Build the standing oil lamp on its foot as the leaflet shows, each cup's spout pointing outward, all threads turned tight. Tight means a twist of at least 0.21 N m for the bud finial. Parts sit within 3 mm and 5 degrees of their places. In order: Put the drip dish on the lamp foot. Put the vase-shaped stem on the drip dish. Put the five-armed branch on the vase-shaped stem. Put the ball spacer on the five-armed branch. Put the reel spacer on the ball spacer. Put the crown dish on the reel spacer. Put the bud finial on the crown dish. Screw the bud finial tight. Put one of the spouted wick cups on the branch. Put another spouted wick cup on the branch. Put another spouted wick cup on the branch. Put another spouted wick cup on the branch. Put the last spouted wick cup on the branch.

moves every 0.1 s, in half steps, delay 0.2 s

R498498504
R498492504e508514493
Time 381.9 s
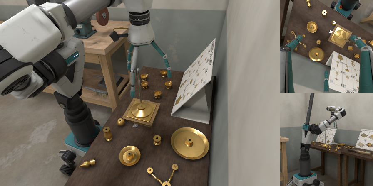C540 R499592377500600500540500592175t500404700i583548700m417548700e432534316

R496478505e518526486
R496458505499500497500e524528487
R494442504e529524492
R496428505e527512500
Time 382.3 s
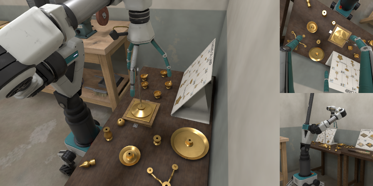C540 R498590377500600500540500592175t500404700i583548700m417548700e433536316

R498430504e522500506
R498436504e514490507
R498444504e509484509
R501448503e509484509
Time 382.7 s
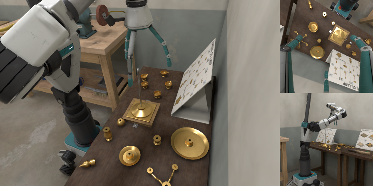C540 R498579377501600500540499592175t500404700i583548700m417548700e437538316

R502446501e509482509
R502446501e509482509
R501448503499500502500e511486510
R501460503e509488509
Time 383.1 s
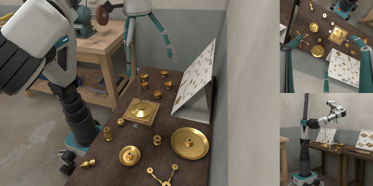C540 R498570377501600500540500592175t500404700i583548700m417548700e438534317

R504478502e506494505
hold
R502498501500500500500
hold
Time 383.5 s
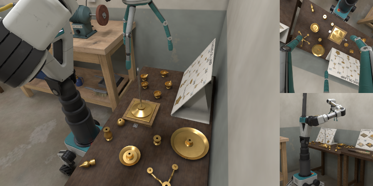C540 R498564377500600500540500592175t500404700i583548700m417548700e440531319

hold
hold
B499502500
R498496504 B494510500
B487523500
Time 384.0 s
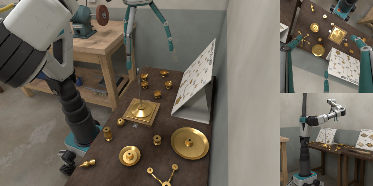C540 R499564376500600500540500592175t500404700i583548700m417548700e440532319

B480536501
B474546501
B472549501
B474546501
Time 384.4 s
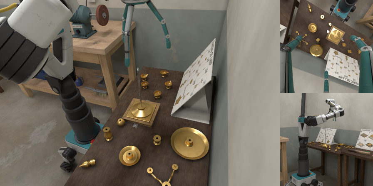C540 R497564384500600501540499592175t500404700i583548700m417548700e439531330

B478537501
B485524500
B493510500
hold
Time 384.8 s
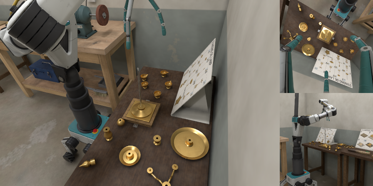C540 R496564411500600499540501592175t500404700i583548700m417548700e438531352

hold
hold
hold
hold
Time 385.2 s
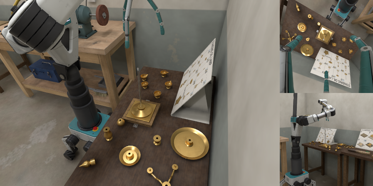C540 R495564411500600500540500592175t500404700i583548700m417548700e435532353

hold
hold
hold
hold
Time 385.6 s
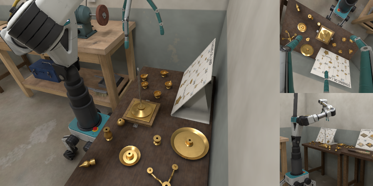C540 R495564411500600500540500592175t500404700i583548700m417548700e436532354

hold
R503506499t500505500i495497500m505497500e495500496
R507512495t500511500i491495500m509495500e491502491
R512520488t500512500i490494500m510494500e487498489
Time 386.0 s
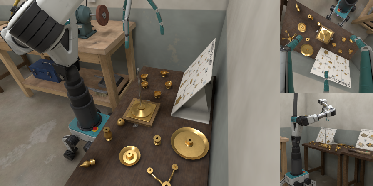C540 R495564412500600500540500592175t500404700i583548700m417548700e436531354

R514522485t500511500i491495500m509495500e489498490
R519530480t500511500i490495500m510495500e486496488
R520536477t500511500i491495500m509495500e482494487
R525544472t500511500i491494500m509494500e484494488
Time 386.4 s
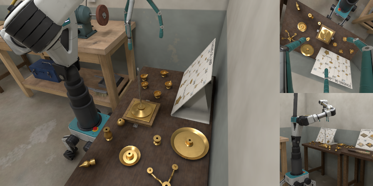C540 R497567410500600500540500592151t500418700i571541700m429541700e435531353

R529548468t500511500i491494500m509494500e479488488
R531552464t500511500i490494500m509494500e480484490
R533554465t500511500i490495500m510495500e485494490
R533554465t500511500i490495500m510495500e494510490
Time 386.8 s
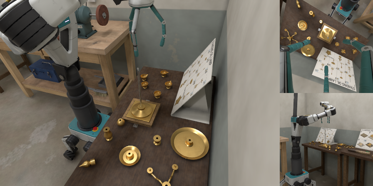C540 R501574405500600500540500592122t500433700i559534700m441534700e432529351

R533554465t500511500i490494500m510495500
R534554463t500512500i490494500m510494500
R534554463t500512500i490494500m510494500
R531554464t500512500i490494500m510494500
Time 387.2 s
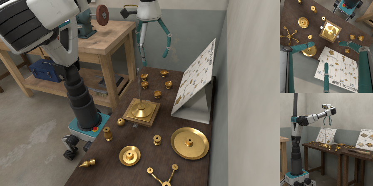C540 R507583398500600500540500592093t500448700i546527700m454527700e431529350

R531554464t500512500i489494500m510494500
R533554465t500512500i489494500m511494500
R533554465t500506500i489494500m511494500
R533556465t500506500i495497500m505497500
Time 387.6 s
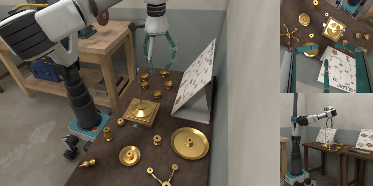C540 R512593392500600500540500592062t500465700i533519700m467519700e432535349

R533554465t500501500e509526500
R533554465t500509498i492495497m509495497
R534552463t500501500i498499500m502499500
R533554465
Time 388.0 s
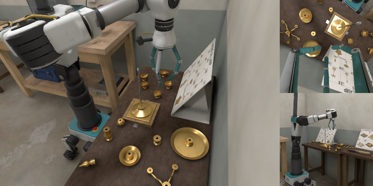C540 R518602386500600500540500592042t500473700i524514700m476514700e434541349

R531554464
R531554464m499500500
R532554462
R534554463
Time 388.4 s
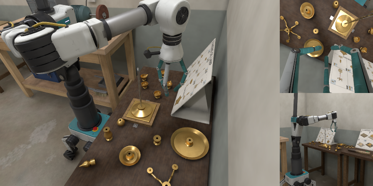C540 R524611379500600500540500592037t500475700i521512700m478513700e437545350

R534556463
R533554465
R533554465
R531552464
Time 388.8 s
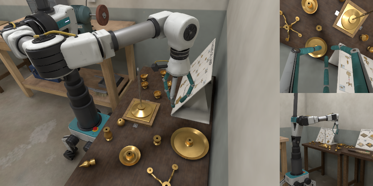C540 R529621373500600500540500592037t500475700i521512700m478512699e440551351

R531554464
R530554466
R530556466
R528554469
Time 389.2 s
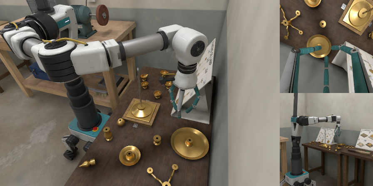C540 R535630366500600501540500592037t500475700i521512700m478512699e443556354

R527554471
R523552476498502499500
R519552478
R515548483
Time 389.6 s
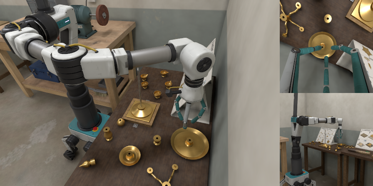C540 R540640361500600501540500592037t500475700i521512700m478512699e448562359

R511544487
R506536492
R504530495
R503524499
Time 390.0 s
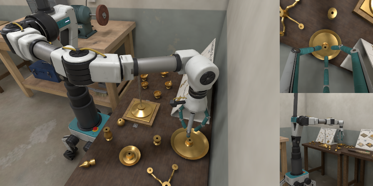C540 R543648357500600500540500591037t500475700i521512700m478512699e451567364

R500518500
hold
R496504503
hold
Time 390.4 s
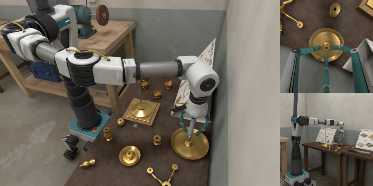C540 R544653356500600500540500592037t500475700i521512700m478512699e453570366

hold
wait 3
R496496505
R495494506
hold
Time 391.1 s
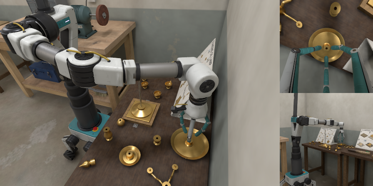C540 R544654356500600500540500591037t500475700i521512700m478512699e452570366

hold
hold
R498498504
R499512502
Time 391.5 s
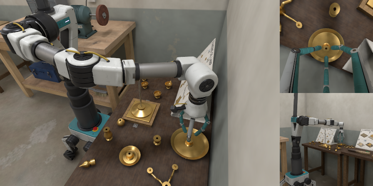C540 R544654356500600500540500591037t500475700i521512700m478512699e452570366

R501528503
R501544503
R501548503
R499542502e514522527
R498534504t500504500i497498500m502499500
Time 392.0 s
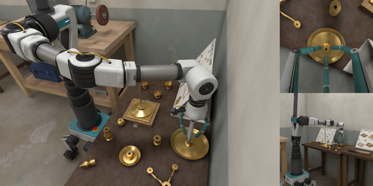C540 R544658356500600500540500591037t500475700i521512700m478512699e453572367

R499520502t500506500i495497500m507496500
R498510504t500506500m504498500
Rt500506500i495497500m504498500
Rt500503499i496498499m503498499
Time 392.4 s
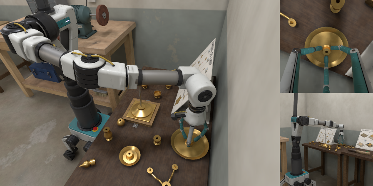C540 R545664356500600500540500591031t500478700i519511700m481511699e454575370

Rt500511496i486492495m514492495
Rt500519492i476486489m524486490
Rm522488491
Rm522488491
Rt500517494
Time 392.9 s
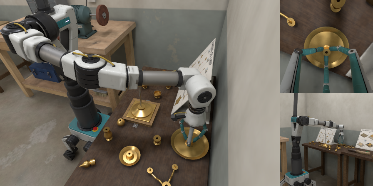C540 R545665356500600500540500591020t500484698i515508699m486508699e454576371

hold
hold
hold
R496494505
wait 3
R493472505
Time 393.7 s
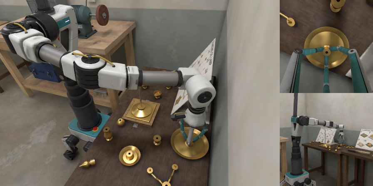C540 R545665356500600500540500591020t500484698i514509699m486508699e454576370

R491448509
R482416518t500518494i475484489m524487490
R471390528t500520493i472482486m528486487e466444446
R457374542t500523491i469480484m531484485e457434437
R447364550t500524491i467479483m533483484e450430438
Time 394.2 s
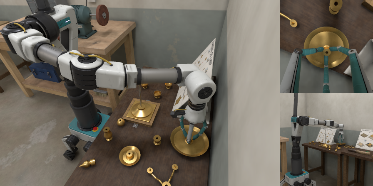C540 R544660357500600500540500591020t500484698i514509699m486507699e452572366

R439362557m532484484e451432445
R437360560e455430456
R437358560
R438358563
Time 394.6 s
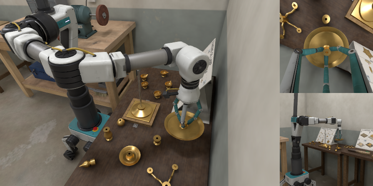C540 R537639364501600500540500591019t500485698i514509699m486507698e444561355

R438358563
R438358563e472432489
R438358563i467478483m533485485
R439364561
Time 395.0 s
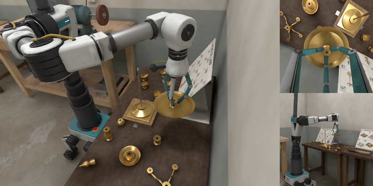C540 R526617374501600499540500591019t500485698i514509699m486507698e437550349

R440382560
R443408557
R451440550e486472497
R459468542e485484495
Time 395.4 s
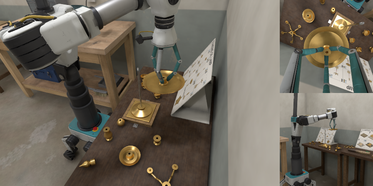C540 R516596383501600500541500591019t500485698i515508699m487508698e433539348

R473488527e489494495
Re493498496
hold
hold
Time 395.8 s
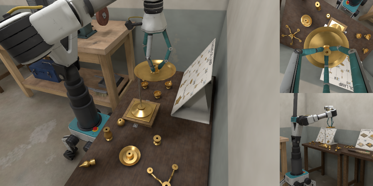C540 R509589390501600500540500591019t500485698i515508699m487508698e430535347

hold
hold
R498494504
hold
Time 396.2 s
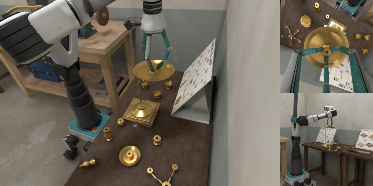C540 R509589391500600500540500591019t500485698i515508699m487508698e430535347

R500494504
hold
hold
R498496504
Rt501523492i466479482
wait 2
R487496514
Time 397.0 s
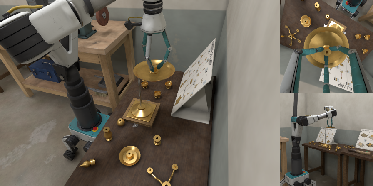C540 R509589391500600500540500591019t500484698i515508699m487508698e430535347

R474496525
R462498537
R457498543
R453498546
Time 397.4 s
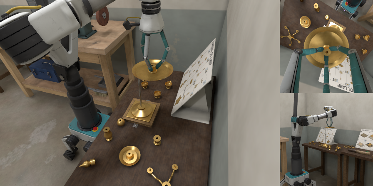C540 R507589393500600500540500591019t500484698i515508699m487508698e430535347

R453500546502500501500
R453500546
R453500546
R457498542e487492494
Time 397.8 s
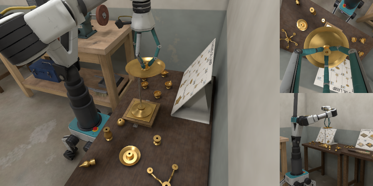C540 R500590400500600500540500591019t500484698i515508699m487508698e428535346

R465498536
R477500524
R487504514
R495506506
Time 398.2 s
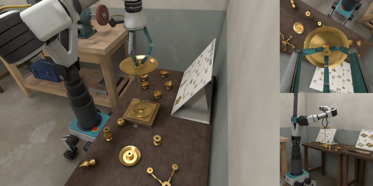C540 R493591406500600501540499591019t500484698i515508699m487508698e426534345

R498506504t501522492i465480481m532485484
R498506504
R498506504
R498508504501500498500
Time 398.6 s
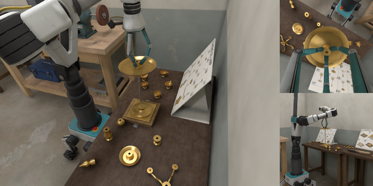C540 R492592407500600501540499591019t500484698i515508699m487508698e426534345

R499508502
hold
hold
R498496504
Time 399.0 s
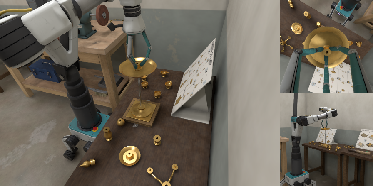C540 R492595407500600501540499591019t500484698i515508699m487508698e426535344

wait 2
R498516504503500499500
R497540501505500498500
R496568498517500493500
R496586494526500488500
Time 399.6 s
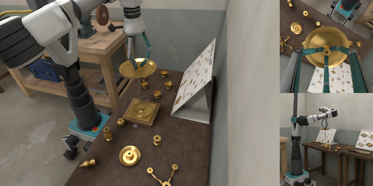C540 R492596407501600502540498591019t500484698i515508699m487508698e426536344

R493596492535500484500t501522493m532485485e423588438
R493600492540500482500e410594438
R493604492538500481500e413590451
R494606495534500485500e420586459
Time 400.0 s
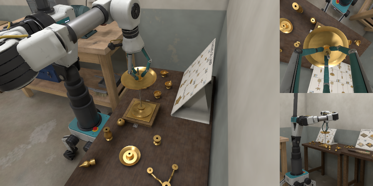C540 R492611406507598516540482590019t500485698i515508699m487508698e419547337

R496608498523500489500t501521493e445574475
R497608501e467564486
R498608504t501520494i466477481m532486485e486558497
R498604504t501520494e491552500
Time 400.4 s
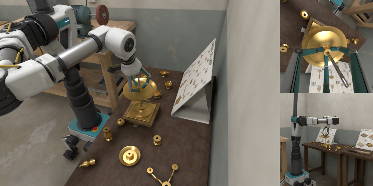C540 R492628406515593533538464585019t500485698i515510699m487508698e407561330

R498596504e495546502
R498584504t501520494i465477481e496540503
R498564504t501520494m532487485e496532503
R497546505t501515496i473482487m524490490e494520499
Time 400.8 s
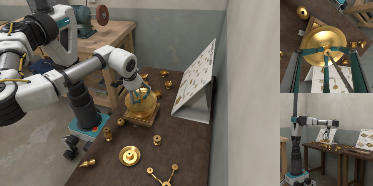C540 R492645406515593534537463585019t500485698i515510699m487508698e406569330

Rt500505498i490494496m508496497e496514500
Rt500499500i501500500m499500500
Rt500499500i501501500m499501500
R498498504t500498500i501500500m499501500
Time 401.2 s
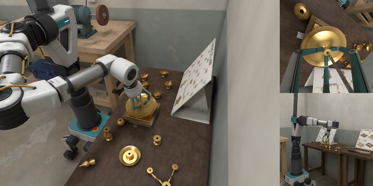C540 R492653406515593534537463585021t500485698i516510699m486508699e406573330

Rt500498500i502501500m499501500
Rt500495500i504502500m496503500
Rt500493501m495504500
Rt500495501i503501500
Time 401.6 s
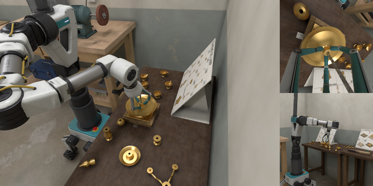C540 R492653406515593534537462585027t500481698i518511700m483509699e406573330

hold
Rt500497501
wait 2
R499482502t500496502
R498466499
R494456490t500497501
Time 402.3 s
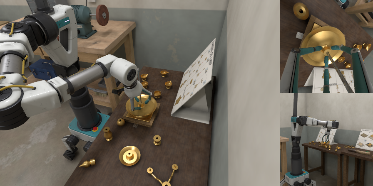C540 R492653406515593534537462585036t500477699i522513700m479513699e406573330

R487458476t500499499i502501500m497501501
R478464458t500494499i507503500m493504501
R468468442497500501500i506503500
R450472433491500505500m496502500
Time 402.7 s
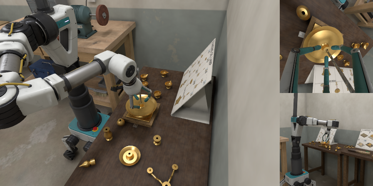C540 R491647405515593534537462585040t500472700i522513700m478513699e404571329

R430474430483500507500
R409476427477500511500e426468482
R396478422471500513500
R389478421468500515500
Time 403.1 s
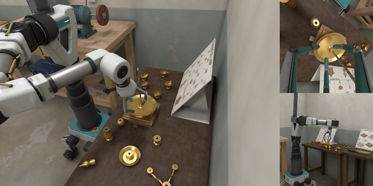C540 R484643394514594531538466586053t500467700i528516700m472516700e395568326

R390480424468498515500
R402484432471500515500
R415492443473500514500
R437508456480500510500
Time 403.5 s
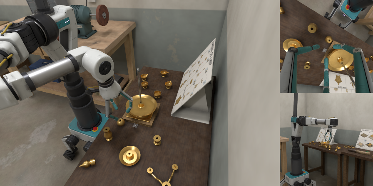C540 R467640380507599515540483590053t500467700i528516700m472516700e382563324

R453526468485500508500
R471538481
R482540491494500504500
R492528498
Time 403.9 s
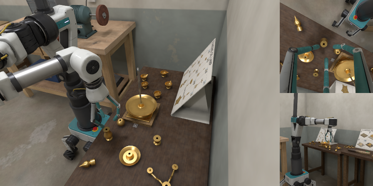C540 R454641370502600502540497592053t500467700i528516700m472516700e374563323

R497514501
hold
hold
hold
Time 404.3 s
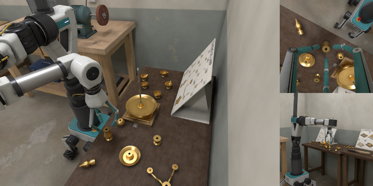C540 R452646368500600500540500592053t500467700i528516700m472516700e373565323

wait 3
R501498503
hold
hold
R499498502
hold
hold
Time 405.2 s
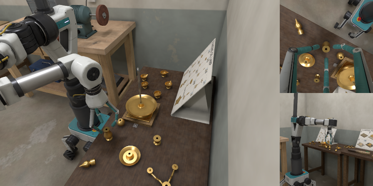C540 R452647368500600500540500592053t500467700i528516700m472516700e373565323

R499516502
R499532502
R499548502e496512500
R499550502e496512500
R499550502e497514501
R499550502e497518501
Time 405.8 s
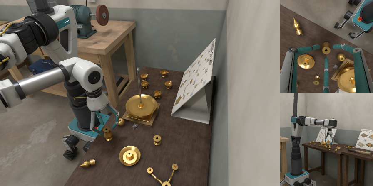C540 R452651368500600500540500592053t500467700i528516700m472516700e373567323

R499546502e502514501
R499540502t500503500i497498500m503498500
R499526502t500509500i495497500m505497500
R498514504t500505500m505497500
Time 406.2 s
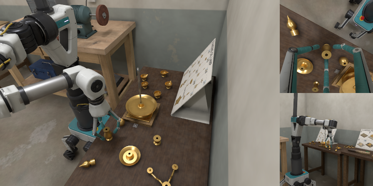C540 R452660368500600500540500592053t500467700i528516700m472516700e374569324

Rt500505500i495497500m505497500
Rt500503499i497498499m504498499
R499498502t500510497i489494496m511494496
R499498502t500516495i481489493m520489493
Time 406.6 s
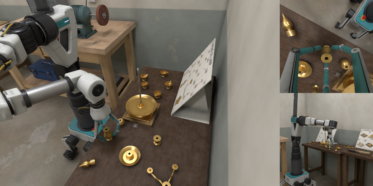C540 R452664368500600500540500592040t500474700i523513700m477513700e375570324

Rt500513496i483491494m518490494
hold
Rt500511497
hold
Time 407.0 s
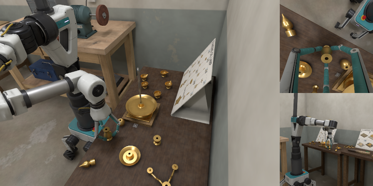C540 R452664368500600500540500592032t500479698i520511698m480511699e375570324

hold
hold
R499494502
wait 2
R502474505
R505450507
R519424516
R532404525t500512497i482490494m518491494
R551390536t500513496i480487492m519493493
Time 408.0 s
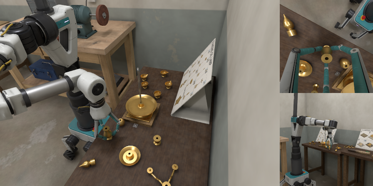C540 R452661368500600500540500592032t500479698i520511698m480511699e375570324

R565382545i479487492
R575378552t500510497i483489494m515497496e589452510
R578376554t500506499i487492496m509499498e595448515
R579376557t500504499i491494497m506500499e596440522
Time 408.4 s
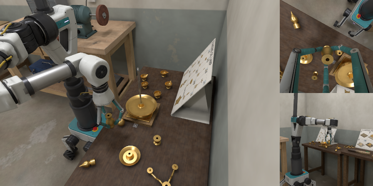C540 R460645373500600500540500592025t500482697i518510698m485508697e383565324

R579376557t500501500i493496498m504500499
R579374557t500499500i496497498m501502500
R579374557t500498501i498499499m499503501
R579374557t500498501i499500500m497503501
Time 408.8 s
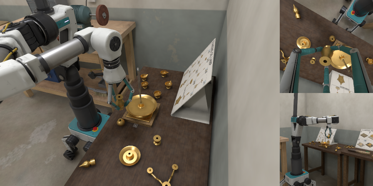C540 R473626381500600500540500592026t500482698i519510699m484510698e399555327

R579376557t500501500i495498499m501498500e584440548
R575380557t500504499i493497498m506495498e577436551
R568388553t500506498i492495497m509493497e569440554
R555406551i493496497m509495497e556450550
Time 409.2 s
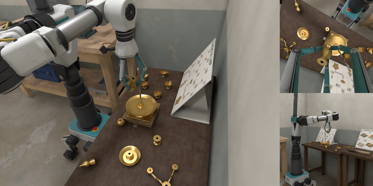C540 R486606390500600500540500592033t500478699i520511699m479514700e415546335

R538428550t500505498i494497498m508495497
R516458544i493497498m509495497
R501476534t500507498i490495497m511493496
R493490523t500510497i486493495m515490494
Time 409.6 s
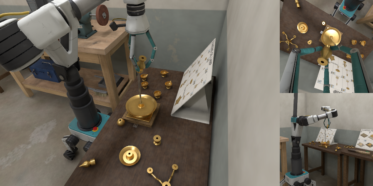C540 R496590398500600500540500592032t500478699i519510698m480513699e426537344

Rt500511497i485492495m516490494
Rm516490494
R498496504t500511497i484492495m516490494
hold
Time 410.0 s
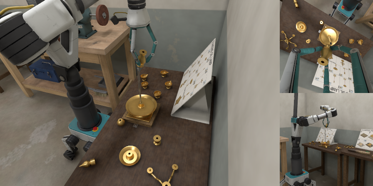C540 R497588403500600500540500592030t500479698i518510698m481512699e428535346

Ri485492495
Rm515491495
R498496504
R498498504t500510497i487493495
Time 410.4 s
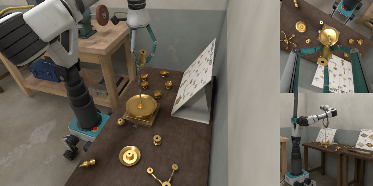C540 R496588403500600500540500592030t500479698i518510698m480511699e428535346

hold
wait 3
R502492505491500491500
R507488508485500481500
R513486509476500472500
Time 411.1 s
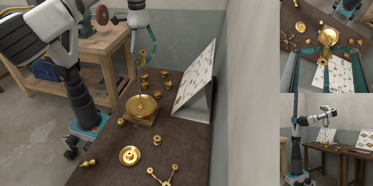C540 R496588403500600500540500592030t500479698i518510698m480511699e428535345

R514486512473500469500
R507492512474500472500i486492495
R497498514479500479500
R483506516486500487500
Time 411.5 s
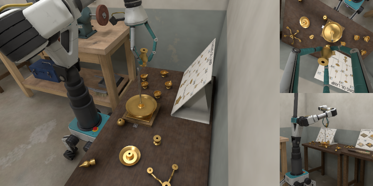C540 R499587403512599489541505591030t500480698i518510698m481511699e428533346

R476510517
R479510512497500496500
hold
Rt500509498i486493495m513492495
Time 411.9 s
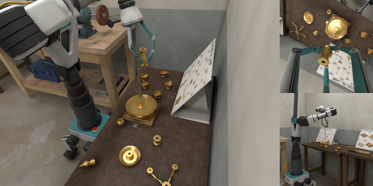C540 R499588404522595480541510591029t500480698i518510698m481511699e428532347

Rt500508498
hold
Ri487494496m512493496
R492496507
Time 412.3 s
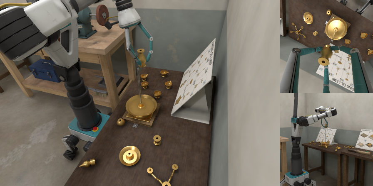C540 R497589404523595480541510590029t500480698i518510698m481510699e427532346

R481500511
R472502515502500501500
R470504516t501507498i488493496m511494496
R476504513
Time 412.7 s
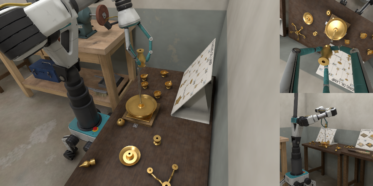C540 R496589405522595480542510590029t500480698i518510698m481510699e427532346

R486506511i488494496
R495506506
R497506505e495502496
R498506504499500502500e497502496
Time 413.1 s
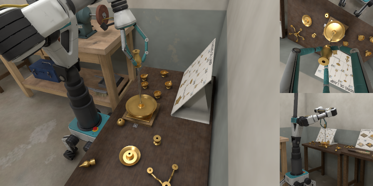C540 R492591407522596480542509591029t500480698i519510698m481510699e426532345

R498506504e497502496
R498508504
R498510504
R498508504i487493495m512495496
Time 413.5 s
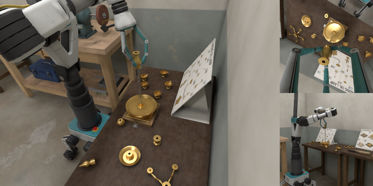C540 R492592407522596480541509591029t500480698i519510698m481510699e426532345

hold
hold
hold
R498514504
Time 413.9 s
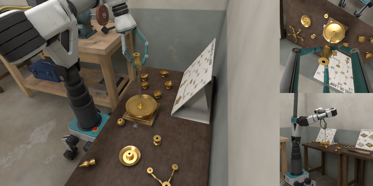C540 R492594407521596480541509591029t500480698i519510698m482511699e427533345

R498536504
R498560504496500498500
R497576505492500498500
R498586508489500499500
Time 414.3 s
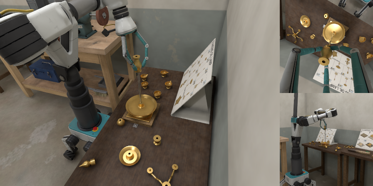C540 R492598407521596480542510590029t500480698i519510698m481511699e427535345

R498592508487500498500t501508498i486493495m512493496e526544506
R498594508487500498500t501509497i485493495m513493495e527544509
R498594508487502498500t501510497m514494495e527544509
R497594505t501510497e522548506
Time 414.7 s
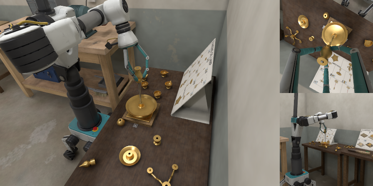C540 R492613407522594475542514590029t500479698i518510698m481510699e431542346

R497596505t501510497i486492495
R497596505
R497594505
R498584504
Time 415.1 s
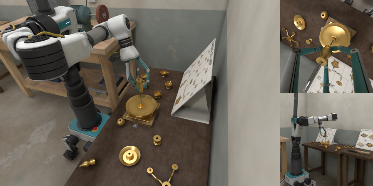C540 R492629407522593470543518589028t500479698i517510698m481510698e435549347

R498570504t501511497i487491496
R498550504t501511497
R498536504498500499500t501508498i490493497m511496497
Rt500503499i496498499m504498499
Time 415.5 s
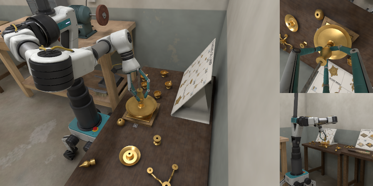C540 R492643407522593470543518589028t500479698i517510698m481510698e437559348

Rt500499500i500501500m499500500
Rt500499500i502502501m499501500
Rt500499500i503502501m499502500
Rt500499500i503503501m499502500
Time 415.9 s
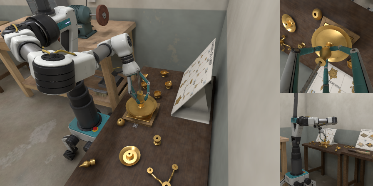C540 R492647407522593470543518589030t500477698i517509697m480509699e438562348

Rt500495500i507505501m495503500
Rt500492500i509505501m493504500
Rt500494501m494504501
Rt500497501
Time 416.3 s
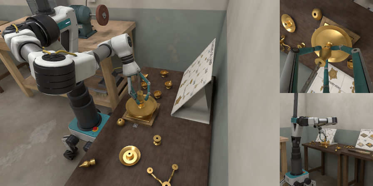C540 R492647407522593470543519589040t500473699i522513698m476512699e438562348

Ri502501501
Rt500499500m500501500
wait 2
R499480502
R497462505e496474498
R491452513
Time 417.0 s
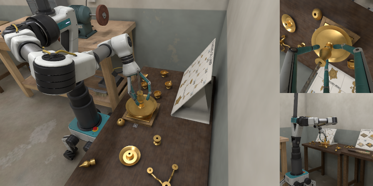C540 R492647407522593470543519588053t500467699i529517699m472516700e438562348

R483456525t500503500i498499500m503498500
R472464540t500505500i496498500m504497500
R467466553i496498500m504498500
R476462562502500501500t500503499i496498499m504498499
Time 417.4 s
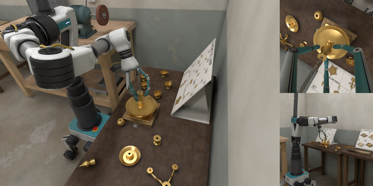C540 R491640409522593470543519588049t500469699i527516699m474515700e438558348

R496454567504502502500t500509498i488493497m512493497
R524446565505504503500t500500501i499499500m499500500
R550442558505506503500t500497501m496502501
R574442545507506504500i506503502
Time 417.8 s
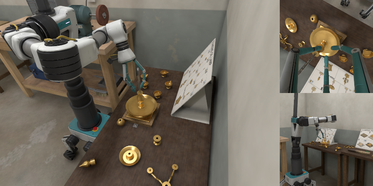C540 R488634419522593471543518589030t500477698i518511698m483510698e442554353

R590444531507506504500t500499500
R591452514508506502500e516480526
R581464493508506502500e505486509
R568478462508506502500
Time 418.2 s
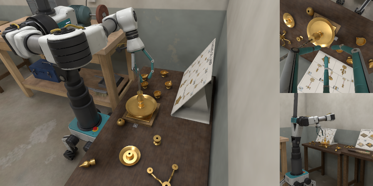C540 R500625426519595474546515588042t500473699i523513700m476513699e448550361

R557490430510508503500
R547502394512510503500
R536512368512510503500
R524520351512510503500
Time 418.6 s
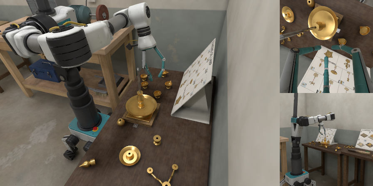C540 R511622419516596478549512586041t500473700i524513700m476513699e448549361

R515524347509510504500e427524426
R509526346509510504500e428524434
R504528346509510504500e432522442
R500530346509508504500e434524448
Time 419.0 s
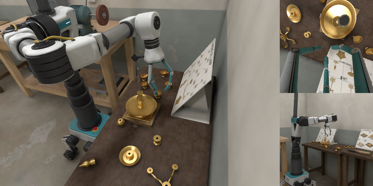C540 R515625395512598484554507584042t500473700i524513700m476513699e438553349

R497532347509508504500e440524455
R494532348509508504500e447524463
R495534351509510504500e452522470
R495532351507510504500
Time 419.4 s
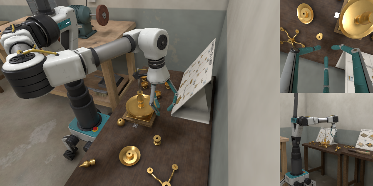C540 R515631370508599489558504582042t500473700i524513700m476513699e427556340

R495534355506508505500
R494538357506508505500
R494538361506508505500
R493540365507508504500
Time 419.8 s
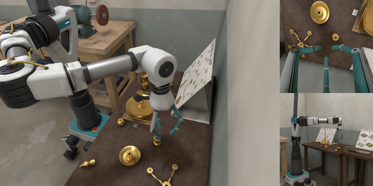C540 R515637345505600494562502579042t500473700i524513700m476513699e420560336

R494542370505508503500e518522509
R495546382505506504500
R496548398503506504500
R496546427
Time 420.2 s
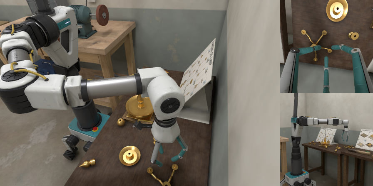C540 R514644323502600499565500576042t500473700i524513700m476513699e420564336

R497540452500504500500
R496526476
hold
hold
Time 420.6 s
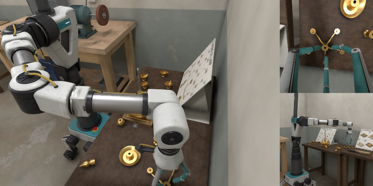C540 R513652310500600501567499574042t500473700i524513700m476513699e425568338

R498498504
hold
hold
R498510504
R498524504
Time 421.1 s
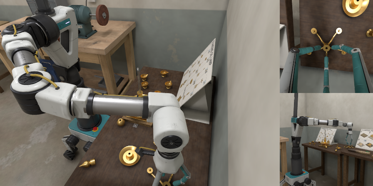C540 R513654309500600500567500574042t500473700i524513700m476513699e425569339

R498538504
R498542504
R498538504
R498530504t500503500i497499500m502499500
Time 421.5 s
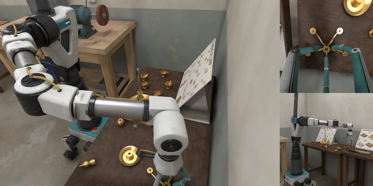C540 R513658309500600500567500574042t500473700i524513700m476513699e426571339

R498518504t500505500i495498500m507496500
Rt500505500i496497500m504498500
Rt500505500i496497500m504498500
Rt500505500i496497500m504498500
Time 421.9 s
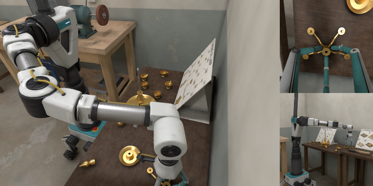C540 R513663310500600500567500574033t500477700i520512700m481511699e427574340

Rt500506498i492496497m508495497
Rt500513495i482490493m519489493
Rt500516494i479488491m523487491
Rm523487491
R498496504t500516494i479488491
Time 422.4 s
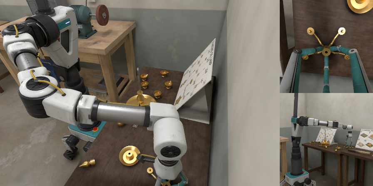C540 R513664310500600500567500574024t500482698i515509699m483510699e426574340

hold
R497484505m523486490
R498464508t500515495i479487491e503482499
R497438521
R494414544500502500500t500518494i476485490m526484489
R491398573t500521492i472484487m529482486
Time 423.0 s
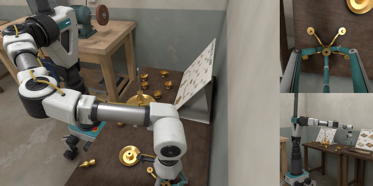C540 R513663310500600500567500574023t500483698i515509698m484510699e426574340

R492392598500504500500t500524491i469482485m532481484
R496388614500506500500e479452488
R499388620e491450496
R501388621502506501500t500523492e501448503
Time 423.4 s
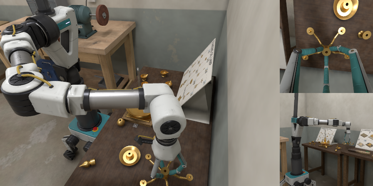C540 R513649319501600500568500573022t500483698i515509698m484509699e421566336

R501388621502506501500
R503388622502506501500
R505388623501506503500m533483485
R505388623
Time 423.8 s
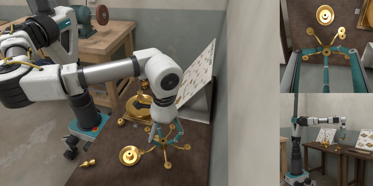C540 R513631338501600500571499571022t500483698i515509698m484508698e419558335

R505390623500506500500e533450527
R500390623500506500500e532448529
R496392623500506500500e529442532
R489394622500506500500
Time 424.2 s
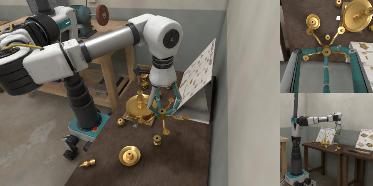C540 R514614358500600500573500569022t500483698i516508698m484509698e424550339

R482398623500506500500
R466410619
R454428609502504501500
R441448598502504501500e494466508
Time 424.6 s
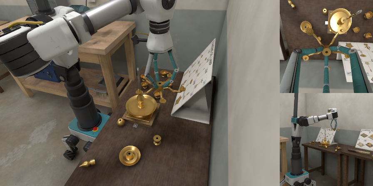C540 R513597378501600499575500566022t500483698i516508698m484509698e428540344

R429466590502504501500
R431482578500504500500
R443496561
R462502541
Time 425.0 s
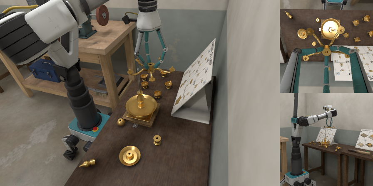C540 R504587395501600500577500564022t500483698i516508698m484509698e428534346

hold
hold
R496496505
R496494503502500501500
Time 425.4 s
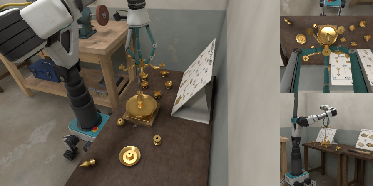C540 R497588403501600499578500563022t500483698i516508698m485509698e427533346

hold
hold
R489498513500504500500
R481502522500506500500t500522492i467482484m533483484
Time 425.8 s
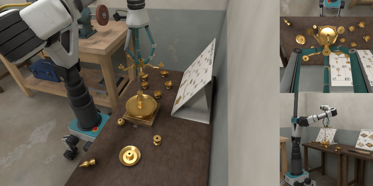C540 R496588403500600500578499563022t500483698i516508698m485509698e427533346

R475504528498508499500
R477504524498508499500
R484504519
R492506512
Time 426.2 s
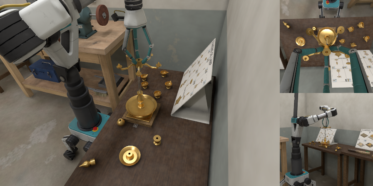C540 R494589405501600500580500561022t500483698i516508698m485509698e426533345

R496506507
R498506504
R498506504
R499506502
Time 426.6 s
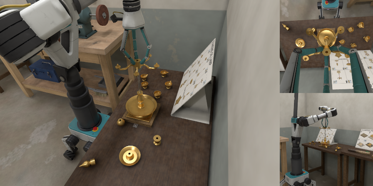C540 R492591407501600500581500559022t500483698i516508698m485509698e426533345

R498508504
R498508504
R498506504
hold
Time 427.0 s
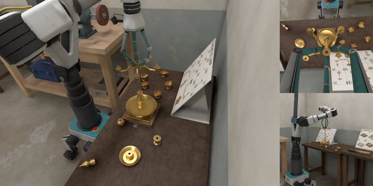C540 R492593407501600500581500559022t500483698i516508698m485509698e427534345

hold
hold
hold
R498518504e495508493
R498542504e496522489
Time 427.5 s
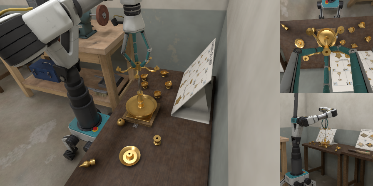C540 R492594407501600500581500559022t500483698i516508698m485509698e427535345

R498570504e500536487
R499586502e499544484
R499598502i466483484e501552485
R498600504e501556485
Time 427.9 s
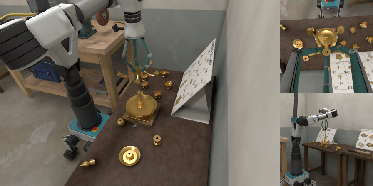C540 R492601407501600500581500559022t500483698i516508698m485509698e427537344

R498596504e500552487
R498586504e499548488
R498568504e501536494
R498550504t500516495i474487489m525487489
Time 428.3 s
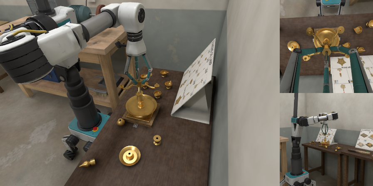C540 R492618407500600500581500559022t500483698i516508698m485509698e428546342

R500526504t500505498i491495497m509495497
R498508504t500499500i501500500m499500500
Rt500499500i501501500m499501500
R499500502t500499500i501501500m499501500
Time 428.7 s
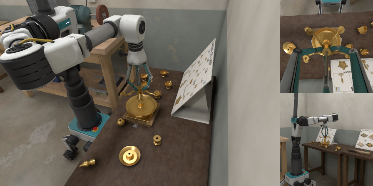C540 R492627407501600500581500559024t500482698i516508699m484509699e428551342

Rt500499500i501501500m499501500
Rt500495500i505503500m496503500
Rt500494500i505503500m495503500
Rt500495501i504503501
Rm496502501
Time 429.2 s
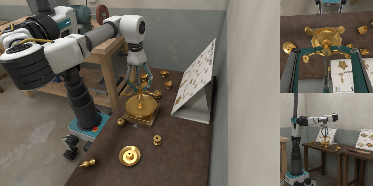C540 R492627407501600500581500559033t500477698i521511699m480511699e428551341

Rt500499501m496502501
Rm496502502
Rm496502502
Rm495502502
hold
Rm495503501
hold
R499488502m494503501
R499466502
R499434502
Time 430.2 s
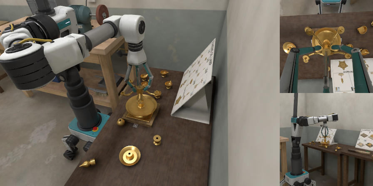C540 R492627407501600500581500559040t500473699i524513700m478513699e428551341

R498404504m502499500
R498384504t500494500i505503500m499501500
R498376504m499501499e493440510
R498380504
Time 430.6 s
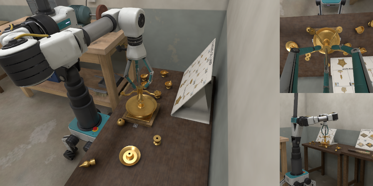C540 R492619407501600500581499559044t500473699i524513700m473515700e427547342

R498392504
R491420500
R481450489500498500500
R461486474500496500500
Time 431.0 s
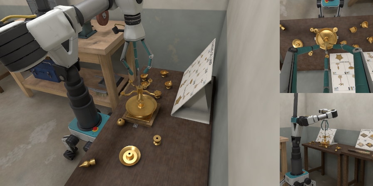C540 R492599407501600500581499559052t500467699i528516700m472516699e427537344

R441522458500494500500e439518457
R424556447499492502500e421538443
R415584441499490502500e410554438
R413604442499490502500e406566441
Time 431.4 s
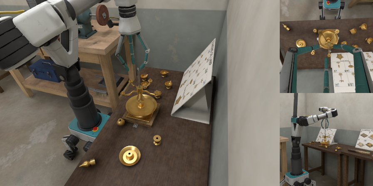C540 R487595403501600500580499561052t500467699i528516700m472516699e421536341

R415616447502488501500e402572445
R422624455500488500500e409576453
R435630464500488500500e422576464
R453636477499490502500e449572477
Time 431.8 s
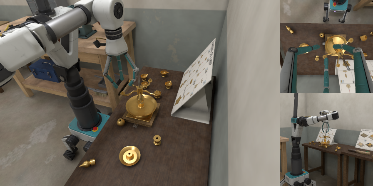C540 R474611393501600500576500565052t500467699i528516700m472516699e406545331

R473638491499490502500e471568486
R489636504499490502500
R497626510
R500606509
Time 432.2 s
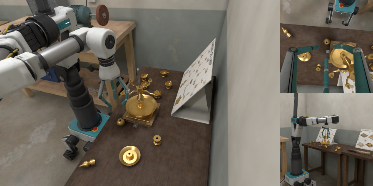C540 R465633388500600500572500570053t500467699i528516700m472516699e397557326

R499582506499498497500
R500554504
hold
R501510503
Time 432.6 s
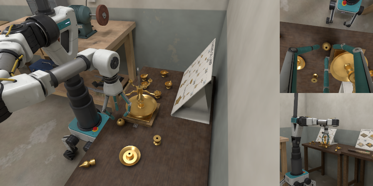C540 R465652389499600500570500572053t500467699i528516700m472516699e399567327

R499502502500500500500
hold
hold
R499512502
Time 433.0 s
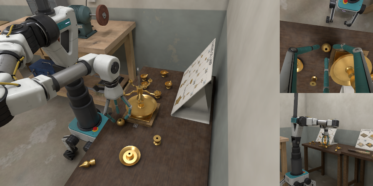C540 R465656389500600500569500572053t500467699i528516700m472516699e399569327

R499526502
R499538502
R499538502
R498536504e501514503
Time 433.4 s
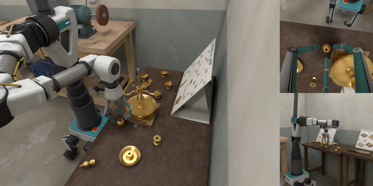C540 R465658389500600500569500572053t500467699i528516700m472516699e399570327

R499530502t500503500i497499500m502499500
R499520502t500508500i495497500m507496500
R501510503t500505500i495497500m508495500
Rt500505500i495497500m504498500
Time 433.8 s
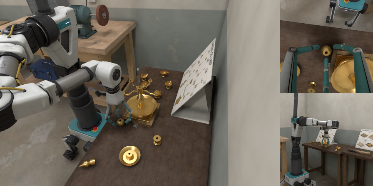C540 R465664389500600500569500572051t500468699i528516700m472516699e400572327

Rt500501500i498499499
Rt500506499i493496498m506497499
Rt500510497i488493496m513493496
Ri489494497m512493496
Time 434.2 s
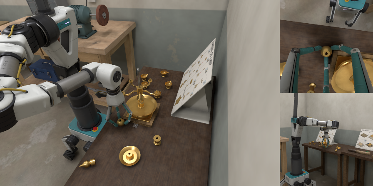C540 R465666389500600500569500572038t500475700i522512699m478513699e400573327

Rt500510497i488493496m514492495
R499498502
Ri487493496
R499486502t500510497m514491495
R497466501i486493495m515491495
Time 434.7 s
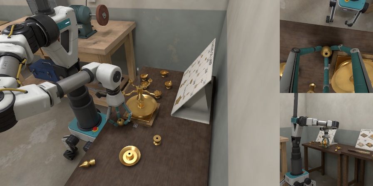C540 R465666389500600500569500572034t500477699i520511699m479512699e400573327

R498434499
R498404495t500512497i484492495m517490494
R499376488t500514496i482491494m519488493
R501360485e475432492
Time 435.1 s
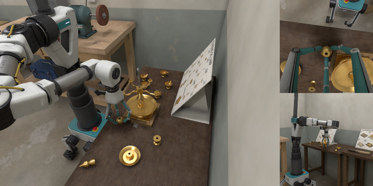C540 R465660388500600500569500572033t500477699i520511699m479512699e399571327

R511350487e485426495
R526348493i482491494e508424506
R547352505
R567356517
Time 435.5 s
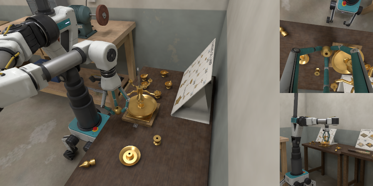C540 R466638386501600500569499572033t500477698i519511699m479512699e396561326

R579362530
R587366536
R587372540
R585376544
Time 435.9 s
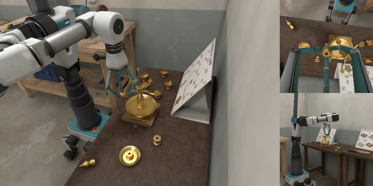C540 R476615388500600500569500572033t500477698i519511699m479512699e404550329

R577390547e568440551
R563408549e560448550
R543436548e545462540
R523464545e528480525
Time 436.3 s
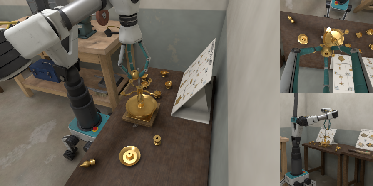C540 R490596395500600500569500572033t500477698i519511699m479512699e418540338

R508484533e517490515
R498494521e505496504
hold
hold
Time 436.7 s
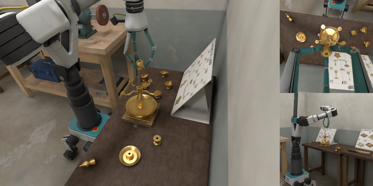C540 R495590401500600500569500572033t500477698i519511699m479512699e425534344

hold
Ri481492494m520488493
hold
R495500515
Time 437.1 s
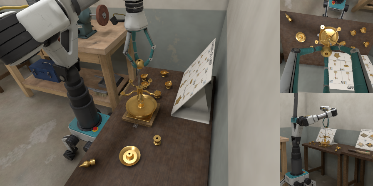C540 R494590402500600500569500572033t500477698i519511699m479512699e425534344

R489502528
R485504535
R483504534
R489504523501500498500
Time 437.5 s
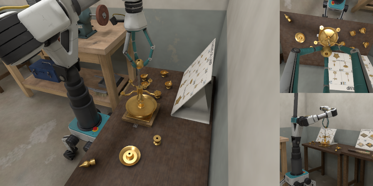C540 R494591404500600500569500572033t500478698i519512699m479512699e426534344

R493506514
R497506505
R498508504
R498508504
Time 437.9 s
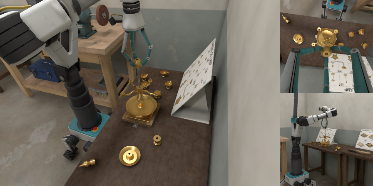C540 R492592407501600500569499572033t500478698i519512699m479512699e426534345

R498508504
R498508504
R499510502t500512496m521488492
hold
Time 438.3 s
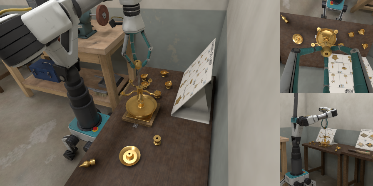C540 R492594407501600501569499572033t500478698i519512699m479512699e426535344

hold
hold
hold
R498520504
R498544504
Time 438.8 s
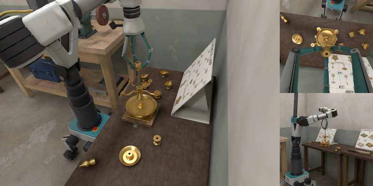C540 R492595407501600501569499572033t500477698i519512699m479512699e426536344

R498574504e501538489
R498590504e500546487
R498594504e500548487
R500590504e503546490
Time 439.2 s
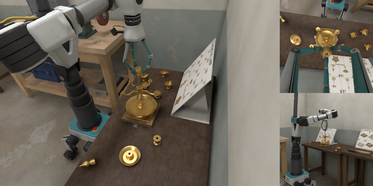C540 R492604407501600500569499572033t500477698i519511699m479512699e427539343

R498572504
R499552502t500509498i486493495m516492494
R498526504t500503500i495498499m505497499
R498510504t500499500i500501500m499500500
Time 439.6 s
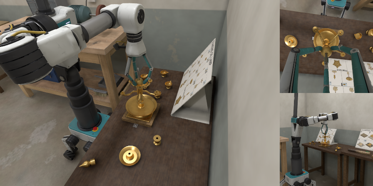C540 R492618407500600500569499572033t500477698i519511699m479512699e427546342

Ri501501500m499501500
Rt500499500i502501500m499501500
Rt500498500i502501500m499501500
Rt500494500i506504500m495503500
Rt500493500
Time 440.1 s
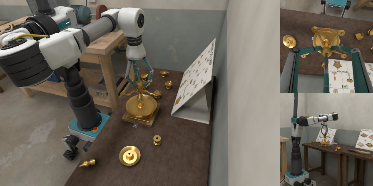C540 R492621407501600500569499572038t500475698i521512699m477513699e427548341

Ri504503500
Rt500498501i502501500
hold
hold
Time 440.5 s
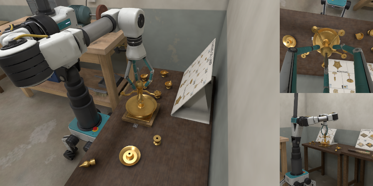C540 R492621407501600501569499572052t500467699i527516699m472516699e427548341

R498474504
R498448504
R501414503
R498394504t500503500i499499500m502499500
R498386504i497498500m503498500e492442512
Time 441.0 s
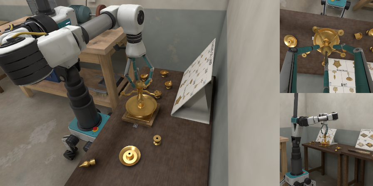C540 R492616407501600501569499572052t500467699i528516699m472516699e427547342

R498390504t500508498i490494498m510494498
R504412502t500501500i499500500m501500500
R512438497i502501501
R533476492
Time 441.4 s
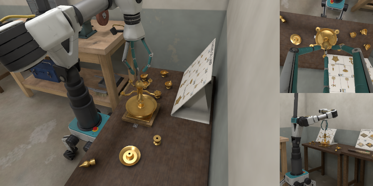C540 R492599407501600501569499572038t500474698i521512698m479512698e426538343

R554512484
R569552469
R572580453
R559600433e508558488
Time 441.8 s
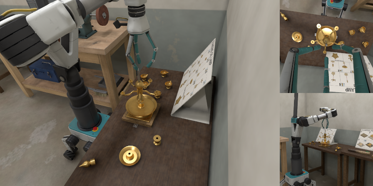C540 R498595405501600501569499572045t500471699i525515699m475515699e428536345

R547612418498500499500e493560479
R530616406
R516616399
R506614392
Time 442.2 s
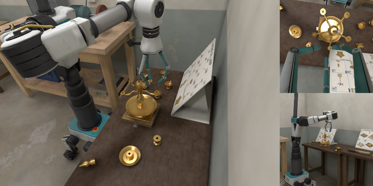C540 R508612394500600501569500572045t500471699i525515699m475515699e431544345

R500610391
R496610394e463554471
R495608402
R495606415
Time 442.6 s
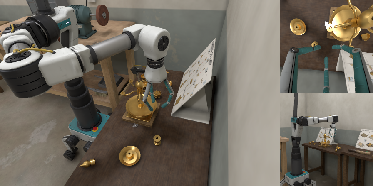C540 R510631376500600501569500572045t500471699i525515699m475515699e426555339

R495598433
R497582456
R498562477
R497536492
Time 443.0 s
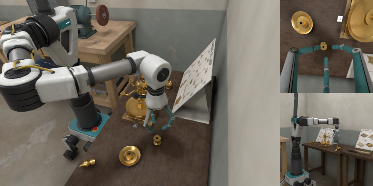C540 R509649362500600501569500572045t500471699i525515699m475515699e421563336

R498516499
hold
hold
hold
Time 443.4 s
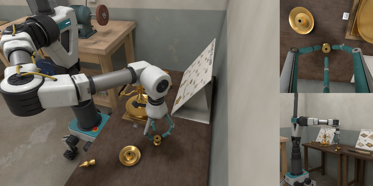C540 R509655360500600500569500572045t500471699i525515699m475515699e421567336

R499512502
R500526500
R499538502
R501540503e508516506
R500536504
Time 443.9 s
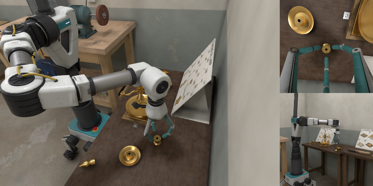C540 R509657360500600500569500572045t500471699i525515699m475515699e421568336

R501528503t500503500i498499500m502499500
R499520502t500508500i493496500m506496500
Rt500512500i490494500m510494500
Rt500512500i490494500m510494500
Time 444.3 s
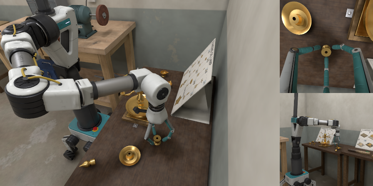C540 R509664360500600500569500572044t500472699i525514699m475514699e422571337

Rt500505500i496498500m504498500
Rt500504500i496498500m504498500
Rt500503499i497498499m503498499
Rt500508497i490494496m509494496
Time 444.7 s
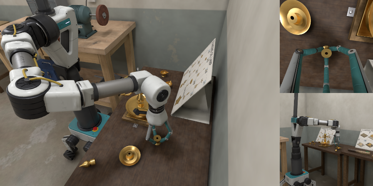C540 R509665360501600500569500572020t500485700i514508699m486508699e422572337

Rt500513495i484491493m515491494
R499498502t500513495i483490493m516490493
Ri484491494
Rt500511496
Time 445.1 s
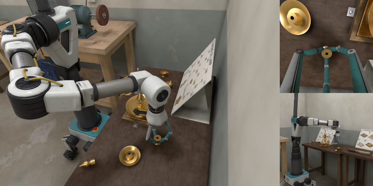C540 R509665360501600500569499572015t500488698i512507699m487508699e422572337

R498494504m516490494
R498476504
R496452507
R493422519
R488400534
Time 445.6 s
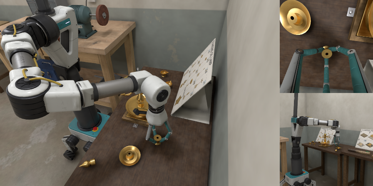C540 R509665360500600500569500572015t500488698i512507699m487508699e422571337

R484382550e495446496
R481370562e496440498
R477364569e502438501
R476360573t500510497i484492494m517490493e503440504
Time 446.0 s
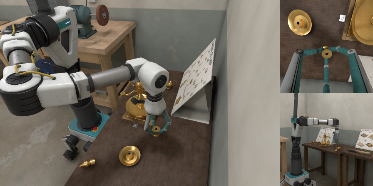C540 R508651364501600500569499572015t500488698i512507699m487508699e420565335

R475360574e505440507
R476360575e507434512
R476358577e510434516
R476360577e514430522
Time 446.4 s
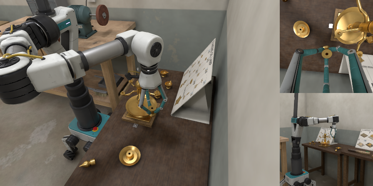C540 R504629375501600500569499572015t500488698i512507699m487507699e420555336

R475364574
R476368573
R474388572
R476412566i485492494m518491493
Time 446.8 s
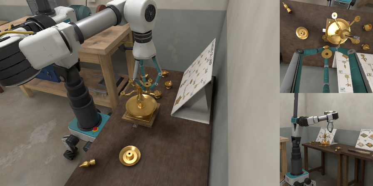C540 R500606387501600500569499572015t500488698i511507699m487507699e422543339

R478446558
R479474548
R484492532
hold
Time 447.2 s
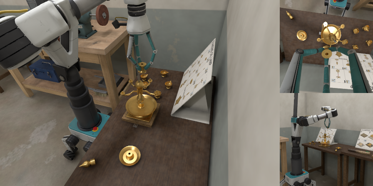C540 R496590398501600500569499572015t500488698i512507699m487508699e424535343

hold
hold
R498496504
hold
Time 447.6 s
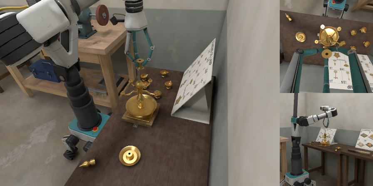C540 R495590401501600500569500572015t500488698i512507699m487508699e425534344

R496498509501500498500
R489502522504500497500e491496496
R483504530504500495500e490502493
R480504532504500495500e490502493
R482506527
R489506517
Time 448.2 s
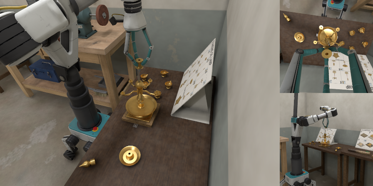C540 R494590404502600502569498572015t500488698i512507699m487508699e424534344

R495508511501500498500
R499508506m519491492
R498510504
R498508504
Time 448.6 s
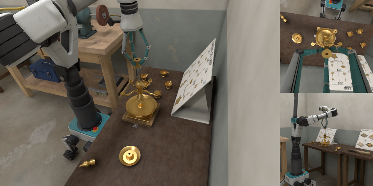C540 R492592407503600503569496572015t500488698i512507699m487508699e424534343

R498510504
R499510502
R499510502
hold
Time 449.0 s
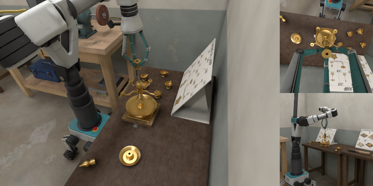C540 R492594407504600503569495572015t500488698i512507699m487508699e424535342

hold
hold
R498520504
R498546504
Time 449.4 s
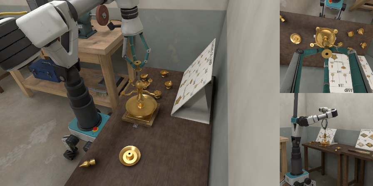C540 R492595407504600503569495572015t500488698i512507699m487508699e424536342

R498572504
R499582502e501542489
R498570504t499509497i484493494e500534491
R498552504t499507498i488495496m514493495
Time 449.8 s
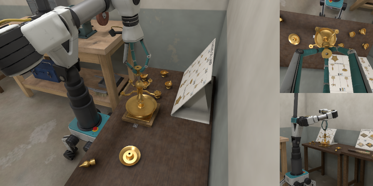C540 R492603407504600503569495572015t500488698i512507699m487508699e424539341

R498530504t500502500i496498499m505497499
Rt500499500i501500500m500501500
Rt500499500i501500500m499501500
Rt500499500i501501500m498501500
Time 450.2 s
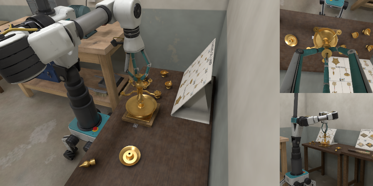C540 R492612407504600503569495572016t500487699i512508699m487508699e424544340

Rt500498500i502501500m498501500
Rt500493500i505503500m495502500
Rt500487500i510506500m490505500
Rt500489500i509505500
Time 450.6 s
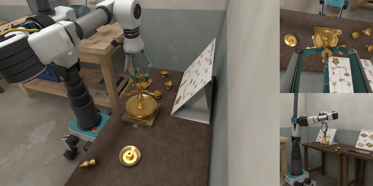C540 R492612407504600503569495572021t500484699i515509699m484510699e424544340

Rt500493500
Ri503501500
hold
hold
R498496504
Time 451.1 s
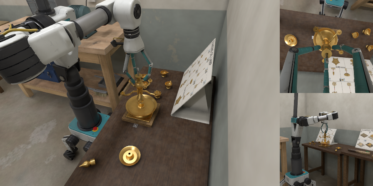C540 R492612407504600503569495572045t500471699i525514699m475514699e424544340

hold
R498494504
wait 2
R499498502
hold
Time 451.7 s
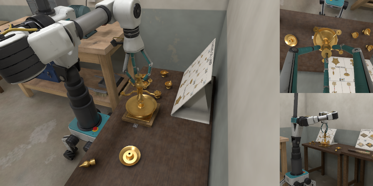C540 R492612407504600503569495572046t500471699i526514699m475514699e424544340

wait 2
R498478504
R498454504
R500426504
R499410502t500501500i498499500m502499500
R498410499
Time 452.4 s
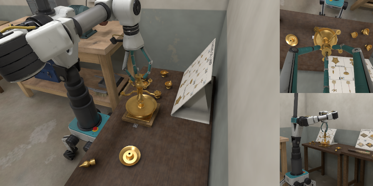C540 R492608407504600503569495572046t500471699i526514699m475514699e424543340

R497420492t500505499i492496498m508496498e490462506
R495444469t500503500i498499500m501499500
R491466442499500502500t500503500i495497499m505497499
R486494411t500499501i502501501m498501501
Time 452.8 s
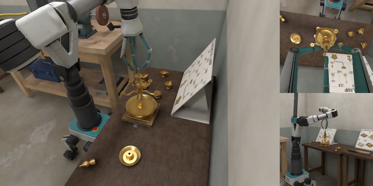C540 R491594406504600503569495572036t500474698i520512698m480512698e423537342

R482520391499500502500t500499501
R478548380i503502501m497502501e428544451
R475570379497500501500
R472590384496500503500
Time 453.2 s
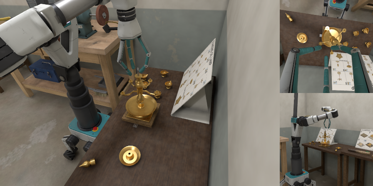C540 R489594391503600503569496572037t500474699i521512699m479512699e416538337

R472600388
R473610396496500503500
R475614401e435556473
R474618407497500501500
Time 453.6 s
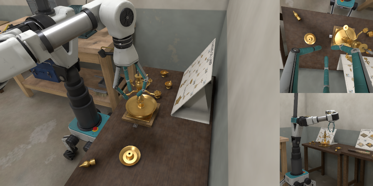C540 R485609371502600502569497572039t500474700i522513699m478513699e404547330

R475620410497500501500
R476622417
R479624425497500501500
R482618440
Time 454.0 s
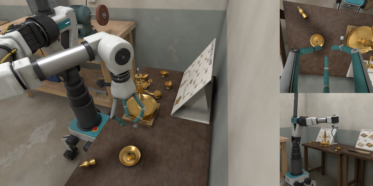C540 R481629355501600502569498572039t500474700i522513699m478513699e394556326

R485608453497500501500e484536497
R490586471
R494564484
R497536496
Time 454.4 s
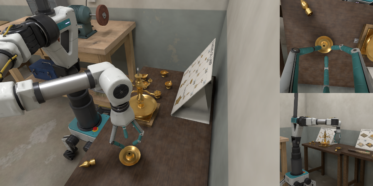C540 R479648345500600501569499572039t500474700i522513699m478513699e390564325

hold
R499502502
hold
hold
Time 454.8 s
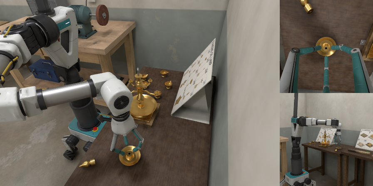C540 R478655343500600501569500572039t500474700i522513699m478513699e389566325

hold
R499512502
R499526502
R499540502
R499542502
R499538502
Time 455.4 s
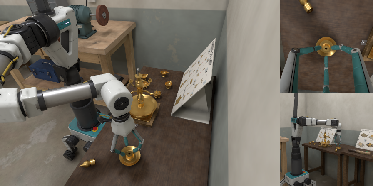C540 R478657343500600500569500572039t500474700i522513699m478513699e390567325

R499530502t500503500i498499500m502499500
R499518502t500509500i493496500m507496500
Rt500505500i496498500m504498500
Rt500505500i496498500m504498500
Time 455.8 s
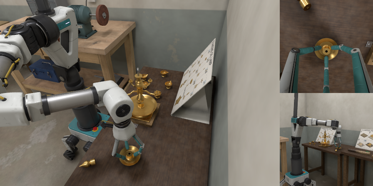C540 R478664343500600500569500572038t500475700i522513699m478513699e390570325

Rt500501500i499499500m501499500
R498498504t500507498i492495498m508495498
Rt500512496i485491495m516491495
Rt500509497i490494496m512493496
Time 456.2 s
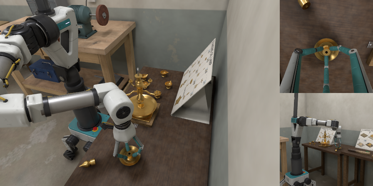C540 R478665343500600500569500572025t500482700i516509699m483510699e390570325

Rt500510497i488494496m514492495
Rt500512496i486493494m516491493
Rt500513496i485492494m518490493
R501484503
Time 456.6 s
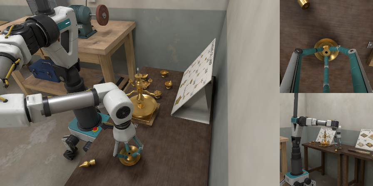C540 R478665343500600500569500572020t500484699i514508699m484509699e390571325

R502462505i484492494
R507432517498502499500m517489493e503474499
R514408536498504499500e511466501
R522388555500508500500t500513495i483492493m518488492e527460504
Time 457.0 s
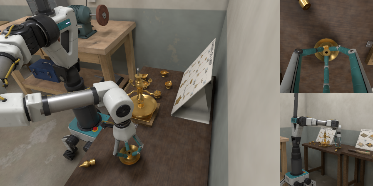C540 R478662343500600500569500572020t500484699i514507698m485509699e390570325

R531376573500510500500t500515495i480491492m521487491e539458508
R535368584500514500500t500517494i478489491m524485490e548454512
R538366590500514500500t500518494i477488490m525485489e555448516
R537364592502514501500
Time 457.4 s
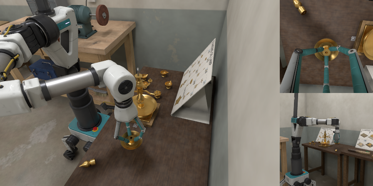C540 R482645352501600500572500569020t500485698i514508698m485509699e393564325

R537366592502514501500t500517494
R539364593502514501500
R539364593500514500500
R537364594500514500500
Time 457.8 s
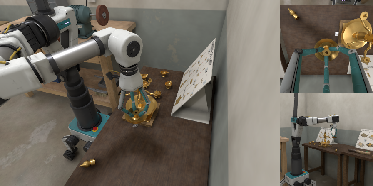C540 R489623367501600500578499563019t500485698i514508698m485509699e403555328

R537366592499514502500
R534376590500512500500e560426550
R527394587500510500500i476489490m525484489
R515424579500508500500
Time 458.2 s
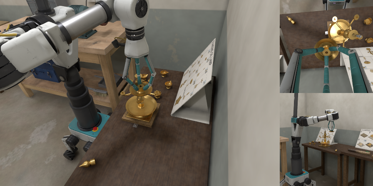C540 R495601381500600500583500556019t500485698i514508698m485509699e415545335

R501458567500506500500
R497482547
R493494528
hold
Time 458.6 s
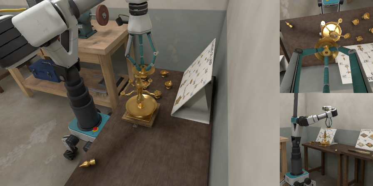C540 R498589394500600500585500552019t500485698i513508698m485509699e423535342

hold
hold
R492500516
R484502532
R477504547
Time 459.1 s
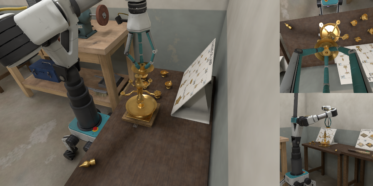C540 R497589396500600500585500552019t500485698i513508698m485509699e424534343

R475504552
R475502550
R479502543
R485504531
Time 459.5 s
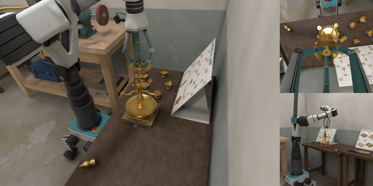C540 R494590402500600500585500552019t500485698i513508698m485509699e425534344

R492506516502500501500i476490490m525484488
R496508507
R498508504
R498510504
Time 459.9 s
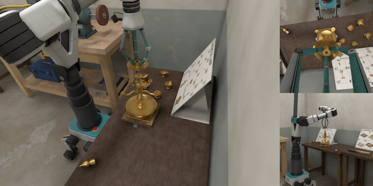C540 R492591407500600500585500552019t500485698i513508698m485509699e426534345

R498508504
R498510504e492502494
R499510502
hold
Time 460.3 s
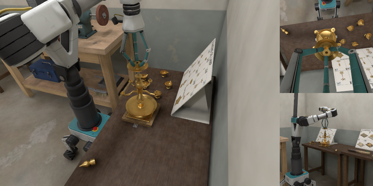C540 R492593407500600501585500552019t500485698i513508698m484509699e426535344

hold
Rt500516495m526485489
R498498504
hold
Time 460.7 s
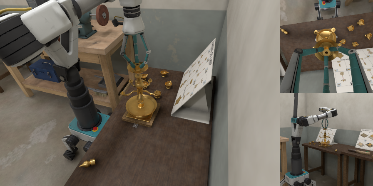C540 R492595407500600501585500552019t500485698i513508698m484509699e426535344

hold
R498518504
R498536504
R499546502
R499542502t500512496i482492493m520489492
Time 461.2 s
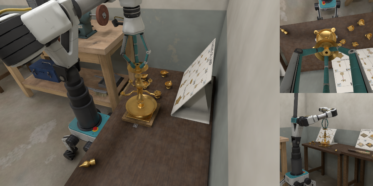C540 R492596407500600501585499552019t500485698i513508698m485509699e426535344

Rt500504499i494497498m507496498
R498512504t500499500i501500500m499500500
Rt500499500i501501500m499500500
Rt500499500i501501500m499501500
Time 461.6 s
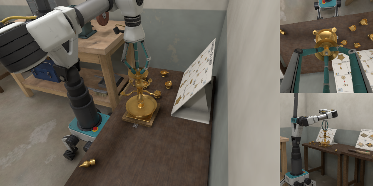C540 R492603407500600501585500552020t500485698i514508698m484509699e426539343

Rt500498500i501501500m498501500
Rt500494500i505503500m495503500
Rt500492500i506503500m496502500
Rt500495501
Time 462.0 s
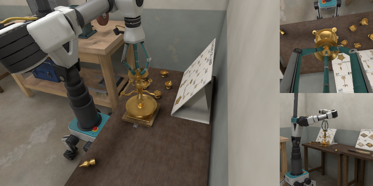C540 R492603407500600501585500552025t500482699i516509699m482510699e426539343

Ri502501501
hold
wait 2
R499476502t500499500i501500500
R499456502t500498500i502501500m498501500
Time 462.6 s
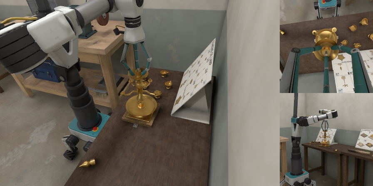C540 R492603407500600501585499552037t500475700i522513700m478512699e426539343

R497438501
R492438498499502497500m499501500
R478456485502510496500
R459476466505518494500e436496462
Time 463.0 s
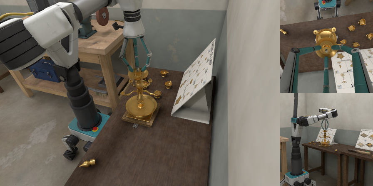C540 R492597407500600501585499552041t500473700i523513700m477513699e426537344

R433502441510528494500
R414520420515536492500
R409540404519542489500
R412556393520546487500
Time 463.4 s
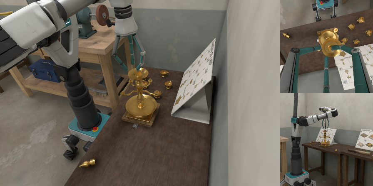C540 R485594401504600504590495542041t500473700i524514700m477513699e418535339

R420572390520548486500
R430580388520550486500
R434588390520548486500
R436590391520548486500
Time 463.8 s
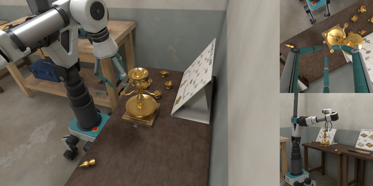C540 R472603383514598513597484517041t500473700i524513700m477513699e390547326

R429592394521548484500
R420588399521548479500
R410586402522548477500
R401584407523548476500e299530578
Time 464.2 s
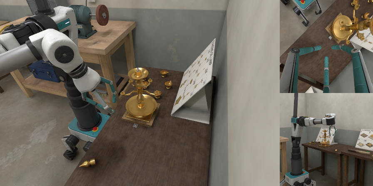C540 R462618365527594520596475487041t500473700i524514700m477514699e359559324

R396582411524546474500e309526596
R394582417524544474500e331524604
R394582421527542473500e355518605
R400586427526540475500e387514594
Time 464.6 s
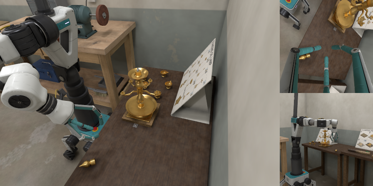C540 R447632349546586523584467458041t500473700i524514700m477514699e326565335

R415584436524536478500e422516573
R433586450520528483500
R460574467515520487500
R482558482
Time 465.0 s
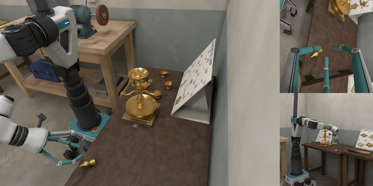C540 R432646337562575524568464436041t500473700i524514700m477514699e305568351

R494534495
hold
hold
hold
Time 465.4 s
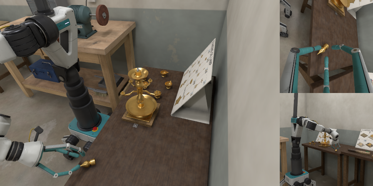C540 R429655334567571523562465430041t500473700i524514700m477514699e303569354

R501498503
hold
R505506504
R509520504
R515534505
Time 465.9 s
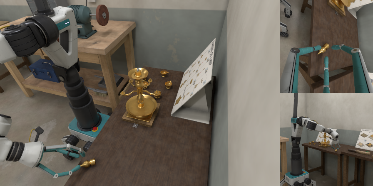C540 R429655334567571523562465430041t500473700i524514700m477514699e303569353

R519544507
R519544507
R516538508
R512526508t500505500i495497500m505497500e516510486
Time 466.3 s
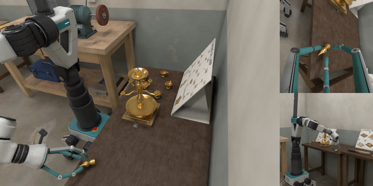C540 R431660334567571523562465430041t500473700i524514700m477514699e306569350

R506516505m509495500e508508493
Rt500505500i495497500m504498500
Rt500505500i495497500
Rt500503499i495498499m504498499
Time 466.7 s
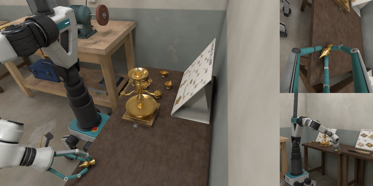C540 R434666335567571523562465430032t500477700i520511700m481511700e310570347

R500500504500500500500t500506498i490494497m510494497
hold
Rt500507498i489493496
Rt500508498i488493496m510494497
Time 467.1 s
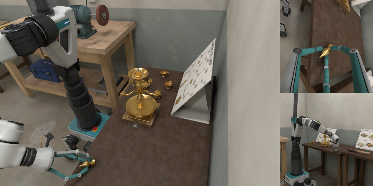C540 R434666335567571523562464430029t500480699i519511700m483510700e310570347

Rt500509497i486492495m512493496
R500496504t500510497i485491495m513492495
R502478505499500502500t500511497i484490494m515491495
R510454507497498505500t500511496i483489493m516490494
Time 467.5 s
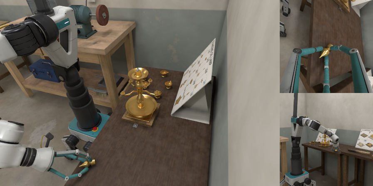C540 R434666335567570523562464430028t500480699i519511700m483510699e310570347

R531426515488492514500t500508498i490494497m512492496
R558404526481484526500t500509497m513491495e542482465
R586390542468476538500e584486437
R604384555461470543500t500511497i490494497m514490495
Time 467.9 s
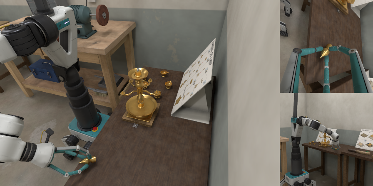C540 R436659336563574522565465432025t500480699i515508699m484510699e309568347

R609380569455468542500t500512497i488493496m516489494
R606380583451466541500t500512496i487493495m516488493
R599382593450466538500
R592384598449464535500e725454441
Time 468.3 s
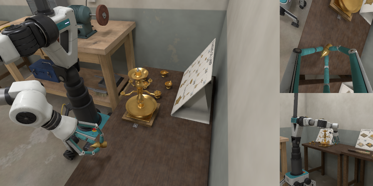C540 R451642344540591514583470452024t500481699i515508699m484510699e327566335

R589384601450464534500e741436467
R584384606450464534500e746420493
R581386608452464534500m515487494e749404528
R580388610453462537500
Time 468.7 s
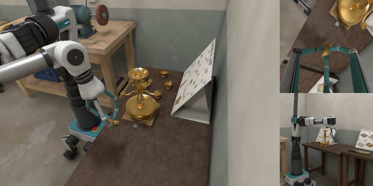C540 R465624359520598493595479478024t500481698i515508699m484510699e364559324

R575388615455462538500e716358595
R571392619457464539500e689326633
R567394617457466539500e656300672
R560396618459468538500e622302702
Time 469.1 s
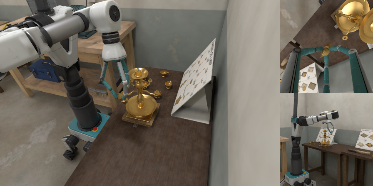C540 R478606375504595469600497502024t500480698i515508699m484510699e405542331

R550410616463470535500m515486494e592330712
R543428608468476529500e567368704
R533456587476482522500e550422658
R524480565e538466603
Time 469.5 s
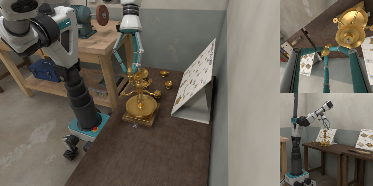C540 R487590393492585448596521519024t500480698i515508699m484510699e429510362

R512496539495494506500
Rm515485493
hold
hold
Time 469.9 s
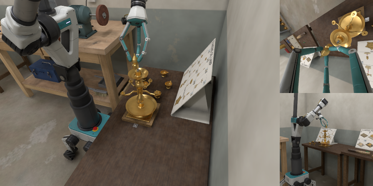C540 R491586402489579440593530522024t500480698i515508699m484509699e436500384

R501500516503500499500
R506502528507500499500
R509504536509500500500
R508504533509500500500
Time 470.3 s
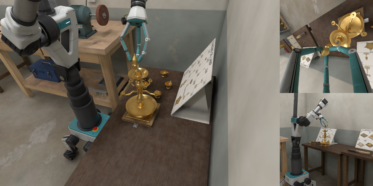C540 R491586403489580441593530523024t500480698i515508699m484509699e436500384

R506506525
R502508514
R501508507
R498508504
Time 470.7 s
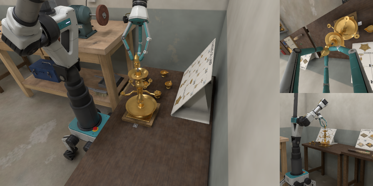C540 R492588408489583445593529524024t500480698i515508699m484509699e438501386

R498508504
R498508504t500512497i489493495m515484493
R498510504
R499512502
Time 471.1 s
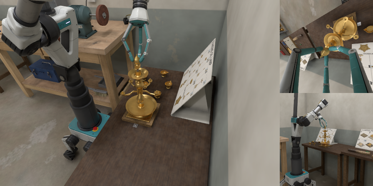C540 R492590408489583445593529524024t500480698i515508699m484509699e439502386

R498512504
R498510504
R498506504
hold
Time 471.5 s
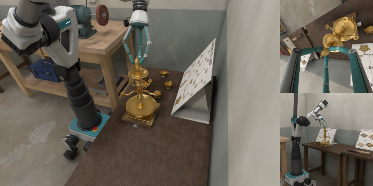C540 R492592408489583445593529524024t500480699i515508699m483508699e440503386

hold
Rt500506498i495497498m508492497
Rt500499500i501500500m501500500
Ri501501500m499500500
Rt500499500i502501500m499500500
Rt500498500i503502500m498500500
Rt500497500i504502501m498501500
Rt500493500i512507501m493504500
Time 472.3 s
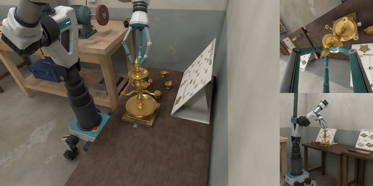C540 R492593408489583445593529524027t500478699i514508698m481510699e440503385

Ri514508501m494504500
Ri516509502m496503500
Rt500499501i517510503
Ri519511503
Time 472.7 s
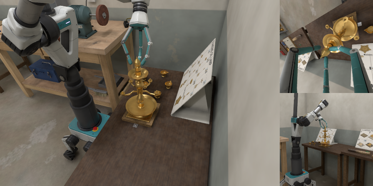C540 R492593408489583445593529524038t500471699i516509697m475514699e440503385

R500498509i520511503
R499496506509490504500i522512504
R498494504525470512500i523513504e480510450
R497492501538452518500i524513504
R497490501547438523500i526513504
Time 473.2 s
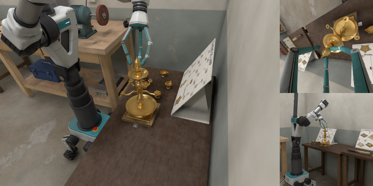C540 R492592407489583445592529525040t500470700i518511697m474514699e440503385

R496488494546434520500i500499500
R496488489545432518500i487493499
R495490487545430513500i486492498
R495490488544428510500i492496499e453550410
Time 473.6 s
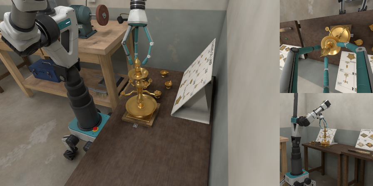C540 R492592408493592462576529558057t500470700i540523701m474514699e435507371

R495492488542428505500
R496492489542428501500i498499500
R496496494533416501500
R497502496521392502500e483556454
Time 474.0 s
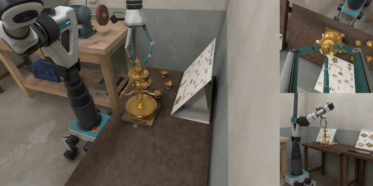C540 R492591407497599485544515588047t500470700i526515700m474514699e427515356

R498508499508372502500
R498510504502360501500e509546482
R500512504500356500500e510544485
R500512504500354500500e511542487
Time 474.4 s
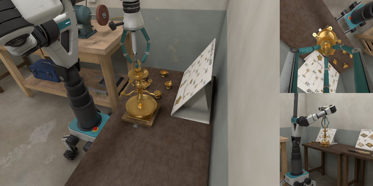C540 R492592407500600500490500599046t500470700i525515700m474514699e423524347

R498512504500352500500e509544487
R498512504500352500500e510542489
R498512504500354500500t500501500i499500500m501500500e510544489
R499512502500354500500t500506499i493496499m506497499e509540491
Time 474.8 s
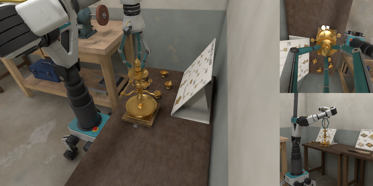C540 R492594407500600500420500560046t500470700i525515700m474514699e425531345

R499512502500354500500t500503500i498499500m502499500e509540491
R499512502498352499500t500503499i497498499m503498499e507542490
R498510504498378499500t500508498i491495498m509495498e507534495
R498506504500422500500t500501500i500500501m501500500
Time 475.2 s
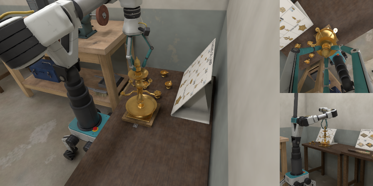C540 R492596407500600500402500480037t500475699i521512699m478512699e427537344

Rt500498501i503502501
hold
Rm498501501
hold
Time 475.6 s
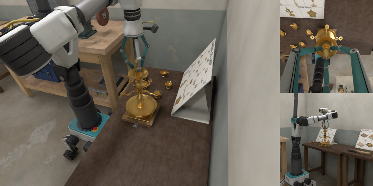C540 R492598407500600500426500433033t500477699i520512700m480511699e428541344

Rt500502500i497498500m502499500
R501498503t500505500i496497500m504497500
Ri496497500m504497500
Rt500505500i496498500m504498500
Rt500501500
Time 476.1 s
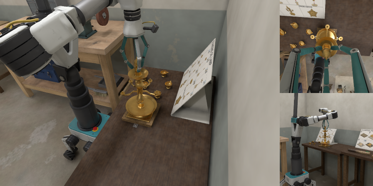C540 R492598407500600500427500432032t500478699i519511700m481511699e428541344

R499498502498502499500t500507498i491495497m509495497
R499498502498510499500t500513496i484491494m516491494
R499496502500550500500t500516495i480488492m520489492
R499496502500596500500t500513496i484491494m516491494e491482500
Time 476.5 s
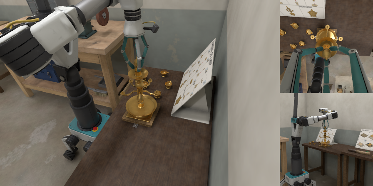C540 R492598407500600500427500432023t500482699i516509699m485509699e428541344

R499496502500632500500t500510497i486493495m512493496
R499496502498648499500
R499496502500652500500e487472500
R499496502500652500500
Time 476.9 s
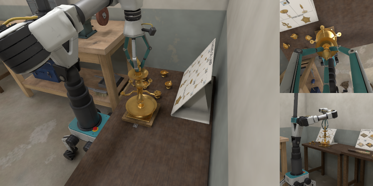C540 R492598407500600500405500468020t500483699i515508699m486508699e427539344

R496496503500652500500i485492495m514492495e486468502
R496498503500654500500t500511496i485491494m515492494
R496496503498654499500t500510497i487492495m513493495e485466504
R496496503500654500500t500512496i485492494m515492494
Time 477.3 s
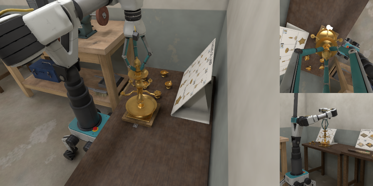C540 R492598407500600500414500551021t500483699i515509699m486508699e426534344

R496496503500652500500t500513495i482491493m517491493e488466507
R498496504500652500500t500515495i481489492m519490492
R498496504500654500500e488460512
R497496505500654500500
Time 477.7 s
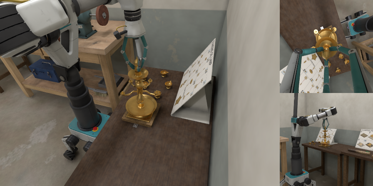C540 R492598407500600500484500599020t500484698i515508699m486508699e424529345

R497496505500654500500e487460514
R497496505500652500500
R498496504500652500500e488460516
R498496504500654500500
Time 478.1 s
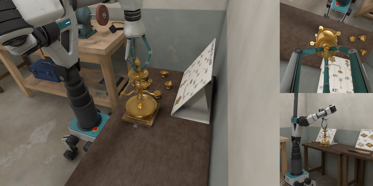C540 R492598407500600500566500575020t500484698i515508699m486508699e422522348

R498496504500654500500e486456520
R500496504500654500500
R500496504500652500500e486456524
R500496504500652500500
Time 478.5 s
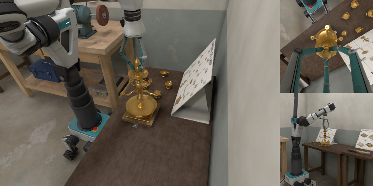C540 R492598407500600500600500498020t500484698i515508699m486508699e420515351

R500496504498654499500e486454529
R500496504498654499500e486452533
R500496504498654499500
R500496504500644500500e487450540
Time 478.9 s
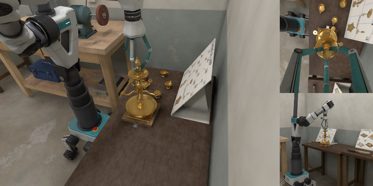C540 R492598407500600500563500423020t500484698i515508699m486508699e419508355

R499496502501604498500
R499496502501558498500
R499496502
Ri479489492
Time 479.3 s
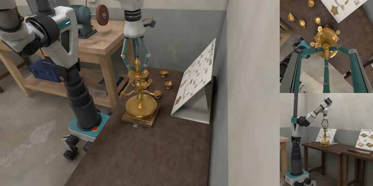C540 R492598407500600500488500401020t500484698i515508699m486508699e417500362

hold
hold
Rt500507498i490494497m510495497
R499496502498490499500t500501500i500499500m501500500
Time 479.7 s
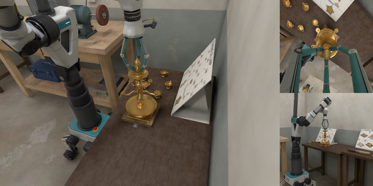C540 R492598407500600501478501402020t500484698i515509699m486508699e416498363

R499496502498452499500t500499500i501500500m499501500
R499498502499408502500t500499500i501501500m499501500
R499498502499374502500t500498499i502501499m499501499e514552458
R499498502500360500500t500497500i502501500m499501500
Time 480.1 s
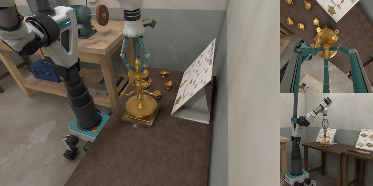C540 R492598407501600500492500400024t500482699i516509699m484509699e416499362

R498498504500354500500t500497500i503501500m498501500e511550463
R498498504500354500500i502501500
R498498504500354500500i502501500m498501500e512546470
R498498504500354500500t500498500m498501500
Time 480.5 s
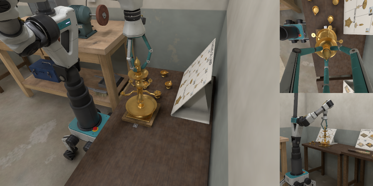C540 R492598407500600500565500424029t500479699i519511699m482510699e418507355

R498498504500354500500m498501500e512546475
R499498502500354500500t500499501
R499500502500354500500t500499501e511542481
R499498502498354499500
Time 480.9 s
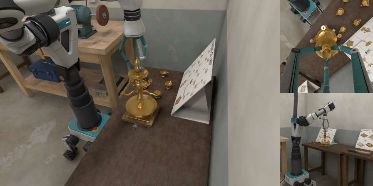C540 R492598407500600500600500497033t500477699i520512699m480511699e420515351

R498498504498352499500
R498498504498352499500e512540486
R501498503499354502500
R500498504499354502500
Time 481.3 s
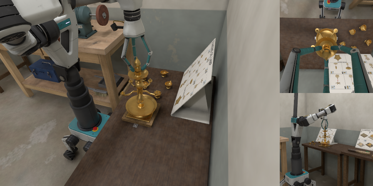C540 R492598407501600500569499572034t500476700i520512699m480512699e422522348

R498498504500354500500e512536490
R498498504500354500500
R498498504500354500500
R498498504500354500500e509534491
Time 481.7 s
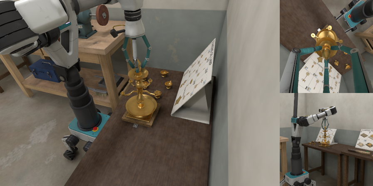C540 R492598407500600500493500600034t500476700i520512699m480512699e424528346

R499498502500352500500
R499496502498352499500e506532492
R498498504498354499500
R499500502500354500500t500503500i498499500m502499500e505528494
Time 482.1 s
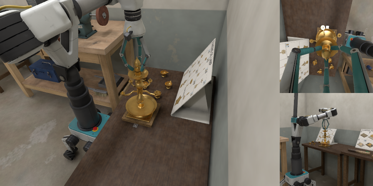C540 R492598407500600500421500562034t500476700i520512699m480512699e426533345

R499498502500354500500t500505500i496498500m504498500
R498498504500360500500t500505500
R498498504500400500500t500504500i497498500m503498500
R500498504500454500500t500503499
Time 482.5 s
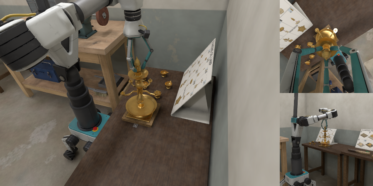C540 R492598407500600500401500483027t500480700i517510699m483510699e427538344

R498498504500530500500t500508497i491494497m509495497e496494500
R498498504500590500500t500511496i487492495m514492495
R498498504500630500500i487493495m512493495e488472501
R499496502500648500500t500511497i484495495m511491496
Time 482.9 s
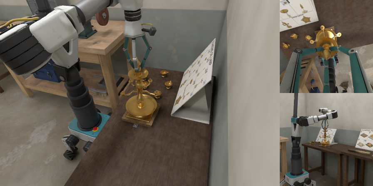C540 R492598407500600500407500464022t500483699i516508699m486509699e428540344

R499496502500652500500
R496496503500654500500e488470503
R498496504500654500500i485495495
R498496504498654499500e487466505
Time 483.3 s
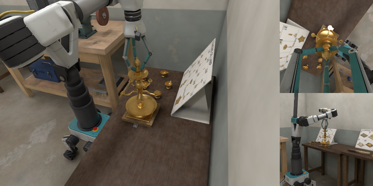C540 R492598407500600500410500543021t500483699i515507699m486509699e426536344

R498496504500654500500t500512497i485495495m513490495
R498498504500654500500t500513496i482494494m515489494e486464506
R498498504500654500500t500515495i480493493m517488493
R498496504500654500500i479492493m518487492e488464510
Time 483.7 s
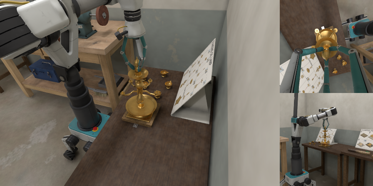C540 R492598407500600500476500597021t500483699i515508699m486509699e425530345

R500496504500654500500i479492492
R500496504500654500500m519487492e489464513
R500496504500654500500
R500496504500654500500e486458515
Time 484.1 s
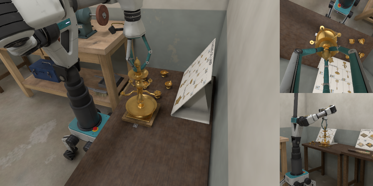C540 R492598407500600500559500581020t500484699i514508699m485508699e423524347

R499496502500654500500
R499496502500654500500e484456519
R499498502500654500500
R499496502500654500500e484454523
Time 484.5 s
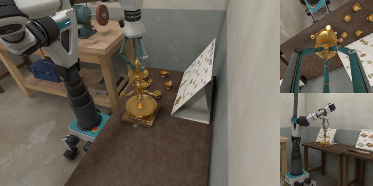C540 R492598407500600500600500506020t500484699i514508699m485508699e421518350

R499496502500654500500
R499496502498654499500
R498498504498654499500e486452533
R498496504498654499500
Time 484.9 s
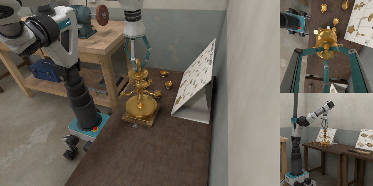C540 R492598407500600500569501427020t500484699i514508699m485508699e419510354

R497496501500654500500e485446544
R497496501500646500500
R497496501500604500500
R496496503498558499500i479493492
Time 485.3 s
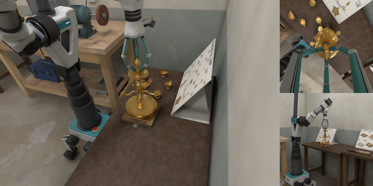C540 R492598407500600500488500401020t500484699i514508699m486509699e417502360

hold
hold
R496496503500500500500
hold
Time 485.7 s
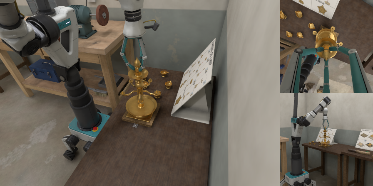C540 R492598407500600500454500411020t500484699i514508699m486508699e416497365

Rt500507498i489497497m510493497
Rt500501500i500500501m500500501
R496496503500470500500t500499500i501500500m499500500
R498498504500424500500t500499499i501501499m499501499e506530470
R499498502500382500500t500499499i501501499m498501499
R499498502500358500500t500498500i501501500m498502500e513552455
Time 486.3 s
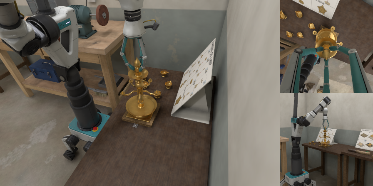C540 R492598407500600500457500410023t500482699i516509700m484509700e416497364

R499498502500350500500t500497500i502501500m497502500
R498500504500348500500m498501500
R498498504500348500500t500498500i502501500e514556462
R499498502500348500500t500498501m499500501
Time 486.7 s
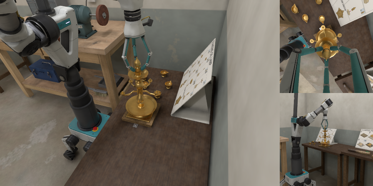C540 R492598407500600500527500404028t500480699i518510699m482511699e417504358

R499498502500346500500i502501501e513548473
R498498504500346500500m499501500
R500498504500346500500i501501500e511544477
R498498504500348500500
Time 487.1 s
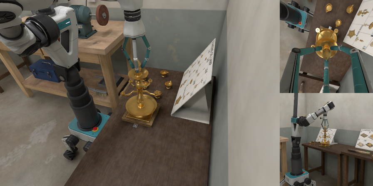C540 R492598407500600500591500459033t500477699i520511699m480511700e420513352

R499498502498348499500e513544482
R499498502500348500500e511542483
R499498502500346500500
R498498504500346500500e511538487
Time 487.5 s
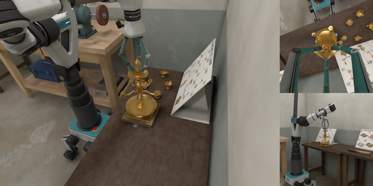C540 R492598407500600500590500543034t500477699i521512699m480512699e422520348

R500498504500346500500
R500498504498348499500
R500498504498348499500e512538490
R498498504498348499500
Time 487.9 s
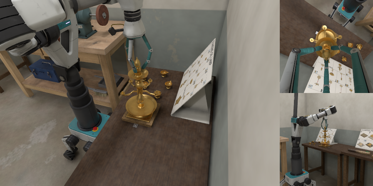C540 R492598407500600500525500597034t500477699i521512699m480512699e423526346

R499498502500346500500e505534489
R498498504500346500500
R499498502500346500500e506532492
R499498502500346500500
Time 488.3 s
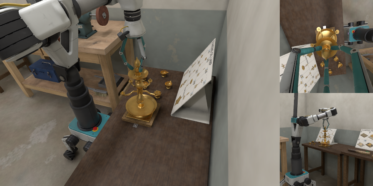C540 R492598407500600500442500581034t500477699i521512699m480512699e425533345

R498498504498348499500t500505500i496498500m503498500
R498498504500348500500e506532492
R499498502500374500500t500505500i496498500m503498500
R499498502500420500500t500503500i497498500m503498500
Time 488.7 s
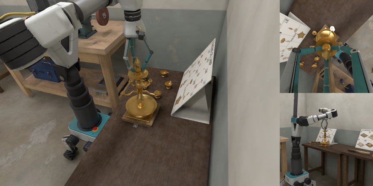C540 R492598407500600500400500507032t500478699i520512699m480512699e427538344

R498498504498490499500t500501500i499499500m501500500
R498498504498562499500t500507497i492495497m507496497e496488500
R498498504500614500500t500513495i485491494m515492494
R498498504500640500500t500514495i483491493m516490494e488472501
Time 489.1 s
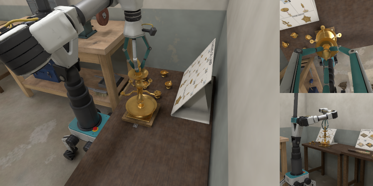C540 R492598407500600500410500456024t500482700i516509699m483510699e428541344

R498496504500650500500i482493494
R496496503500652500500t500513496i481494494m514489495e488468503
R498496504500654500500i481494493m514488494
R498496504500654500500t500514496i479493493m515488494e487466505
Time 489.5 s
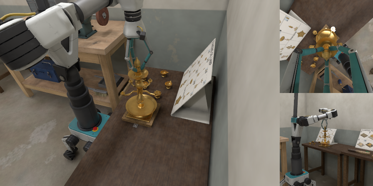C540 R492598407500600500403500524020t500484698i515507698m486510698e427537344

R498498504500654500500t500515495m516488493
R498496504500654500500
R498496504500654500500t500514495i480493492e488466507
R500496504500654500500
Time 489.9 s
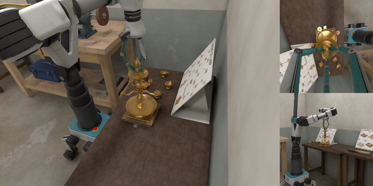C540 R492598407500600500456500590020t500484698i514507699m486509698e425531345

R500496504500654500500
R500496504500654500500e488462512
R500496504500654500500i480494493m517488493
R500496504498654499500
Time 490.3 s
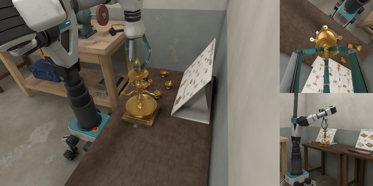C540 R492598407500600500541500591020t500484698i514507698m486509698e423526347

R499496502500654500500e487464514
R499498502500654500500
R499496502500654500500e484456519
R499496502500654500500
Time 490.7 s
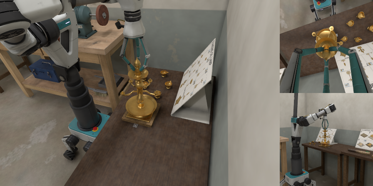C540 R492598407500600500596500527020t500484698i514507698m485509698e422519349

R499496502498654499500e486454524
R499498502498654499500
R499496502500654500500t500514496i479494493m517487493e485452531
R499496502500654500500
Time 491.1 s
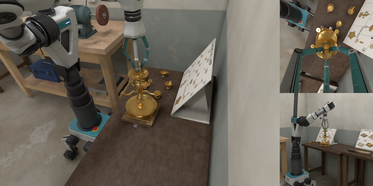C540 R492599407500600500582500443020t500484698i514508698m485509698e420512353

R497496501500654500500e485448539
R496498503500654500500
R496496503498628499500
R496496503498580499500
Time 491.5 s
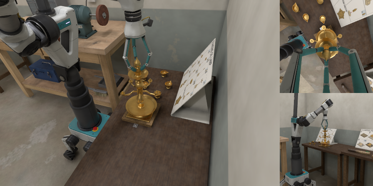C540 R492599407500600500509500400020t500484698i514508699m485509698e418503359

R496496503500538500500
hold
R496498503500502500500
hold
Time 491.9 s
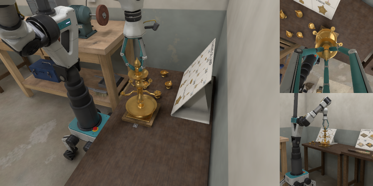C540 R492599407500600500454500411020t500484699i514508699m485509698e416498364

Rt500510497i484496495m514491495
Rt500503499i495498498m505497498
R496496503500488500500t500499500i501500500m499500500
R496498503500448500500t500499500i501501500m499501500e504518482
R496498503500402500500t500499500i501501500m498501500
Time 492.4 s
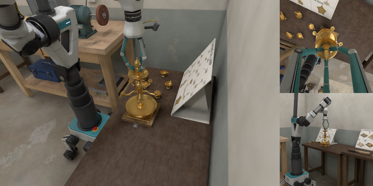C540 R492599407500600500453500412021t500483699i514508699m485509699e416498364

R498498504500368500500t500498500i501501500m498501500
R499498502500352500500t500497500i503501500m497502500e513556455
R499498502500348500500m499501500
R498498504500346500500i502501500e513552464
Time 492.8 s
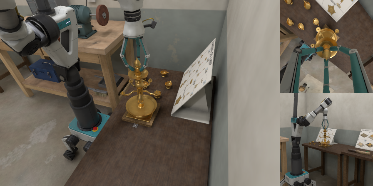C540 R492598407500600500494500400026t500481699i516510699m482510699e417502359

R498498504500346500500t500499500i502501500m499500500
R498498504500346500500t500498500m499501500e512548470
R499498502500346500500
R499498502498346499500e511546477
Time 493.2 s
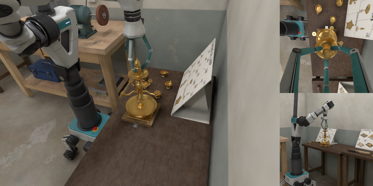C540 R492598407500600500573500431031t500478699i519511699m481511699e419511353

R499498502498346499500
R500498504500346500500e511544481
R500498504500348500500
R498498504500348500500e510538485
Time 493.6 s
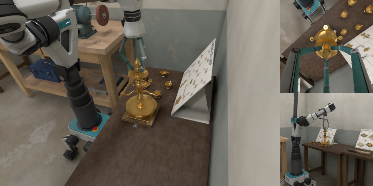C540 R492598407500600500599500512034t500477699i520512699m480512699e421518349

R499498502500346500500
R498498504498346499500
R498498504498346499500e511540487
R498498504498346499500
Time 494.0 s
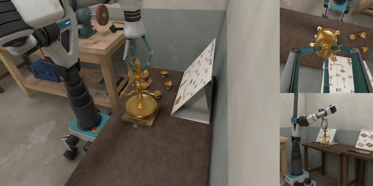C540 R492598407500600501555499584034t500477699i520512699m480512699e423525347

R499498502499346502500e509534491
R499498502500346500500
R499500502500346500500e508532493
R498498504500346500500
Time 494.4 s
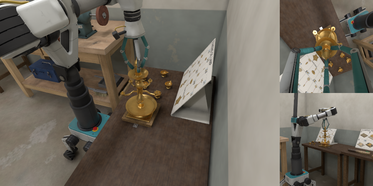C540 R492598407500600500470500596034t500477699i520512699m480512699e425531345

R498496504498346499500
R500498504498346499500t500502500i498499500m501499500e512534495
R501498503500346500500t500504500i496498500m503498500
R498498504500354500500m503498501e504528493
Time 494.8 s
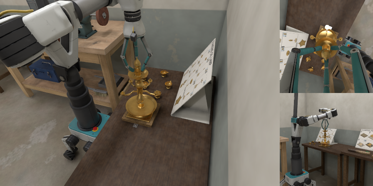C540 R492598407500600500408500538034t500477699i520512699m480512699e426536344

R498498504500396500500t500504501i496498501m503498501
R499498502500452500500t500503500i497498500m504498500
R498498504500528500500t500505499i493496498m507496498
R498498504500590500500t500510496i487492495m513493495e494486499
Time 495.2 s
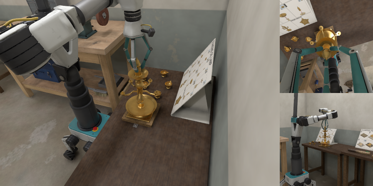C540 R492598407500600500409500460026t500481699i516510700m483510700e428541344

R498498504500632500500t500513495i483490493m516491493
R499498502500648500500t500510497i486493495m511492496e488472501
R499496502498652499500i485494495
R496496503498654499500t500510497i484493494m511491496e488468503
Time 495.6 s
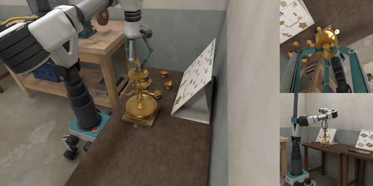C540 R492599407500600500400500491021t500483699i515508699m486509699e427539344

R498498504500654500500i486493495m512492495
R498496504500654500500e488466505
R498498504500654500500
R498496504500654500500t500512496i484492494m514492495e488464507
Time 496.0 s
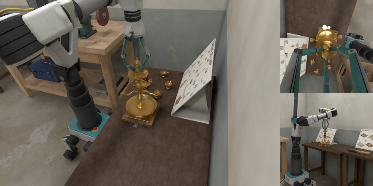C540 R492599407500600500429500570021t500483699i514508699m485508699e426534344

R498496504500654500500i483491493m515491494
R498496504500654500500t500514495i481490492m517489493e488464510
R498498504500654500500t500515495i480490492m518489493
R498496504500654500500e486462511
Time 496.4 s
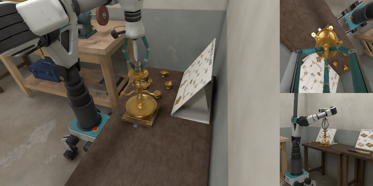C540 R492599407500600500509500600021t500483699i514508699m486508699e424528346

R498496504500654500500
R498496504500654500500e487462514
R498496504500654500500
R498496504500654500500e488462516
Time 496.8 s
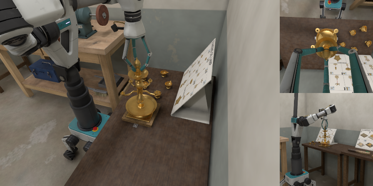C540 R492599407500600500582500557020t500483698i514508699m486508699e422522348

R498498504500654500500
R498496504498654499500e487456522
R498496504498654499500
R499496502498654499500e486452529
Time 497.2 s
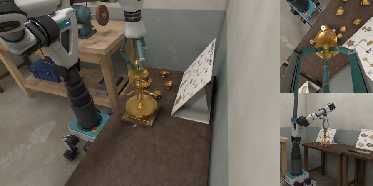C540 R492599407500600500596500474020t500483698i514509699m486508699e420515351

R499496502500652500500
R499496502500652500500e485450535
R498496504501654498500
R498496504498646499500e486448542
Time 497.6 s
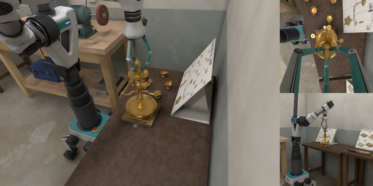C540 R492599407500600500542500409020t500483698i514509699m486508699e419507356

R499496502498606499500
R499496502500558500500t500513496i480488492
hold
hold
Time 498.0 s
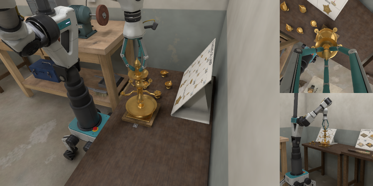C540 R492599407500600500463500407020t500484698i514509699m486508699e417499362

hold
hold
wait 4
Rt500507498i490494497m509495497
R499496502500490500500t500501500i500500501m500500501
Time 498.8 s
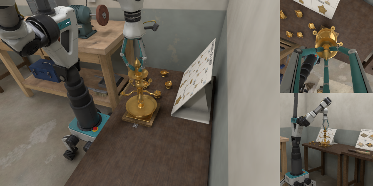C540 R492599407500600500455500411020t500483699i514508699m486508699e416499363

R499496502500450500500t500499500i501500500m499500500
R499496502500404500500t500499500i501501500m499501500e507536468
R499498502500368500500t500498500i502501499m499501499
R499498502498352499500t500497499i502501499m499502499e513552460
R498498504500348500500t500497500i503501500m498502500
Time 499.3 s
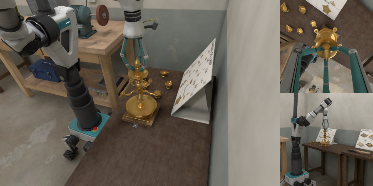C540 R492599407500600500476500403024t500481699i516510700m483508700e417501360

R498498504500348500500i503501500m497502500e509548464
R498498504500348500500t500499501
R499498502500346500500t500499500i501501500m498501500
R498498504500346500500t500499500i501501500e513550473
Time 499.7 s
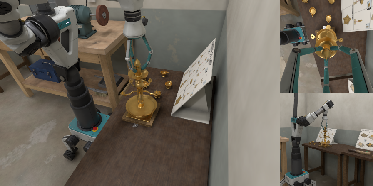C540 R492598407500600500557500418031t500478699i519511699m481511699e419509354

R499498502500346500500
R498498504500348500500e508540479
R498498504498348499500
R500498504500346500500
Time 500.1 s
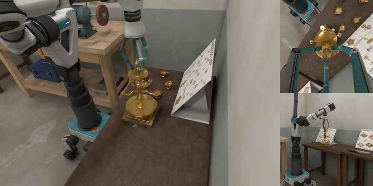C540 R492599407500600500600500491034t500477699i520512699m480511699e421517350

R499498502500346500500e512544484
R499498502500346500500
R498498504498348499500e508534488
R498498504498346499500
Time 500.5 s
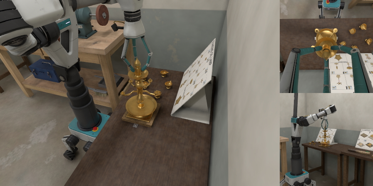C540 R492599407500600500571500570034t500477699i521512699m480511699e423524347

R498498504498346499500e511534492
R499498502500346500500
R499498502500348500500e509536491
R498498504499348502500
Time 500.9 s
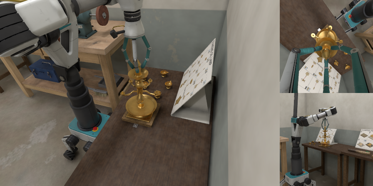C540 R492599407500600500491500600034t500477699i521512699m480511699e424530345

R500498504498346499500e508534493
R500498504498346499500
R498498504500346500500t500501500i498499500m502499500e505532494
R499498502500346500500t500504500i496498500m503498500
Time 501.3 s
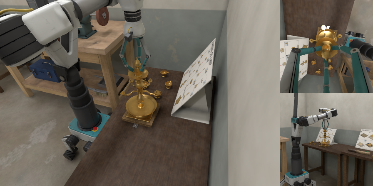C540 R492598407500600500418500558034t500477699i521512699m480511699e426535344

R499498502500354500500m503498500e504526495
R498498504500396500500t500504500i496498500m503498500
Rt500504500i496498500m503498500
R498498504m504499500
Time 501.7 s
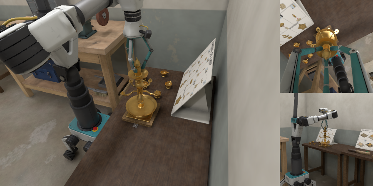C540 R492599407500600500403500475027t500480699i517510699m482510699e428541344

R499498502500504500500t500505499i494496498m507497498
R499498502500548500500t500516494i479487491m521489491
R498498504500594500500t500527489i467480483m534481483
R499498502498630499500t500528488i465480481m535480482
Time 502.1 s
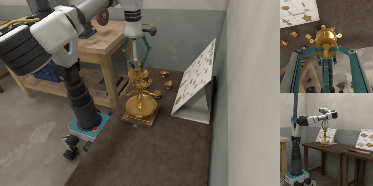C540 R492598407500600500412500453023t500482699i515509699m484509699e428541344

R497498501498646499500i463479480e488472501
R497496501500650500500m535481482
R497496501500650500500e484466501
R497496501500650500500
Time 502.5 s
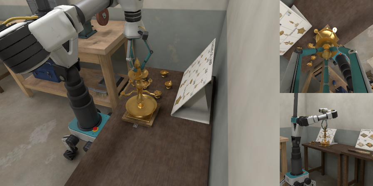C540 R492599407500600500401500512019t500485698i514508698m486507698e427539344

R496496503500652500500e488466505
R496496503500652500500
R496496503500652500500e489464508
R498496504500652500500
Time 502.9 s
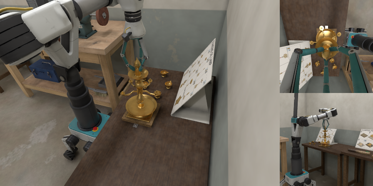C540 R492599407500600500444500583019t500485698i514509698m486507698e425533344

R498496504500652500500
R498496504500650500500e488464510
R498496504500650500500
R498496504500650500500
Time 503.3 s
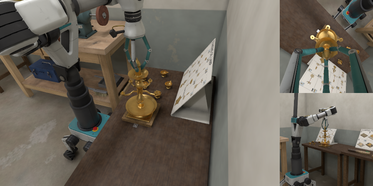C540 R492599407500600500527500596019t500485698i514509698m486507698e424528346

R498496504498644499500e489466513
R498496504500604500500
R500496504500558500500
hold
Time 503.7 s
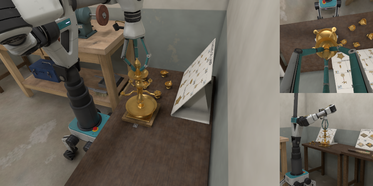C540 R492599407500600500590500544019t500485698i514508699m486508698e422522348

hold
hold
hold
R500496504500538500500
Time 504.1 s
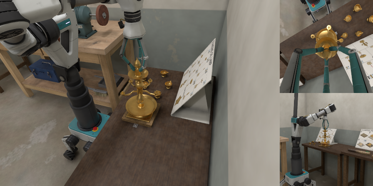C540 R492599407500600500598500520019t500485698i515508699m487508698e421520349

R500496504500574500500e494480508
R500496504500604500500
R499496506500606500500
R499496506498580499500i461482481m532479483
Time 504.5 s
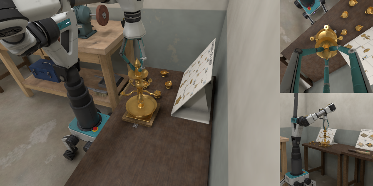C540 R492599407500600500600500496019t500484698i516507699m488509698e421519349

Ri459484480m530477483
R501496507
R502496505500506500500i457486480m528475483
hold
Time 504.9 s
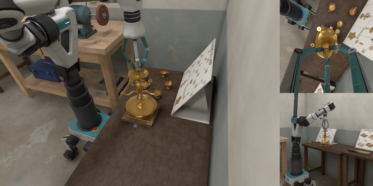C540 R492599406500600500590500456019t500485698i517505699m490510698e420515351

hold
R502496505500536500500t501527489i457487480m528475483e495488506
R502496505500564500500
R502496505500564500500
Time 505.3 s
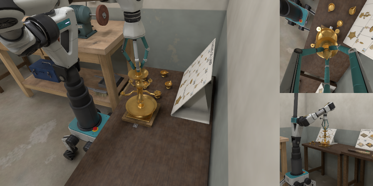C540 R492599406500600500589500455019t500485698i517506699m489510698e420515351

R502496505t501527489i456488479m527473483
hold
Rt501527489i455489479
hold
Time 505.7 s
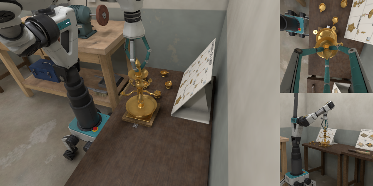C540 R492599407500600500572500431019t500485698i517506699m489509698e419512353

Rt501527489i455490479m526472483
R502496505500506500500t501527489
R502496505500514500500t501527489i455490479m526471483
R503496504500516500500t501526489m528473483
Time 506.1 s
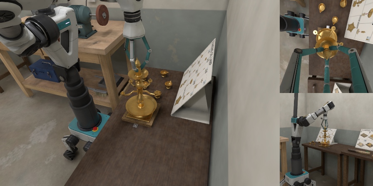C540 R492599407500600500572500430019t500485698i516506699m488508698e419512353

Rt502526489
R503496504498508499500t502526489i455490479m529476483
Rt502526489
Rt502526489
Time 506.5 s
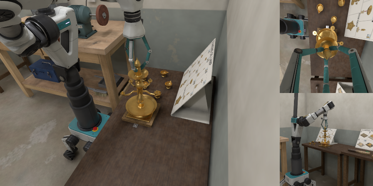C540 R492599407500600500567500426019t500485698i516507699m487506698e419511353

Rt502526489
Rt501520493i468487486m522482489
Rt500507498i487498497m508493497
Rt500499500i500501500m499500500
Ri500502500m499501500
Rt500499500i501502500m499500500
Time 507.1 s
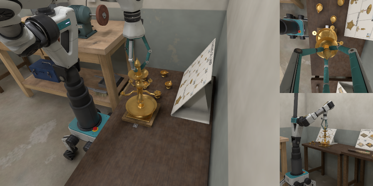C540 R492599407500600500566500425020t500484698i517506699m487507698e419511353

Rt500499500i502502500m499500500
Rt500495500i505503500m495503500
Rt500491500i506505500m491506500
hold
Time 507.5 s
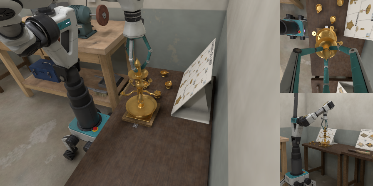C540 R492599407500600500566500425025t500481698i518508699m484508699e419511354

Rt500496501m496503501
Ri501502501
Ri500501500
hold
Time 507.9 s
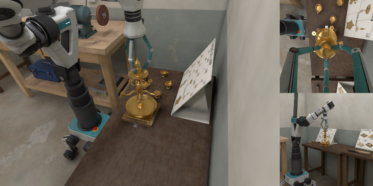C540 R492599407500600500566500425044t500472699i524513699m475514700e419511353

hold
hold
R498498504
hold
R498500504
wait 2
R498478504
R498454504e486484502
R498428504e483476507
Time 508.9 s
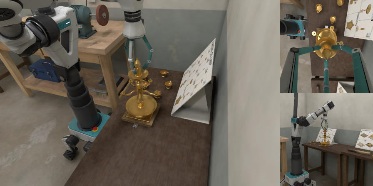C540 R492599407500600500566500425044t500472699i524514699m475514700e419511353

R498414504e484474510
R498404504e483472512
R498402504e484472514
R499414502e487476514
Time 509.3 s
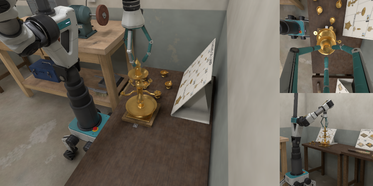C540 R492588407500600500566500425044t500472699i524514699m475514700e417508355

R498434504
R499460502
hold
hold
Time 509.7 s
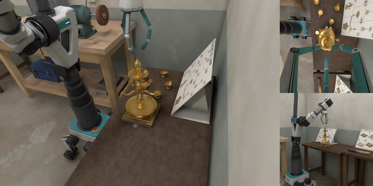C540 R492575407500600500566500425044t500472699i524514699m475514700e415503357

R498496504
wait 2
B498500505
B494497517
B488492535
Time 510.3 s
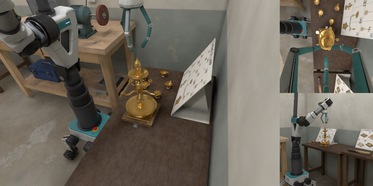C540 R492573407500600500566500425044t500472699i524514699m475514700e415502358

B482488551
B478485561
R497498501 B477484564
B479485561
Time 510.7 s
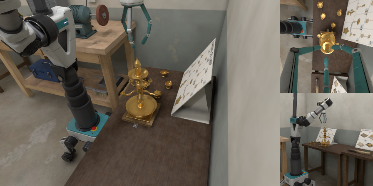C540 R492573417500600500572500431044t500472699i524514699m475514700e419502360

B482489551
B487493535
B494497517
hold
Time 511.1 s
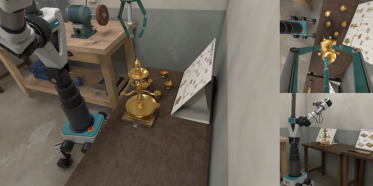C540 R489573433500600500583500444044t500472699i524514699m475514700e428502366

hold
hold
hold
hold
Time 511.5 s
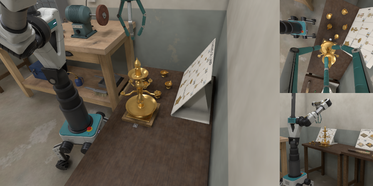C540 R489574437500600500585500447044t500472699i524514699m475514700e429502368

hold
hold
hold
R510518503502502501500t500495500i505503500m496503500
R525542503501502503500t500492500i507504500m493504500
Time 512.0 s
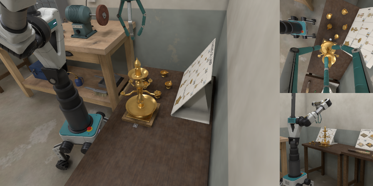C540 R489573437500600500585500447044t500472699i524514699m475514700e429502368

R547578503504504506500
R565604503503506508500e558554513
R578626500505508509500e567566517
R583634498505510509500e570576521
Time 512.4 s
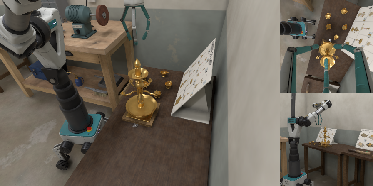C540 R493581437498600501584502446059t500464699i531518699m469518700e433505368

R582640496506510510500e571584524
R580642495506510510500e569590527
R572648495506508510500e566592530
R559650498505508509500e557594528
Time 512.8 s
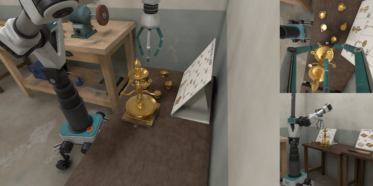C540 R507604437491600504580510441059t500464699i531518699m469518700e444517372

R538654501505508509500e551596523
R519652503505508509500e540592518
R503644504504508506500
R495628502502506505500
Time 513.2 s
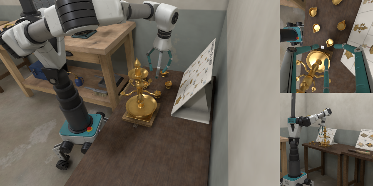C540 R516629436485599508577517438059t500464699i531518699m469518700e454532377

R492602503501504503500
R495576502
R496542503
R496518503
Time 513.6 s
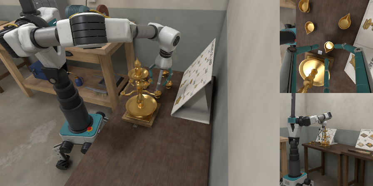C540 R516650437481598509574520436059t500464699i531518699m469518700e459545379

hold
hold
hold
hold
hold
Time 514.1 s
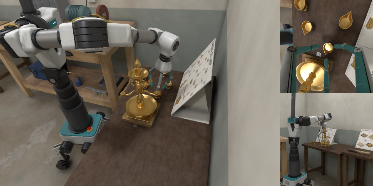C540 R516654437482598510574520436059t500464699i531518699m469518700e459548379

hold
R500496500
hold
hold
R497498501
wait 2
R498512504
R500526504e506514510
R499540506
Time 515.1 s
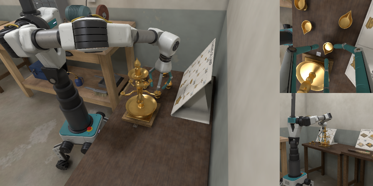C540 R516654436482598510574520436059t500464699i531518699m469518700e459548379

R500544504
R498538504
R499530502t500503500i498499500m503498500
R498518504t500508500i493496500m508496500
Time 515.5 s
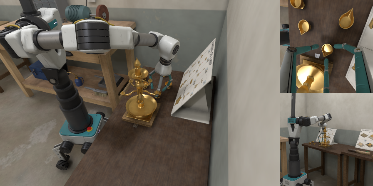C540 R516659437481598510574520436059t500464699i531518699m469518700e460551380

R496510503t500512500i490494500m510494500
Rt500504499i494497499m506497499
R497500501t500501500i500500501m501499500
Rt500503499i497498499m503498499
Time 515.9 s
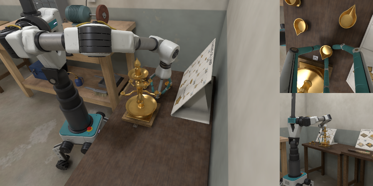C540 R516664437482598510574520436044t500472699i525514699m476514700e461553381

Rt500508499i491495498m509495498
Rt500510498i489493497m511493497
hold
Rt500508498
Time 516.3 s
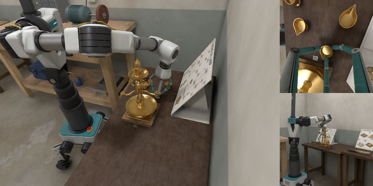C540 R516664437482598510574520436039t500474699i523514699m478513699e461553381

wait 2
R502474501
R507450499500498500500
R525420494500494500500e498470508
R543404490500490500500e503470521
R561396481500486500500e507474532
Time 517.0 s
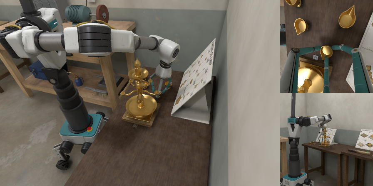C540 R516661437482598510574520436039t500474699i523514699m479513699e461552380

R564392474500482500500
R553388455498480499500
R534382434498478499500
R510378416498478499500e480458472
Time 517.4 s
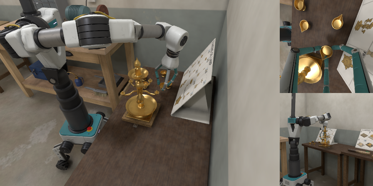C540 R525645434481598509578520441039t500474699i523514699m479513699e461547384

R491378400500478500500e469448454
R474384394500478500500
R461390389500476500500
R444404388500476500500
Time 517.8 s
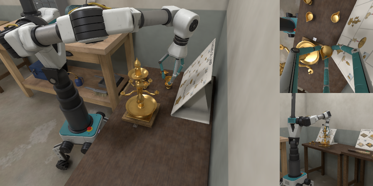C540 R529626421481598506585520451039t500474699i523514699m479513699e458540381

R431418386499476502500e434464412
R415442392497476501500e424472405
R402468401497476501500e418478404
R390498415499478502500
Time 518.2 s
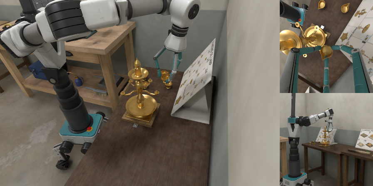C540 R521610402481598504591519464039t500474699i523514699m479513699e449532366

R384520428499480502500
R391534449501482503500
R407538468499484502500
R435536493
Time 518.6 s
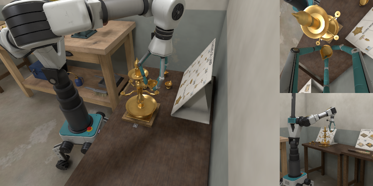C540 R505608386481598501595519476039t500474699i523514699m479513699e434530349

R460530509499494502500
R480520514
hold
hold
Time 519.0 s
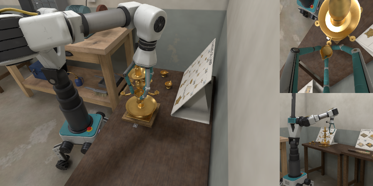C540 R492614382480598499597519482039t500474699i523514699m479513699e425533341

hold
hold
R498500513
R498504521500502500500e509494509
R498508521e510500507
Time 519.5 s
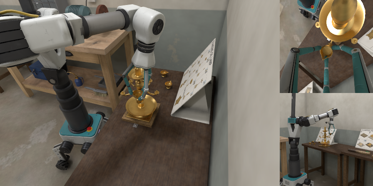C540 R491616383480598499596520483039t500474699i523514699m479513699e425533341

R499508515e505498504
R497508505e504508500
R499508502e504508500
R499508502
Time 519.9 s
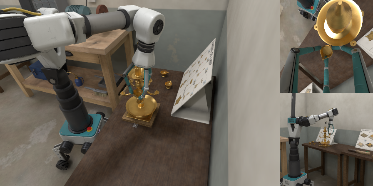C540 R491617386479598499596520482039t500474699i523514699m479513699e426533342

R499508502
R497510501
R497512501
R497512501
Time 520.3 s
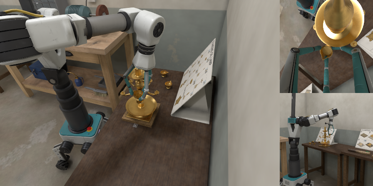C540 R491619386479598499596520482039t500474699i523514699m479513699e427534342

R498512504
hold
hold
hold
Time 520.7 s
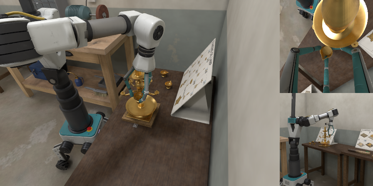C540 R491621385479598499596520482039t500474699i523514699m479513699e427535341

hold
Rt500504499i496496499m505497499
Rt500499500i500500501m501500500
Ri501501500m499500500
Rt500499500i501501500m499501500
Rt500498500i502501499m498501500
Rt500497500i502501500m498501500
Rt500495500i504502500m494503500
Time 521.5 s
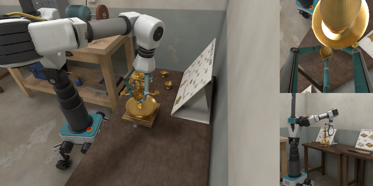C540 R491622386479598499596520482043t500472699i525515700m477514700e427535341

Rt500496500
Rt500497500i503501500
hold
hold
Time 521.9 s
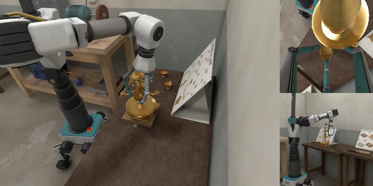C540 R491622386479598499596520482054t500467699i529517700m471517700e427535341

hold
R500482500
R501468498
R501456489
R498456481t500497500i502501500m498501500
R508460479
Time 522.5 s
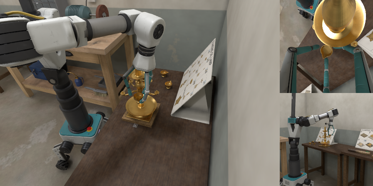C540 R492619385479598499596520482055t500466699i529517700m471517700e427534342

R525466485500502500500m498501500
R556472503498504499500e540486537
R587478518496506498500
R612480535496508498500
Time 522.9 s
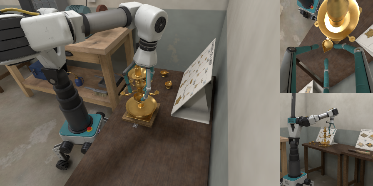C540 R494613382480598500596520481059t500464699i531518700m469518700e426533341

R627484551496510498500
R628494571496512498500
R618504591495512496500e599516626
R601516612495512496500e588522630
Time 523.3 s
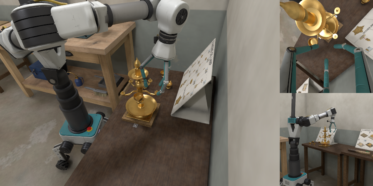C540 R512610387480598499595520476059t500464699i531518700m469518700e439531353

R581528626496512494500e577524625
R560544636495510496500
R543556639495510496500
R529566641495510496500
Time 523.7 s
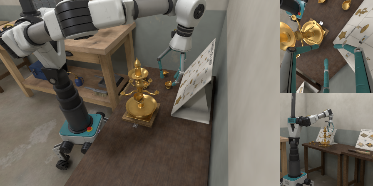C540 R529614405481598499593518469059t500464699i531518700m469518700e454534375

R516572639496512494500e535542588
R507578637498512495500e531544586
R501584634498512495500e527546587
R498588626497510496500e520554586
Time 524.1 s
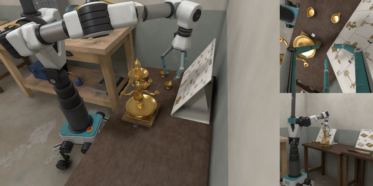C540 R535625428482598497592515463059t500464699i531518700m469518700e462541392

R496590618497510496500e519558585
R495590600499508497500e515562579
R495586582499508497500e510560570
R497574556
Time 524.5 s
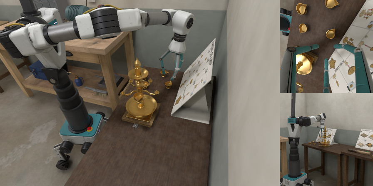C540 R535640448484599497589513457059t500464699i531518700m469518700e466548406

R496560536
R497536516
hold
hold
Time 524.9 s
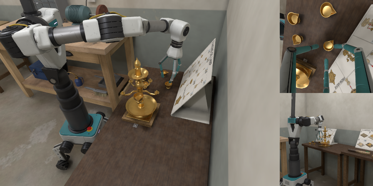C540 R535652458484599497588513455059t500464699i531518700m469518700e467557416

hold
hold
R498512504
R498526504
R498540504
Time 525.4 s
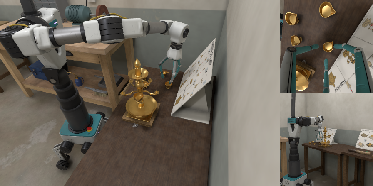C540 R535654458484599497588513455059t500464699i531518700m469518700e468558416

R498542504
R496538503
R496530503t500502500i498499500m503498500
R497520501t500508500i493496500m507496500
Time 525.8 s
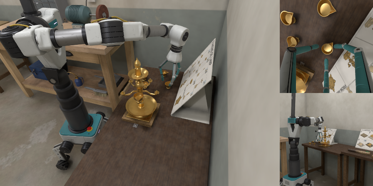C540 R535659458484599497588513455059t500464699i531518700m469518700e468562417

Rt500511500i490494500m510494500
R499502502t500501500i498499499m503498499
Rt500505499i492496498m508495498
Rt500508498i489494497m511494497
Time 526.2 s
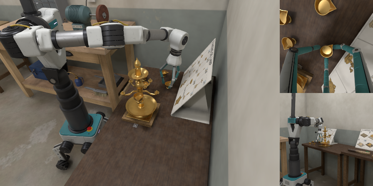C540 R535664458484599497588513455044t500471699i525514700m475514700e468565418

Ri490494498
hold
hold
R496476500
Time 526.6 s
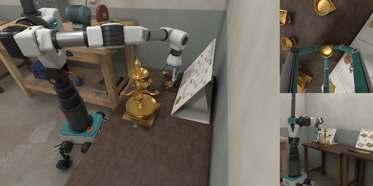C540 R535664458484599497588513455039t500473699i522513699m478513699e468566419

R496454500e499472497
R496424498e498454490
R495406497e497446488
R493390496500502500500e495438482
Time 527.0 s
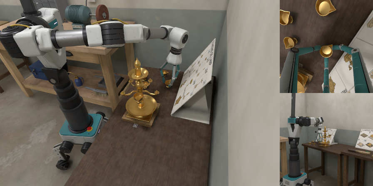C540 R535660458484599497588512455039t500473699i522513699m478513699e468564418

R491382496e494436484
R491372496e491434487
R491368496500502500500e490434493
R491360496e487436494
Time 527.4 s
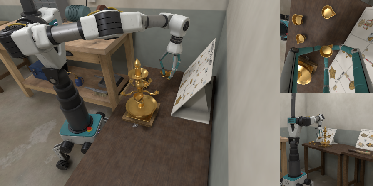C540 R534642457485599497588512454039t500473699i522513699m478513699e467553414

R490354493e484434497
R490350493499502502500
R488346492499504502500i491495498m509493498
R487344489e480440519
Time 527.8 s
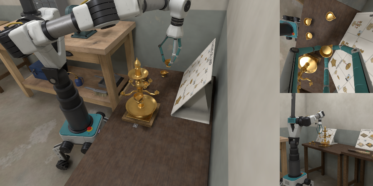C540 R533620456485599497588512454039t500473699i522513699m478513699e465540411

R486342487e477438524
R485344481500502500500e475440523
R480346477e476446522
R476360466500502500500e479450512
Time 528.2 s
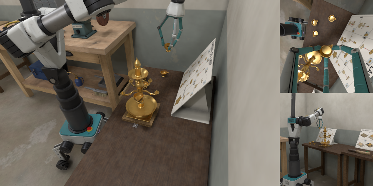C540 R532594454485599497587512452039t500473699i522513699m478512700e461529412

R475380456499504502500e477458502
R472414448m510494497
R469446445
R465486440
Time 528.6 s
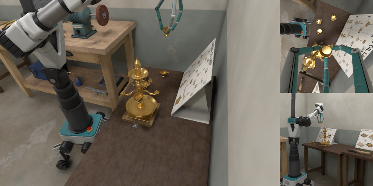C540 R529572448485599498586512451039t500473699i522513699m478512700e457519413

R460518436500502500500
R456560440e478500389
R451592449500502500500
R451620463499502502500
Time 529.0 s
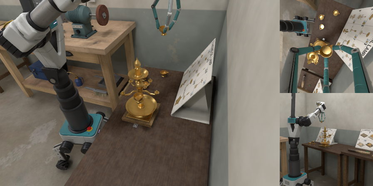C540 R523570438485599498586512450039t500473699i522513699m478512699e453515401

R454634475499504502500
R456638481e493542428
R457632483e495542437
R459618480e492538443
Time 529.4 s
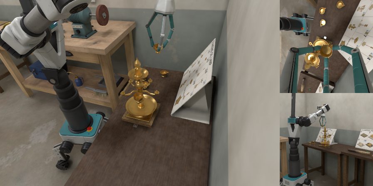C540 R516590431484599498585512448039t500473699i522513699m478512699e450518384

R460602478500502500500e492534449
R467580477e491530455
R472554480e491522464
R480530486e494514477
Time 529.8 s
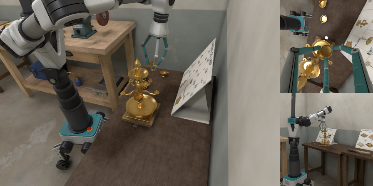C540 R510610427484599498584513448039t500473699i522513699m478512699e449524374

hold
hold
Rt500506499m511495496
hold
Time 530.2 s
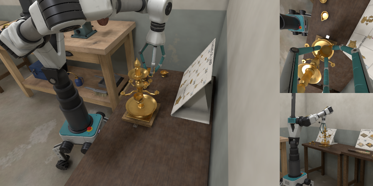C540 R507615425484599498584513447039t500473699i522513699m478512699e448526370

hold
R495500497501498498500
R492502494501494498500m509494497
R492506494
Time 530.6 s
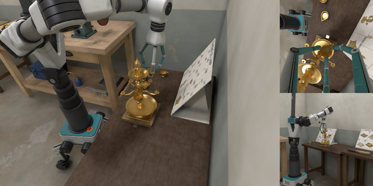C540 R507615425484599498584513447039t500472699i522513699m479513699e448526370

R495508497
R497510501
R497508501
R497508501
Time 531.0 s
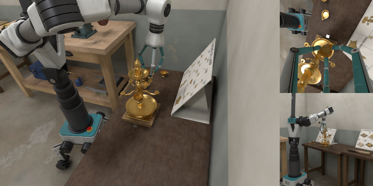C540 R506617423485599498585512450039t500472699i522513699m478512699e447526368

R496508503
R498510504
R498512504
R499512502
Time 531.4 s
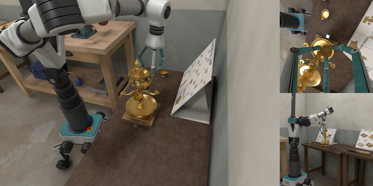C540 R506619423485599498585512450039t500472699i522513699m478512699e447527368

R499512502
hold
hold
R496498503
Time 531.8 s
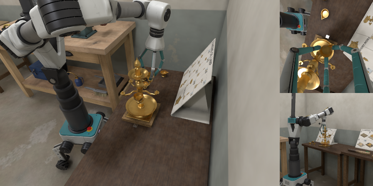C540 R506621423485599498585512450039t500472699i522513699m478512699e448528368

hold
hold
Ri490496497m509494498
Rt500506499i492496497m507495498
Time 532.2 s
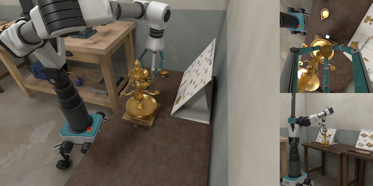C540 R506622423485599498586512450039t500472699i522513699m478512699e448529368

Rt500502499i497498499m503498499
Rt500499500i501500501m501500500
Rt500499500i502500501m500501500
Rt500498500i502501500m499501500
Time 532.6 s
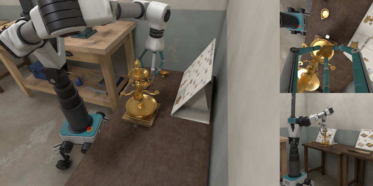C540 R506622423485599498586512450041t500472699i522513699m477512699e448529368

Rt500498500m498501500
Rt500496500i504502500m496502500
Ri505503500m495503500
hold
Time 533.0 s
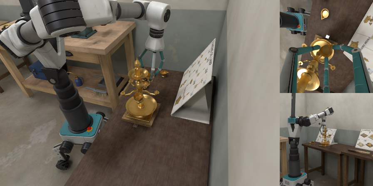C540 R506621423485599498586512450045t500469699i525514699m476514699e448529368

hold
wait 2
R499484502
R503470504
R508458511
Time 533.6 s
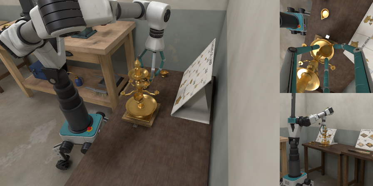C540 R506621423485599498586512450054t500467699i529517699m471517699e448529368

R512456521t500497500i502502500m497502500e508486524
R514460540500502500500e513482537
R515468561500506500500m498501500
R511482588500512500500
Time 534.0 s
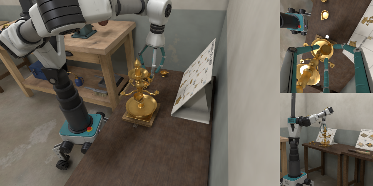C540 R507616424485599498585512450056t500466699i530517699m470517699e448527369

R504498611500518500500
R494522626500524500500e534504577
R487542632498526499500
R478564627500528500500
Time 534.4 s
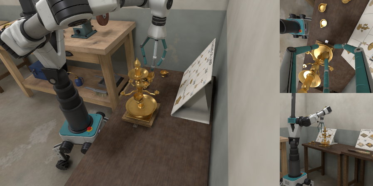C540 R509613437484599499583513445060t500464699i531518699m469518699e452525378

R470578621501528498500
R463588613501528498500e527528562
R458592609501528498500
R457596601501526498500
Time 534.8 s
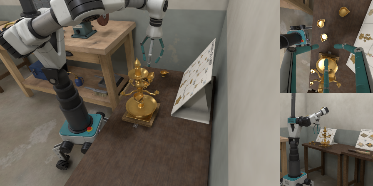C540 R507622458484599500573512433060t500464699i531518699m469518699e458527392

R461598592503524499500
R466596575503520499500e522542551
R473588560502516501500
R482574538500510500500
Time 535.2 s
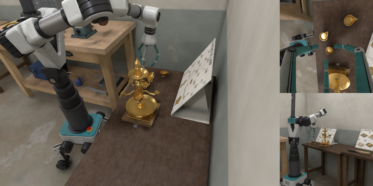C540 R500638475485599503562512423060t500464699i531518699m469518699e462533402

R489556523
R493534510
hold
hold
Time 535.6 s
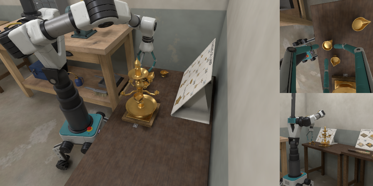C540 R497651482485599504556512418060t500464699i531518699m469518699e464539409

hold
R499498502
hold
R499506502
R498520504
R498534504
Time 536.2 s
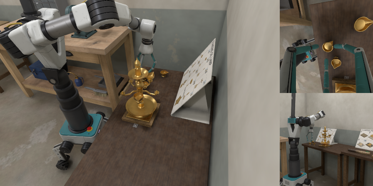C540 R497653483485599504556512418060t500464699i531518699m469518699e465540409

R500542504
R500540504
R499534502
R499526502t500505500i495497500m505497500e503516508
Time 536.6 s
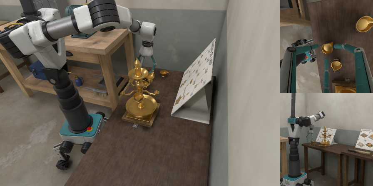C540 R497658483485599504556512418060t500464699i531518699m469518699e465543410

Rt500510500i491494500m509495500
R498506504t500511500i490494500m510495500
R496502503t500503500i495497499m505497499
Rt500506498i492495497m509495497
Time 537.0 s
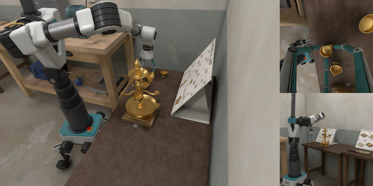C540 R497663483485599504556512418049t500469699i527516699m473515699e466546411

Rt500506498i491495497m510494497
Rt500508499i490495498m510494498
Rt500507499
hold
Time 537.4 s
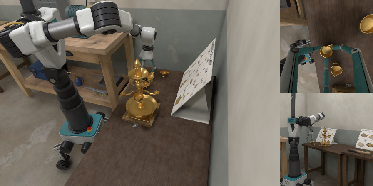C540 R497664483485599504556512418040t500473698i522513699m477514699e466546412

Rm510493497
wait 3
R498480499500498500500
R495458493501494498500
R489432477502478496500
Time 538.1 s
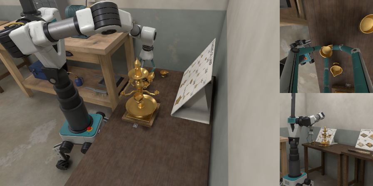C540 R497663483485599504556512418039t500474699i522513699m477513699e466546412

R479416456501458494500
R470410434501436494500e476440430
R463410417501422494500e470436421
R460410409498412495500e463442411
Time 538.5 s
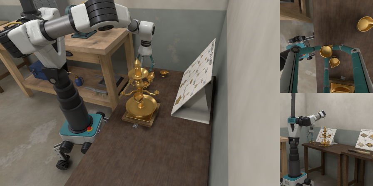C540 R495653479487599503568512427039t500474699i522513699m477513699e464540406

R457410406497410496500e461452407
R458412404496408498500e458460408
R458412404496408500500e453460410
R456414403495408502500e449464413
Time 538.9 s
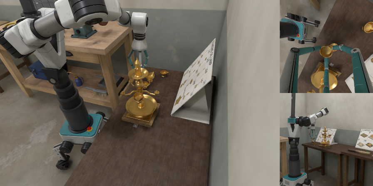C540 R489639463490599497594508468039t500474699i522513699m477513699e459530392

R457414406495408502500e445468413
R459416406494410504500e442470418
R462420410494414504500
R471436414493426505500
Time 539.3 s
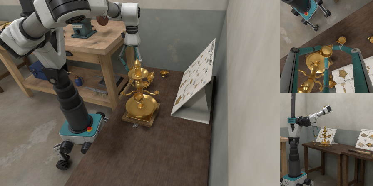C540 R482625446494599491598508520039t500474699i522513699m477513699e450523377

R481454421493438505500
R494478435494458504500
R504496451496474503500
R505502471
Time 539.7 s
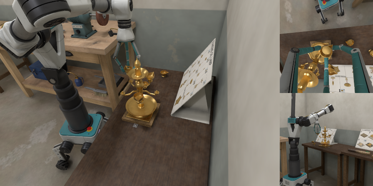C540 R478615431497599486581511558039t500474699i522513699m477513699e441520364

hold
Ri492494497m509493497
hold
R498498504498500499500
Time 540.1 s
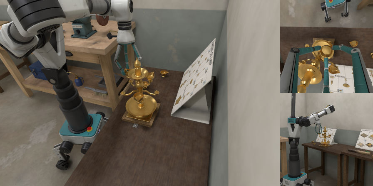C540 R479615426497599485576512564039t500474699i522513699m477513699e438522359

hold
R503500499
R507504495500498500500
R510510494
R506510496500498500500
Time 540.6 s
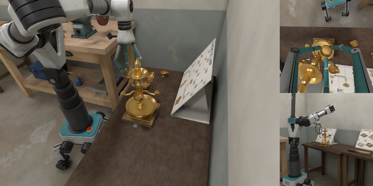C540 R479615426497599484576512564039t500473699i522512699m477513699e438522359

R503510499
R499508502
R499510502
R498510504
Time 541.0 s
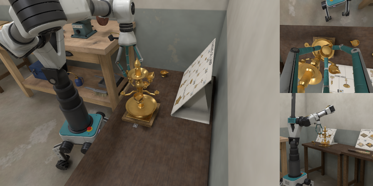C540 R481617425497599484575512565039t500473699i522512699m477513699e439523359

R498510504
R496510503
R497512501
R497512501e501504498
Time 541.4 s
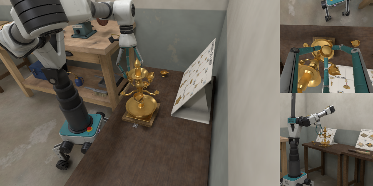C540 R481619425497599484575512565039t500473699i522512699m477513699e439524359

R499510502
hold
hold
hold
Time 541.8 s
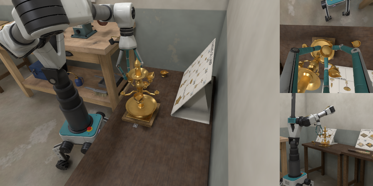C540 R481622425497599484575512565039t500473699i522512699m477513699e440525359

Rt500506499i494497499m507495499
Rt500502500i498499500m502498500
Rt500499500i501500500m499500500
Rt500499500i501501500m499501500
Rt500498500i502501500m499501500
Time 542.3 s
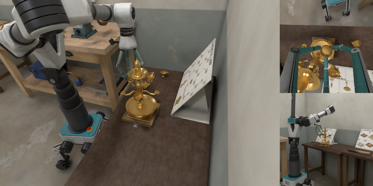C540 R481622425497599484575512565040t500473699i522512699m477513699e440525359

Rt500498500i502501500m498501500
Rt500495500i505503500m496502500
Rt500496500m496503500
hold
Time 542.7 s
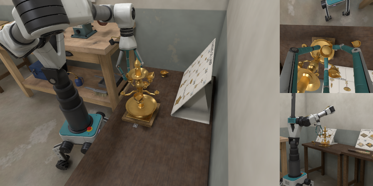C540 R481622425497599484575512565046t500470699i525514699m474514699e440525359

Ri501501500
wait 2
R498484504
R497470505
R494458513
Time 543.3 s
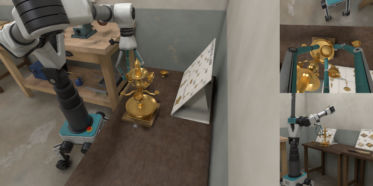C540 R481622425497599484575512565054t500467699i529516699m471517699e440525359

R488456521t500497500i503502500m497502500
R484462537
R485470553499502497500m498501500
R494488575501504494500e525480550
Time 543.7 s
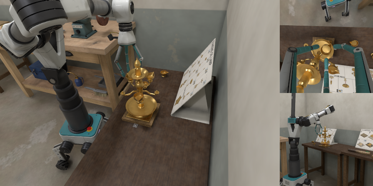C540 R480616427498599484575512565057t500465699i530517699m470518699e439522360

R506508592501506489500
R521538604502510487500
R533564605503510486500
R544588597503512484500e562538584
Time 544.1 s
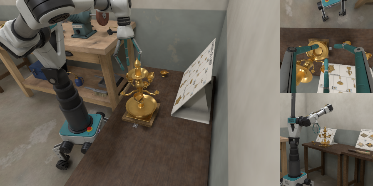C540 R480615439501599484577509563060t500464699i532518699m469518699e443519367

R553602584504512482500e557546579
R557612570504512482500e553558568
R556614559504510482500
R548610543503508486500
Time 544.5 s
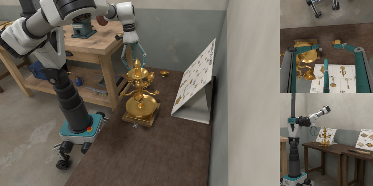C540 R488629454508599485582502557060t500464699i532518699m469518699e453523382

R534602530503506488500
R520584519
R511562510
R504536506
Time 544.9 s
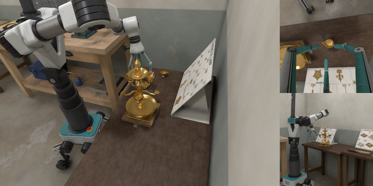C540 R496647461514598486585495553060t500464699i532518699m469518699e460534392

hold
hold
hold
hold
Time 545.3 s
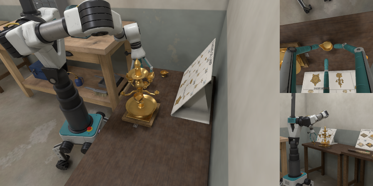C540 R497654462515598487585494553060t500464699i532518699m469518699e462540394

R499512502e502502505
R501526503e506516510
R501540503e508524511
R500544504
R499538502
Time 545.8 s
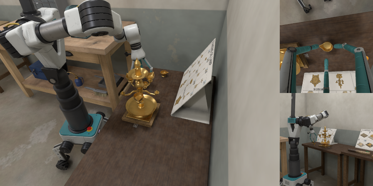C540 R497655462516598487585494553060t500464699i532518699m469518699e463540394

R498530504t500502500i498499500m502499500
R497520501t500508500i493496500m507496500
Rt500512500i490494500m510494500
Rt500501500i498499500m502499500
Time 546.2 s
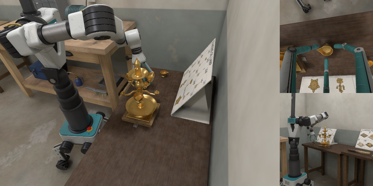C540 R497662462515598487585494553059t500464699i531518699m469518699e464545396

Rt500505499i493496499m507496499
R499500502t500507498i490495497m510494497
Rt500509498i489494497m511494497
hold
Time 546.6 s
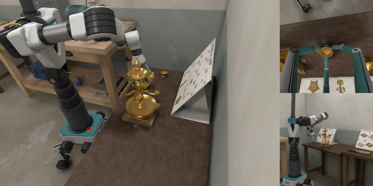C540 R497664462516598487585494553041t500473699i524513699m477513699e464546396

hold
R497478501
R496454500501502498500
R492422494499506497500
R486398487499512497500
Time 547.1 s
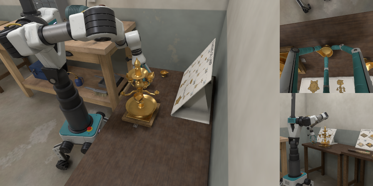C540 R497663462515598487585494553039t500474699i523513699m477513699e464546396

R477378478500518500500e468422464
R469368467501524503500e459414456
R459364460500526509500e455418451
R449366455497528514500e452424452
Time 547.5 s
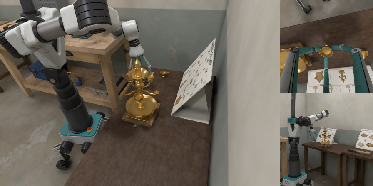C540 R495646459516598486588492547039t500474699i523513699m477513699e461537391

R442370450497530521500e451432454
R438376445495530524500
R436386435493532523500
R435400424492532521500
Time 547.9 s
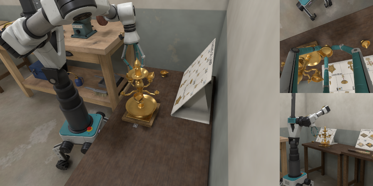C540 R487625451506598484595499532039t500474699i523513699m477513699e453523383

R436422408493532514500
R438442394492532507500e430472417
R445470380495530497500e420486401
R452492370495530488500e410500389
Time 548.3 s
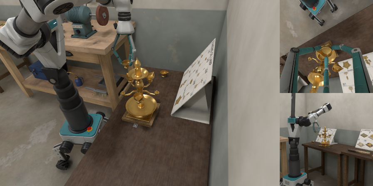C540 R476609438493598481598510515039t500474699i523513699m477513699e444515373

R460512367497526483500e406522383
R467524372498524481500e406534387
R480532390498520481500
R492532412499518484500
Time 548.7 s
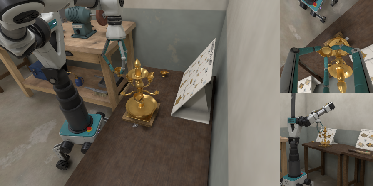C540 R468608416496598480600503498039t500474699i523513699m477513699e429514356

R506530443499512488500
R515526469499508493500i490495498m511496498
R514516489
hold
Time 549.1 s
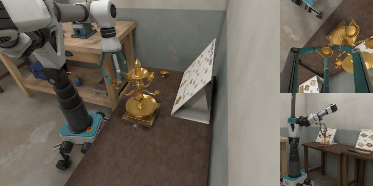C540 R468614401503598481599495489039t500474699i523513699m477513699e418521342

R501500503498500499500
hold
Ri489495497m510495497
hold
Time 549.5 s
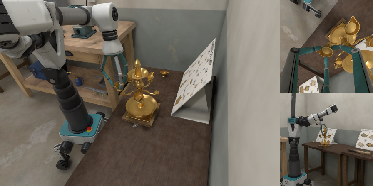C540 R470616400503598480599494488039t500474699i524513699m478513699e418522341

R503498504500502500500
R509500509500508500500
R513504511
R511506510500506500500
R504508506
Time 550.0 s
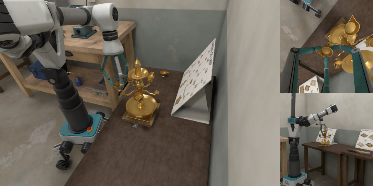C540 R470616401503598480599494486039t500474699i523513699m478513699e419522342

R501508503
R499508502
R498508504i488496497m510494497
R496510503
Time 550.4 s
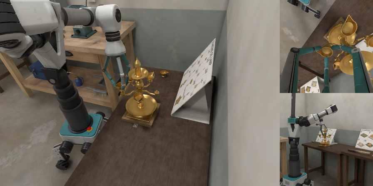C540 R472617402502598480599494484039t500474699i523513699m478513699e421522343

R496512503
R497512501
R499512502
R499508502
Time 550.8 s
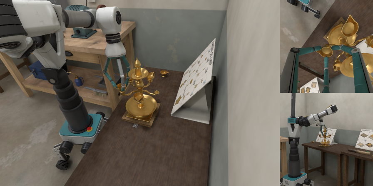C540 R472619402502598480599494484039t500474699i523514699m477513699e421523343

hold
hold
R496498503
hold
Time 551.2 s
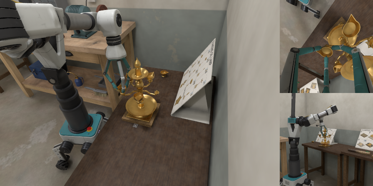C540 R472621401503598480598494484039t500474699i523514699m477513699e422524342

Rt500506499i490495497m511496497
hold
R498498504500496500500
R497498505500490500500t500505499i492496498m508496498e495498497
Rt500501499i497499499m503499499
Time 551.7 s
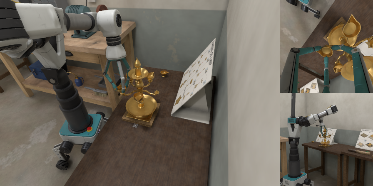C540 R471622402503598480599494484039t500474699i523513699m478513699e422525342

R497496505t500499500i500501500m499500500
Rt500498500i501501500m499500500
R498496504t500498500i502501500m499501500
Rt500497500i502501500m499501500
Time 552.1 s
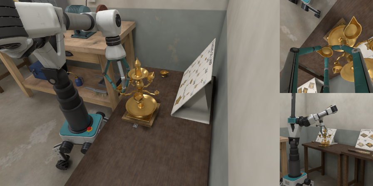C540 R471622402503598480599494488042t500473699i524514699m476514699e422524343

Rt500495500i504502500m495503500
hold
Rt500497501i503501500
Rt500498501
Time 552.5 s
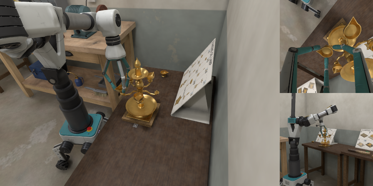C540 R471622402503598480599494488050t500469699i527516699m472516700e422524343

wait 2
R496484503
R494468504
R486458502
R478456500t500497500i502501500m498501500
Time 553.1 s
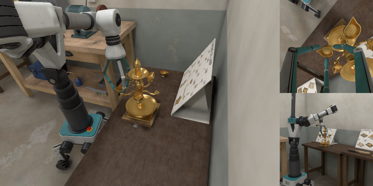C540 R471621402503598480599494488055t500466700i529517699m471517700e422524343

R475462506500498500500
R479466521502496501500t500498500
R485472553503492504500
R494472584505488504500e536470544
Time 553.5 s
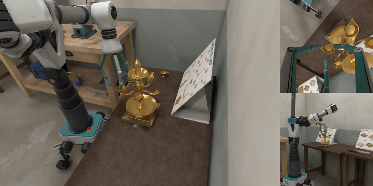C540 R468614402504598480599494489059t500464700i531518699m469518700e418521342

R505476614508486506500e555466565
R514480631510484507500e567470577
R530494639512482508500e579486583
R546512638514480507500e587506587
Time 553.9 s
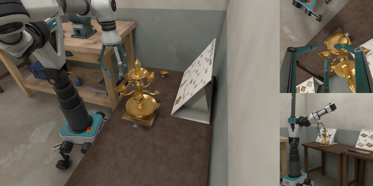C540 R468610416503599483600497495059t500464700i531518699m469518700e423516348

R565532632514478507500e590524584
R579546621514478507500e588542579
R589560608515478505500e586558575
R597568598515480505500e580568573
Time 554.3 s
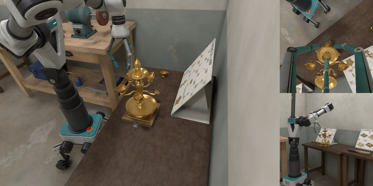C540 R476613438499600490600501506059t500464700i531518699m469518700e437515364

R602572592514480503500e573570574
R604572589514480503500
R604570589513480502500
R605568591514480503500
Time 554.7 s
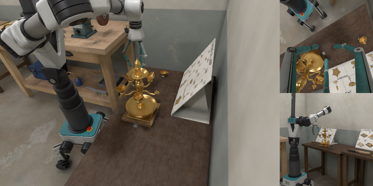C540 R492624455496600498598504518059t500464700i531518699m469518700e451525377

R607562595513480500500
R606560597515480501500e546588602
R606556597513482500500e537584616
R603554595513482500500e527586622
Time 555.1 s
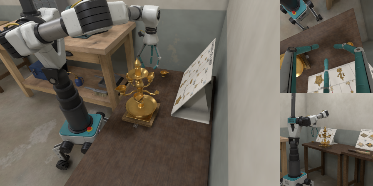C540 R509635471493600505595505530059t500464700i531518699m469518700e462538392

R588558583512484499500e519586621
R572564566510488498500e510584607
R548560543505492498500e501568580
R528552525504496497500e500552551
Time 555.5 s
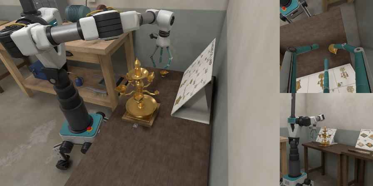C540 R526645486491599511592504540059t500464700i531518699m469518700e467552412

R510532512
R503516504
hold
hold
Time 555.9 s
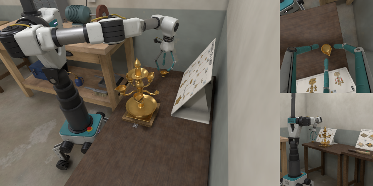C540 R531653491491599513591503542059t500464700i531518699m469518700e467562423

hold
R497512501
R496526503
R496540503
R496542503
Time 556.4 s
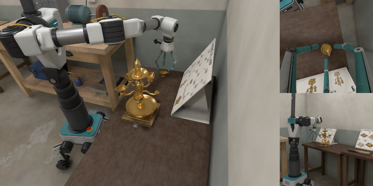C540 R531654490491599513591502542059t500464700i531518699m469518700e467562423

R498536504
R496530503t500503500i498499500m502499500
R496520503t500509500i493496500m507496500
R497510501t500512500i490494500m510494500
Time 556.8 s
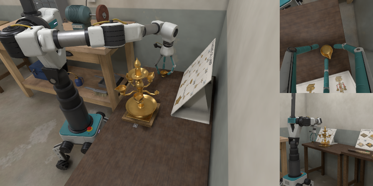C540 R531661491491599513591502542059t500464700i531518699m469518700e467567424

Rt500504499i495497499m506496499
Rt500501500i500500501m501499500
Rt500504499i496498499m504498499
Rt500509499i490495498m510495498
Rt500510498i489494497m511493497
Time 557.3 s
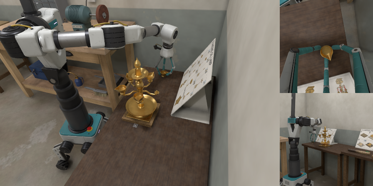C540 R531663491491599513591502542042t500473699i524514700m476514699e467568424

hold
Rt500508498i490493497
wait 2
R499476497
R502452492e501472494
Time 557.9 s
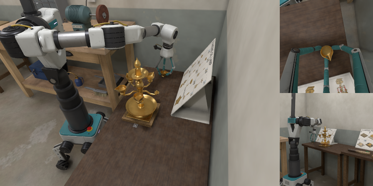C540 R531663491491599513591502542039t500475699i523514699m477513699e467568424

R510422476e502456483
R517404457500502500500e501446471
R524392432500504500500
R531386413500506500500
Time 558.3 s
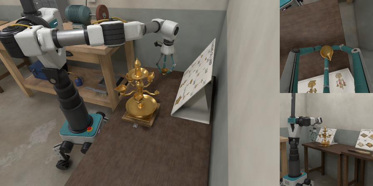C540 R532656488492599513591502542039t500475699i523514699m477513699e467564423

R531384400500506500500
R528386389500506500500e494444439
R521392379499506502500
R511400372499506502500
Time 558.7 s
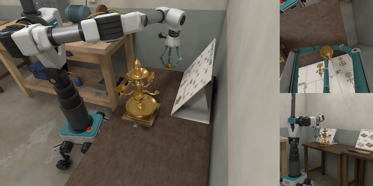C540 R537638474492599514592502539039t500475699i523514699m477513699e467555413

R497414365
R483428358500506500500e470462388
R467444353500506500500e459462375
R455456351500506500500e452466374
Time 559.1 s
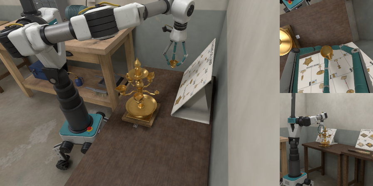C540 R539622453492599514593502536039t500475699i523514699m477513699e465546399

R446466351499506502500e441476371
R439474352499506502500e436484375
R434480357499506502500m511494497e433490383
R432486366499506502500
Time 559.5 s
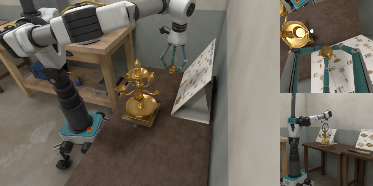C540 R533615428493599514594502533039t500475699i523514699m477513699e457539377

R433492383
R432498402499504502500
R439506433
R450510462
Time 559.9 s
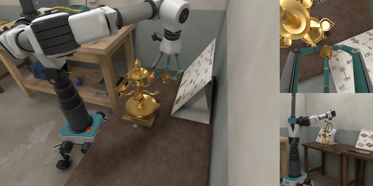C540 R522614405494599515595502530039t500475699i523514699m478513699e444538357

R467510486
hold
hold
hold
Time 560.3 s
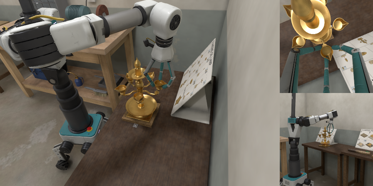C540 R514615398493599514596502529039t500475699i523514699m478513699e436539348

hold
R489500504500502500500
R483504507e490496493
R483508507e493502492
R488508505e494502495
R496508505
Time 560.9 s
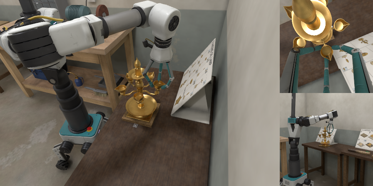C540 R513616398493599514596503528039t500475699i523514699m478513699e435539347

R498508504
R498508504
R496508503
R497510501
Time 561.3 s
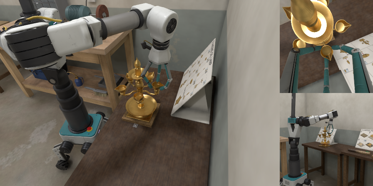C540 R512618399493599515596503528039t500475699i523514699m478513699e435539346

R497512501
R499512502
R499510502
R499506502
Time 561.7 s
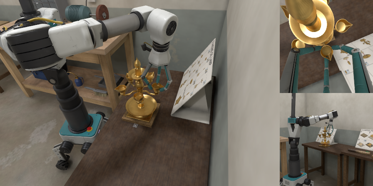C540 R512620399493599514596503528039t500475699i523514699m478514699e435540346

hold
hold
Rt500506498i493495498m507495498
Rt500502499i498498499m503498499
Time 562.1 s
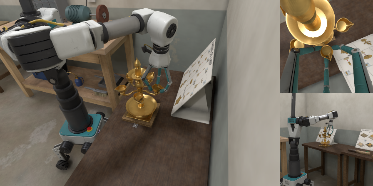C540 R512622399493599515596503528039t500475699i523514699m478513699e435541346

Rt500499500i501500500m499500500
Rt500499500i501501500m499501500
Rt500498500i501501500m498501500
Rt500498500i502501500m498501500
Rt500494500i505502500m495503500
Ri504502500
Rt500496500
Rm499500500
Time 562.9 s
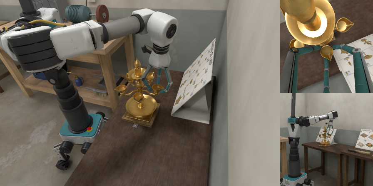C540 R512622399493599515596503528048t500470699i527516699m474516699e435541346

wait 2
R497482501
R501466498t500497500i503502500m497502500
R513450495t500491500i508504500m492504500
R531444491498502499500t500488500i510506500m489506500
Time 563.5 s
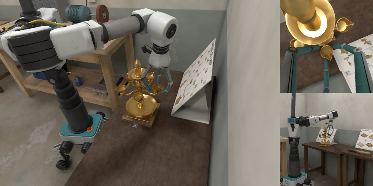C540 R512621399493599514596503528055t500466699i529517699m471517699e435541346

R559434484493500496500e534472544
R583424476486500493500
R594418472482500491500
R591422473480500490500
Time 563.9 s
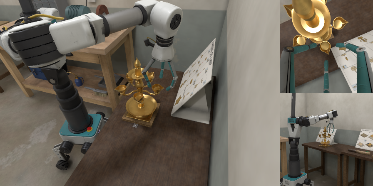C540 R517613397494599514596502528078t500455699i539522699m461523699e437538349

R575436479482500491500
R556452485486500493500
R531470491
R513484495
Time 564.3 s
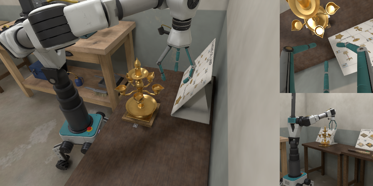C540 R532601392498600504596501528080t500454699i540523699m460523699e445533361

hold
R499496502
hold
hold
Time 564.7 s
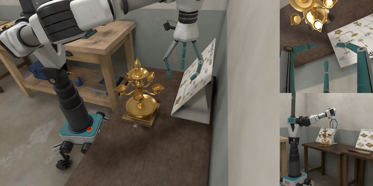C540 R536598390500600501596500528080t500454699i540523699m460523699e448532365

hold
hold
hold
hold
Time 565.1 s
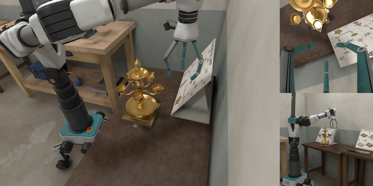C540 R537597390500600500596500528080t500454699i540523699m460523699e448532365

hold
hold
hold
hold
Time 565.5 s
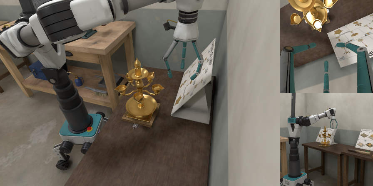C540 R537597390500600500596500528080t500454699i540523699m460523699e448532365

done
